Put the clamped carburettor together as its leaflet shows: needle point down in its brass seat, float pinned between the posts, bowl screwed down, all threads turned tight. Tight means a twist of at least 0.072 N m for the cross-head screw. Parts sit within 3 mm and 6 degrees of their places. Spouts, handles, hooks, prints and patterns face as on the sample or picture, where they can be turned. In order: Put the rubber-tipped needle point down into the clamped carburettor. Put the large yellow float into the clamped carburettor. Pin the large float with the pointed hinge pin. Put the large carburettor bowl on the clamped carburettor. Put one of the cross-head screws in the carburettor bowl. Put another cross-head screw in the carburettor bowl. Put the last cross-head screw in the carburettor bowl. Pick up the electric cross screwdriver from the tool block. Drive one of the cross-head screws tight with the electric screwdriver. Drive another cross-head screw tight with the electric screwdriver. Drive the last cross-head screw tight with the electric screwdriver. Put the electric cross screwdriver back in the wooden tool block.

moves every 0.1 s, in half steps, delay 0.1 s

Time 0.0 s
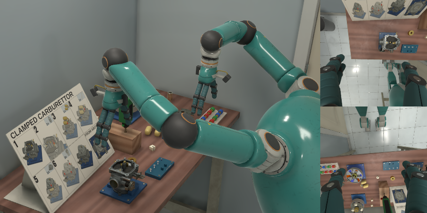C528 R550715661500600500451500413126t500425646i512574647m488574647e588670725 L474706592500600501550499587126t500575645i512426647m488426647e520671538

hold
R500494500e494506500 L500494500
R502480499501500502500e487510499 L502478499e492502500
R502462499e485502498 L504460499501500502500e487498499
R502450499502500501500e490486492 L501450498502500501500e492482500
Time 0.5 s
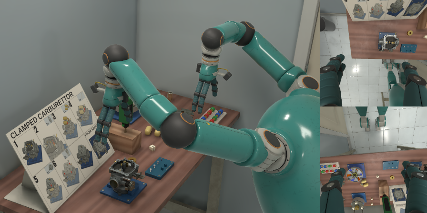C528 R550712661499600500451499413126t500425646i512574647m488574647e587671725 L475702592499600501550499587126t500575645i512426647m488426647e519671539

R501440498e495476489 L502440499e495470505
R502444499501500502500e501472489 L504442499e498466509
R502452499e508468490 L502450499501500502500e503462505
R502460499e510468489 L501460502e507462504
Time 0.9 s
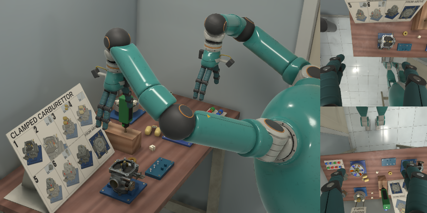C528 R550699661498600501451499413126t500425646i512574647m488574647e586666722 L475689592498600502550499587126t500575645i512426647m488426647e518665539

R500468500e510474489 L500470500e505468505
R500470500e511480489 L500472500e504474509
R498472501499500498500e515480486 L499474502499500498500e507470513
R495488503499500496500e515490486 L495492503497500497500e506478515
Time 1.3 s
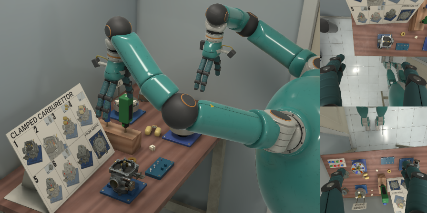C528 R551690661498600501451499413126t500425646i512574647m488574647e589660720 L475681592497600502550499587126t500575645i512426647m488426647e520658541

R493506504497500497500e504512493 L493512504497500497500e498502515
Re498516499 L495512503
L498506501499500498500
hold
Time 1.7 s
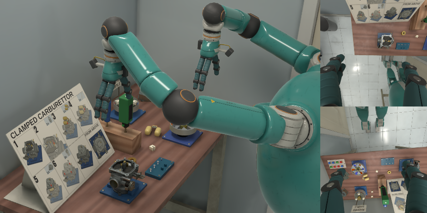C528 R549692661500600499451499413126t500425646i512574647m488574647e590661718 L474683592500600501550499587126t500575645i512426647m488426647e520656543

R504494499
R502498499 L502496499
B502504500
B504509501
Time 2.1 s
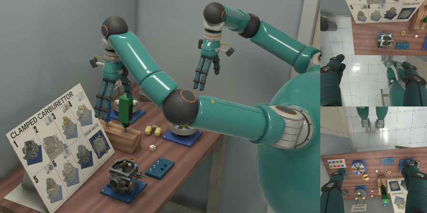C528 R550691661500600499451499413126t500425646i512574647m488574647e590661718 L474682592500600501550499587126t500575645i512426647m488426647e520656543

B507515502
B509521503
B512526503
B513530504
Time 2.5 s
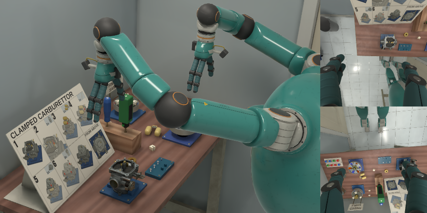C528 R543691656500600499451499413126t500425646i512574647m488574647e584661714 L468682586500600501549499587126t500575645i512426647m488426647e515656539

B514533504
B515534504
B516535504
B515534505
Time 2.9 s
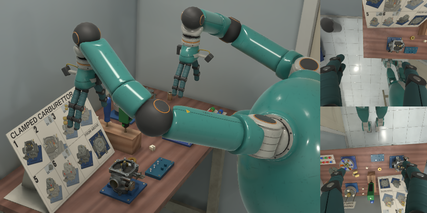C528 R529691645500600499452499412126t500425646i512574647m488574647e570661704 L455682575500600501548499588126t500575645i512426647m488426647e503656528

B514532504
B513530504
B512526503
B510522503
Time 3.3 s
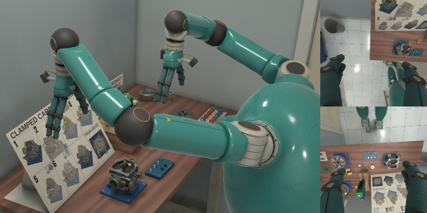C528 R516691635500600499453499411126t500425646i512574647m488574647e557661694 L443682563500600501547499588126t500575645i512426647m488426647e492656517

B507516502
B505510501
R505498503500500500500
hold
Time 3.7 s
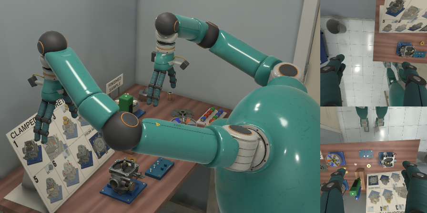C528 R511691630500600499454499411126t500425646i512574647m488574647e549661689 L438682558500600501547499589126t500575645i512426647m488426647e485656512

hold
hold
hold
hold
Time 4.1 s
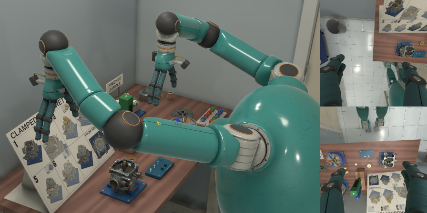C528 R511691631500600499454499411126t500425646i512574647m488574647e549661689 L438682559500600501547499588126t500575645i512426647m488426647e485656512

hold
hold
hold
hold
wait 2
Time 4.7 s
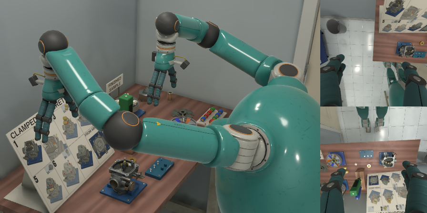C528 R511691631500600499454499411126t500425646i512574647m488574647e549661689 L438682559500600501547499588126t500575645i512426647m488426647e485656512

L500500500
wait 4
R501520506500508500500t500507500i500493500m500493500e509498512
R504544516500520502500t500512500i500488500m500488500e522496526
R503568524500530502500t500511500i500489500m500489500e530494534
R505584530501536504500t500509499i500490499m500490499e531508536
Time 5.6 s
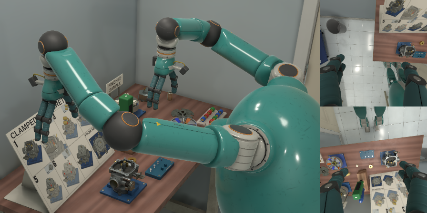C528 R511697633499600500445499416113t500434646i512564647m488564647e551660692 L438682559500600501547499589126t500575645i512426647m488426647e485656512

R506594534501542504500t500507500i500489500m500489500
R504594534501542504500t500506500i500489500m500489500
R504596534501542504500t500506500i500488500m500488500
R506596534501542504500t500507499i500489497m500489497
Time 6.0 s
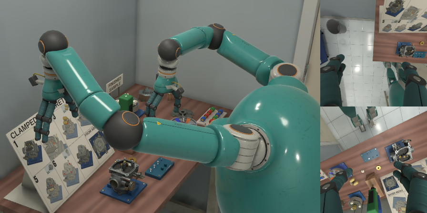C528 R512718640497600501422499437092t500443646i512552647m488552647e557666700 L438682559500600501547499588126t500575645i512426647m488426647e485656512

R506594536501544504500t500507500i500489493m500489493
R506596536503546503500t500508500i500487487m500487487
R506594536503544503500t500509498i500488487m500488487
R506592536503538503500t500509494i500489490m500489490
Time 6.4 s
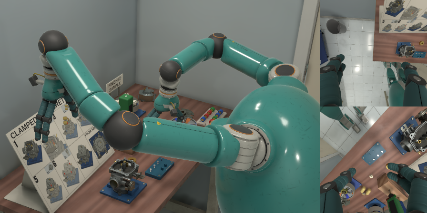C528 R514739648495600504406497467067t500451646i512535637m488535637e561677705 L438682559500600501547499588126t500575645i512426647m488426647e485656512

R505578530500530502500t500509491i500490496m500490496
R503564522500522502500t500510488i500491499m500491499
R501554512t500511489i500488500m500488500
R501542504t500509493i500488500m500488500
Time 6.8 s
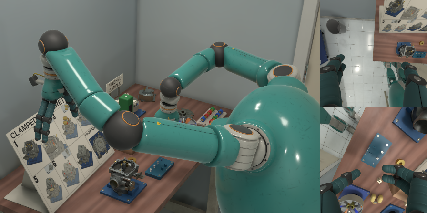C528 R515756654495600506401496487042t500465635i512524631m488524631e564687708 L438682559500600501547499588126t500575645i512426647m488426647e485656512

R500522500500500500500t500507497i500489500m500489500
Rt500506499i500494499m500494499
Rt500505500i500496500m500496500
Rt500511500i500498500m500498500
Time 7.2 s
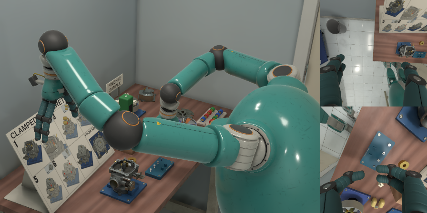C528 R515760654495600506401496487021t500474629i512512631m488512631e565690708 L438682559500600501547499588126t500575645i512426647m488426647e485656512

Rt500505500i500499500m500499500
Rt500506497i500495497m500495497
Rt500503500i500500499m500500499
Rt500505500i500501500m500501500
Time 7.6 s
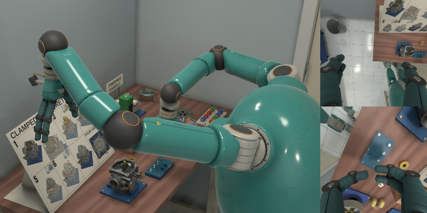C528 R515760654495600506401496487011t500482628i512509630m488509630e565690708 L438682559500600501547499588126t500575645i512426647m488426647e485656512

Rt500505501
Rt500503499i500499500m500499500
R498504502t500503501i500500501m500500501
R496518511t500503498i500497499m500497499
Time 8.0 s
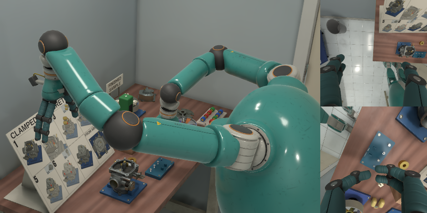C528 R515760654495600506401496487007t500486629i512511630m488511630e565690708 L438682559500600501547499588126t500575645i512426647m488426647e485656512

R497532521t500501501i500501501m500501501
R496540528
R494542528
R494534520i500501500m500501500
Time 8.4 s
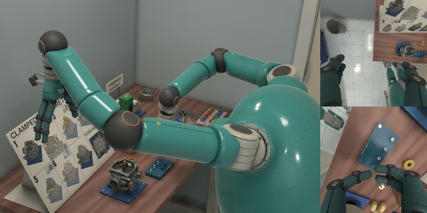C528 R514767659495600506401496487006t500488630i512510631m488510631e566693709 L438682559500600501547499588126t500575645i512426647m488426647e485656512

R496522511
R499516504
R500514500
R500508500
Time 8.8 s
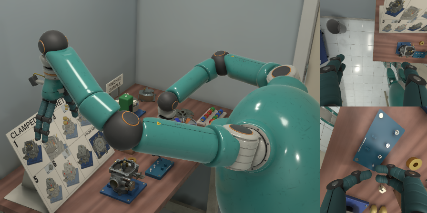C528 R513772661495600506401496487006t500488630i512511631m488511631e568696709 L438682559500600501547499588126t500575645i512426647m488426647e485656512

hold
R500500500
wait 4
R500504500
R500510500
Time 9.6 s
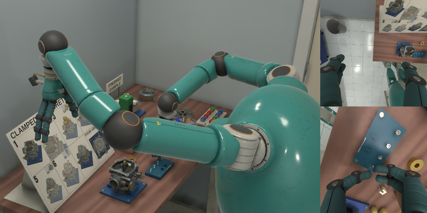C528 R513773661495600506401496487006t500488630i512511631m488511631e568697709 L438682559500600501547499588126t500575645i512426647m488426647e485656512

R500512500
R500508500
R502508500
R502508500
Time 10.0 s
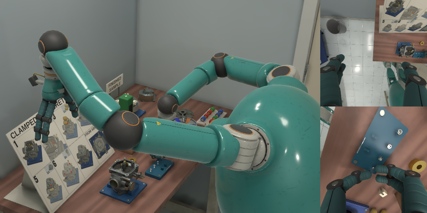C528 R513775661495600506401496487006t500488630i512511631m488511631e568698709 L438682559500600501547499588126t500575645i512426647m488426647e485656512

R500506500
R500506500
hold
hold
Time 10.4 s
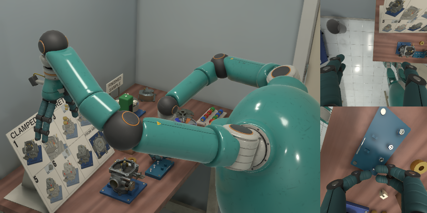C528 R513776661495600506401496487006t500488630i512511631m488511631e568699709 L438682559500600501547499588126t500575645i512426647m488426647e485656512

hold
Rt500505500i500495500m500495500
hold
Rt500505500i500495500m500495500
Rt500500499i500499500m500499500
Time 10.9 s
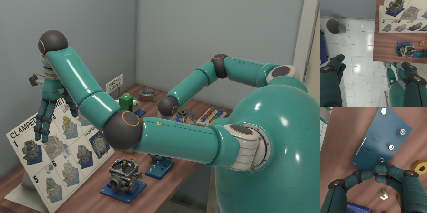C528 R513777661495600506401496487000t500491630i512508631m488508631e568699709 L438682559500600501547499588126t500575645i512426647m488426647e485656512

Rt500501498i500498498m500500499
hold
Rt500502499m500499499
Ri500497499
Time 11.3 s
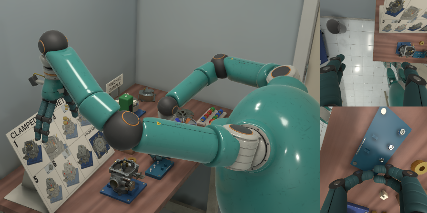C528 R513777661495600506401496487000t500491629i512508631m488506630e568699709 L438682559500600501547499588126t500575645i512426647m488426647e485656512

hold
hold
R500498500
R500494500
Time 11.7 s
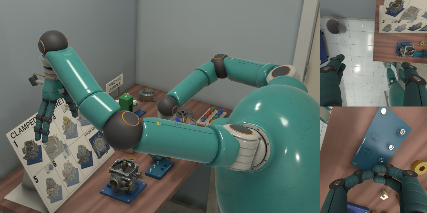C528 R513777661495600506401496487000t500492629i512508631m488506630e568699709 L438682559500600501547499588126t500575645i512426647m488426647e485656512

R500494500
R500492500502500500500
R500488500
R500488498
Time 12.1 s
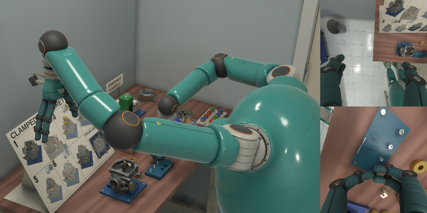C528 R513775661495600507401496487000t500492629i512508631m488506630e568698709 L438682559500600501547499588126t500575645i512426647m488426647e485656512

hold
R500498500
hold
hold
R497476497
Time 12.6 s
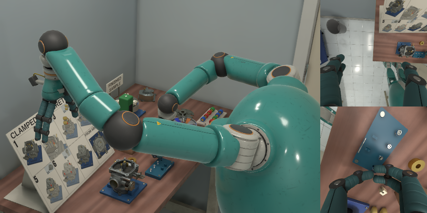C528 R513774661495600507401496487000t500492629i512508631m488506630e567697709 L438682559500600501547499588126t500575645i512426647m488426647e485656512

R494448491500506502500
R486424483503526503500
R479414472503548503500
R470408460503558503500e452456468
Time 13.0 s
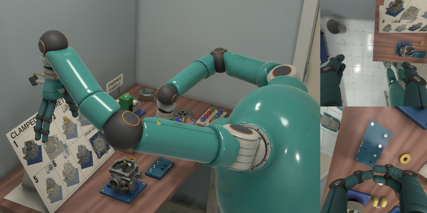C528 R511761658494599509400494501000t500492629i512508631m488506630e566693708 L438682559500600501547499588126t500575645i512426647m488426647e485656512

R464414451503560503500e443456457
R455432438505562503500e433466437
R444452426506564501500
R438474418504560501500
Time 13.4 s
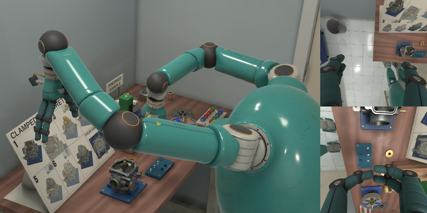C528 R502744646498599514411491545000t500492629i512508631m488506630e553684699 L438682559500600501547499588126t500575645i512426647m488426647e485656512

R436492416504556501500
R439498420504552501500t500501500i500496497
R444500426505546503500
R459500446505534503500
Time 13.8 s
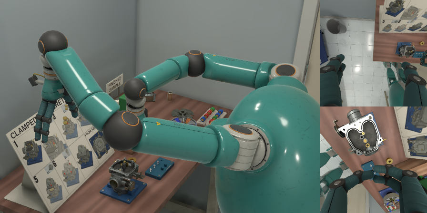C528 R490742630504599517434490574000t500491630i512508631m488506630e538683676 L438682559500600501547499588126t500575645i512426647m488426647e485656512

R472500465502522502500
R483504479500514502500
R489508486500510502500
R494512493
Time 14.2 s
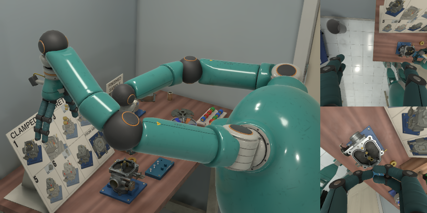C528 R483743621506598518451487586000t500491630i512507630m488506630e534684663 L438682559500600501547499588126t500575645i512426647m488426647e485656512

R498516498
R500512500t500502498i500498499
hold
hold
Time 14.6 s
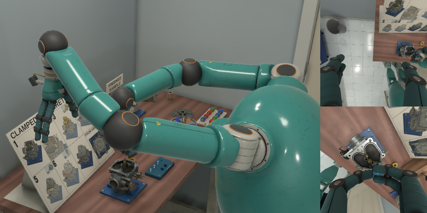C528 R483745620506598518452487587000t500491630i512507630m488506630e533685662 L438682559500600501547499588126t500575645i512426647m488426647e485656512

hold
hold
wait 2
R503508503
R506516507
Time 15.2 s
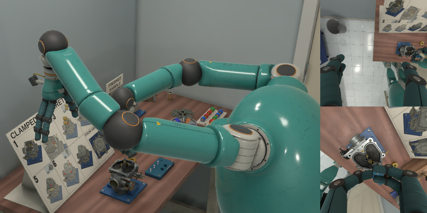C528 R483745620506598518452487587000t500491630i512507630m488506630e533685662 L438682559500600501547499588126t500575645i512426647m488426647e485656512

R506520507
R506518507e502502508
R503514505
R500512502
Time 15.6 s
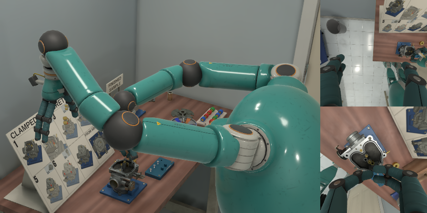C528 R484749622506598518452487587000t500491630i512507630m488506630e534687664 L438682559500600501547499588126t500575645i512426647m488426647e485656512

R502512500
R502510500
R500506500
hold
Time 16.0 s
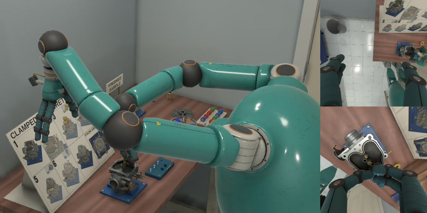C528 R484751622506598518452487587000t500491630i512507630m488506630e534688664 L438682559500600501547499588126t500575645i512426647m488426647e485656512

hold
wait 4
R500504500
R500508500
R500508500
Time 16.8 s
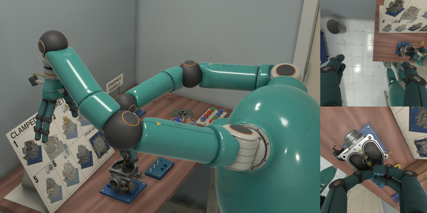C528 R484752622506598518452487587000t500491630i512507630m488506630e534688664 L438682559500600501547499588126t500575645i512426647m488426647e485656512

R500506500
R500506498
R500506498t500503498i500499500
hold
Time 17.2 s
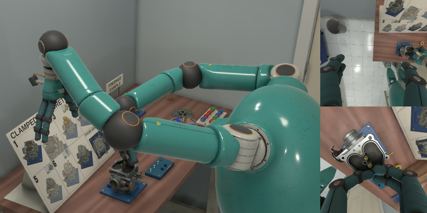C528 R484753622506598518452487587000t500491630i512507630m488506630e534689663 L438682559500600501547499588126t500575645i512426647m488426647e485656512

hold
hold
Rt500501499
Rt500499500i500499500
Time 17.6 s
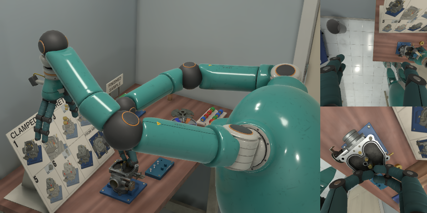C528 R484754622506598518452487587000t500492629i512508631m488506630e534689663 L438682559500600501547499588126t500575645i512426647m488426647e485656512

Rt500498500i500501500m500502500
Rt500497500i500502500m500503500
Rt500498500
Rm500503501
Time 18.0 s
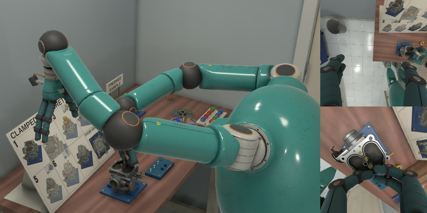C528 R484754622506598518452487587001t500490629i512509631m488507630e534689663 L438682559500600501547499588126t500575645i512426647m488426647e485656512

hold
hold
hold
hold
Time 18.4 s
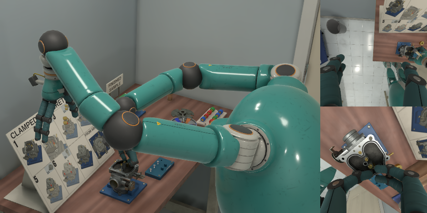C528 R484754622506598518452487587004t500489629i512510631m488510630e534689663 L438682559500600501547499588126t500575645i512426647m488426647e485656512

R500494500
R500488500
R500482500
R500478500
R500472502
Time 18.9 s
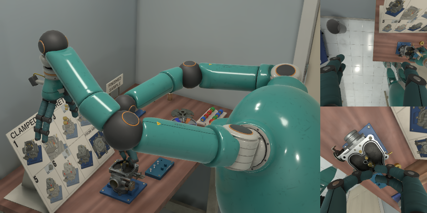C528 R484752622506598518452487587004t500489629i512510631m488510630e534688664 L438682559500600501547499588126t500575645i512426647m488426647e485656512

R500472500
R500482500
hold
hold
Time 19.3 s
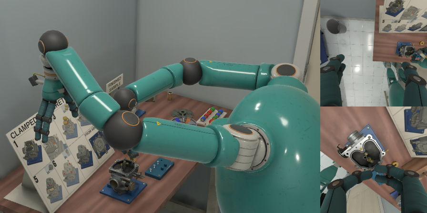C528 R484746622506598518452487587004t500489629i512510631m488510630e534685664 L438682559500600501547499588126t500575645i512426647m488426647e485656512

hold
Rt500497503i500503502m500503503
Rt500484512i500516511m500516512
Rt500463519i500539518m500539519
Rt500449514i500552514m500552514
Rt500456505i500547504m500547504
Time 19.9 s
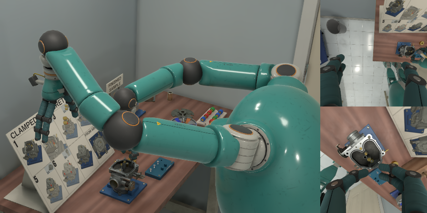C528 R484746622506598518452487587021t500480637i512519638m488518638e534685664 L438682559500600501547499588126t500575645i512426647m488426647e485656512

Rt500473499
Rt500485497i500514497m500514497
Rt500492498
hold
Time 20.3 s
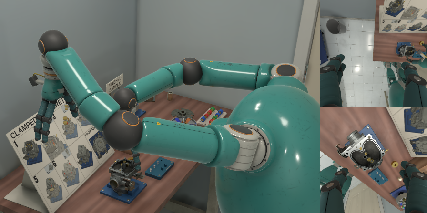C528 R484746622506598518452487587125t500429647i512571647m488571647e534685664 L438682559500600501547499588126t500575645i512426647m488426647e485656512

hold
R503478503t500509500i500491500m500492500
R509460514500498500500t500512500i500488500m500488500
R525464546496488501500t500511500i500489500m500489500
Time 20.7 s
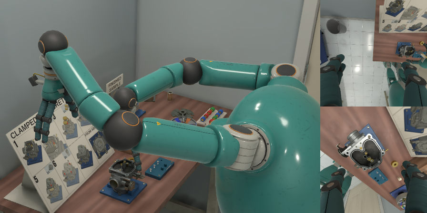C528 R484744622506598518452487587126t500427646i512572647m488572647e534685664 L438682559500600501547499588126t500575645i512426647m488426647e485656512

R542482579494478499500t500508499i500489499m500490499e536488596
R552496595494476499500t500507499i500489499m500490499
R554502594496476499500t500506500i500489500m500489500
R552504593496476499500t500506500i500495500m500489500
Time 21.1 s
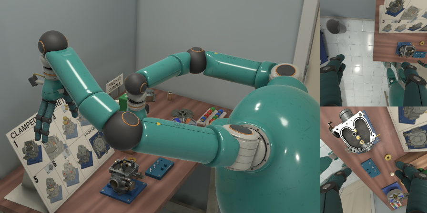C528 R491739634504599516442489581102t500439646i512558647m488558647e542682683 L438682559500600501547499588126t500575645i512426647m488426647e485656512

R552504593496476499500t500507500i500494500m500495500
R552504595494476499500t500508500i500495500m500495500
R552506595494478499500t500504500i500499500m500499500e583496576
R544506597496476499500t500499500i500497500m500495500
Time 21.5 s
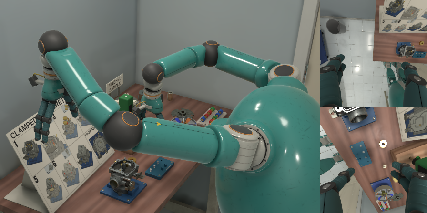C528 R504740657501599512427492568082t500448646i512548646m488548647e557683703 L438682559500600501547499588126t500575645i512426647m488426647e485656512

R535504599496474499500t500500499i500498500m500499500
R517504601494476499500t500504500
R502506606494476499500t500504500i500497500m500498500
R487512605496474499500t500504500i500497500
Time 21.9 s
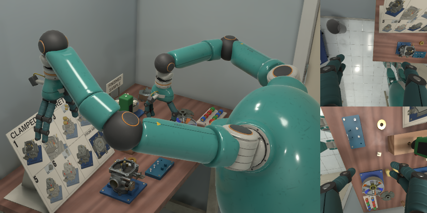C528 R511741679499600507416495553078t500450645i512546646m488545647e575682715 L438682559500600501547499588126t500575645i512426647m488426647e485656512

R477522599496474499500t500501500i500499500m500499500
R476546585495474497500t500501500i500501500m500502500
R480566574495474497500m500502500
R484580557496474499500e493532495
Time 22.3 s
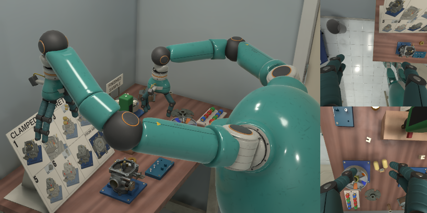C528 R507747701499600503407498536074t500453645i512544646m488544647e581685718 L438682559500600501547499589126t500575645i512426647m488426647e485656512

R488580540496478499500
R493566522498486500500
R495548507
R498524502
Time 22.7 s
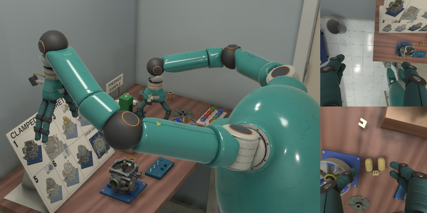C528 R505762710501600499403501522075t500453646i512545646m488545647e579693716 L438682559500600501547499588126t500575645i512426647m488426647e485656512

hold
hold
hold
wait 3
R499506504
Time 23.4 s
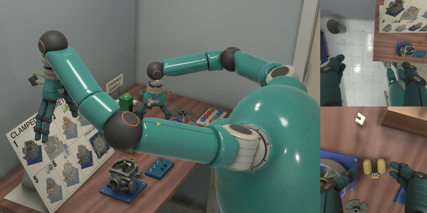C528 R505767710500600500402500521075t500453646i512545646m488545647e578694716 L438682559500600501547499588126t500575645i512426647m488426647e485656512

R500514508
R500518508
R499518506
R498518502
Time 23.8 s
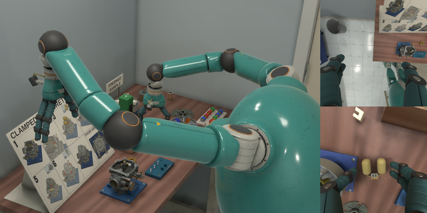C528 R505770712500600500402500521075t500453646i512545646m488545647e578696716 L438682559500600501547499588126t500575645i512426647m488426647e485656512

R500518502
R500516500
R500514500
R500508500
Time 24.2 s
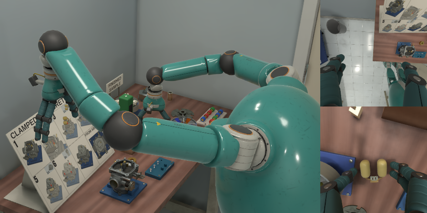C528 R505773712500600500402500521075t500453646i512545646m488545647e578698715 L438682559500600501547499588126t500575645i512426647m488426647e485656512

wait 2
Rt500504500i500495500m500496500
Rt500505500m500495500
Rt500505500i500495500m500495500
Rt500505500i500495500m500495500
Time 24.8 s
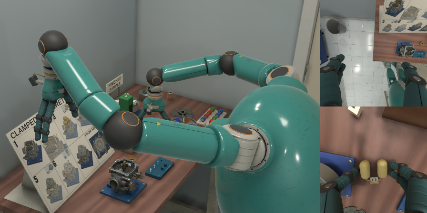C528 R505774712500600500402500521069t500456646i512542646m488543647e578698715 L438682559500600501547499588126t500575645i512426647m488426647e485656512

Rt500505500i500495500m500495500
Rt500505500i500495500m500495500
Rt500501500i500499500m500495500
Rm500499500
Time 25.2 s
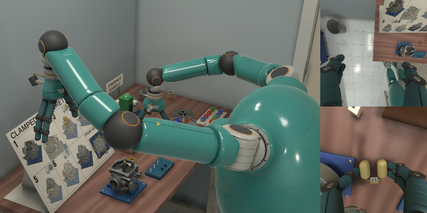C528 R505774712500600500402500521060t500461646i512538646m488537647e578698715 L438682559500600501547499588126t500575645i512426647m488426647e485656512

Rt500504500i500497500m500498500
Rt500508499i500495500m500496500
Rt500511498i500493499m500494499
Rt500509498m500493499
Rt500509499i500492499m500492499
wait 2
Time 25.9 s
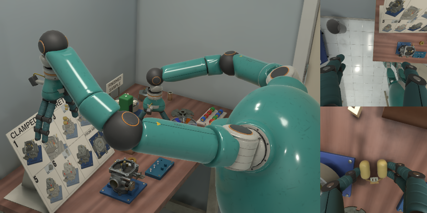C528 R505774712500600500402500521058t500462645i512537646m488537647e578698715 L438682559500600501547499588126t500575645i512426647m488426647e485656512

R500492500
R500480500
R500464498
R501452496
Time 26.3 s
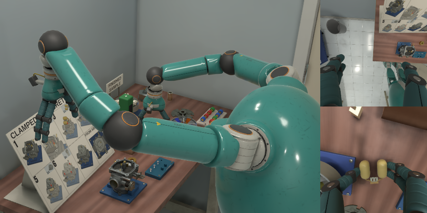C528 R505772712500600500402500521058t500462645i512537646m488536647e578697715 L438682559500600501547499588126t500575645i512426647m488426647e485656512

R504436491500502498500
R506424480500504498500e506458507
R509414467500506500500e508452506
R513412456500506500500e510456506
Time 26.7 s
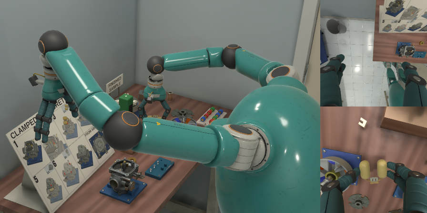C528 R505761710500600500402500522058t500462645i512537646m488536647e579690717 L438682559500600501547499588126t500575645i512426647m488426647e485656512

R517424439500506500500e505464503
R519444420500508498500
R520464407500508500500
R520486399500508500500
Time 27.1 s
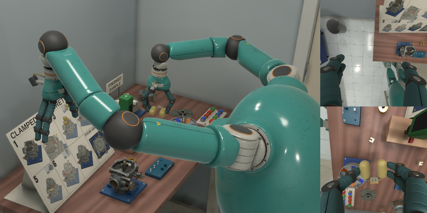C528 R508743699500600500404500527058t500462645i512537646m488536647e581682718 L438682559500600501547499588126t500575645i512426647m488426647e485656512

R510498397500508498500
R493500397500506498500
R477500399498506500500
R463500402498508500500e428500455
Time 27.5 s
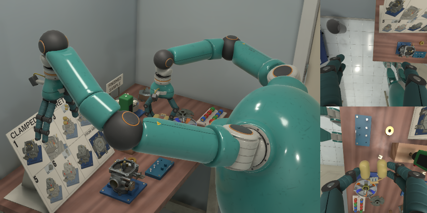C528 R511740674500600500406500533058t500462645i512537646m488536647e573683714 L438682559500600501547499588126t500575645i512426647m488426647e485656512

R452500404500508500500
R448500405500506500500
R447500410498506500500
R447500410498506500500
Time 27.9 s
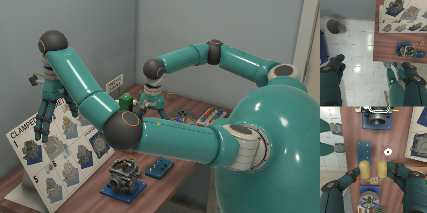C528 R501740652500600500407500538058t500462645i512537646m488536647e557683702 L438682559500600501547499588126t500575645i512426647m488426647e485656512

R447500410500506500500
R446500408500508502500
R450498413500508502500
R456500422e460492421
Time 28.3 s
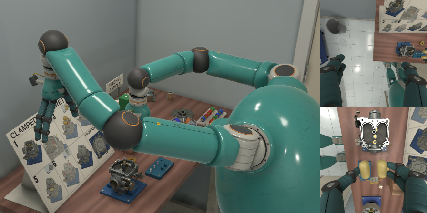C528 R491740634501600500409501542058t500462645i512537646m488536647e542684684 L438682559500600501547499588126t500575645i512426647m488426647e485656512

R466500440498504500500
R477500460
R484502475
R490504482500502502500
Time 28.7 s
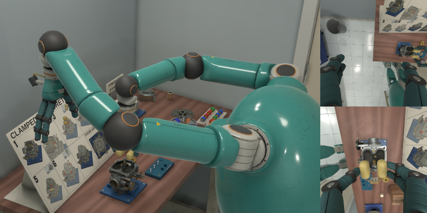C528 R481740618501600500411501546058t500462645i512537646m488536647e536683670 L438682559500600501547499588126t500575645i512426647m488426647e485656512

R494512491
R497518497
R500514500
hold
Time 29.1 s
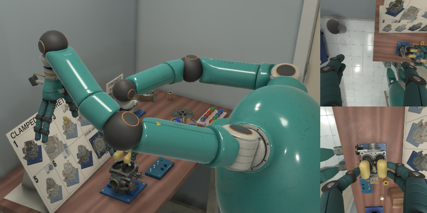C528 R480743616500600500412500547058t500462645i512537646m488536647e535684667 L438682559500600501547499588126t500575645i512426647m488426647e485656512

hold
hold
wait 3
R498508500
R498516500498500502500
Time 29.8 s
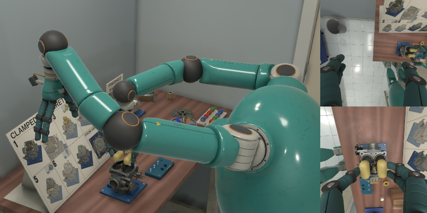C528 R480743616500600500412500547058t500462645i512537646m488536647e535685667 L438682559500600501547499588126t500575645i512426647m488426647e485656512

R498518500
R498516500
R500516500
R502516500
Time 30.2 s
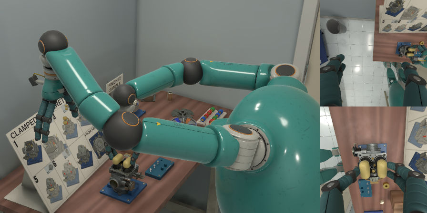C528 R479747616499600499412499547058t500462645i512537646m488536647e535687668 L438682559500600501547499588126t500575645i512426647m488426647e485656512

hold
R500502500
hold
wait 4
R500504500
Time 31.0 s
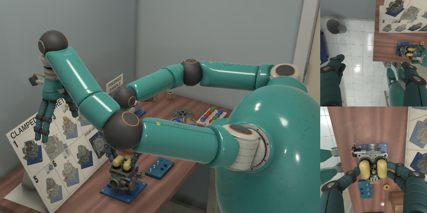C528 R480749616499600499412499547058t500462645i512537646m488536647e535688668 L438682559500600501547499588126t500575645i512426647m488426647e485656512

R500508500
R500510500500502500500
R500510500
R500508500
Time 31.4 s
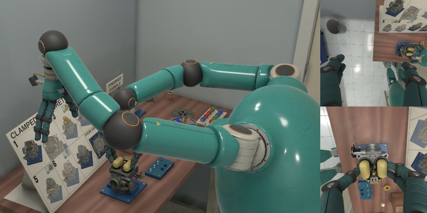C528 R480750616499600499412499547058t500462645i512537646m488536647e535689668 L438682559500600501547499588126t500575645i512426647m488426647e485656512

R500508500
R500508500
R500506500
hold
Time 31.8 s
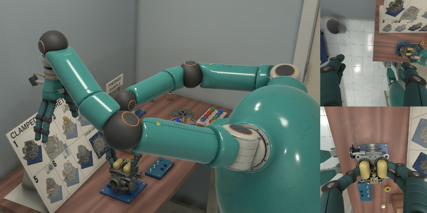C528 R480752616499600499412499547058t500462645i512537646m488536647e535690667 L438682559500600501547499588126t500575645i512426647m488426647e485656512

R500502500
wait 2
Rt500505500i500496500m500496500
Rt500501500i500500501m500500501
Rt500499500i500502500m500502500
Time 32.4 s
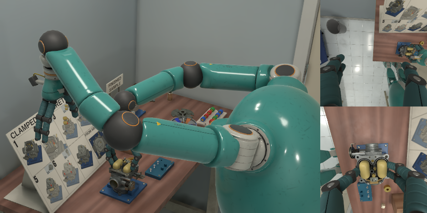C528 R480752616499600499412499547058t500462646i512537647m488536647e535690667 L438682559500600501547499588126t500575645i512426647m488426647e485656512

Rt500497500i500503500m500503500
Rt500496500i500504500m500504500
Ri500503500m500504500
Rm500505500
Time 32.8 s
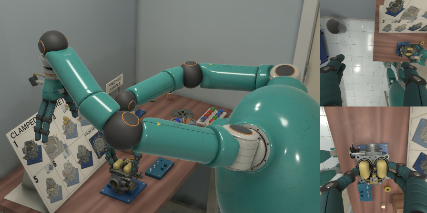C528 R480752616499600499412499547064t500458646i512540647m488538647e535690667 L438682559500600501547499588126t500575645i512426647m488426647e485656512

hold
hold
hold
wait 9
R500488500 Lt500492500i500509500m500509500
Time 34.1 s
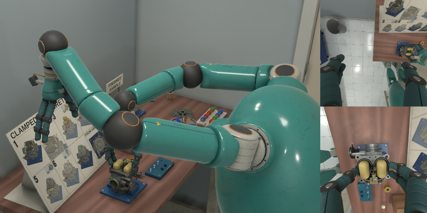C528 R480752616499600499412499547068t500457646i512541647m488542647e535690667 L438682559500600501547499588126t500575645i512426647m488426647e485656512

R500474500 Lt500488500i500512500m500512500
R500460500 Lt500489500i500511500m500511500
R503450503 L502502502t500491500i500511500m500511500
R509436512e503458514 L513510513500506500500t500493500i500511500m500511500e503496495
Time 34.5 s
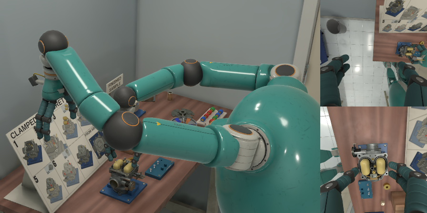C528 R480747616499600499412499548068t500457646i512541647m488542647e535688668 L438682559500600501547499588110t500564646i512437647m488437647e485656512

R513422522 L525520527500514500500t500494500i500511500m500511500e506492492
R519412531 L541532544500520500500t500494500i500511500m500511500e506490492
R524408535 L554544557500526500500t500494500i500511497m500511497e502496498
R528408543 L560550564500528500500t500493499i500511493m500511493
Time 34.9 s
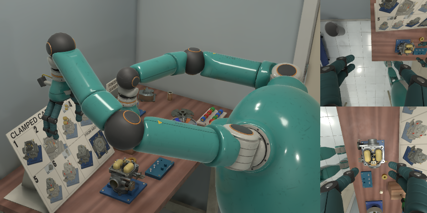C528 R482733619499600499412499548068t500457646i512541647m488542647e537678673 L442685563500600501553499585092t500557646i512448647m488448647e486655510

R529410549 L560550564500530500500t500492499i500512487m500512487
R538428561 L562552566500530500500t500491498i500512487m500512487
R547448571502500498500e547454563 L562552566500530500500t500491494i500511490m500511490
R553472582e559462571 L563552568500532498500t500491491i500510495m500510495
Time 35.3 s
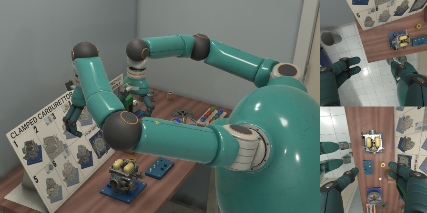C528 R489712631498600499412499548068t500457646i512541647m488542647e543669683 L457697579500600500572500569064t500547645i512466635m488466635e485657513

R557488588e564486576 L561550568502532498500t500489487i500509498m500509498
R557498590 L560550566502530500500t500489489i500512500m500512500
R555502590 L562554564500530500500t500491493i500512500m500512500
R555498590 L562550566500530500500t500493497i500512500m500512500
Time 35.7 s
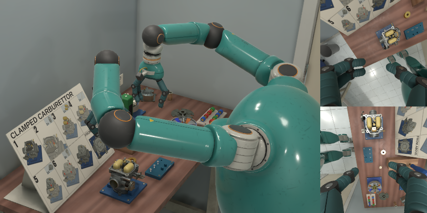C528 R502708650499600499412500548068t500457646i512541647m488542647e557665699 L471709594500600500586500550038t500533632i512478630m488478630e481661521

R557500590 L562550566500530500500t500494500i500505500m500505500e487516562
R557502590 L560550566500530500500t500495500i500505500m500505500e490516566
R557500590 L562550566500530500500t500489500
R557500588 L562552566500530500500t500486500i500502500m500502500
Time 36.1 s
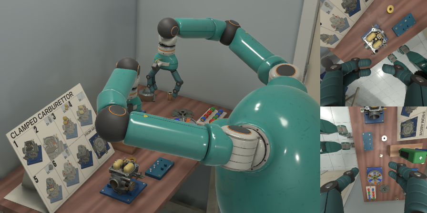C528 R512708668499600499412499548068t500457646i512541647m488542647e574666713 L483719607500600500595500532022t500526629i512487631m488487631e478665535

R556500586 L560550566502530500500t500496499i500502499m500502499
R551500579502500498500e577494522 L562550566502530500500t500494496i500507497m500507497
R541500564 L562552564500530500500t500496500i500501500m500501500
R531500548 L560556564500532500500t500495498i500503498m500503498
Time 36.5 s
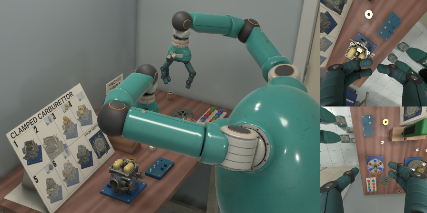C528 R526708689500600500412500548068t500457646i512541647m488542647e593666720 L498731623500600500600500506008t500516628i512491630m488491630e478671552

R522504536 L557562563500532498500t500499502i500497502m500497502
R514508526 L552568556500532500500t500499501i500497501m500497501
R510514518 L546574547502532500500
R506526509 L537580539502530500500
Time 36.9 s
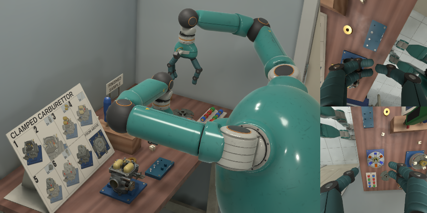C528 R532709698500600500412500548068t500457646i512541647m488542647e601666721 L511745637500600499598500482003t500512629i512491630m488491630e482680570

R503532503 L527578531500526500500
R500522500 L519564522500520500500
L513546513502514500500
L508534506
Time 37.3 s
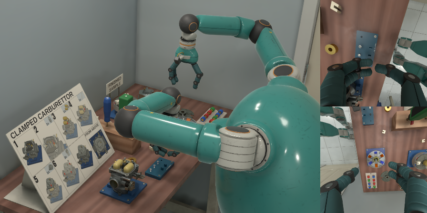C528 R533714699500600500412500548068t500457646i512541647m488542647e603668722 L517761644500600499593499462004t500511629i512490630m488490630e487690579

L502528502500502500500
L500516500
L500506500
hold
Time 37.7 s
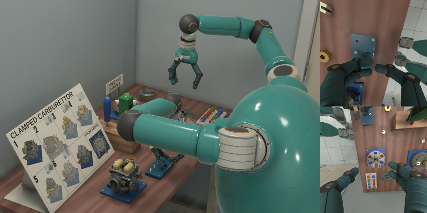C528 R533714699500600500412500548068t500457646i512541647m488542647e603668722 L518767645500600499591499459004t500511629i512490630m488490630e488693580

R500500500 L500500500
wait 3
L502510510502504500500
L504518518502508500500
L505518515500508500500
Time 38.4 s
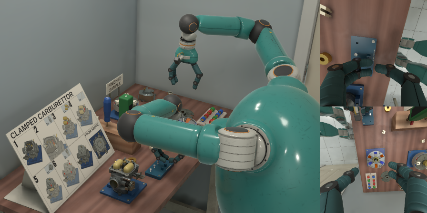C528 R532714699500600500412500548068t500457646i512541647m488542647e603668722 L519769646500600500591500458004t500511629i512490630m488490630e489694580

L502514510500506502500
L501514506
L500512502
L500506500
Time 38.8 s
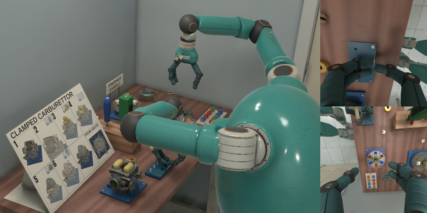C528 R532714699500600500412500548068t500457646i512541647m488542647e603668722 L519772648500600500589500454004t500511629i512490630m488490630e490696583

L500502500
hold
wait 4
L500506500502502500500
L500510500
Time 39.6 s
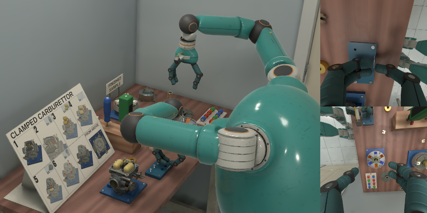C528 R532714699500600500412500548068t500457646i512541647m488542647e603668722 L519773648500600500589501454004t500511629i512490630m488490630e491696583

L500512500
L500512500
L500510500
L500508500
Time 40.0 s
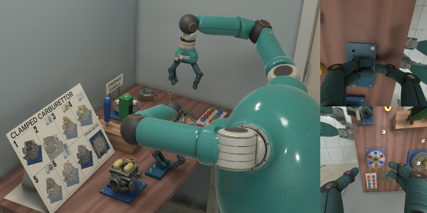C528 R532714699500600500412500548068t500457646i512541647m488542647e603668722 L519776648500600501589501454004t500511629i512490630m488490630e491698582

hold
L498504502
hold
L498500500
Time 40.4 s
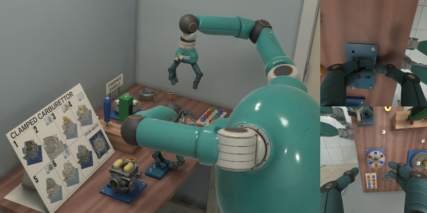C528 R532714699500600500412500548068t500457646i512541647m488542647e603668722 L519777649500600501589501454004t500511629i512490630m488490630e491698583

L498500500
L498502500
hold
hold
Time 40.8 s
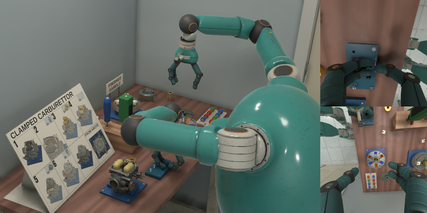C528 R532714699500600500412500548068t500457646i512541647m488542647e603668722 L519777649500600501589501454004t500511629i512490630m488490630e491699583

hold
hold
L500502500
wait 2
Li500499501
Lm500499501
Lt500501501
hold
Lt500496501i500504501m500504501
Lt500495500m500505500
L500504500i500505500m500505500
Lt500500499i500501499m500501499
Lt500498499i500502499m500502499
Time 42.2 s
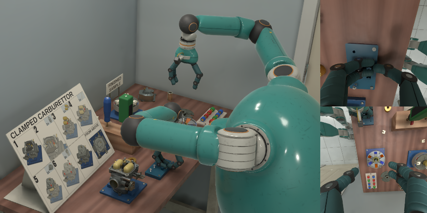C528 R533714699500600500412500548068t500457646i512541647m488542647e603668722 L519777649500600501589501454000t500507629i512493631m488493631e491699583

hold
hold
L500502500t500498499
hold
hold
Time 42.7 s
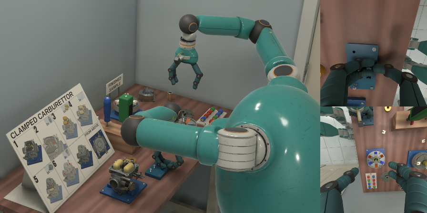C528 R532714699500600500412500548068t500457646i512541647m488542647e603668722 L519777649500600501589501454000t500507629i512493630m488493630e491699583

L500496500
L500490500
L500484500
L500480500
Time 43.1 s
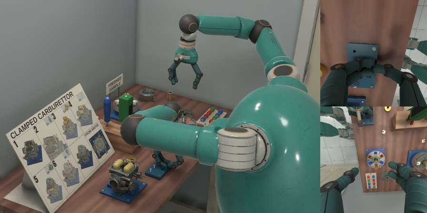C528 R532714699500600500412500548068t500457646i512541647m488542647e603668722 L519775649500600501589501454000t500508629i512494630m488494631e491698583

L500484500
L500492502500502498500
L499496506500504498500
L498498511500508500500
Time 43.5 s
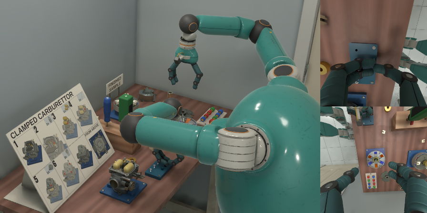C528 R533714699500600500412500548068t500457646i512541647m488542647e603668722 L519773649500600501588500453000t500508629i512494630m488494631e490696582

L499500515500514500500
L500502518500516500500
L499500525500520500500
L498500527500524500500
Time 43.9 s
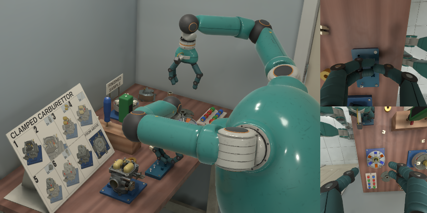C528 R532714699500600500412500548068t500457646i512541647m488542647e603668722 L518773653500600501583500444000t500508629i512494630m488494631e492696585

L499500523500520500500
L498500517500512500500
L498502511500508500500
L499506506500506500500
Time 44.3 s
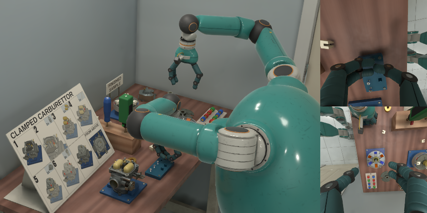C528 R532714699500600500412500548068t500457646i512541647m488542647e603668722 L518773657500600501575500434000t500508629i512494630m488494631e495696589

L500510502
L500514500
L500514500
L500512500
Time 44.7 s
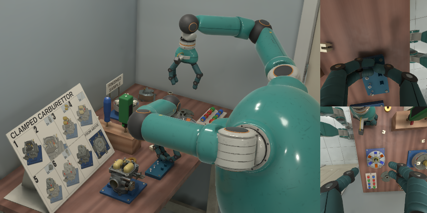C528 R532714699500600500412500548068t500457646i512541647m488542647e603668722 L518775658500600501573500432000t500508629i512494630m488494631e496697589

L500510500
L500508500
hold
hold
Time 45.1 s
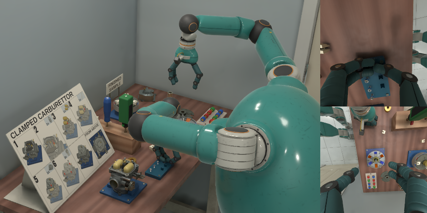C528 R532714699500600500412500548068t500457646i512541647m488542647e603668722 L518777658500600501573500432000t500508629i512494630m488494631e496699589

hold
Lt500499499i500501499m500501499
Lt500501500i500501500m500501500
Lt500502500i500498500m500498500
Lt500503500i500497500m500497500
Li500496500
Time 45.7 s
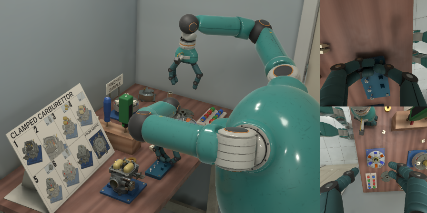C528 R532714699500600500412500548068t500457646i512541647m488542647e603668722 L518777658500600501573500432000t500508629i512494630m488494630e496699589

Lm500498500
hold
Lm500499500
hold
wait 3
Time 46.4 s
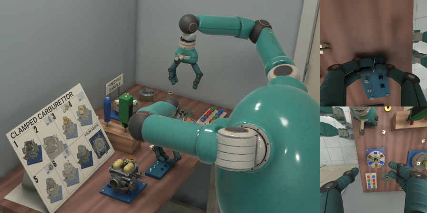C528 R532714699500600500412500548068t500457646i512541647m488542647e603668722 L518777658500600501573500432004t500511629i512490630m488490630e496699589

hold
L497500497
L494500493
L494502493
L495500495
L498500498
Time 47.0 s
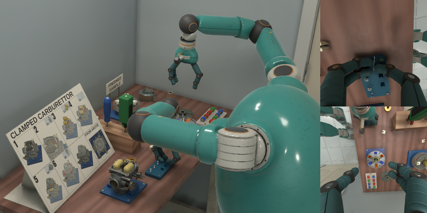C528 R532714699500600500412500548068t500457646i512541647m488542647e603668722 L517777657500600501573500432003t500511629i512490630m488490630e495699588

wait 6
L500502500
hold
L500502498t500501500
hold
hold
Lt500501501m500499501
Li500500501
hold
Lt500496501i500503501m500503501
Li500505500m500505500
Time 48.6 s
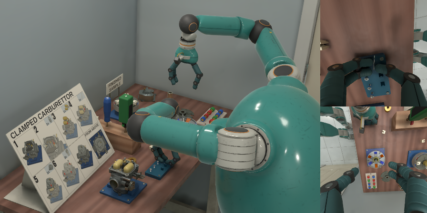C528 R533714699500600500412500548068t500457646i512541647m488542647e603668722 L517777656500600501573500432004t500511629i512490630m488490630e495699588

L500504500t500495500i500505500
Lt500500499i500501499m500501499
Lt500498498i500501499m500502499
hold
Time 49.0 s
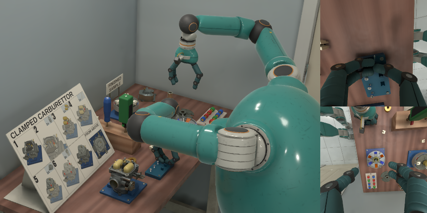C528 R533714699500600500412500548068t500457646i512541647m488542647e603668722 L517777656500600501573500432000t500508629i512494630m488494630e495699588

Lm500501500
Lt500498500
hold
hold
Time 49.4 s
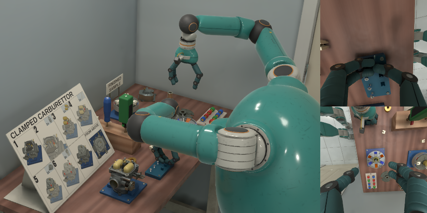C528 R532714699500600500412500548068t500457646i512541647m488542647e603668722 L517777656500600501573500432000t500507629i512494630m488494630e495699588

L500498500
L500494500
L500490500
L500486500
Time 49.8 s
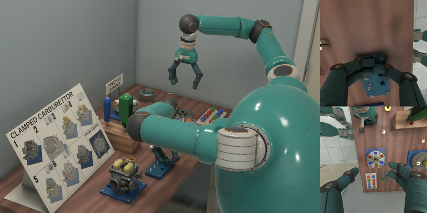C528 R532714699500600500412500548068t500457646i512541647m488542647e603668722 L517777656500600501573500432000t500507629i512494630m488494630e495698588

L500482500
L500482500
L500488502
hold
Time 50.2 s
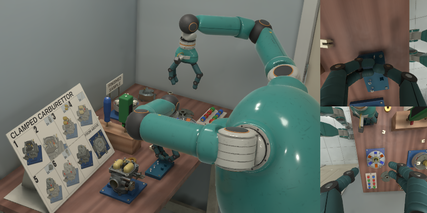C528 R532714699500600500412500548068t500457646i512541647m488542647e603668722 L517773656500600501573500432000t500507629i512494630m488494630e494696588

L500500500
hold
Li500502499m500502499
hold
L500498500
L497480497502496500500
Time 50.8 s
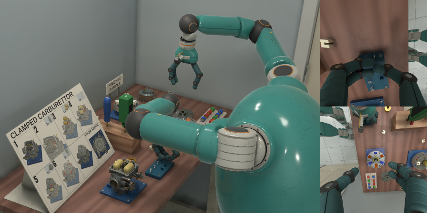C528 R532714699500600500412500548068t500457646i512541647m488542647e603668722 L517772656500600501573500432000t500507629i512494630m488494630e494696588

L494460491502488502500
L490448484506464509500
L491444477509438514500
L485440471512426516500
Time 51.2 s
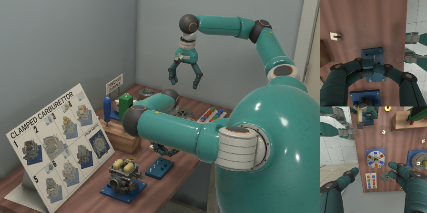C528 R532714699500600500412500548068t500457646i512541647m488542647e603668722 L515765654497600503582504442000t500507629i512494630m488494630e491691585

L482440465510424516500
L478452458506424517500
L472464451504424518500
L469476445498424519500
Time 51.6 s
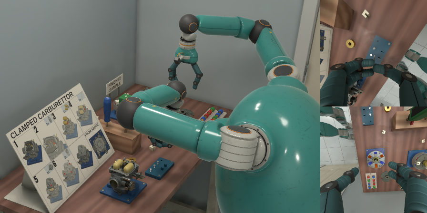C528 R532714699500600500412500548068t500457646i512541647m488542647e603668722 L512754648485599506598516488000t500507629i512494630m488494630e487682580

L466486442494424518500
L464494439494424520500
L463498435494426520500
L463502437494428518500
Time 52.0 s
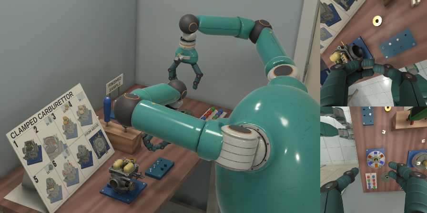C528 R533714699500600500412500548068t500457646i512541647m488542647e603668722 L504749633471595488582531549000t500507629i512494630m488494630e486679577

L464502442493434516500e495482487
L474502457495450513500e498476492
L483502471496466509500
L492510483497480505500
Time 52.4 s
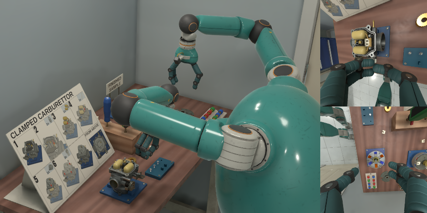C528 R532714699500600500412500548068t500457646i512541647m488542647e603668722 L496749621470590470546542578000t500507629i512494630m488494630e485676574

L494514491
L497518497500498500500
L500520500
L500514502
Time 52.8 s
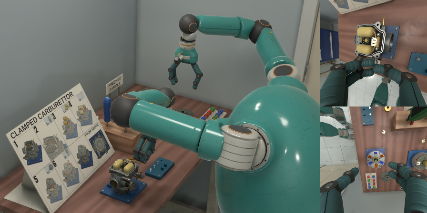C528 R532714699500600500412500548068t500457646i512541647m488542647e603668722 L495752618471589466538543582000t500507629i512494630m488494630e484677573

L500504500
hold
hold
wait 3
L498504500
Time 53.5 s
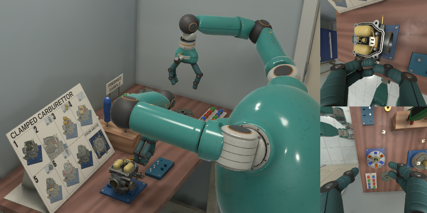C528 R532714699500600500412500548068t500457646i512541647m488542647e603668722 L495754618471589466538543582000t500507629i512494630m488494630e484678573

L496510499502502500500
L496508501
L496504501
L497502503
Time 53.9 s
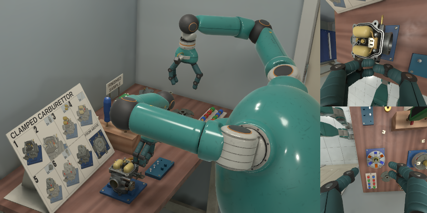C528 R532714699500600500412500548068t500457646i512541647m488542647e603668722 L494755618471590467538543582000t500507629i512494630m488494630e484679573

hold
L500500500
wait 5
L500500498500500502500
hold
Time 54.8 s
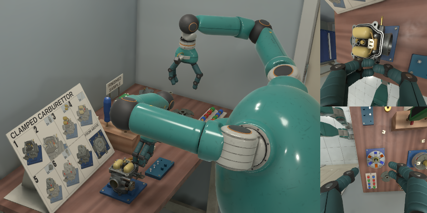C528 R532714699500600500412500548068t500457646i512541647m488542647e603668722 L494755618471590467539543582000t500507629i512494630m488494630e484679573

hold
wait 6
L498500500
hold
L497500503m500503498
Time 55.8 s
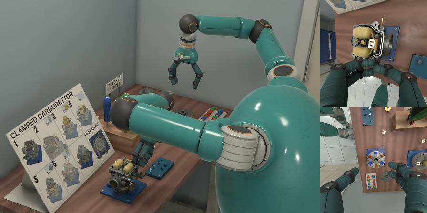C528 R532714699500600500412500548068t500457646i512541647m488542647e603668722 L494755618470590467538543582000t500507629i512494630m488494630e484679573

hold
L497500503
L497500503
L497500503
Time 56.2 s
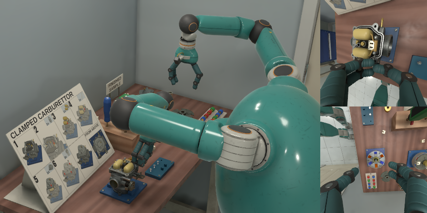C528 R532714699500600500412500548068t500457646i512541647m488542647e603668722 L493755618470590467538543582000t500507629i512494630m488494630e484679573

L494500501
L494500501
L495500503
L495500503
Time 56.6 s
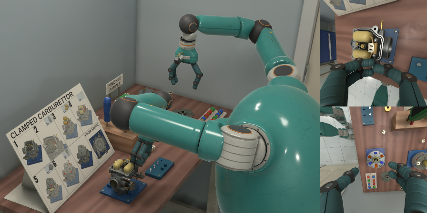C528 R532714699500600500412500548068t500457646i512541647m488542647e603668722 L492755619470590467538543582000t500507629i512494630m488494630e484679573

hold
L498498500
Lt500499500m500502498
hold
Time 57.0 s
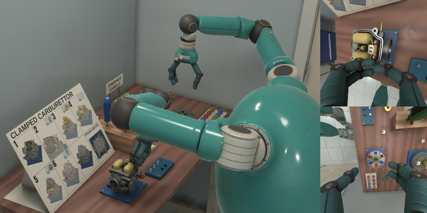C528 R533714699500600500412500548068t500457646i512541647m488542647e603668722 L491755619470590467538543582000t500507629i512494630m488494630e484679573

hold
Lt500499500i500501500m500501499
Lt500500499i500500501m500500501
Lt500502500i500498500m500498500
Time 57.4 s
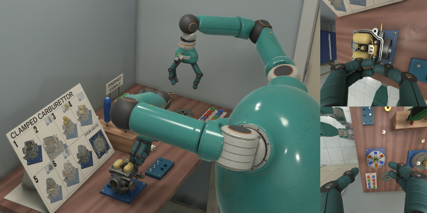C528 R533714699500600500412500548068t500457646i512541647m488542647e603668722 L491755619470590467538543582000t500507629i512494630m488494630e484679573

Lt500503500i500497500m500497500
hold
hold
Li500498500
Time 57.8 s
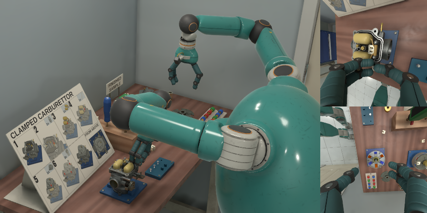C528 R533714699500600500412500548068t500457646i512541647m488542647e603668722 L491755619470590467538543582000t500509629i512492630m488492630e484679573

Li500499500
hold
Lt500501500m500499500
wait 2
L502496502
L504492501
L506490501
L506492499
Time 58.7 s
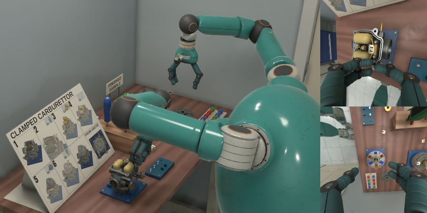C528 R532714699500600500412500548068t500457646i512541647m488542647e603668722 L492754619470590467538543582004t500511629i512490630m488490630e484679573

L505496497
L507496496502498500500
L512498497509490496500
L514500497516480490500
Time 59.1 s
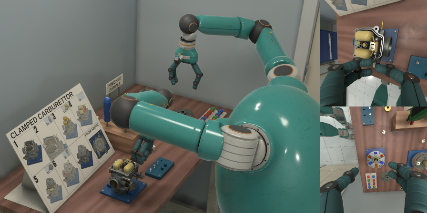C528 R532714699500600500412500548068t500457646i512541647m488542647e603668722 L493753619470590467538542582004t500511629i512490630m488490630e484678573

L514502497526468486500
L514502497533460482500
L512502497535456482500
L512504499535456482500
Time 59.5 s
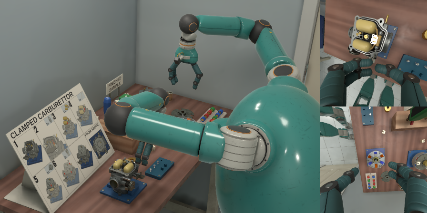C528 R532714699500600500412500548068t500457646i512541647m488542647e603668722 L497753619485597480521523595004t500511629i512490630m488490630e480680563

L510510500529464483500
L508514500520474487500
L504518501511486493500
L502518502
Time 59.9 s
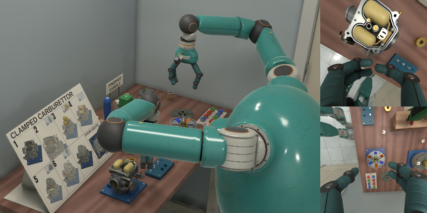C528 R532714699500600500412500548068t500457646i512541647m488542647e603668722 L499754619499600498497502600004t500511629i512490630m488490630e477684550

L500512500
L500504500
hold
hold
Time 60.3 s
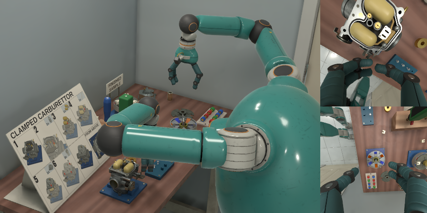C528 R532714699500600500412500548068t500457646i512541647m488542647e603668722 L499757619501600501493499600004t500511629i512490630m488490630e477686549

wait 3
L498504500
L495506503500500502500
L495506503
L495502503
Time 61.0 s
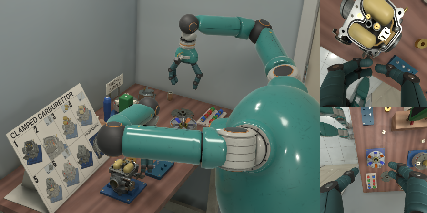C528 R532714699500600500412500548068t500457646i512541647m488542647e603668722 L499758620500600501493499600004t500511629i512490630m488490630e477686550

L495500503
L495498503
L497494503
L497492503
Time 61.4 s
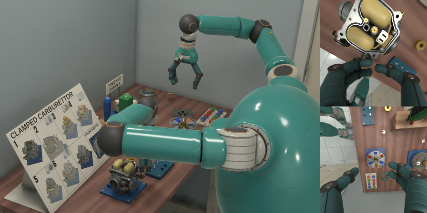C528 R532714699500600500412500548068t500457646i512541647m488542647e603668722 L498758620500600501493499600004t500511629i512490630m488490630e477686550

L497494503
L496496501
hold
L500498500
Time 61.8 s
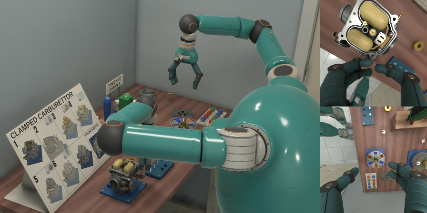C528 R532714699500600500412500548068t500457646i512541647m488542647e603668722 L497757621500600501493499600004t500511629i512490630m488490630e477686550

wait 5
L498500500
L498496502
L498494502
L498494500
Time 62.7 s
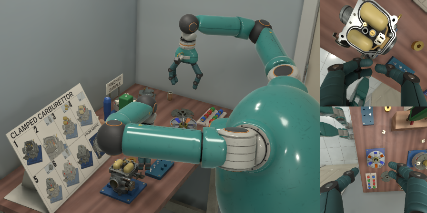C528 R532714699500600500412500548068t500457646i512541647m488542647e603668722 L497756621500600501493499600004t500511629i512490630m488490630e477685550

L496496501
L495498503
L493500506
L491500506
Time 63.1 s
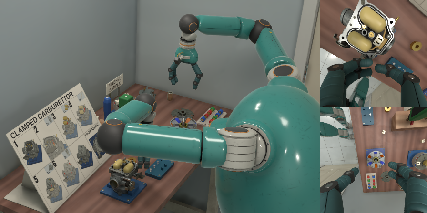C528 R532714699500600500412500548068t500457646i512541647m488542647e603668722 L496755621500600501493499600004t500511629i512490630m488490630e477685550

L491500506
L491500504
L491500504
L493500504
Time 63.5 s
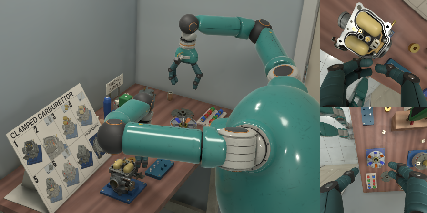C528 R532714699500600500412500548068t500457646i512541647m488542647e603668722 L494755623500600501493499600004t500511629i512490630m488490630e477685551

L493500506
L491500506
hold
L498500500
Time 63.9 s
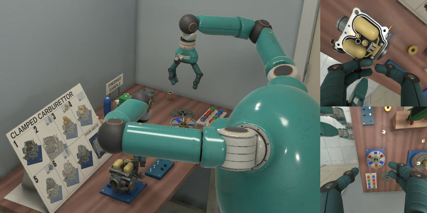C528 R532714699500600500412500548068t500457646i512541647m488542647e603668722 L492755624500600501493499600004t500511629i512490630m488490630e477685552

hold
hold
L505496497
L511488493
L511474493
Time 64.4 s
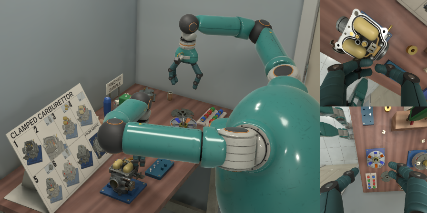C528 R532714699500600500412500548068t500457646i512541647m488542647e603668722 L493755623500600501493499600004t500511629i512490630m488490630e477685552

L509460494
L509446494e499464494
L505442497e501460496
L503448497
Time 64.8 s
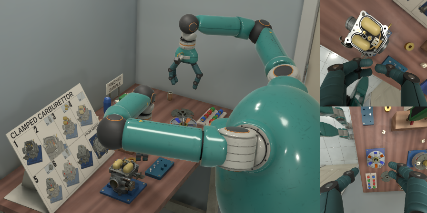C528 R532714699500600500412500548068t500457646i512541647m488542647e603668722 L495747622500600501493499600004t500511629i512490630m488490630e477680550

L502458500
L500480500
L498494500
hold
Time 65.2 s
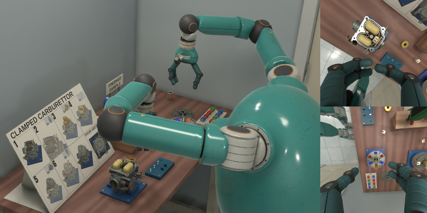C528 R533714699500600500412500548068t500457646i512541647m488542647e603668722 L495738622500600501493499600004t500511629i512490630m488490630e477675550

hold
hold
B501497503
B504491509
B507484515
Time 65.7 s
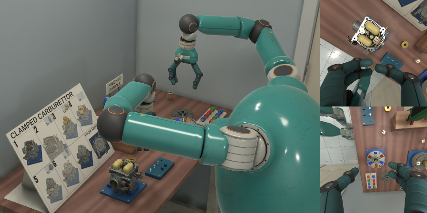C528 R532714699500600500412500547068t500457646i512541647m488542647e603668722 L495738622500600501493499600004t500511629i512490630m488490630e477675550

B509479520
L501500504 B511474524
B513470528
B515468531
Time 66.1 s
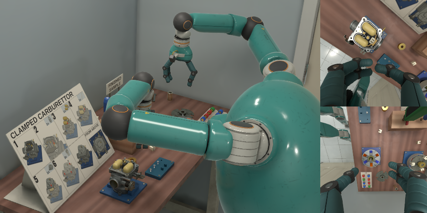C528 R527714704500600500410500543068t500457646i512541647m488542647e595668732 L494738625500600501488499599004t500511629i512490630m488490630e480675553

B516467533
B515467532
B514467531
B513470529
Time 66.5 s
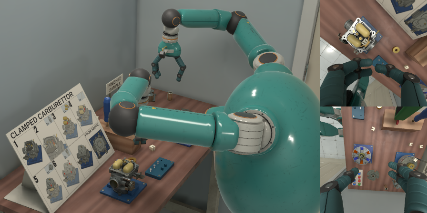C528 R517714713500600500406500534068t500457646i512541647m488542647e581668748 L491738631500600501479499598004t500511629i512490630m488490630e485675558

B512473526
B510478522
B508483516
B505489511
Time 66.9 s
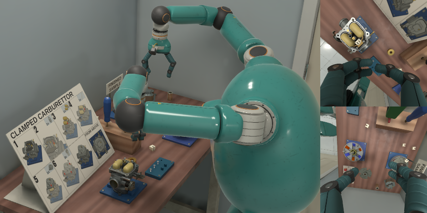C528 R506714721500600500403500525068t500457646i512541647m488542647e569668759 L488738637500600501470499595004t500511629i512490630m488490630e488675562

B502495505
hold
hold
hold
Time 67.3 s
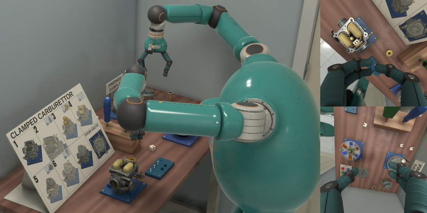C528 R504714722500600500403500523068t500457646i512541647m488542647e566668762 L488738638500600501468499595004t500511629i512490630m488490630e489675564

hold
R500482506t500498500i500503500m500502500 L496480494
R499466516500506500500t500491500i500510500m500509500 L493456482
R496486544500524500500 L489434472
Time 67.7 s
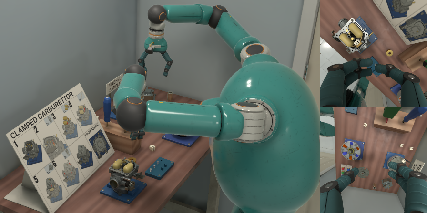C528 R504713722500600500403500523069t500456646i512542647m488542647e566667762 L487736637500600501468499595004t500511629i512490630m488490630e489674563

R495522572500540500500 L487422466
R493542588500546500500 L482414459
R493548590500546500500 L478416451
R493550586500544500500 L474432437
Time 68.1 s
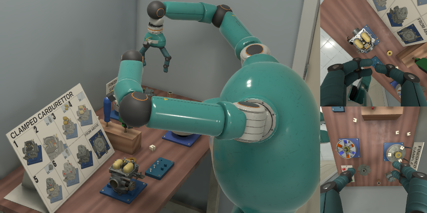C528 R503715736500600500412500547085t500448646i512551647m488551647e571668764 L484720630499600501468499595004t500511629i512490630m488490630e492665555

R493550586500542500500 L469448423
R493548586500542500500 L463470415
R491550588502542500500 L461488410498500498500
R491550588502544502500 L461496408e532498437
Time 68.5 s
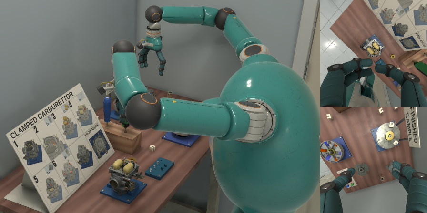C528 R501726756501600499432501574086t500448646i512551647m488551647e575671766 L478708614499600501468499595004t500511629i512490630m488490630e497661542

R493550586500544502500 L459500408
R493552584500544500500 L459500408
R493558580502546500500e480522497 L461502408
R491564574502544500500e478524495 L461500408
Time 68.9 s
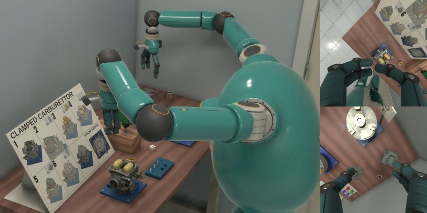C528 R500737775500600499461501592086t500448646i512551647m488551647e574676766 L469708593500600501468500595004t500511629i512490630m488490630e504662529

R493570568502542500500 L461500408
R496578552500538500500 L463500415
R497572536500534502500 L469498425
R497560520502522502500 L476500443
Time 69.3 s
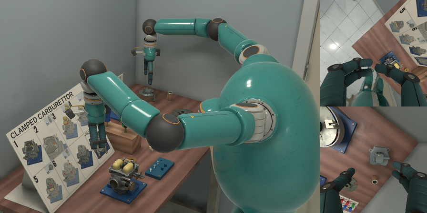C528 R498753790501600499492501600086t500448646i512551647m488551647e568684765 L461707573500600500468500595004t500511629i512490630m488490630e511663520

R498544508502510500500 L482502457
R500524502 L487508469
L489516476
L494528488
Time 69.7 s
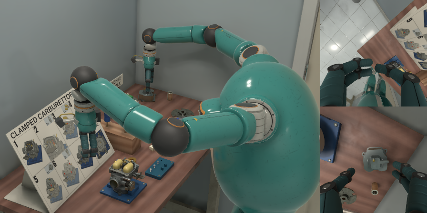C528 R498763792500600499503501600086t500448646i512551647m488551647e565689763 L456708563500600500468500595004t500511629i512490630m488490630e513664518

L498534496
L500522500
hold
hold
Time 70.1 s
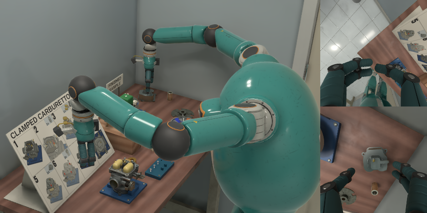C528 R498763792500600500503500600086t500448646i512551647m488551647e565689764 L455714561500600500468500595004t500511629i512490630m488490630e514665517

L500500500
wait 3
R500516506
R500530510
R500536508
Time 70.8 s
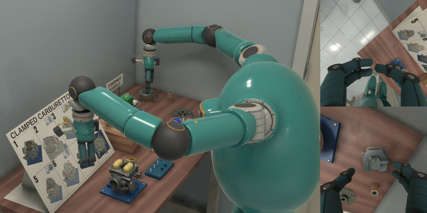C528 R498764793500600500503500600086t500448646i512551647m488551647e565690763 L455714561500600500468500595004t500511629i512490630m488490630e514665517

R498534504
R500528500
R500524498
R500520500
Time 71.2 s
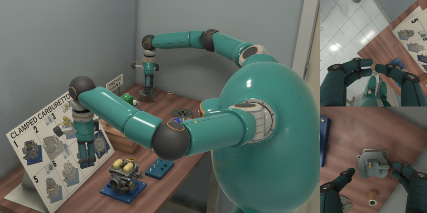C528 R498771794500600500503500600086t500448646i512551647m488551647e563694762 L455714561500600500468500595004t500511629i512490630m488490630e514665517

R500518500
R500510500
hold
hold
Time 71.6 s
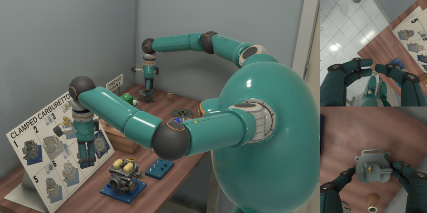C528 R498775794500600500503500600086t500448646i512551647m488551647e562696762 L455714561500600500468500595004t500511629i512490630m488490630e514665517

Rt500506500i500497500m500496500
Rt500507500i500496500m500495500
Rt500505500i500496500m500495500
Ri500496500m500495500
Ri500496500m500495500
Rt500501500i500496500m500495500
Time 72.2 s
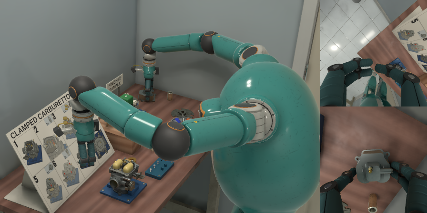C528 R498775794500600500503500600076t500454646i512548647m488546647e562696762 L455714561500600500468500595004t500511629i512490630m488490630e514665517

Rt500502500i500495500m500495500
Rt500503500i500495500m500501500
Rt500499500i500495500m500501500
Rt500501500i500499500m500498500
Rt500507500i500495500m500493500
Rt500513499i500492499m500489499
Rt500514499i500490499m500489499
Rt500514498i500489499m500488499
Rt500514498i500489499
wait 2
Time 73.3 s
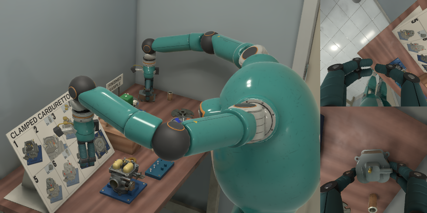C528 R498775794500600500503500600069t500456645i512541647m488542647e562696762 L455714561500600500468500595004t500511629i512490630m488490630e514665517

R500492500
R500482500
R500470502
R500462502
R500450500e510468506
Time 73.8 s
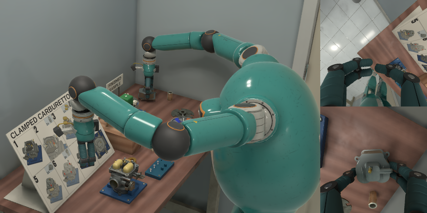C528 R498772794500600500503500600069t500456645i512541647m488542647e563694762 L455714561500600500468500595004t500511629i512490630m488490630e514665517

R502440498e512462506 Le502492500
R502426500
R500416500
R500416500
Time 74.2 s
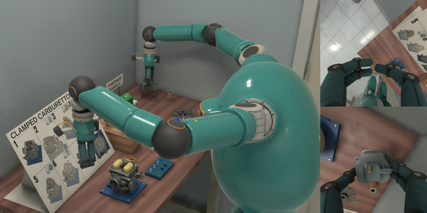C528 R498761794500600500503500600069t500456645i512541647m488542647e565687764 L455714561500600500468500595004t500511629i512490630m488490630e514664517

R500422500
R500438498
R502456500
R502478500
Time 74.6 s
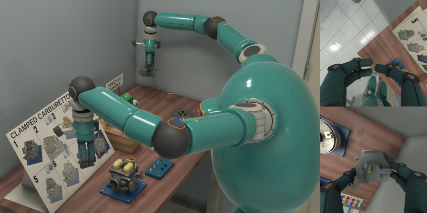C528 R498742794500600500503500600069t500456645i512541647m488542647e567680764 L455714561500600500468500595004t500511629i512490630m488490630e514664517

hold
R498500500
hold
hold
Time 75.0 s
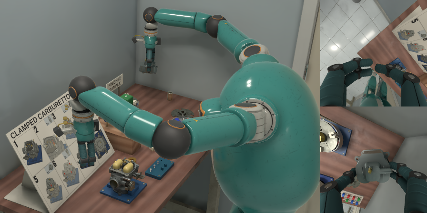C528 R498739794500600500503500600069t500456645i512541647m488542647e567679764 L455714561500600500468500595004t500511629i512490630m488490630e514664517

B499504497
B497509491
B496516485
B494522480
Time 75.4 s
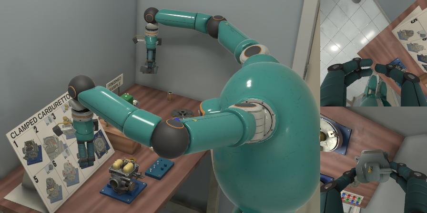C528 R500739794500600500504500600069t500456645i512541647m488542647e568679762 L455714561500600500469500595004t500511629i512490630m488490630e513664516

B493526476
B492530472
B491533470
B491534469
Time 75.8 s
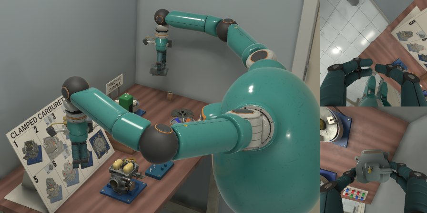C528 R513739788500600500511500599069t500456645i512541647m488542647e578679752 L450714559500600500476500597004t500511629i512490630m488490630e505664510

B491534468
B492533469
B492531471
B493527474
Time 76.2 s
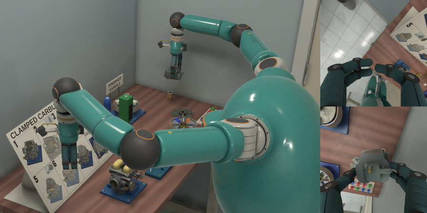C528 R528739779500600500521500598069t500456645i512541647m488542647e590679737 L445714557500600500485500599004t500511629i512490630m488490630e494664504

B494522479
B495517484
B497511490
hold
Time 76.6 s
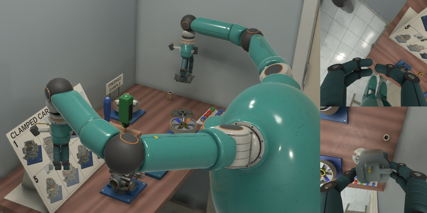C528 R539739772500600500527500596069t500456645i512541647m488542647e598679726 L440714557500600500492500600004t500511629i512490630m488490630e486664500

hold
hold
hold
hold
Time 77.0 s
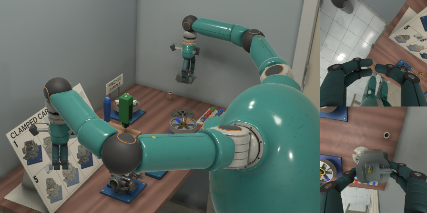C528 R540739772500600500528500596069t500456645i512541647m488542647e599679725 L440714557500600500493500600004t500511629i512490630m488490630e485664499

hold
hold
hold
R499478496500498500500
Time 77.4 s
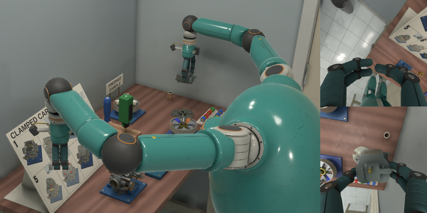C528 R540739772500600500528500596069t500456645i512541647m488542647e599679725 L440714557500600500493500600004t500511629i512490630m488490630e486664499

R497458486500492500500
R490464465500474500500
R485482442500452500500
R481494422500434500500
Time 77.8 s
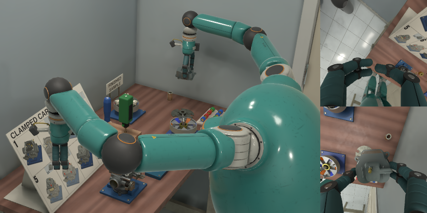C528 R539734769500600500523500597069t500456645i512541647m488542647e600676725 L440714557500600500493500600004t500511629i512490630m488490630e486664499

R476498411500426500500
R473502404500422500500
R472506402500422500500
R475506403500424500500e496492499
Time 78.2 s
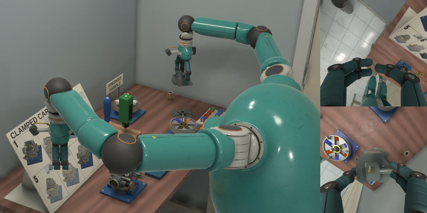C528 R534733749500600500465500594069t500456645i512541647m488542647e605675726 L440714557500600500493500600004t500511629i512490630m488490630e485664499

R474504401498424500500
R472504402498422500500
R472506402498422500500
R472504402500422500500
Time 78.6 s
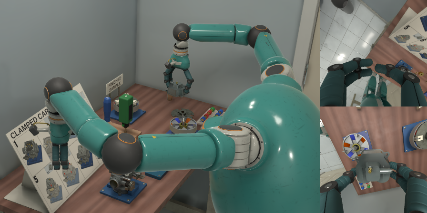C528 R528734727500600501419500558069t500456645i512541647m488542647e603675725 L440714557500600500493500600004t500511629i512490630m488490630e486664499

R473504404500424500500
R472506400500424498500
R472506402500424498500
R473504404498424500500e444508490
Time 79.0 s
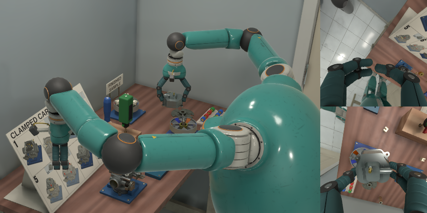C528 R522735705500600501400500502069t500456645i512541647m488542647e594678725 L440714557500600500493500600004t500511629i512490630m488490630e486664499

R473504404498424500500e439508485
R472506402500422500500e432512480
R468504403500422500500
R465506405498422500500
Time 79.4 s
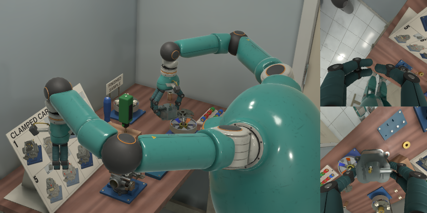C528 R516736683499600500416500446069t500456645i512541647m488542647e580680721 L440714557500600500493500600004t500511629i512490630m488490630e486664499

R461504408498424500500
R455504409500424500500
R452504410500424500500
R448504411500422500500
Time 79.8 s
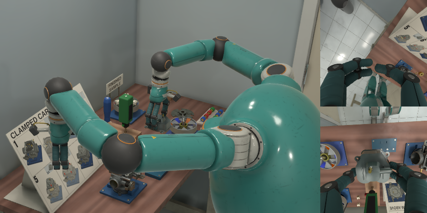C528 R508737665500600500454500411069t500456645i512541647m488542647e563684713 L440714557500600500493500600004t500511629i512490630m488490630e485665499

R448504411500422500500
R448504413500424500500e433498429
R448504413500422502500e439494425
R448504411498422502500e442496421
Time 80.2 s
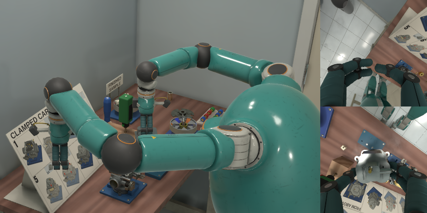C528 R496738643500600500519500402069t500456645i512541647m488542647e546685698 L440714557500600500493500600004t500511629i512490630m488490630e485664499

R448506411498424500500
R451504419500428500500
R458504429500436502500
R468502446498452502500
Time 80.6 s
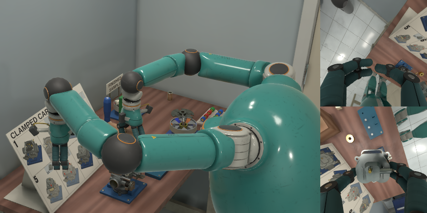C528 R485740626500600499564500423069t500456645i512541647m488542647e534684680 L440714557500600500493500600004t500511629i512490630m488490630e485664499

R480500465498468500500
R487502476500478500500
R490506484500484502500
R494512489500490502500
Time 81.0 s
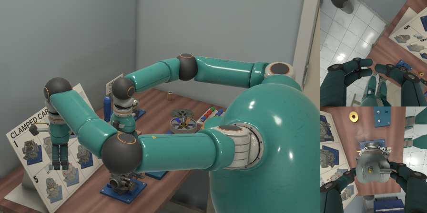C528 R479740615500600499587500450069t500456645i512541647m488542647e530684669 L440714557500600500493500600004t500511629i512490630m488490630e485664499

R497516497
R500512500
hold
R500500500
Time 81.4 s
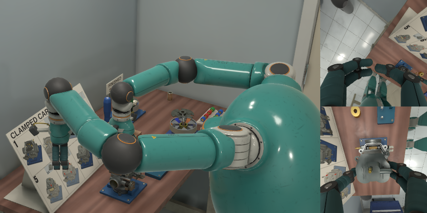C528 R478743613499600500589500454069t500456645i512541647m488542647e530686668 L440714557500600500493500600004t500511629i512490630m488490630e485664499

hold
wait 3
R505504505
R508508510500500498500
R509506512
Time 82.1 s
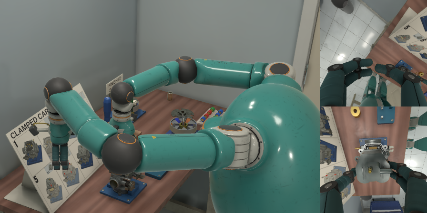C528 R478744614499600500589500454069t500456645i512541647m488542647e530686669 L440714557500600500493500600004t500511629i512490630m488490630e486664499

R506504509
R503504505
R500506502
R500508502
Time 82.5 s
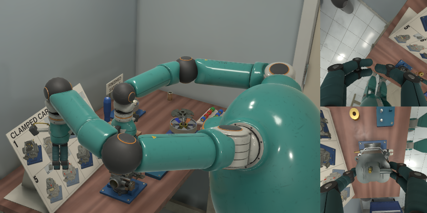C528 R480745616500600499589500454069t500456645i512541647m488542647e531687671 L440714557500600500493500600004t500511629i512490630m488490630e486664499

R500510500
R500510500
R500512500
R500512500
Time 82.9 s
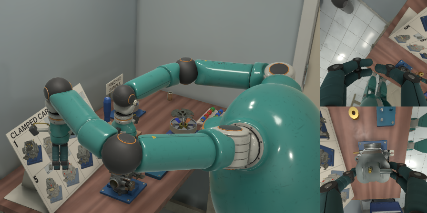C528 R480747616500600499589499454069t500456645i512541647m488542647e531688671 L440714557500600500493500600004t500511629i512490630m488490630e486664499

R500510500
R500508500
R500508500
R500506500
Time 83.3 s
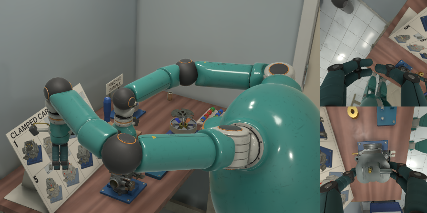C528 R480749616500600499589500454069t500456645i512541647m488542647e531690671 L440714557500600500493500600004t500511629i512490630m488490630e486664499

R500506500
hold
hold
hold
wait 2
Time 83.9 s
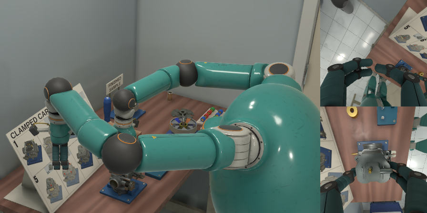C528 R480751616500600499589500454069t500456645i512541647m488542647e531690671 L440714557500600500493500600004t500511629i512490630m488490630e486664499

hold
hold
hold
R502502500
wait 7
R500502502500498500500
hold
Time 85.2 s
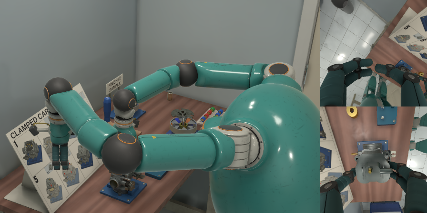C528 R480751616500600499589500454069t500456645i512541647m488542647e531690671 L440714557500600500493500600004t500511629i512490630m488490630e486664499

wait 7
Rt500507500i500494500m500494500
Rt500501500i500500501m500500501
Rt500498500i500502500m500502500
Rt500497500i500503500m500503500
Rt500496500i500504500m500503500
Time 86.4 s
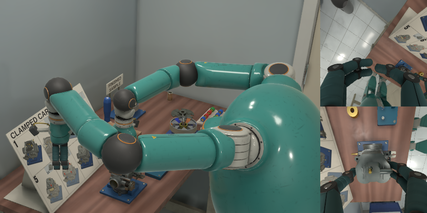C528 R480751616500600499589500455072t500454645i512543647m488544647e531690671 L440714557500600500493500600004t500511629i512490630m488490630e486664499

Rt500496500i500505500m500505500
Rt500498500
hold
hold
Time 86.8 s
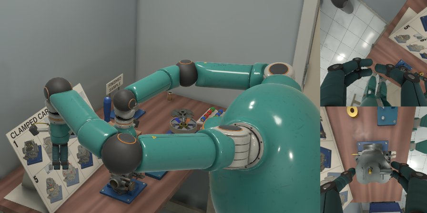C528 R480751616500600499589500455081t500450645i512548647m488548647e531691671 L440714557500600500493500600004t500511629i512490630m488490630e486664499

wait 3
Lt500503503i500497503m500497503
Lt500516513i500484512m500484512
Lt500536518i500461518m500461518
Lt500552514i500448514m500448514
Lt500548504i500453504m500452504
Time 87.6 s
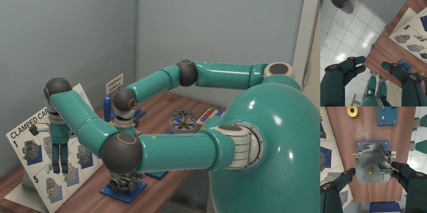C528 R480751616500600499589500455081t500450645i512548647m488549647e531691671 L440714557500600500493500600052t500534645i512466647m488466647e486664499

Lm500471498
Lt500514497i500486497m500486497
Lt500505498
hold
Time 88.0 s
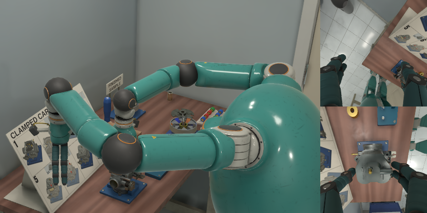C528 R480751616500600499589500455081t500450645i512548647m488549647e531691671 L440714557500600500493500600126t500574646i512428647m488427647e486664499

R500494500 Lt500492500i500509500m500508500
R500480500 Lt500488500i500512500m500512500
R500466500 Lt500488500i500511500
R502456500e498468500 Lt500491499i500510499m500510499
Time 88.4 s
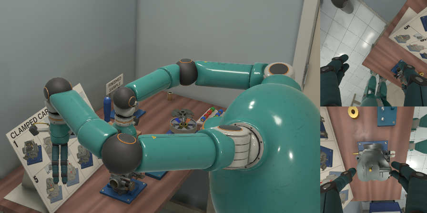C528 R480748616500600499589500455081t500450645i512548647m488549647e531690671 L440714557500600500493500600112t500565646i512436647m488436647e486664499

R503450503502504500500 Lt500494499i500511499m500510499
R506444509500510500500 Lt500495500i500511500m500511500
R511434520500520500500t500507500i500493499m500492499 L503490503t500494500i500512500m500512500
R517418531500532500500i500490499m500490499 L506468509t500493500i500513500m500512500
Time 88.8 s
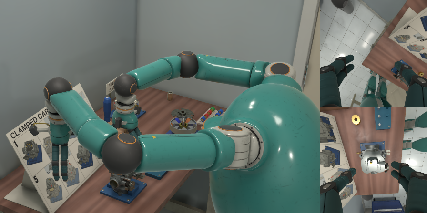C528 R481736617500600500586500450081t500451645i512548647m488548647e531683672 L440714557500600500493500600092t500557646i512449647m488448647e486664499

R523406538500540500500t500505500i500496500m500495500 L520468526500508500500t500492500i500512500m500512500
R526406543500542498500t500502500i500495500m500495500 L543494554500522500500t500492500i500512500m500512500
R530418553500544498500t500504500e528450545 L560516575500528500500t500492500i500512500m500512500
R535432568500546500500t500501500i500499500m500499500e542438558 L563526582500528500500t500491500i500512500m500512500
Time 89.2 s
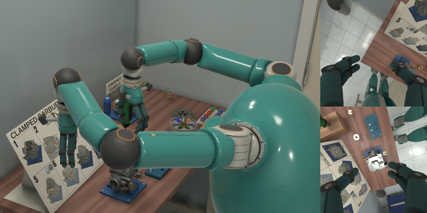C528 R485719625500600500571500429068t500456645i512541647m488541646e535673680 L445709563500600500500500600071t500549646i512461647m488460647e484663502

R542454581500546500500t500506500i500496500m500496500e554452570 L563530580500528500500t500491500i500512500m500512500
R550476587500546498500t500502500i500498500m500498500e559478573 L562530578500526500500t500489500i500512500m500512500
R551492591500544498500t500507500i500494500m500494500 L561532581500526500500t500488500i500512500m500512500
R551500593500542500500t500500501i500501500m500501500 L561532581500528500500t500488500i500511500m500512500
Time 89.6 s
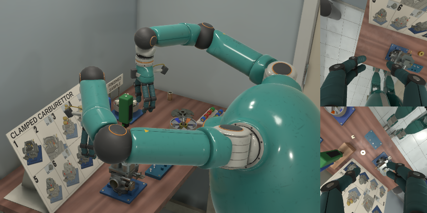C528 R496708644500600499538500407059t500461645i512537647m488537646e546664694 L460716583499600500524500597043t500537646i512477647m488476647e480665511

R552502595502540500500t500499500 L563532580500528498500t500488500i500505500m500505500
R551500593502540498500 L562532578500526498500t500487500i500505500m500505500
R551500593500542498500i500501500e580496554 L563532580502526500500t500487500m500503500e484512575
R551502591500542500500e585494549 L563532580502526500500t500496499i500505499m500505499e489510578
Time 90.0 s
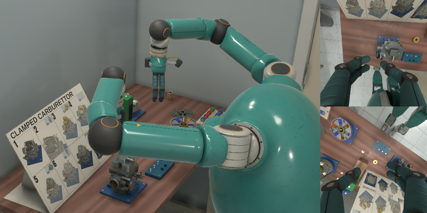C528 R507708665500600500507500400060t500461646i512538647m488538646e562665710 L474724601500600499544501590020t500521646i512485647m488485647e474669526

R551500593500540500500e587496542 L563530580500528500500t500488495i500511496m500512496
R551500593500540500500 L560530579500528500500t500496499i500502499m500503499
R548500586500538498500 L560538577502526500500t500490497i500505498m500505498
R542500577500534498500 L557550573502528500500t500502502i500494502m500494502
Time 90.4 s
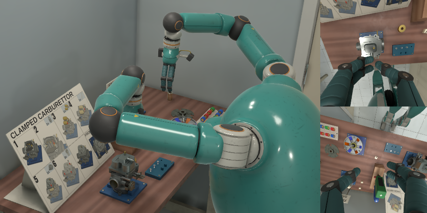C528 R518708686499600499475499403060t500461645i512538647m488538646e582664719 L488731619500600500562500579003t500512643i512492645m488492645e473672544

R532500563502528500500 L549562565500528500500t500503502
R524500546502520500500 L543576556500528500500
R518504533500514500500 L537586545502528500500
R514512526500512500500 L531592538502528500500
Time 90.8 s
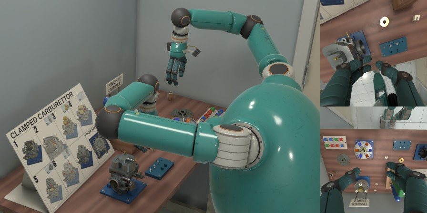C528 R525708698500600500458500409060t500461645i512538647m488538646e594664722 L499746633500600499577501564009t500514645i512487646m488487646e475680562

R508520517500508500500 L525586531500526500500
R504532507 L520574524500520500500
R500530502 L512558516502514500500
R500514500 L506542507
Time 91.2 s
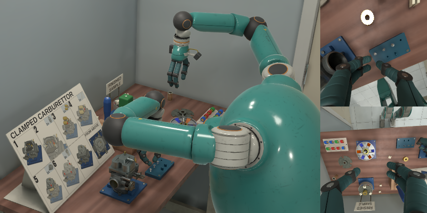C528 R527713701500600499453499412060t500461645i512538647m488538646e598665723 L504763639500600499587500550010t500514645i512487646m488487647e478691571

R500502498 L500526502
hold
hold
hold
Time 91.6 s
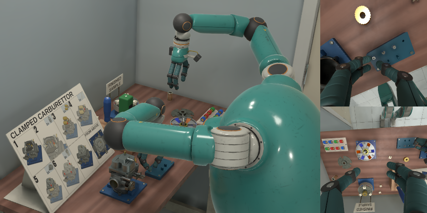C528 R527714701499600500453499412060t500461645i512538647m488538646e598666724 L504768640500600500588500548010t500514645i512487646m488487647e479695572

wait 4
L500508500
L500516500
L500516500
L500512500
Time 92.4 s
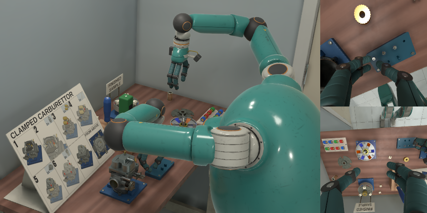C528 R527714701500600500453499412060t500461645i512538647m488538646e598666724 L504770640500600500588500548010t500514645i512487646m488487647e479696572

L500510500
L500510500
hold
hold
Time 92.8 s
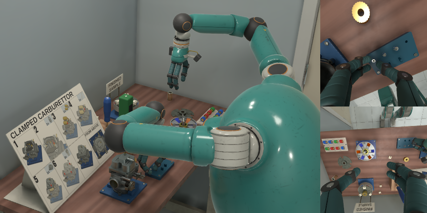C528 R527714701500600500453499412060t500461645i512538647m488538646e598666724 L504772640500600500588500548010t500514645i512487646m488487647e480698572

hold
Lt500496500i500505500m500505500
hold
Lt500495500i500505500m500505500
Lt500495500i500502500m500505500
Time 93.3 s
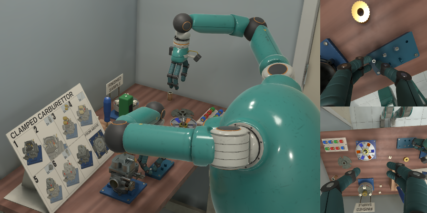C528 R527714701500600500453499412060t500461645i512538647m488538646e598666724 L504772640500600500588500548005t500511645i512490647m488490647e480698572

Lt500499500i500501500m500503500
Lt500498499i500503499m500501499
Li500504498
Lt500496498i500505498m500501499
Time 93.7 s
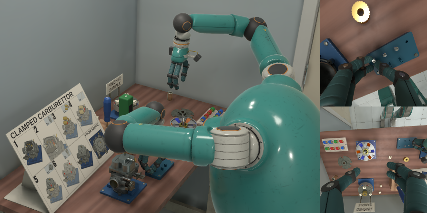C528 R527714701500600500453499412060t500461645i512538647m488538646e598666724 L504772640500600500588500548001t500510646i512490647m488494647e480698572

hold
hold
L500492500
L500482500
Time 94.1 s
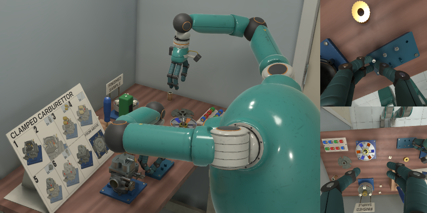C528 R527714701500600500453499412060t500461645i512538647m488538646e598666724 L504772640500600500588500548000t500509645i512490647m488494646e480698572

L500470500
L500460498
L496442491500498500500
L490424484500496500500
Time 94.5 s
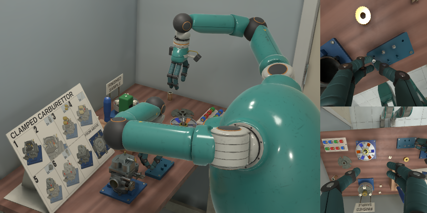C528 R527714701500600500453499412060t500461645i512538647m488538646e598666724 L504766640500600500588500548000t500509645i512490647m488494646e479694571

L487412476498494500500
L485408470498492500500
L481410461500492500500
L475420450500492500500
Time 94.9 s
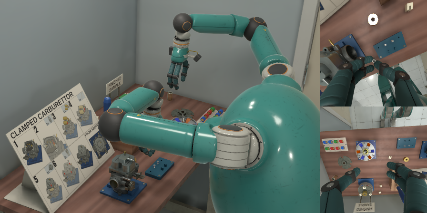C528 R527714701499600499453499412060t500461645i512538647m488538646e598666724 L501748635499600500585500552000t500509645i512490647m488494646e476683566

L465442436498492498500
L458462423498492498500
L455482416500494500500e492482406
L457496417500494500500e496488407
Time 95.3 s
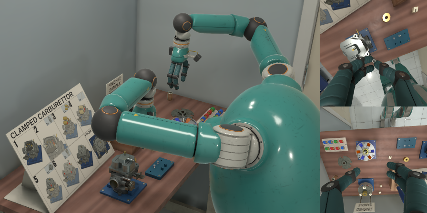C528 R527714701499600499453499412060t500461645i512538647m488538646e598666724 L494734621500600500582500557000t500509645i512490647m488494646e473676550

L465506432500494498500e500496424
L474514448
L482522465498496500500
L487532480
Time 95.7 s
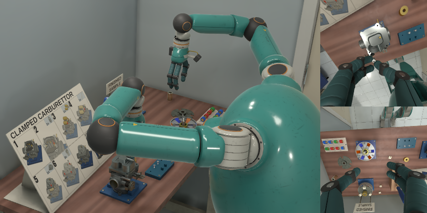C528 R527714701500600499453499412060t500461645i512538647m488538646e598666724 L486735606500600500580499560000t500509645i512490647m488494646e473674533

L494536489
L497534497
L500532498
L500530500
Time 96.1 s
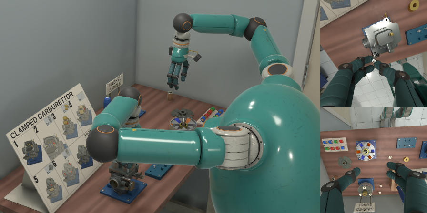C528 R527714701499600500453499412060t500461645i512538647m488538646e598666724 L485742602500600500579500561000t500509645i512490647m488494646e473678530

L500518500
hold
L500500500
hold
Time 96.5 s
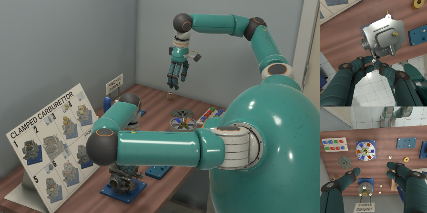C528 R527714701500600500453499412060t500461645i512538647m488538646e598666724 L485746602500600500579500561000t500509645i512490647m488494646e472680530

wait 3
L501504504503500503500
L500508508503498505500
L500508508
L499506504
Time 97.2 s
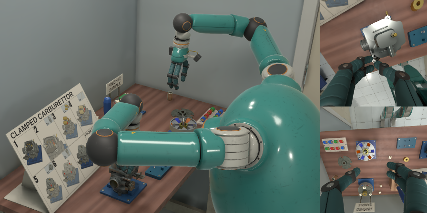C528 R527714701500600500453499412060t500461645i512538647m488538646e598666724 L485747603498600501579501562000t500509645i512490647m488494646e472681530

hold
Lt500498499
hold
hold
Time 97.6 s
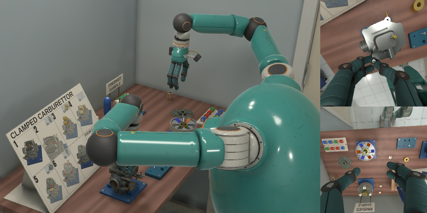C528 R527714701500600500453499412060t500461645i512538647m488538646e598666724 L485748604498600501578501562000t500509645i512490647m488494646e472681531

hold
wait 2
L500504500
L500506500
L500508500
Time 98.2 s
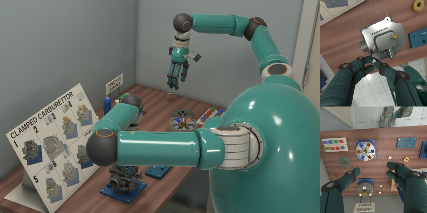C528 R527714701500600500453499412060t500461645i512538647m488538646e598666724 L485748604498600501578501562000t500509645i512490647m488494646e472681531

L500508500
L500508500
L502506500
hold
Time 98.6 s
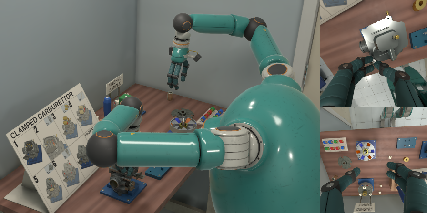C528 R527714701500600500453499412060t500461645i512538647m488538646e598666724 L485750604498600501578501562000t500509645i512490647m488494646e472682531

hold
hold
Lt500499500i500503499
Lt500501500i500501500
Lt500502500i500498500m500498500
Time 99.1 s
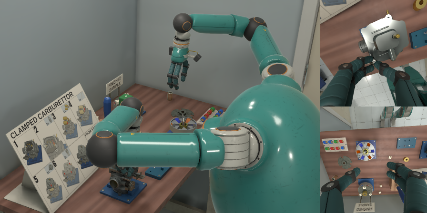C528 R527714701500600500453499412060t500461645i512538647m488538646e598666724 L485750604498600501578501562000t500509645i512490647m488494646e472683531

Lt500502500i500498500m500497500
hold
Li500499500
Lm500498501
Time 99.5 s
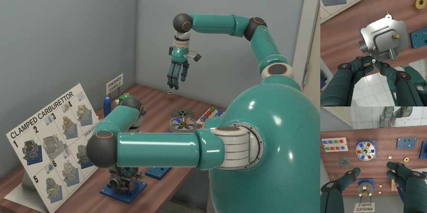C528 R527714701500600500453499412060t500461645i512538647m488538646e598666724 L485750604498600501578501562004t500512645i512489647m488493645e472683531

Lm500498501
Lm500497501
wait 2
L500490498
L501480494
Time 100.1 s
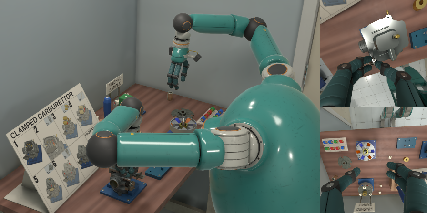C528 R527714701500600500453499412060t500461645i512538647m488538646e598666724 L485750604498600501578501562006t500512646i512488647m488489647e472683531

L501468494
L501460494
L503450497500494500500
L507446505500486500500t500502500i500499500m500498500
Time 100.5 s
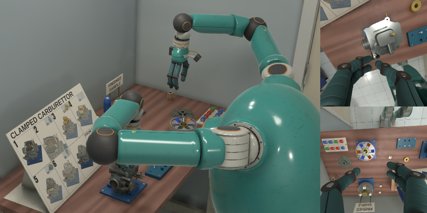C528 R527714701500600500453499412060t500461645i512538647m488538646e598666724 L485742602497600501578501563007t500512646i512488647m488489647e473679529

L514460526500476500500
L523478548500466500500t500502500
L533492568500450500500e499492580
L538498582500434500500e502492594
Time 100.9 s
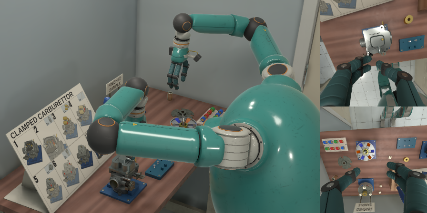C528 R527714701500600500453499412060t500461645i512538647m488538646e598666724 L489735610497600501562501578010t500514646i512487647m488487647e472675536

L542500589500430500500
L544508589502432500500
L541518585502430500500
L540538577502426500500
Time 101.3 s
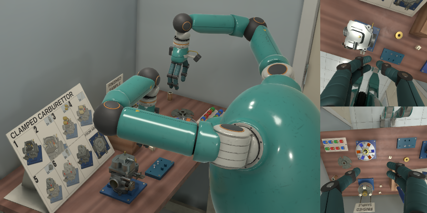C528 R527714701500600500453499412060t500461645i512538647m488538646e598666724 L498736629498600500515501599010t500514646i512487647m488487647e474675557

L533558566502426500500
L526574554502428500500
L520584545502432500500
L516586537502436502500
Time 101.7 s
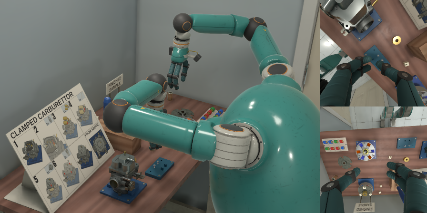C528 R527714701500600500453499412060t500461645i512538647m488538646e598666724 L505750643500600499461501592010t500514646i512487647m488487647e479682573

L514572528502448502500
L511556520502462502500
L504544509502478500500
L503532503
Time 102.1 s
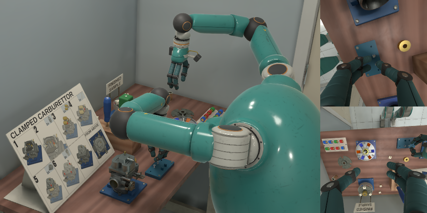C528 R527714701500600500453499412060t500461645i512538647m488538646e598666724 L507763648499600500433500574010t500514646i512487647m488487647e483691580

L500518500
hold
hold
hold
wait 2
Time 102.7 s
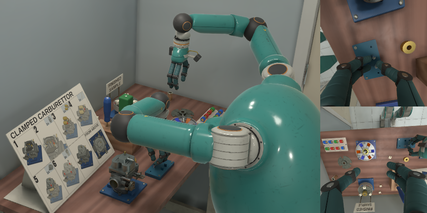C528 R527714701500600500453499412060t500461645i512538647m488538646e598666724 L508768649500600500430500572010t500514646i512487647m488487647e484694581

hold
L500508500
L498516500
L498518500
L500514500
L500512500
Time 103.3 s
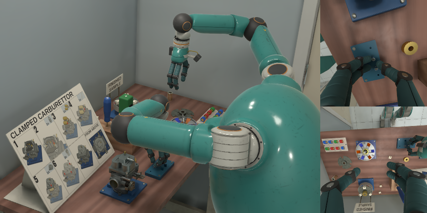C528 R527714701500600500453499412060t500461645i512538647m488538646e598666724 L507770649500600500430500572010t500514646i512487647m488487647e484696581

L500510500
hold
hold
hold
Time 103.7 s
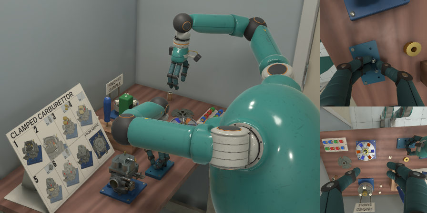C528 R527714701500600500453499412060t500461645i512538647m488538646e598666724 L507772649500600500430500572010t500514646i512487647m488487647e484697581

Lt500495500i500506500m500505500
hold
Lt500495500i500506500m500505500
Lt500500499i500501499m500505500
Lt500498499i500503498m500501499
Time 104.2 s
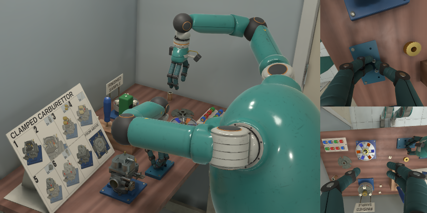C528 R527714701499600500453499412060t500461645i512538647m488538646e598666724 L508772649500600500430500572003t500511646i512490648m488492647e484697581

Lt500496498i500504498m500501499
Lt500496499
hold
hold
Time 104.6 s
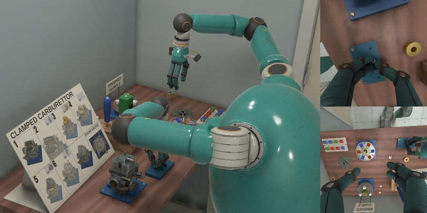C528 R527714701500600500453499412060t500461645i512538647m488538646e598666724 L507772649500600500430500572001t500510645i512490647m488493646e484697581

L500492500
L500484500
L500472500
L500462498
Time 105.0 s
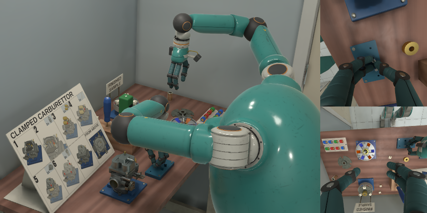C528 R527714701500600500453499412060t500461645i512538647m488538646e598666724 L507770649500600500430500572001t500510645i512490647m488493646e484696581

L496446493498504502500
L493432485499510504500
L491418479499512504500
L490412472497514507500
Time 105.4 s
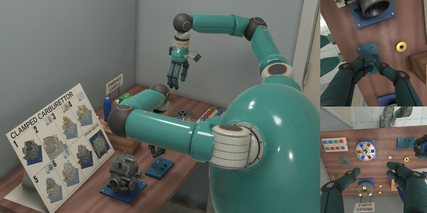C528 R527714701499600499453499412060t500461645i512538647m488538646e598666724 L506757647498600500434498575001t500510645i512490647m488493646e482689579

L483418459497516507500
L475432444497518507500
L468458427497516507500
L464480420497516507500
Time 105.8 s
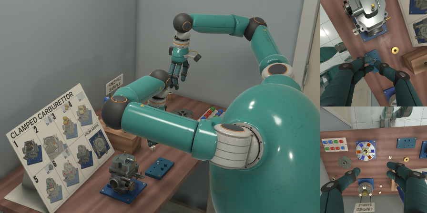C528 R527714701499600499453499412060t500461645i512538647m488538646e598666724 L502740636492600500444496583001t500510645i512490647m488493646e478677571

L468498427497514507500
L475506444499510504500e488490445
L486518466498506502500e495500466
L493526485
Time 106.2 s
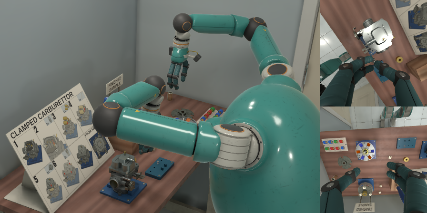C528 R527714701500600499453499412060t500461645i512538647m488538646e598666724 L496740622488599500452494587001t500510645i512490647m488493646e474674555

L497530497
L500530500
L500518500
hold
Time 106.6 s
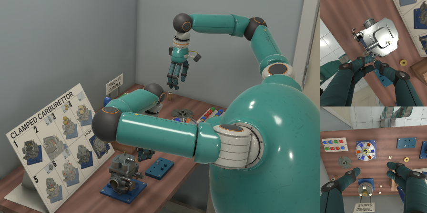C528 R527714701500600499453499412060t500461645i512538647m488538646e598666723 L495746621488599499452495588001t500510645i512490647m488493646e473677554

hold
hold
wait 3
L494502501497498503500
L490506502495498503500
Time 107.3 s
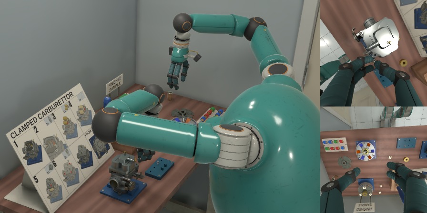C528 R527714701500600500453499412060t500461645i512538647m488538646e598666723 L495746620487599499452495588001t500510645i512490647m488493646e473678554

L490508502495498503500
L494508499
hold
hold
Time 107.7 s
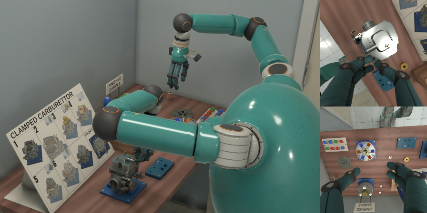C528 R527714701500600500453499412060t500461645i512538647m488538646e598666723 L493748621485599495451497587001t500510645i512490647m488493646e474678556

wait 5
L500504500
L500506500
L500508500
L500506502
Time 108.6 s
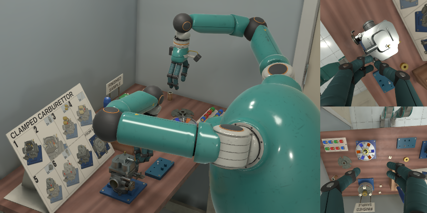C528 R527714701500600500453499412060t500461645i512538647m488538646e598666723 L493749621485599496451497587001t500510645i512490647m488493646e474679556

L500506502
L500506500
L500506500
hold
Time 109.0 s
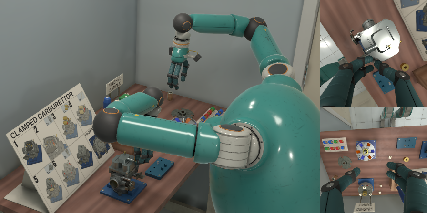C528 R527714701500600500453499412060t500461645i512538647m488538646e598666723 L493750621485599496451497587001t500510645i512490647m488493646e474679556

hold
hold
Lt500499500i500502499
Lt500499500i500501500
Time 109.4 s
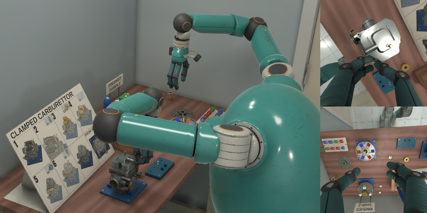C528 R527714701500600500453499412060t500461645i512538647m488538646e598666723 L493750621485599496451497587001t500509645i512490647m488493646e474680556

Lt500502500i500498500m500498500
Lt500502500i500498500m500497500
hold
Lt500501500
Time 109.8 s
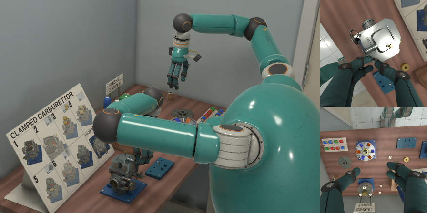C528 R527714701500600499453499412060t500461645i512538647m488538646e598666723 L493750621485599496451497587004t500511646i512489647m488492646e474680556

hold
Lm500498501
hold
hold
Lt500501500i500500499m500499500
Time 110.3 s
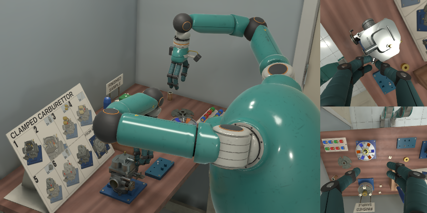C528 R527714701500600500453499412060t500461645i512538647m488538646e598666723 L493750621485599496451497587006t500512646i512488647m488489647e474680556

hold
hold
hold
hold
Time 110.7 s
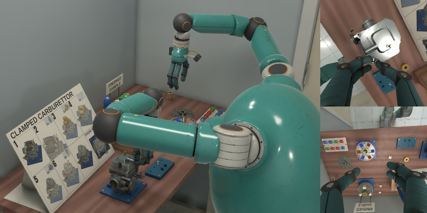C528 R527714701500600500453499412060t500461645i512538647m488538646e598666723 L493750621485599496451497587007t500513646i512488646m488489647e474680556

hold
hold
hold
hold
hold
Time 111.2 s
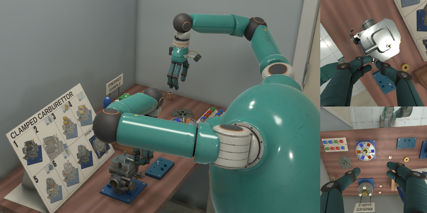C528 R527714701500600500453499412060t500461645i512538647m488538646e598666723 L493750621485599496451497587007t500513646i512488646m488489647e474680556

hold
hold
hold
hold
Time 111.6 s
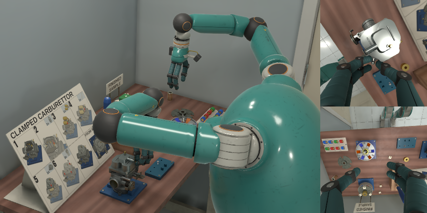C528 R527714701500600500453499412060t500461645i512538647m488538646e598666723 L493750621485599496451497587007t500513646i512488646m488489647e474680556

hold
hold
hold
hold
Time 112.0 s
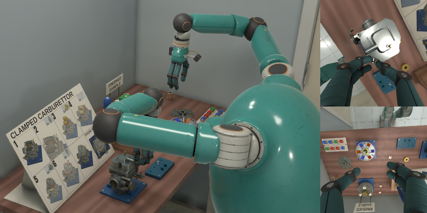C528 R527714701500600500453499412060t500461645i512538647m488538646e598666723 L493750621485599496451497587007t500513646i512488646m488489647e474680556

hold
hold
hold
hold
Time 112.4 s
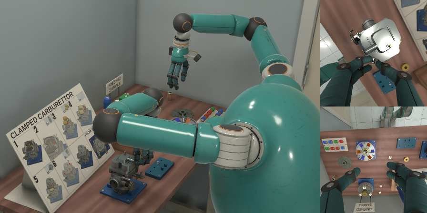C528 R527714701500600500453499412060t500461645i512538647m488538646e598666723 L493750621485599496451497587007t500513646i512488646m488489647e474680556

hold
hold
hold
hold
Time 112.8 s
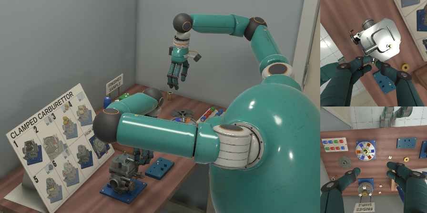C528 R527714701500600500453499412060t500461645i512538647m488538646e598666723 L493750621485599496451497587007t500513646i512488646m488489647e474680556

hold
hold
hold
hold
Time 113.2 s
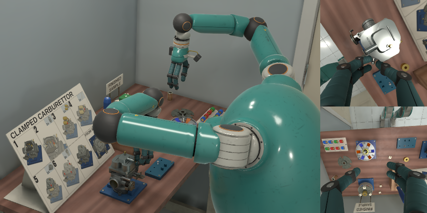C528 R527714701500600500453499412060t500461645i512538647m488538646e598666723 L493750621485599496451497587007t500513646i512488646m488489647e474680556

hold
hold
hold
hold
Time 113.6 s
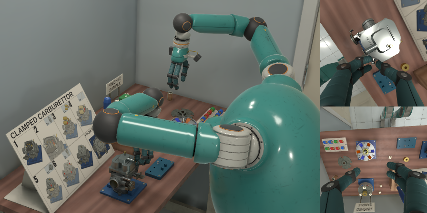C528 R527714701500600500453499412060t500461645i512538647m488538646e598666723 L493750621485599496451497587007t500513646i512488646m488489647e474680556

hold
hold
hold
hold
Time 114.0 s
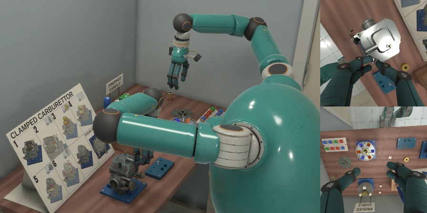C528 R527714701500600500453499412060t500461645i512538647m488538646e598666723 L493750621485599496451497587007t500513646i512488646m488489647e474680556

hold
hold
hold
hold
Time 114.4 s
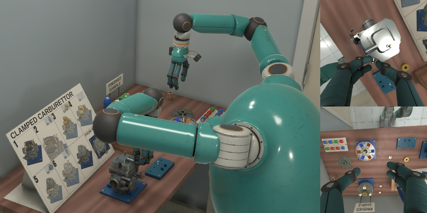C528 R527714701500600500453499412060t500461645i512538647m488538646e598666723 L493750621485599496451497587007t500513646i512488646m488489647e474680556

hold
hold
hold
hold
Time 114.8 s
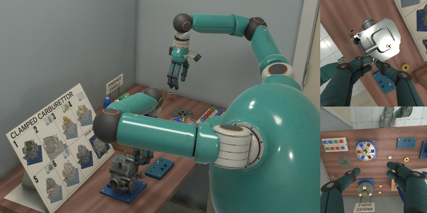C528 R527714701500600500453499412060t500461645i512538647m488538646e598666723 L493750621485599496451497587007t500513646i512488646m488489647e474680556

hold
hold
hold
hold
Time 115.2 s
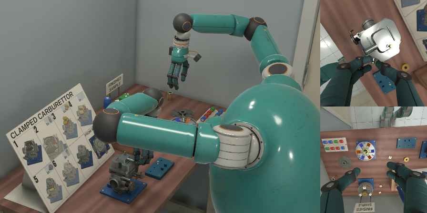C528 R527714701500600500453499412060t500461645i512538647m488538646e598666723 L493750621485599496451497587007t500513646i512488646m488489647e474680556

hold
hold
hold
hold
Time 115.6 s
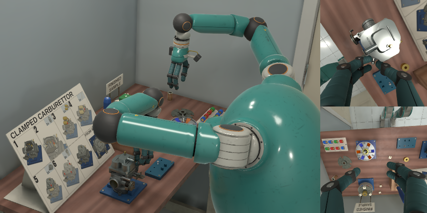C528 R527714701500600500453499412060t500461645i512538647m488538646e598666723 L493750621485599496451497587007t500513646i512488646m488489647e474680556

hold
hold
hold
hold
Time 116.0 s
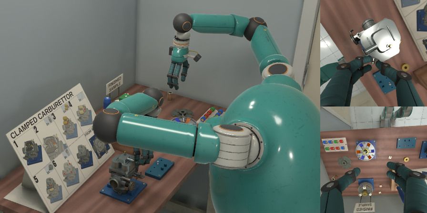C528 R527714701500600500453499412060t500461645i512538647m488538646e598666723 L493750621485599496451497587007t500513646i512488646m488489647e474680556

hold
hold
hold
hold
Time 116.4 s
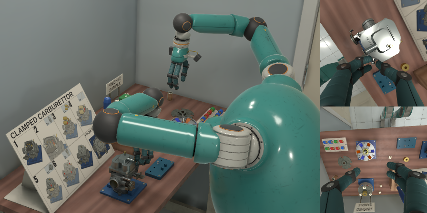C528 R527714701500600500453499412060t500461645i512538647m488538646e598666723 L493750621485599496451497587007t500513646i512488646m488489647e474680556

hold
hold
hold
hold
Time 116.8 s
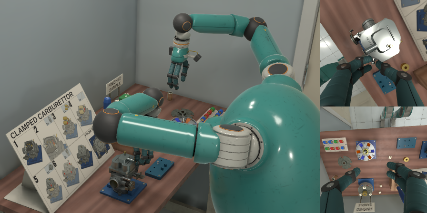C528 R527714701500600500453499412060t500461645i512538647m488538646e598666723 L493750621485599496451497587007t500513646i512488646m488489647e474680556

hold
hold
hold
hold
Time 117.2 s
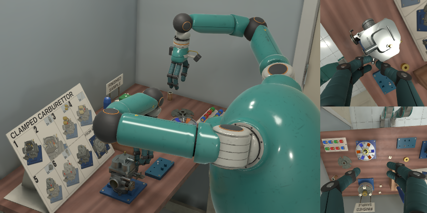C528 R527714701500600500453499412060t500461645i512538647m488538646e598666723 L493750621485599496451497587007t500513646i512488646m488489647e474680556

hold
hold
hold
L502500500499500504500
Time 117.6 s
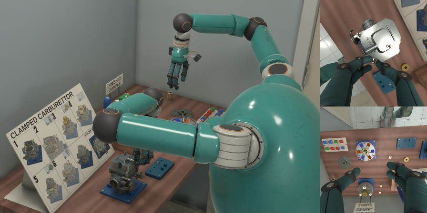C528 R527714701500600500453499412060t500461645i512538647m488538646e598666723 L493750621485599496451497587007t500513646i512488646m488489647e474680556

L504500501498500511500
L505500503499500513500
L504502501497500513500
L504502501497500513500
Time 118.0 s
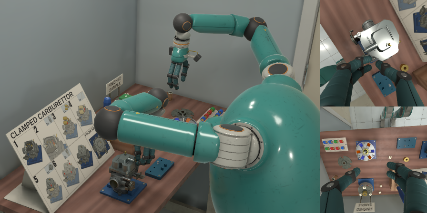C528 R527714701500600500453499412060t500461645i512538647m488538646e598666723 L494751621478597494451494587007t500513646i512488646m488489647e474679559

L504502501498500511500
L504500501499500506500
hold
L500500500
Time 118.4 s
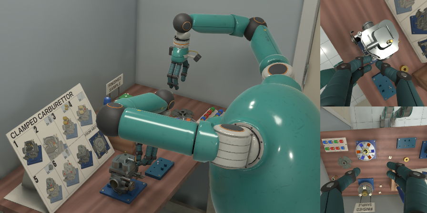C528 R527714701500600500453499412060t500461645i512538647m488538646e598666723 L495751621472596493452492587007t500513646i512488646m488489647e475679562

hold
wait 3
L504490499
L506480501
L508470500
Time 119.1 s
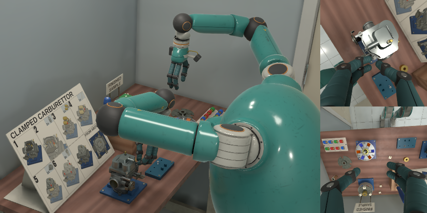C528 R527714701500600500453499412060t500461645i512538647m488538646e598666723 L495749621472596493452492587007t500513646i512488646m488489647e475678562

L508466500498500500500
L507464505
L508466510500498500500
L511478520502484498500
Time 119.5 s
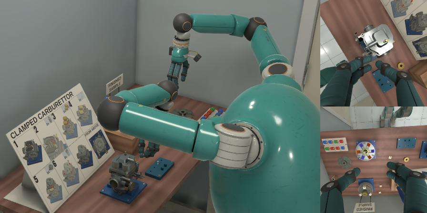C528 R527714701500600500453499412060t500461645i512538647m488538646e598666723 L497742622472596493452493587007t500513646i512488646m488489647e476674563

L514492534505468493500t500502500i500499500m500498500
L518502553506452490500
L523508569508440490500t500501500
L527516576508432490500
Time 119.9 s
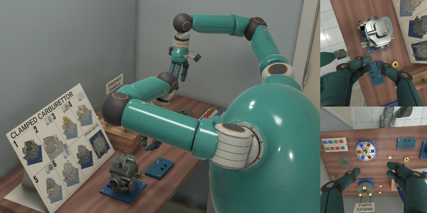C528 R527714701500600500453499412060t500461645i512538647m488538646e598666723 L500740631480597489429493570010t500514646i512487646m488487647e478674570

L525526574510428490500
L523538567512426491500
L521550557515426493500
L516566546516428497500
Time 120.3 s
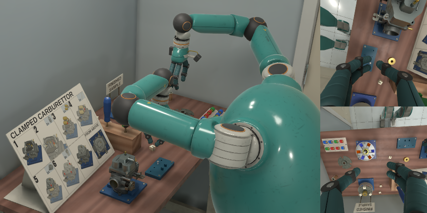C528 R527714701500600500453499412060t500461645i512538647m488538646e598666723 L506747647494599489402497521010t500514646i512487646m488487647e484681583

L513574538516430499500
L508568527514440499500
L506556519512454499500
L505544511508476498500
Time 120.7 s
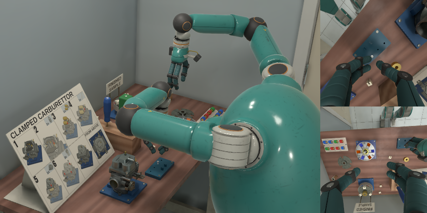C528 R527714701500600500453499412060t500461645i512538647m488538646e598666723 L508762654499600498404499473010t500514646i512487646m488487647e487692586

L503532503
L500518500500498500500
hold
hold
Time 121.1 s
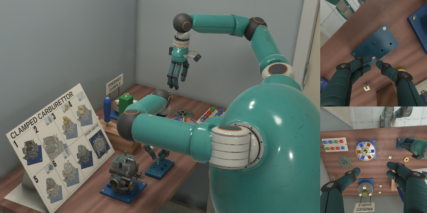C528 R527714701499600500453499412060t500461645i512538647m488538646e598666723 L509768656500600500406500465010t500514646i512487646m488487647e488696586

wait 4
L498508500
L498516498
L500516498
L500512500
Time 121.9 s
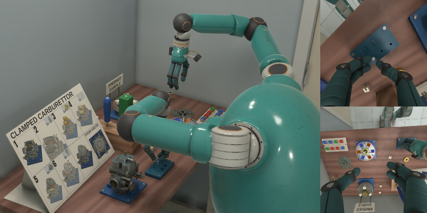C528 R527714701500600500453499412060t500461645i512538647m488538646e598666723 L509769655500600500406500466010t500514646i512487646m488487647e488697586

L500512500
L500510500
hold
L500502500
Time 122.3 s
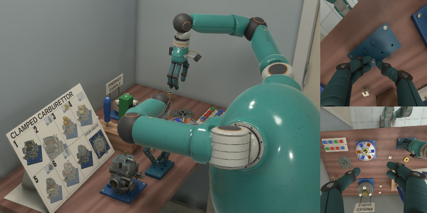C528 R527714701500600500453499412060t500461645i512538647m488538646e598666723 L509772655500600500406500466010t500514646i512487646m488487647e488699586

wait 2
Lt500496500i500504500m500504500
Lt500495500m500505500
Lt500495500i500504500
Lt500495500i500505500m500505500
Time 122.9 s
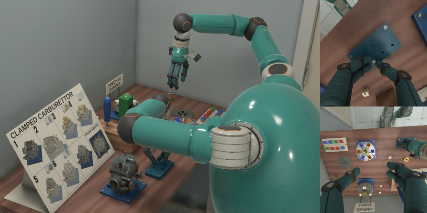C528 R527714701500600500453499412060t500461645i512538647m488538646e598666723 L509772655500600500406500466005t500512646i512489646m488489647e488699586

Lt500500499i500500499m500505500
Lt500498499i500502499m500501500
Lt500497498i500503498m500500499
Lt500496499
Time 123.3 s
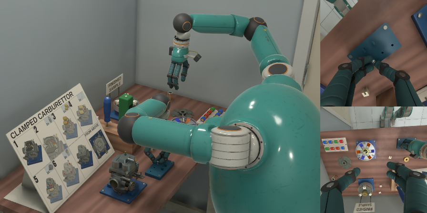C528 R527714701500600499453499412060t500461645i512538647m488538646e598666723 L509772655500600500406500466001t500510645i512489647m488494647e488699586

hold
hold
L500492500
L500482500
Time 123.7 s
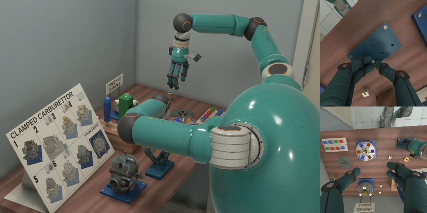C528 R527714701500600500453499412060t500461645i512538647m488538646e598666723 L509772655500600500406500466000t500509645i512489647m488493646e488699586

L500472500
L498462500
L489444494498492500500e489462494
L481430486496480499500e485454489
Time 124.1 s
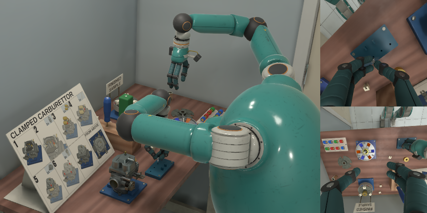C528 R527714701500600500453499412060t500461645i512538647m488538646e598666723 L509767655500600500406500466000t500509645i512489647m488493646e487696586

L473420481496474499500
L464416477496470499500
L454424467494466499500
L442436460491464498500
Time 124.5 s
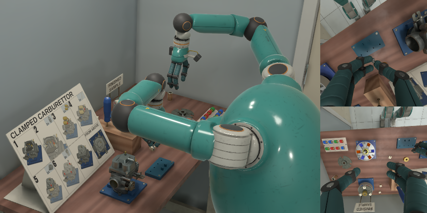C528 R527714701499600500453499412060t500461645i512538647m488538646e598666723 L504752652501600498412499452000t500509645i512489647m488493646e484685582

L432456453493464497500
L425476449493464497500
L420490446493466497500
L420498446495468497500
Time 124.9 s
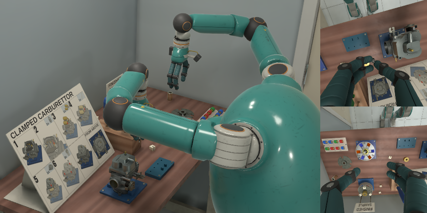C528 R527714701499600499453499412060t500461645i512538647m488538646e598666723 L491740642504600493429498430000t500509645i512489647m488493646e479679572

L432504453495472497500
L447508463496478499500
L469518478498488498500
L486526491498496500500
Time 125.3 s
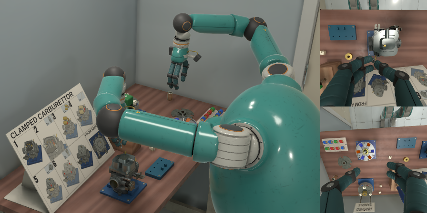C528 R527714701500600500453499412060t500461645i512538647m488538646e598666723 L474740630508599490448496415000t500509645i512489647m488493646e475680562

L495530497
L498528498
L500518500
hold
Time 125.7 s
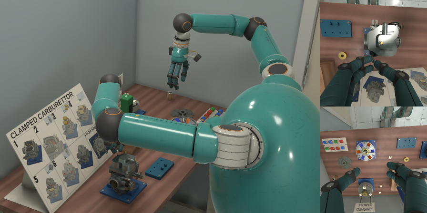C528 R527714701500600500453499412060t500461645i512538647m488538646e598666723 L472746629508599490450495414000t500509645i512489647m488493646e475683562

hold
L500500500
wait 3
L503502495503500497500
L504506489505500495500
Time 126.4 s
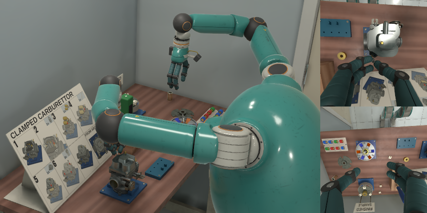C528 R527714701500600500453499412060t500461645i512538647m488538646e598666723 L472747629508599490450495414000t500509645i512489647m488493646e475683562

L502508489
L501508496
L502504500
hold
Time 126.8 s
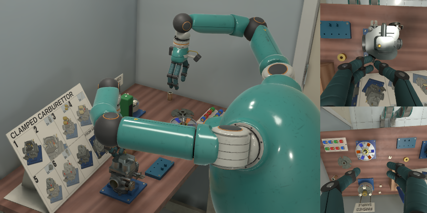C528 R527714701500600500453499412060t500461645i512538647m488538646e598666723 L472748627510599492449498414000t500509645i512489647m488493646e474684559

hold
hold
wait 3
L500504500
L500506500
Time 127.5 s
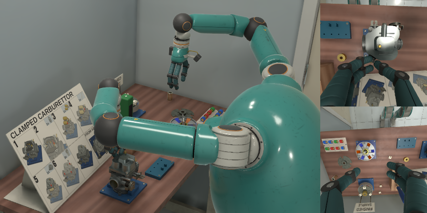C528 R527714701500600500453499412060t500461645i512538647m488538646e598666723 L472748627510599492449498414000t500509645i512489647m488493646e474684559

L500508500
L500506500
L500508500
L500506500
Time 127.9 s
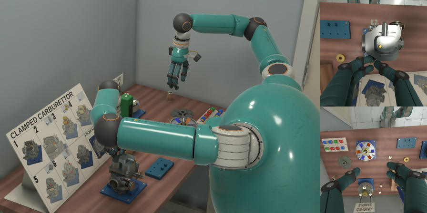C528 R527714701500600500453499412060t500461645i512538647m488538646e598666723 L472750627510599492449498414000t500509645i512489647m488493646e474685559

L500504500
hold
hold
hold
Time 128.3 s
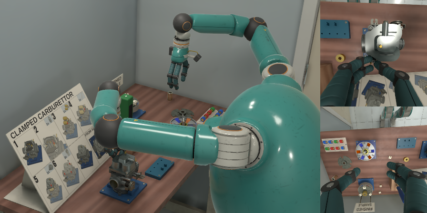C528 R527714701500600500453499412060t500461645i512538647m488538646e598666723 L472750627510599492449498414000t500509645i512489647m488493646e474686559

Lt500499500i500502500
Lt500499500i500501500
Lt500502500i500499500m500498500
Lt500502500i500498500m500497500
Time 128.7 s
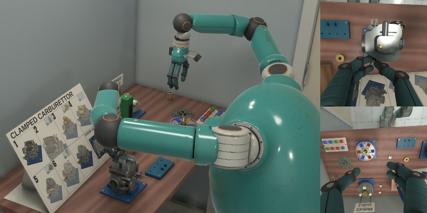C528 R527714701500600500453499412060t500461645i512538647m488538646e598666723 L472750627510599492449498414001t500509646i512489647m488493646e474686559

hold
hold
Lt500502499i500500499
Lt500502500i500501500m500499501
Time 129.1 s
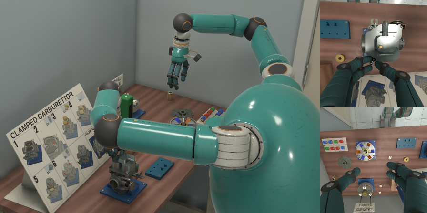C528 R527714701500600500453499412060t500461645i512538647m488538646e598666723 L472750627510599492449498414005t500511646i512487647m488491646e474686559

Li500501500m500498501
Li500501500
hold
hold
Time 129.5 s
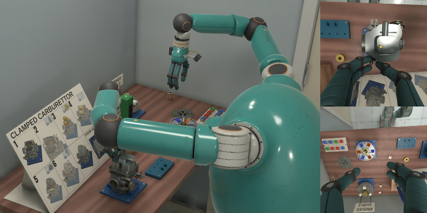C528 R527714701500600500453499412060t500461645i512538647m488538646e598666723 L472750627510599492449498414007t500513646i512488647m488489647e474686559

hold
hold
hold
Lt500502500i500499500m500498500
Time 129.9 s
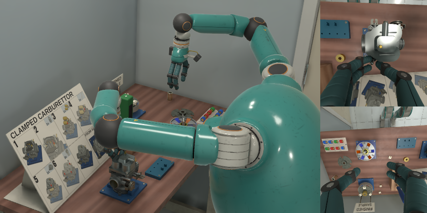C528 R527714701500600500453499412060t500461645i512538647m488538646e598666723 L472750627510599492449498414007t500513646i512488647m488489647e474686559

hold
Lt500501500
Li500499500
L500500500498500498500
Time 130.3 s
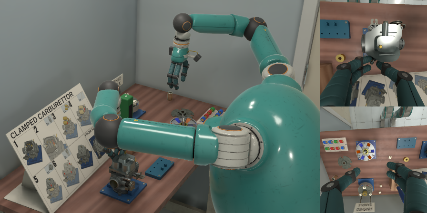C528 R527714701500600500453499412060t500461645i512538647m488538646e598666723 L472750627510599492449498414010t500514646i512487647m488487647e474686559

L498502502493500495500
L497502507490500494500
L497502507489500496500
L497502507489500496500
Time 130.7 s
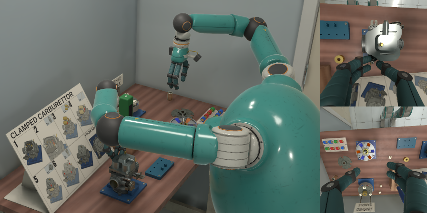C528 R527714701500600500453499412060t500461645i512538647m488538646e598666723 L472751628513598488449496414010t500514646i512487647m488487647e475686562

L497502507489500494500
L497502507489500494500
L499502504489500496500
L499500504491500496500
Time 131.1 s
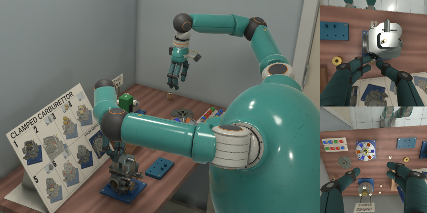C528 R527714701500600500453499412060t500461645i512538647m488538646e598666723 L472751629517596478449490415010t500514646i512487647m488487647e478687570

hold
L500500500
hold
hold
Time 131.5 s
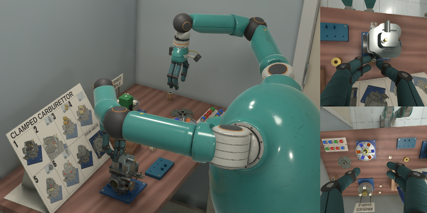C528 R527714701500600500453499412060t500461645i512538647m488538646e598666723 L472751629519595475449488415010t500514646i512487647m488487647e479687573

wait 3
L502500500
L503500497
hold
hold
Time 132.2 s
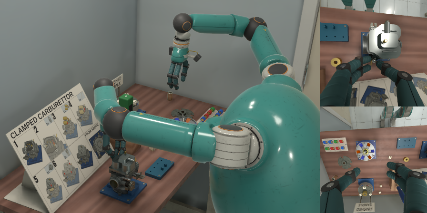C528 R527714701500600500453499412060t500461645i512538647m488538646e598666723 L472751629519595475449488415010t500514646i512487647m488487647e479687572

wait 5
Lt500494500i500505500m500505500
hold
Lt500494500i500506500m500505500
Lt500499500i500501500m500505500
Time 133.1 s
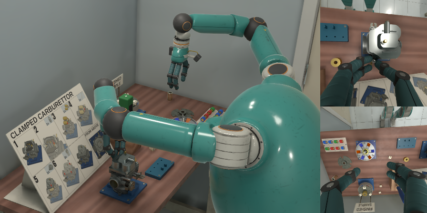C528 R527714701500600500453499412060t500461645i512538647m488538646e598666723 L472751629519595475449488415004t500511646i512489647m488490647e479687572

Lt500497499i500503499m500501500
Lt500496498i500504498m500501499
Lt500495498i500505498m500501499
hold
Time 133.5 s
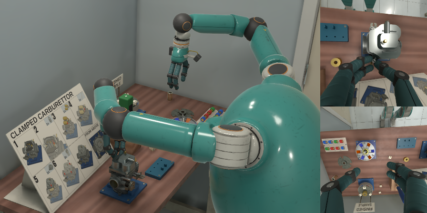C528 R527714701500600500453499412060t500461645i512538647m488538646e598666723 L472751629519595475449488415000t500509646i512490647m488493646e479687572

hold
L500500498
L500498498
L500498498
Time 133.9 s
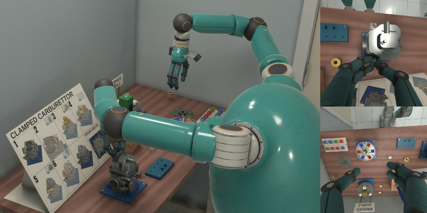C528 R527714701500600500453499412060t500461645i512538647m488538646e598666723 L472751629519595475449488415000t500508646i512490647m488494646e479687572

L500498498
L499500496
L499500496
hold
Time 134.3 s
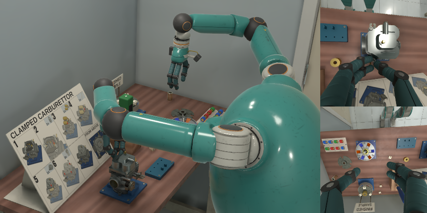C528 R527714701500600500453499412060t500461645i512538647m488538646e598666723 L472751628519595475449488415000t500507645i512491647m488494646e478687571

L500498498
hold
hold
hold
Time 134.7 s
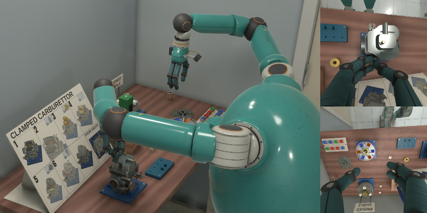C528 R527714701500600499453499412060t500461645i512538647m488538646e598666723 L472751628519595475449488415000t500506645i512492647m488494646e478687571

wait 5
L500500502
hold
L500500502
L500500502
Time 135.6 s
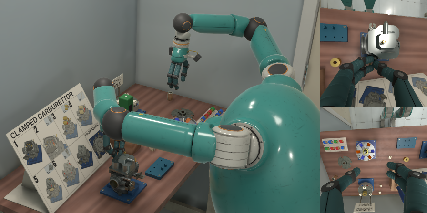C528 R527714701500600500453499412060t500461645i512538647m488538646e598666723 L472751628519595475449488415000t500506645i512493646m488494646e478687571

L500500502
L500500502
hold
hold
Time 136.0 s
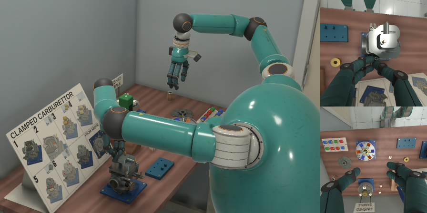C528 R527714701500600500453499412060t500461645i512538647m488538646e598666723 L472751629519595475449488415000t500506645i512494646m488494646e479687572

hold
hold
hold
hold
L491496506
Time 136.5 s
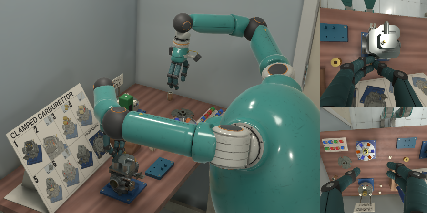C528 R527714701500600500453499412060t500461645i512538647m488538646e598666723 L472751629519595475449488415000t500506645i512494646m488494646e479687572

L484492512
L484492510
L484494503504500501500
L486496491513500501500
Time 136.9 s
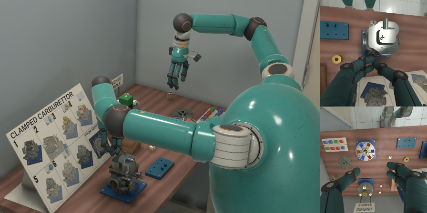C528 R527714701500600500453499412060t500461645i512538647m488538646e598666723 L469749631519595475449488415000t500506645i512494646m488494646e480686574

L486498481518502500500
L483500469526502498500
L481500461534502499500
L480502457539502500500
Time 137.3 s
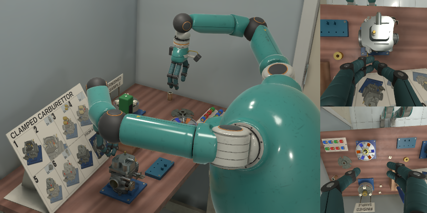C528 R527714701499600499453499412060t500461645i512538647m488538646e598666723 L466749627518598488448500415000t500506645i512494646m488494646e475686563

L480502457538502498500
L480502457536502498500
L480502457536500498500
L485502460536500498500
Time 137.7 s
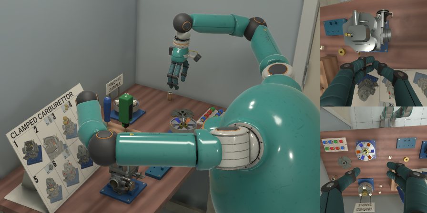C528 R527714701499600499453499412060t500461645i512538647m488538646e598666723 L462749619519597513447521418000t500506645i512494646m488494646e472689538

L492504463533502499500
L508504470520502500500
L522502477
L523502485
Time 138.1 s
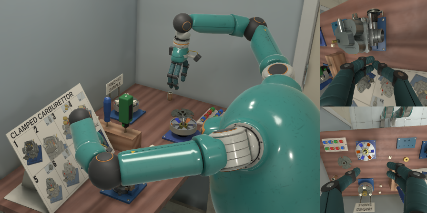C528 R527714701499600499453499412060t500461645i512538647m488538646e598666723 L460749611519591537446541427000t500506645i512494646m488494646e475692520

L520504489
L517504492
L513502495
L511500502
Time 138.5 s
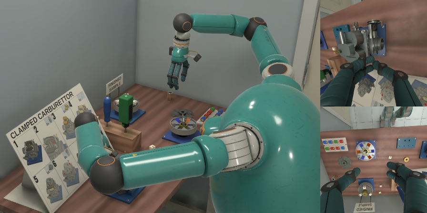C528 R527714701500600499453499412060t500461645i512538647m488538646e598666723 L465750608519591538446542427000t500506645i512494646m488494646e476692516

L508500507
hold
hold
hold
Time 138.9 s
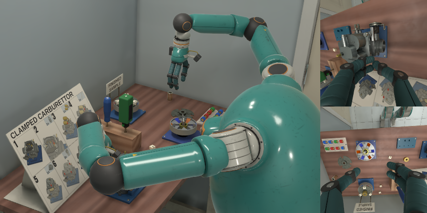C528 R527714701500600500453499412060t500461645i512538647m488538646e598666723 L467750609519591537446542427000t500506645i512494646m488494646e476692516

hold
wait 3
R482500494 L496480491
R460500486 L492458481
R438502477e434502488 L486442474498500500500
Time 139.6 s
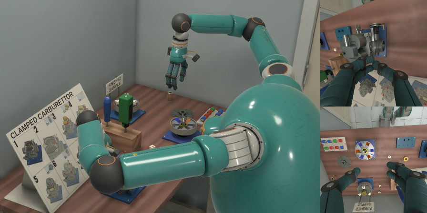C528 R525714701499600499453499412060t500461645i512538647m488538646e596666723 L466748608519591537446542427000t500506645i512494646m488494646e476691515

R422502472e418502481 L486432472496500501500
R414502470e410504473 L483420471491500504500
R409502469 L483408469487500507500
R409500469 L482404465485502507500
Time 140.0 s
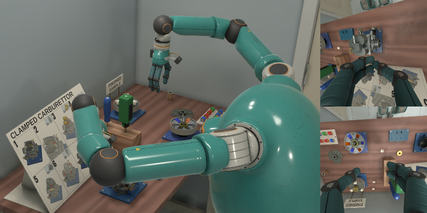C528 R507715694500600499453500412060t500461645i512538647m488538646e579667719 L463731601517593533445537425000t500506645i512494646m488494646e477683512

R411504468 L481412461483502508500
R414502470 L477422450482500510500
R418500471 L470434437482500510500
R433500476 L463456424483500508500
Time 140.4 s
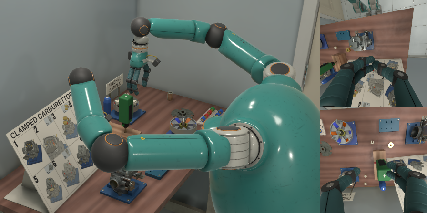C528 R487715687500600499453500412060t500461645i512538647m488538646e561668709 L458712591510597521443523421000t500506645i512494646m488494646e478672511

R453500482 L459476417483500508500
R477502491 L458490413483502508500
R494500499 L459496417485502507500
R500500502 L464502430487500507500
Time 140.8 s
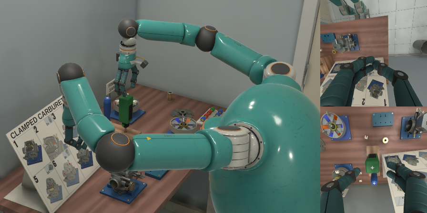C528 R479715684500600500453500412060t500461645i512538647m488538646e551669701 L449707572505599509441510420000t500506645i512494646m488494646e481667505

L471502443489500506500
L478502458491500504500
L485502469495500503500
L489508478497500503500
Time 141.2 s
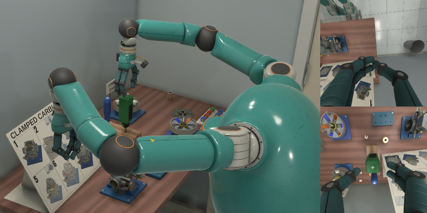C528 R479715684499600500453500412060t500461645i512538647m488538646e551669701 L443708560501600502441502419000t500506645i512494646m488494646e484667501

L492516483496500501500
L496526491498500500500
L497532497
L500522500
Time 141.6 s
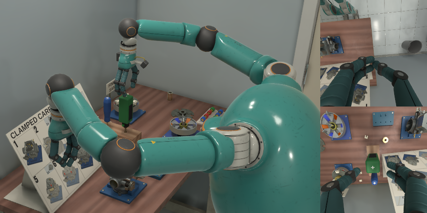C528 R479715684499600500453500412060t500461645i512538647m488538646e551669701 L441712557500600500441500419000t500506645i512494646m488494646e485667499

hold
hold
hold
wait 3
R495516505
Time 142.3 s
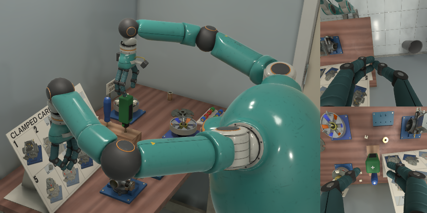C528 R479715684499600500453500412060t500461645i512538647m488538646e551669701 L442714557500600500441500419000t500506645i512494646m488494646e485668498

R490534510
R492550508
R497556503e501522506
R498560500
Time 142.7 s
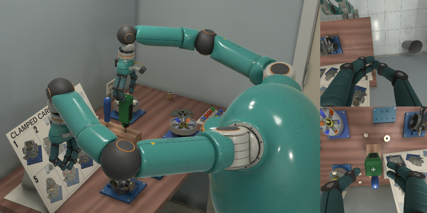C528 R477722686500600500453500412060t500461645i512538647m488538646e550672701 L442714557500600500441500419000t500506645i512494646m488494646e485668498

R500560500
R500556500
R500548500
R498536500
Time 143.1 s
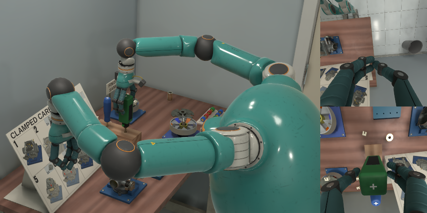C528 R477736686500600500453500412060t500461645i512538647m488538646e551678702 L442714557500600500441500419000t500506645i512494646m488494646e485668498

R500530498
R500524498
R500522500
hold
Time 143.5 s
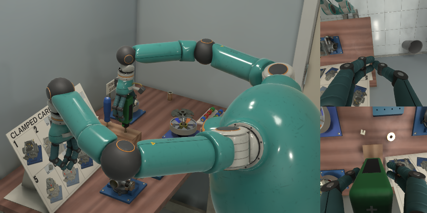C528 R477742685499600500453500411060t500461645i512538647m488538646e551682703 L442714557500600500441500419000t500506645i512494646m488494646e485668498

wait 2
R500500500
Rt500504500i500496500m500496500
Rt500505500i500495500m500495500
Rt500505500i500495500
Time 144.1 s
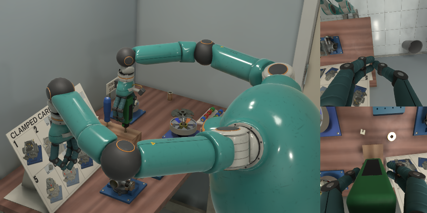C528 R477743685499600500453500411059t500461645i512537647m488538646e551683703 L442714557500600500441500419000t500506645i512494646m488494646e485668498

Rt500505500i500495500m500495500
Rt500505500i500495500m500495500
Rt500505500i500495500m500495500
Rt500505500i500495500m500495500
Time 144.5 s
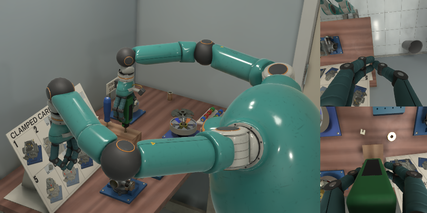C528 R477743685499600500453500412047t500468646i512531647m488532646e551683703 L442714557500600500441500419000t500506645i512494646m488494646e485668498

Rt500505500i500495500m500495500
Rt500505500i500495500m500495500
Rt500506498i500496499m500496499
Rt500519494i500486496m500487496
Rt500530487i500477492m500478492
Rt500533484i500474490m500474490
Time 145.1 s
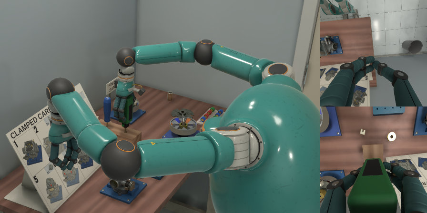C528 R477743685499600500453500412037t500473645i512527647m488527646e551683703 L442714557500600500441500419000t500506645i512494646m488494646e485668498

Rt500533485i500473490m500474491
hold
hold
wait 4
R500482502
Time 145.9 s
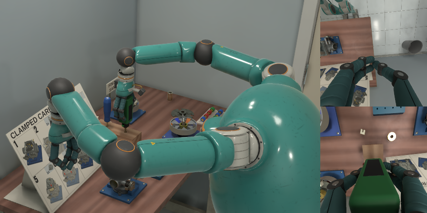C528 R477743685499600500453500412035t500474645i512527646m488527646e551683703 L442714557500600500441500419000t500506645i512494646m488494646e485668498

R500466502
R500456500
R502450500
R502436500e502464498
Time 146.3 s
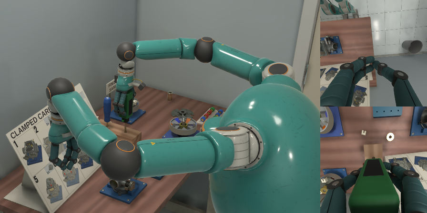C528 R477737686499600500453499412035t500474645i512527646m488527646e551680703 L441714557500600500441500419000t500506645i512494646m488494646e485668498

R502428498e501458496 L500500500
R501436494e498466492
R501448487e498474492
R503458475e496478491
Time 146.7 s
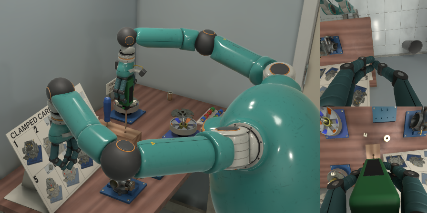C528 R477723685499600500453500412035t500474645i512527646m488527646e551673702 L441714557500600500441500419000t500506645i512494646m488494646e485668498

R504462462e495480489
R505458448e491478486
R505448438e487474480
R504452427e484474475
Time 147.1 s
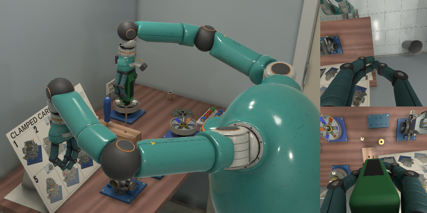C528 R478715677499600500453500412035t500474645i512527646m488527646e549668699 L441714557500600500441500419000t500506645i512494646m488494646e485668498

R505456421e483474471
R507470412e481482467
R507482402e478490464
R508492396e474490459
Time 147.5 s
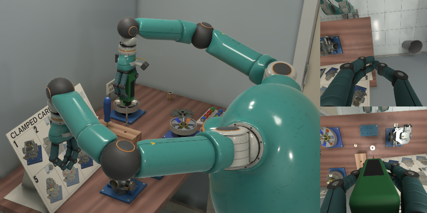C528 R480706657499600500453500412035t500474645i512527646m488527646e545663693 L441714557500600500441500419000t500506645i512494646m488494646e485668498

R509498394e471492453
R507498394e470492449
R507498394e471494443 Le502494500
R508498396e472494439
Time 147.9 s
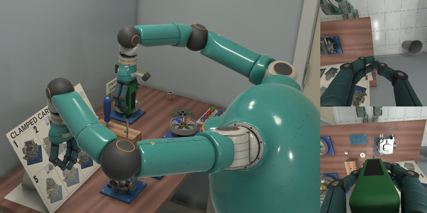C528 R481705634500600500453500412035t500474645i512527646m488527646e539661683 L441714557500600500441500419000t500506645i512494646m488494646e485668499

R508496398e476490436
R508502408e476494438
R505498421e484494444
R504498444
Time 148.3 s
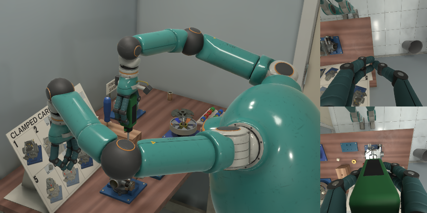C528 R483706612500600500453500412035t500474645i512527646m488527646e533660669 L441714557500600500441500419000t500506645i512494646m488494646e485668499

R504500464
R502508481
R500514490
R499524496
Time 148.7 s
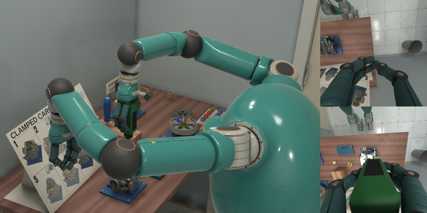C528 R484707605499600500453500412035t500474645i512527646m488527646e532660662 L441714557500600500441500419000t500506645i512494646m488494646e485668499

R500526500
R500516500
R500504500
hold
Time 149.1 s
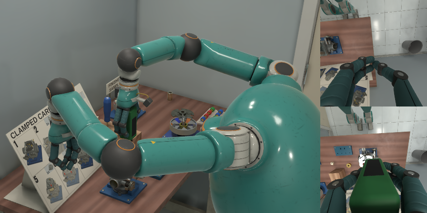C528 R484711605500600500453499412035t500474645i512527646m488527646e531663663 L441714557500600500441500419000t500506645i512494646m488494646e485668498

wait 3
Ri500472490m500473490
hold
hold
R500508500
R498518502
R498520502
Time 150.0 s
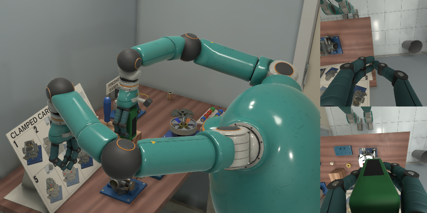C528 R484712605499600500453499412035t500474645i512526646m488527646e531663663 L441714557500600500441500419000t500506645i512494646m488494646e485668498

R498518502
R498514500
R500508500
R500506500
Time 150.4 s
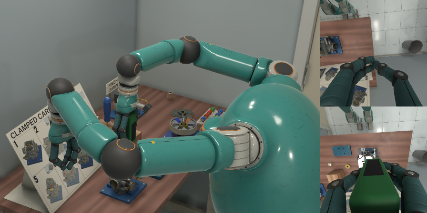C528 R483717605500600500453500412035t500474645i512526646m488527646e530666663 L441714557500600500441500419000t500506645i512494646m488494646e485668498

R500506500
hold
hold
hold
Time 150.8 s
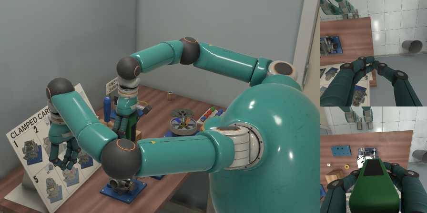C528 R483718605499600500453499412035t500474645i512526646m488527646e530666664 L441714557500600500441500419000t500506645i512494646m488494646e485668498

hold
hold
R500500502
hold
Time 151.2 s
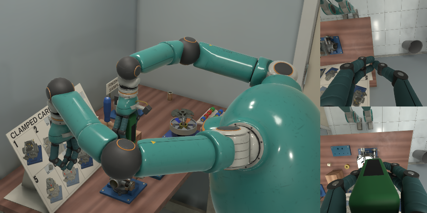C528 R483718605499600500453499412035t500474645i512526646m488527646e530666664 L441714557500600500441500419000t500506645i512494646m488494646e485668498

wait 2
R500504500
R500508500
R502510500
R500512500
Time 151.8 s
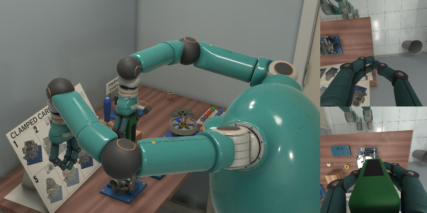C528 R483718605499600499453499412035t500474645i512526646m488527646e530667664 L442714557500600500441500419000t500506645i512494646m488494646e485668498

R500514500
hold
hold
R500514500502500498500
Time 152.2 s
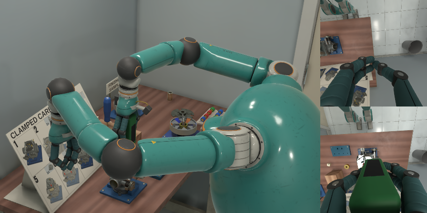C528 R483718605499600499453499412035t500474645i512527646m488527646e530667664 L442714557500600500441500419000t500506645i512494646m488494646e485668499

Rt500531486i500472489
hold
hold
hold
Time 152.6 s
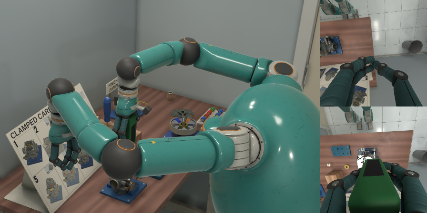C528 R483718605500600500453499412035t500474645i512526646m488526646e530667664 L442714557500600500441500419000t500506645i512494646m488494646e485668499

hold
hold
R500514502
hold
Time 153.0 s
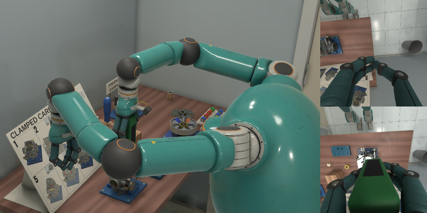C528 R483719605500600500453499412035t500474645i512526646m488526646e530667664 L442714557500600500441500419000t500506645i512494646m488494646e485668499

hold
hold
R500514500
hold
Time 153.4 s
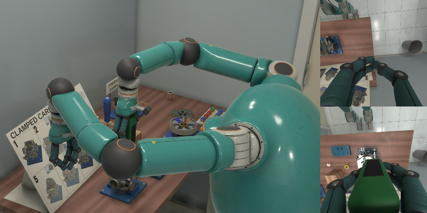C528 R483719605499600500453499412035t500474645i512526646m488526646e530667664 L442714557500600500441500419000t500506645i512494646m488494646e485668499

R502514500
hold
R500514502
hold
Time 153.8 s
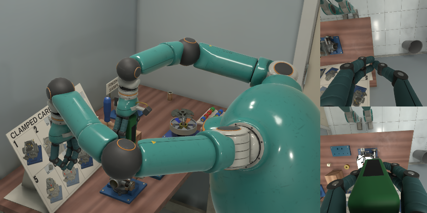C528 R483719605499600500453499412035t500474645i512526646m488526646e530667664 L442714557500600500441500419000t500506645i512494646m488494646e485668499

R500514502
R500516500
R500514500
hold
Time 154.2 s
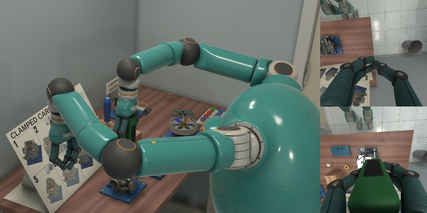C528 R483719605499600500453499412035t500474645i512526646m488526646e530667664 L442714557500600500441500419000t500506645i512494646m488494646e485668498

hold
hold
hold
hold
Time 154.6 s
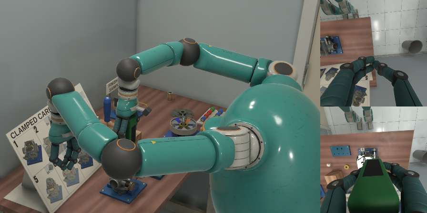C528 R483719605500600500453499411035t500474645i512526646m488526646e530667664 L442714557500600500441500419000t500506645i512494646m488494646e485668498

R500514502
hold
hold
hold
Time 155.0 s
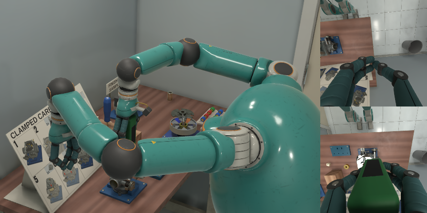C528 R483719605499600500454499411035t500474645i512526646m488527646e530668664 L442714557500600500441500419000t500506645i512494646m488494646e485668498

hold
hold
hold
R500504500
R500492500
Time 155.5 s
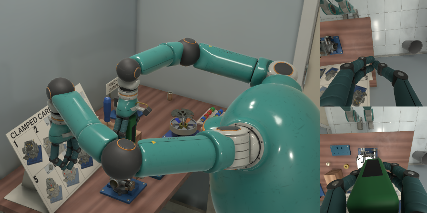C528 R483719605499600500455499411035t500474645i512526646m488527646e530668664 L442714557500600500441500419000t500506645i512494646m488494646e485668498

R500480500
R502466500
R502450502t500533485i500474491m500474491
R503436503
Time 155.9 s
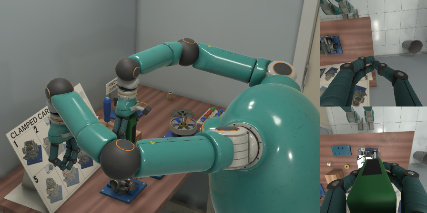C528 R483719605501600500455501411036t500474645i512526646m488527646e530667663 L441714557500600500441500419000t500506645i512494646m488494646e485668498

R508468510
R508494517
R510498526
R516498533
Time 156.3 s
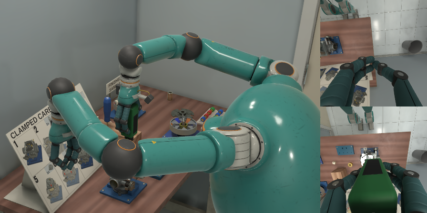C528 R484710607500600500453500412035t500474645i512526646m488527646e531663665 L442714557500600500441500419000t500506645i512494646m488494646e485668498

R524500542
R524500546
R518502537
R511504524e512498526
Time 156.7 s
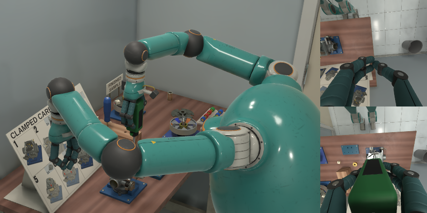C528 R488709615500600500453500412035t500474645i512526646m488527646e534663674 L442714557500600500441500419000t500506645i512494646m488494646e485668498

R507508513
R503510503
R500508500
R500504500
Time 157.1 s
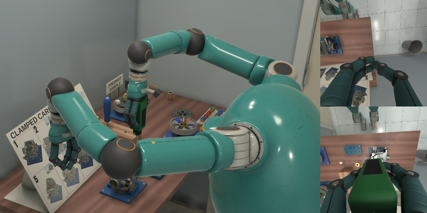C528 R491711619500600500453500412035t500474645i512526646m488527646e536664678 L441714557500600500441500419000t500506645i512494646m488494646e485668498

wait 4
R500498500
hold
hold
R502508500
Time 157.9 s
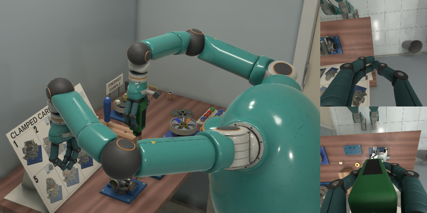C528 R491712619500600500453500412035t500474645i512526646m488527646e536664678 L441714557500600500441500419000t500506645i512494646m488494646e485668498

R504516499
R504520499
R502518498
R502512498
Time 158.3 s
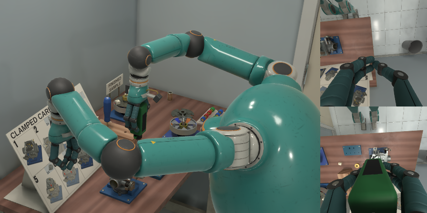C528 R491716619500600500453500412035t500474645i512526646m488527646e536666679 L441714557500600500441500419000t500506645i512494646m488494646e485668498

R502508500
R500506500
R500506500
R500502500
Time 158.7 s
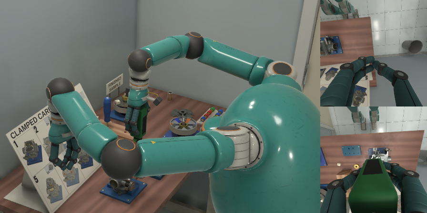C528 R491718619500600500453500412035t500474645i512526646m488527646e536667679 L441714557500600500441500419000t500506645i512494646m488494646e485668498

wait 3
R500504500
R500508500
R500512500
hold
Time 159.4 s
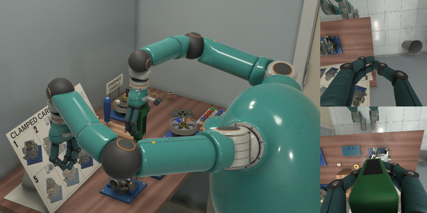C528 R491718619500600500453500412035t500474645i512526646m488527646e536668679 L442714557500600500441500419000t500506645i512494646m488494646e485668498

R500514500
hold
hold
hold
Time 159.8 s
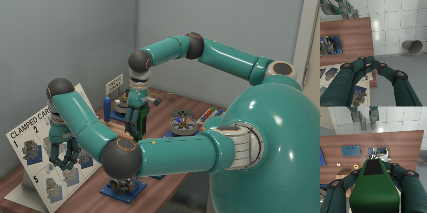C528 R491718619500600500453500412035t500474644i512526646m488527646e536668679 L442714557500600500441500419000t500506645i512494646m488494646e485668499

hold
R500512502
hold
hold
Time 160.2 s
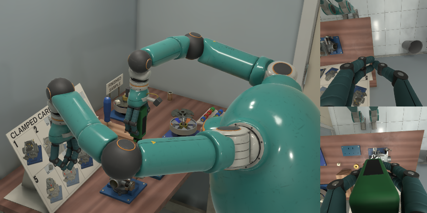C528 R491718619500600500453500412035t500474644i512526646m488527646e536668679 L442714557500600500441500419000t500506645i512494646m488494646e485668499

R500514502
hold
hold
hold
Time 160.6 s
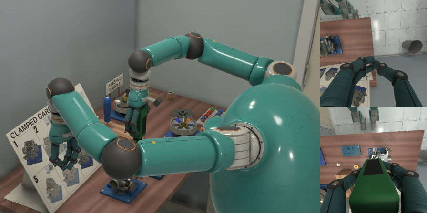C528 R491718619500600500453500412035t500474644i512526646m488527646e536668679 L442714557500600500441500419000t500506645i512494646m488494646e485668498

hold
hold
R500512500
hold
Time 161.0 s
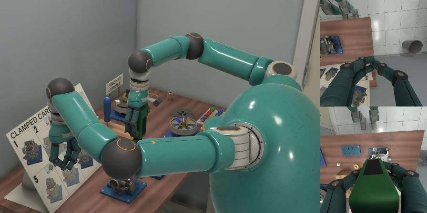C528 R491718619500600500453500412035t500474644i512526646m488527646e536668679 L442714557500600500441500419000t500506645i512494646m488494646e485668499

R500514500
hold
hold
hold
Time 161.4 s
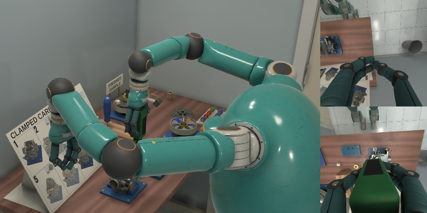C528 R491719619500600500453500412035t500474644i512526646m488527646e536668679 L442714557500600500441500419000t500506645i512494646m488494646e485668498

hold
hold
hold
R500514500
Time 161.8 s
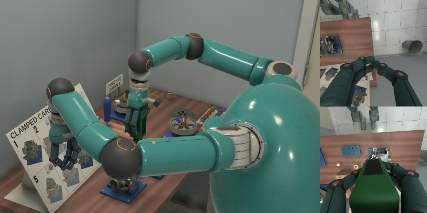C528 R491719619500600500453500412035t500474644i512526646m488527646e536668679 L442714557500600500441500419000t500506645i512494646m488494646e485668499

Rt500532486i500473490m500473491
hold
hold
R500514502
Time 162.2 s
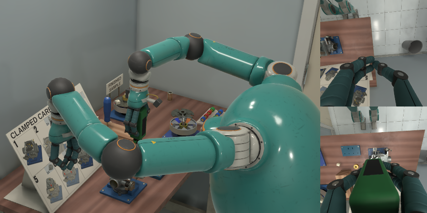C528 R491719619500600500453500412035t500474644i512526646m488527646e535668679 L442714557500600500441500419000t500506645i512494646m488494646e485668498

hold
hold
hold
hold
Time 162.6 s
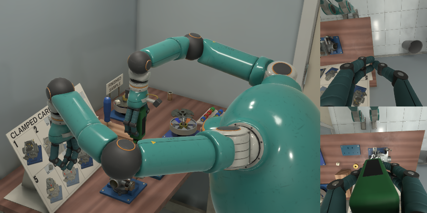C528 R491719619500600500455500411035t500474644i512526646m488528647e535668679 L441714557500600500441500419000t500506645i512494646m488494646e485668498

hold
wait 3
R502504502
R502494502
R502482500
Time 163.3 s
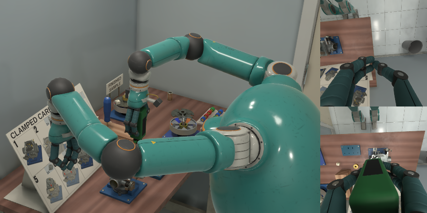C528 R491719619500600500455500411035t500474644i512526646m488528647e536669679 L441714557500600500441500419000t500506645i512494646m488494646e485668499

R502470500
R500456500
R500442500500502502500
R500460500
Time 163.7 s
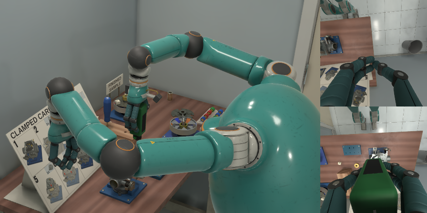C528 R491712619499600500454500411036t500475645i512527647m488528647e536667679 L441713557500600500441500419000t500506645i512494646m488494646e485668498

R493488504500502498500
R483494506
R479496509
R474498510
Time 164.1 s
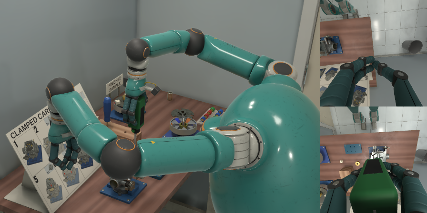C528 R489709620500600500453500412036t500475645i512527647m488528647e536663678 L441714557500600500441500419000t500506645i512494646m488494646e485668498

R466498514
R455500518
R449502519
R459502517
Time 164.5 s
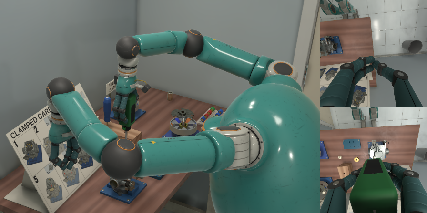C528 R480709624500600500453500412036t500475645i512527647m488528647e534664675 L441714557500600500441500419000t500506645i512494646m488494646e485668498

R474504510
R487510505
R494514501
R498510500
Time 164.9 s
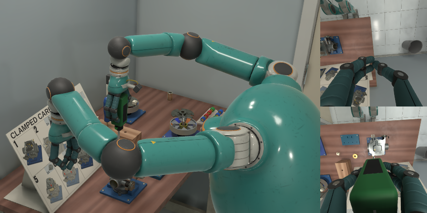C528 R475711626500600500453500412035t500475645i512527647m488528647e533665671 L441714557500600500441500419000t500506645i512494646m488494646e485668498

hold
hold
hold
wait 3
R500508502
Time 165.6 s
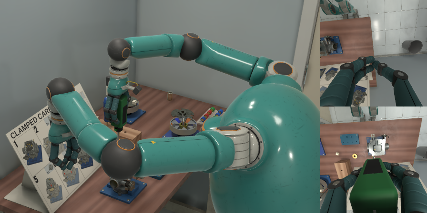C528 R475712626500600500453500412035t500475645i512527647m488528647e533666672 L441714557500600500441500419000t500506645i512494646m488494646e485668498

R500518502
R500522502
R500518502
R500512500e501502504
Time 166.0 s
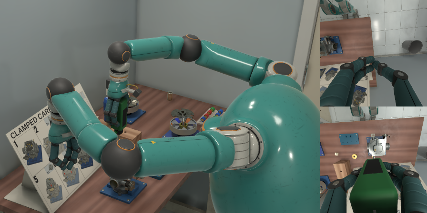C528 R475715626500600500453500412035t500475645i512527647m488528647e533668672 L441714557500600500441500419000t500506645i512494646m488494646e485668498

R500508500e500498502
R500506500
R500504500
R500506500
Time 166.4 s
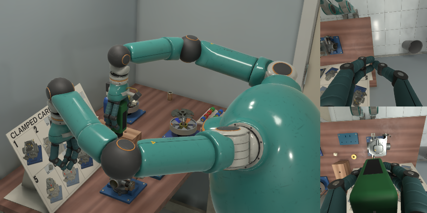C528 R475717626500600500453500412035t500475645i512527647m488528647e533668673 L441714557500600500441500419000t500506645i512494646m488494646e485668498

hold
hold
hold
R500508500
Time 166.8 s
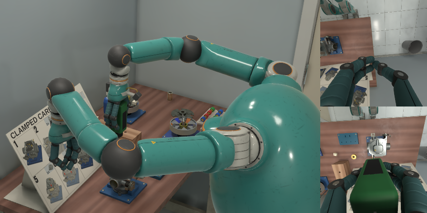C528 R475717626500600500453500412035t500475645i512527647m488528647e533668673 L442714557500600500441500419000t500506645i512494646m488494646e485668498

R500510500
R500512500
R500514500
hold
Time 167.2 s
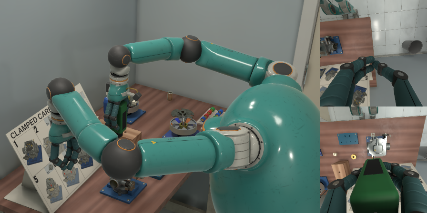C528 R475718626499600500453500412035t500475645i512527646m488528647e533668673 L442714557500600500441500419000t500506645i512494646m488494646e485668498

hold
R500514502
hold
hold
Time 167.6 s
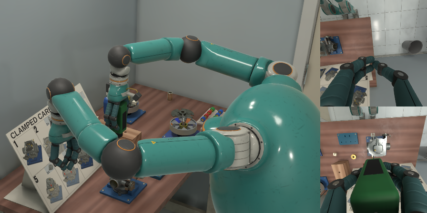C528 R475718626499600500453500411035t500475645i512527646m488528647e533669673 L442714557500600500441500419000t500506645i512494646m488494646e485668499

R500514500
hold
hold
R500514502
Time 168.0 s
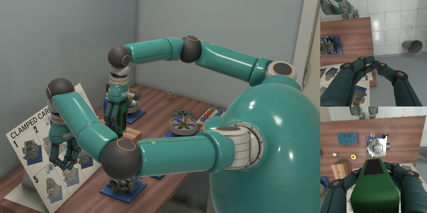C528 R475718626499600500453500412035t500475645i512527646m488528647e533669673 L442714557500600500441500419000t500506645i512494646m488494646e485668499

hold
R500516502
hold
R500514500
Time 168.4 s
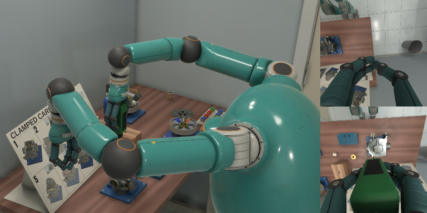C528 R475718626499600500453500411035t500475645i512527646m488528647e533669673 L442714557500600500441500419000t500506645i512494646m488494646e485668498

L498500500
hold
R500514502
hold
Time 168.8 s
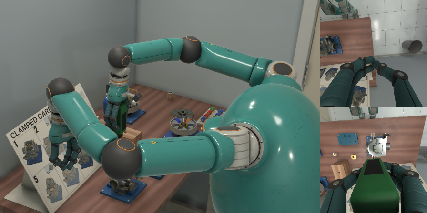C528 R475718626499600500453500412035t500475645i512527646m488528647e533669673 L442714557500600500441500419000t500506645i512494646m488494646e485668499

R500514502
hold
R500516500
hold
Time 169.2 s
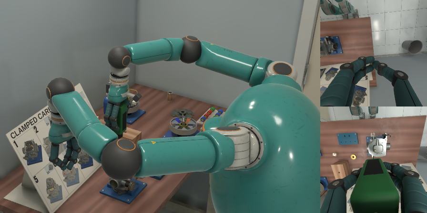C528 R475718626499600500453500411035t500475645i512527646m488528647e533669673 L442714557500600500441500419000t500506645i512494646m488494646e485668499

hold
hold
hold
hold
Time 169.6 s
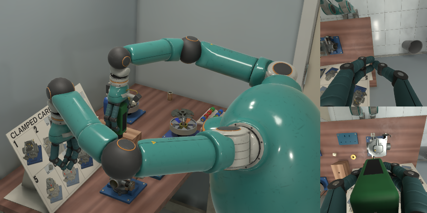C528 R475719626499600500453500411035t500475645i512527646m488528647e533669673 L442714557500600500441500419000t500506645i512494646m488494646e485668498

hold
R500514502
hold
hold
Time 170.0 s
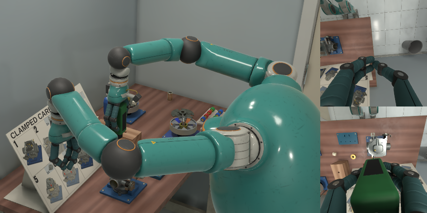C528 R475719626499600500454500411035t500475645i512527646m488528647e533669673 L442714557500600500441500419000t500506645i512494646m488494646e485668499

R500516502
hold
Rm500471489
hold
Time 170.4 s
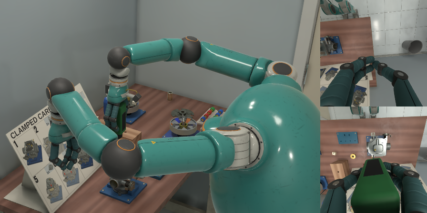C528 R474719626499600500455500411035t500475645i512527646m488529647e533669673 L442714557500600500441500419000t500506645i512494646m488494646e485668498

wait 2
R502504502
R502492502
R500482502
R500470502
R502464502
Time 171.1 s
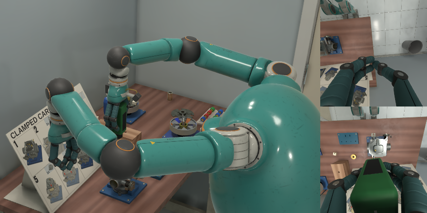C528 R475718626501600500455500411036t500475645i512527647m488528647e532669673 L441714557500600500441500419000t500506645i512494646m488494646e485668498

R500458502
R502456508
R505492515
R500506527
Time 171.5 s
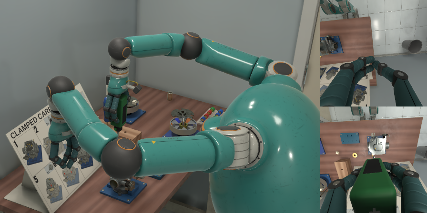C528 R475711627499600500454500411036t500475645i512527647m488528647e533665673 L442713557499600501441500419000t500506645i512494646m488494646e485667498

R498504539
R503504559
R507504576
R506506593e529504557
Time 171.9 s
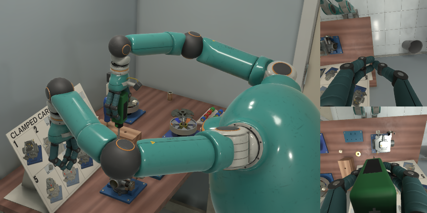C528 R475712636500600500453500412036t500475645i512527647m488528647e535667679 L441714557500600500441500419000t500506645i512494646m488494646e485668498

R504508603e533504558
R505506605e534506554
R506504603e535506548
R505508597e531508540
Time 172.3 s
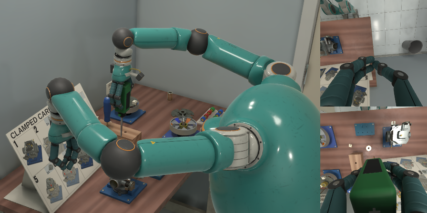C528 R476714658500600500453500412036t500475645i512527647m488528647e542668691 L441714557500600500441500419000t500506645i512494646m488494646e485668498

R503512589500500500500e528508535
R502520575e523512528
R502524563e519514522
R503526549e514514515
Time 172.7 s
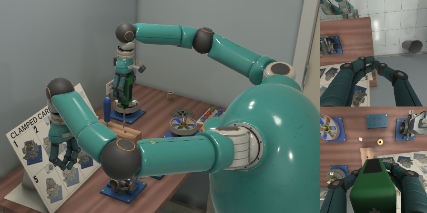C528 R477717677500600500453500411036t500475645i512527647m488528647e548670699 L441714557500600500441500419000t500506645i512494646m488494646e485668498

R502524536e511512512
R500516520e508508507
R501506506500500500500e503504503
Re502498502
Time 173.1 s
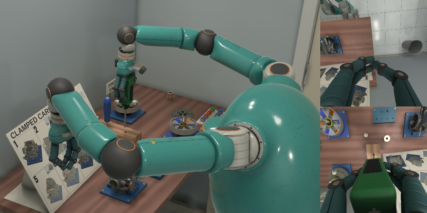C528 R477722686500600500454500411036t500475645i512527647m488528647e550673702 L441714557500600500441500419000t500506645i512494646m488494646e485668498

hold
hold
hold
hold
R500510500
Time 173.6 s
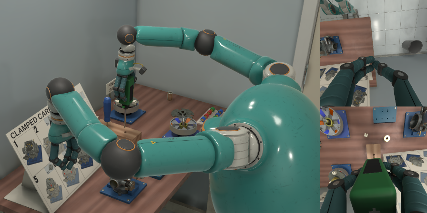C528 R477722686500600500454500411036t500475645i512527647m488528647e551673702 L441714557500600500441500419000t500506645i512494646m488494646e485668498

R502520498
R502526498
R502524500
R502522500
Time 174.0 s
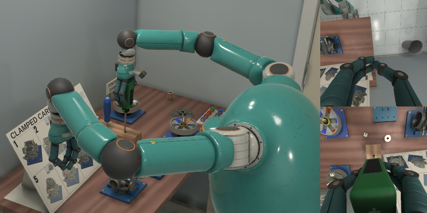C528 R478727685500600500454500411036t500475645i512527647m488528647e551675702 L441714557500600500441500419000t500506645i512494646m488494646e485668498

R500524500
R500534500
R500542500
R500542498
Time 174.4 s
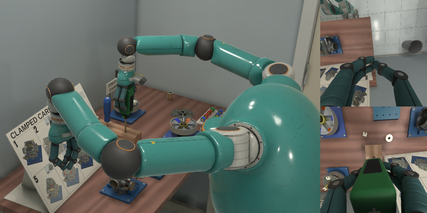C528 R478734685500600500454500411036t500475645i512526647m488528647e551678703 L441714557500600500441500419000t500506645i512494646m488494646e485668498

R500538500
R500526500
R500518500
R500512498
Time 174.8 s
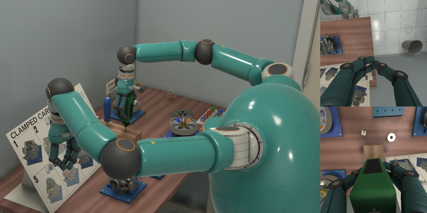C528 R478741685500600500454500411036t500475645i512526647m488528647e551683703 L441714557500600500441500419000t500506645i512494646m488494646e485668498

R500512500
hold
R500506500
hold
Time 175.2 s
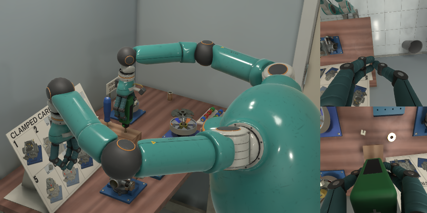C528 R478743685499600500454500411035t500475645i512526647m488528647e551684703 L442714557500600500441500419000t500506645i512494646m488494646e485668498

hold
hold
hold
hold
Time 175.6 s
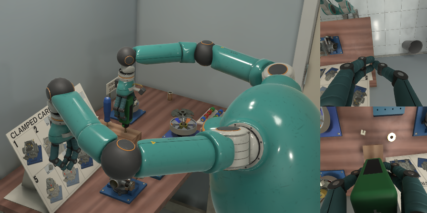C528 R478743685499600500454500411035t500475645i512527647m488528647e551684703 L441714557500600500441500419000t500506645i512494646m488494646e485668499

R500498500
hold
hold
hold
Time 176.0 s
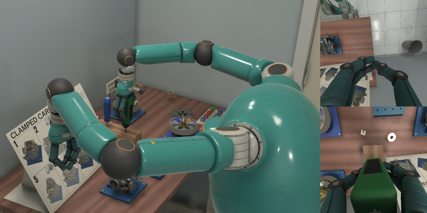C528 R478742685500600500454500411035t500475645i512527647m488528647e551684703 L441714557500600500441500419000t500506645i512494646m488494646e485668498

R500502500t500528488i500477492m500476492
Rt500512496i500490498m500490498
Rt500499500i500501500m500501500
Rt500498500i500502500m500502500
Rt500498500i500503500m500503500
Rt500497500i500504500m500504500
Rt500491500i500508500m500507500
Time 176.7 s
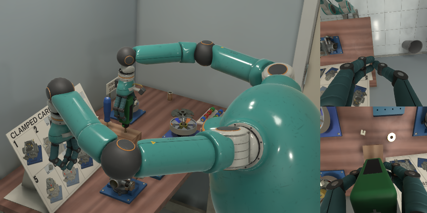C528 R478743685500600500454500411041t500472645i512529647m488531647e551684703 L441714557500600500441500419000t500506645i512494646m488494646e485668498

Rt500491500i500506500m500505500
hold
Rt500498501
hold
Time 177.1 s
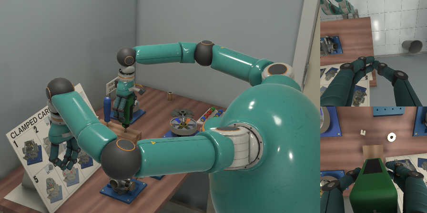C528 R478743685500600500454500411055t500463645i512535647m488536647e551684703 L441714557500600500441500419000t500506645i512494646m488494646e485668498

hold
R500486500
R500472502
R502460500
R502450500
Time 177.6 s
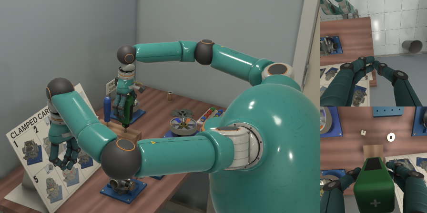C528 R478740685499600500454500411056t500463646i512536647m488536647e551683703 L441714557500600500441500419000t500506645i512494646m488494646e485668498

R500434498
R500422500
R500426500
R502440500
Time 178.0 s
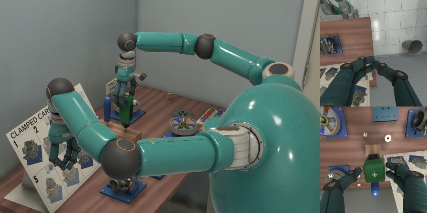C528 R478726685499600500454500411056t500463646i512536647m488536647e551676702 L441714557500600500441500419000t500506645i512494646m488494646e485668498

R509458496
R517472492
R522482489e517486513
R528490486e520488516
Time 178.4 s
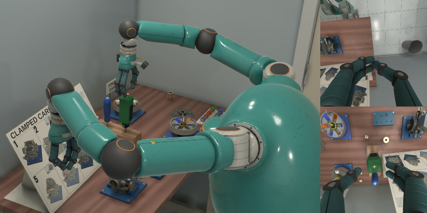C528 R480716685499600500454500411056t500463646i512536647m488536647e551671702 L441714557500600500441500419000t500506645i512494646m488494646e485668498

R540492479
R551492472
R548490477
R539492481
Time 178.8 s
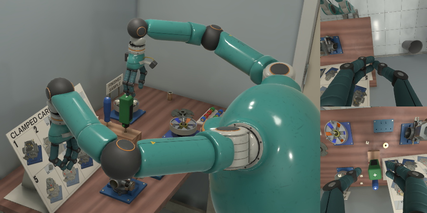C528 R488713680499600500454500411056t500463646i512536647m488536647e557669707 L441714557500600500441500419000t500506645i512494646m488494646e485668498

R520496489
hold
R500500500
hold
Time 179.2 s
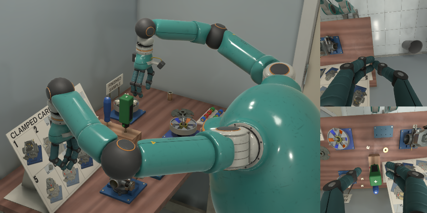C528 R493712677499600500454499411056t500463646i512536647m488536647e560669709 L441714557500600500441500419000t500506645i512494646m488494646e485668498

hold
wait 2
R498500498
hold
hold
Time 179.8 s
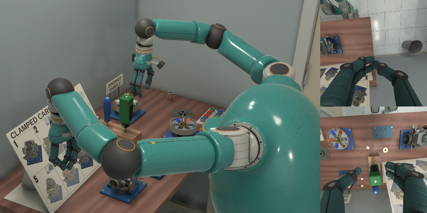C528 R493712677500600500454499411056t500463646i512536647m488536647e560669709 L441714557500600500441500419000t500506645i512494646m488494646e485668498

hold
Lt500501500i500499500m500499500
Lt500506501i500495501m500495501
Lt500511501i500490501m500490501
Lt500512501i500489501m500489501
Li500492500m500492500
hold
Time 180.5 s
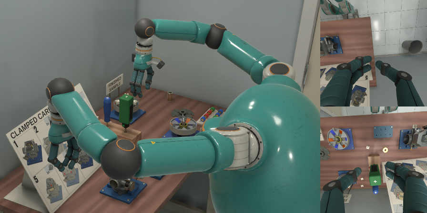C528 R493712677500600500454499411056t500463646i512536647m488536647e560669709 L441714557500600500441500419012t500515646i512486647m488486647e485668498

hold
hold
hold
hold
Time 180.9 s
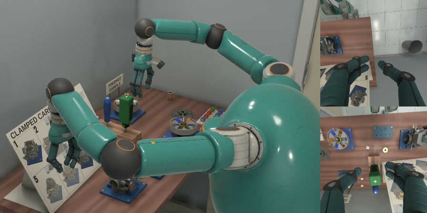C528 R493712677500600500454499411056t500463646i512536647m488536647e560669709 L441714557500600500441500419020t500519646i512482647m488482647e485668498

hold
hold
hold
hold
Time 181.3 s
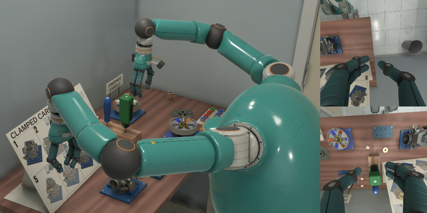C528 R493712677500600500454499411056t500463646i512536647m488536647e560669709 L441714557500600500441500419020t500519646i512482647m488482647e485668498

done
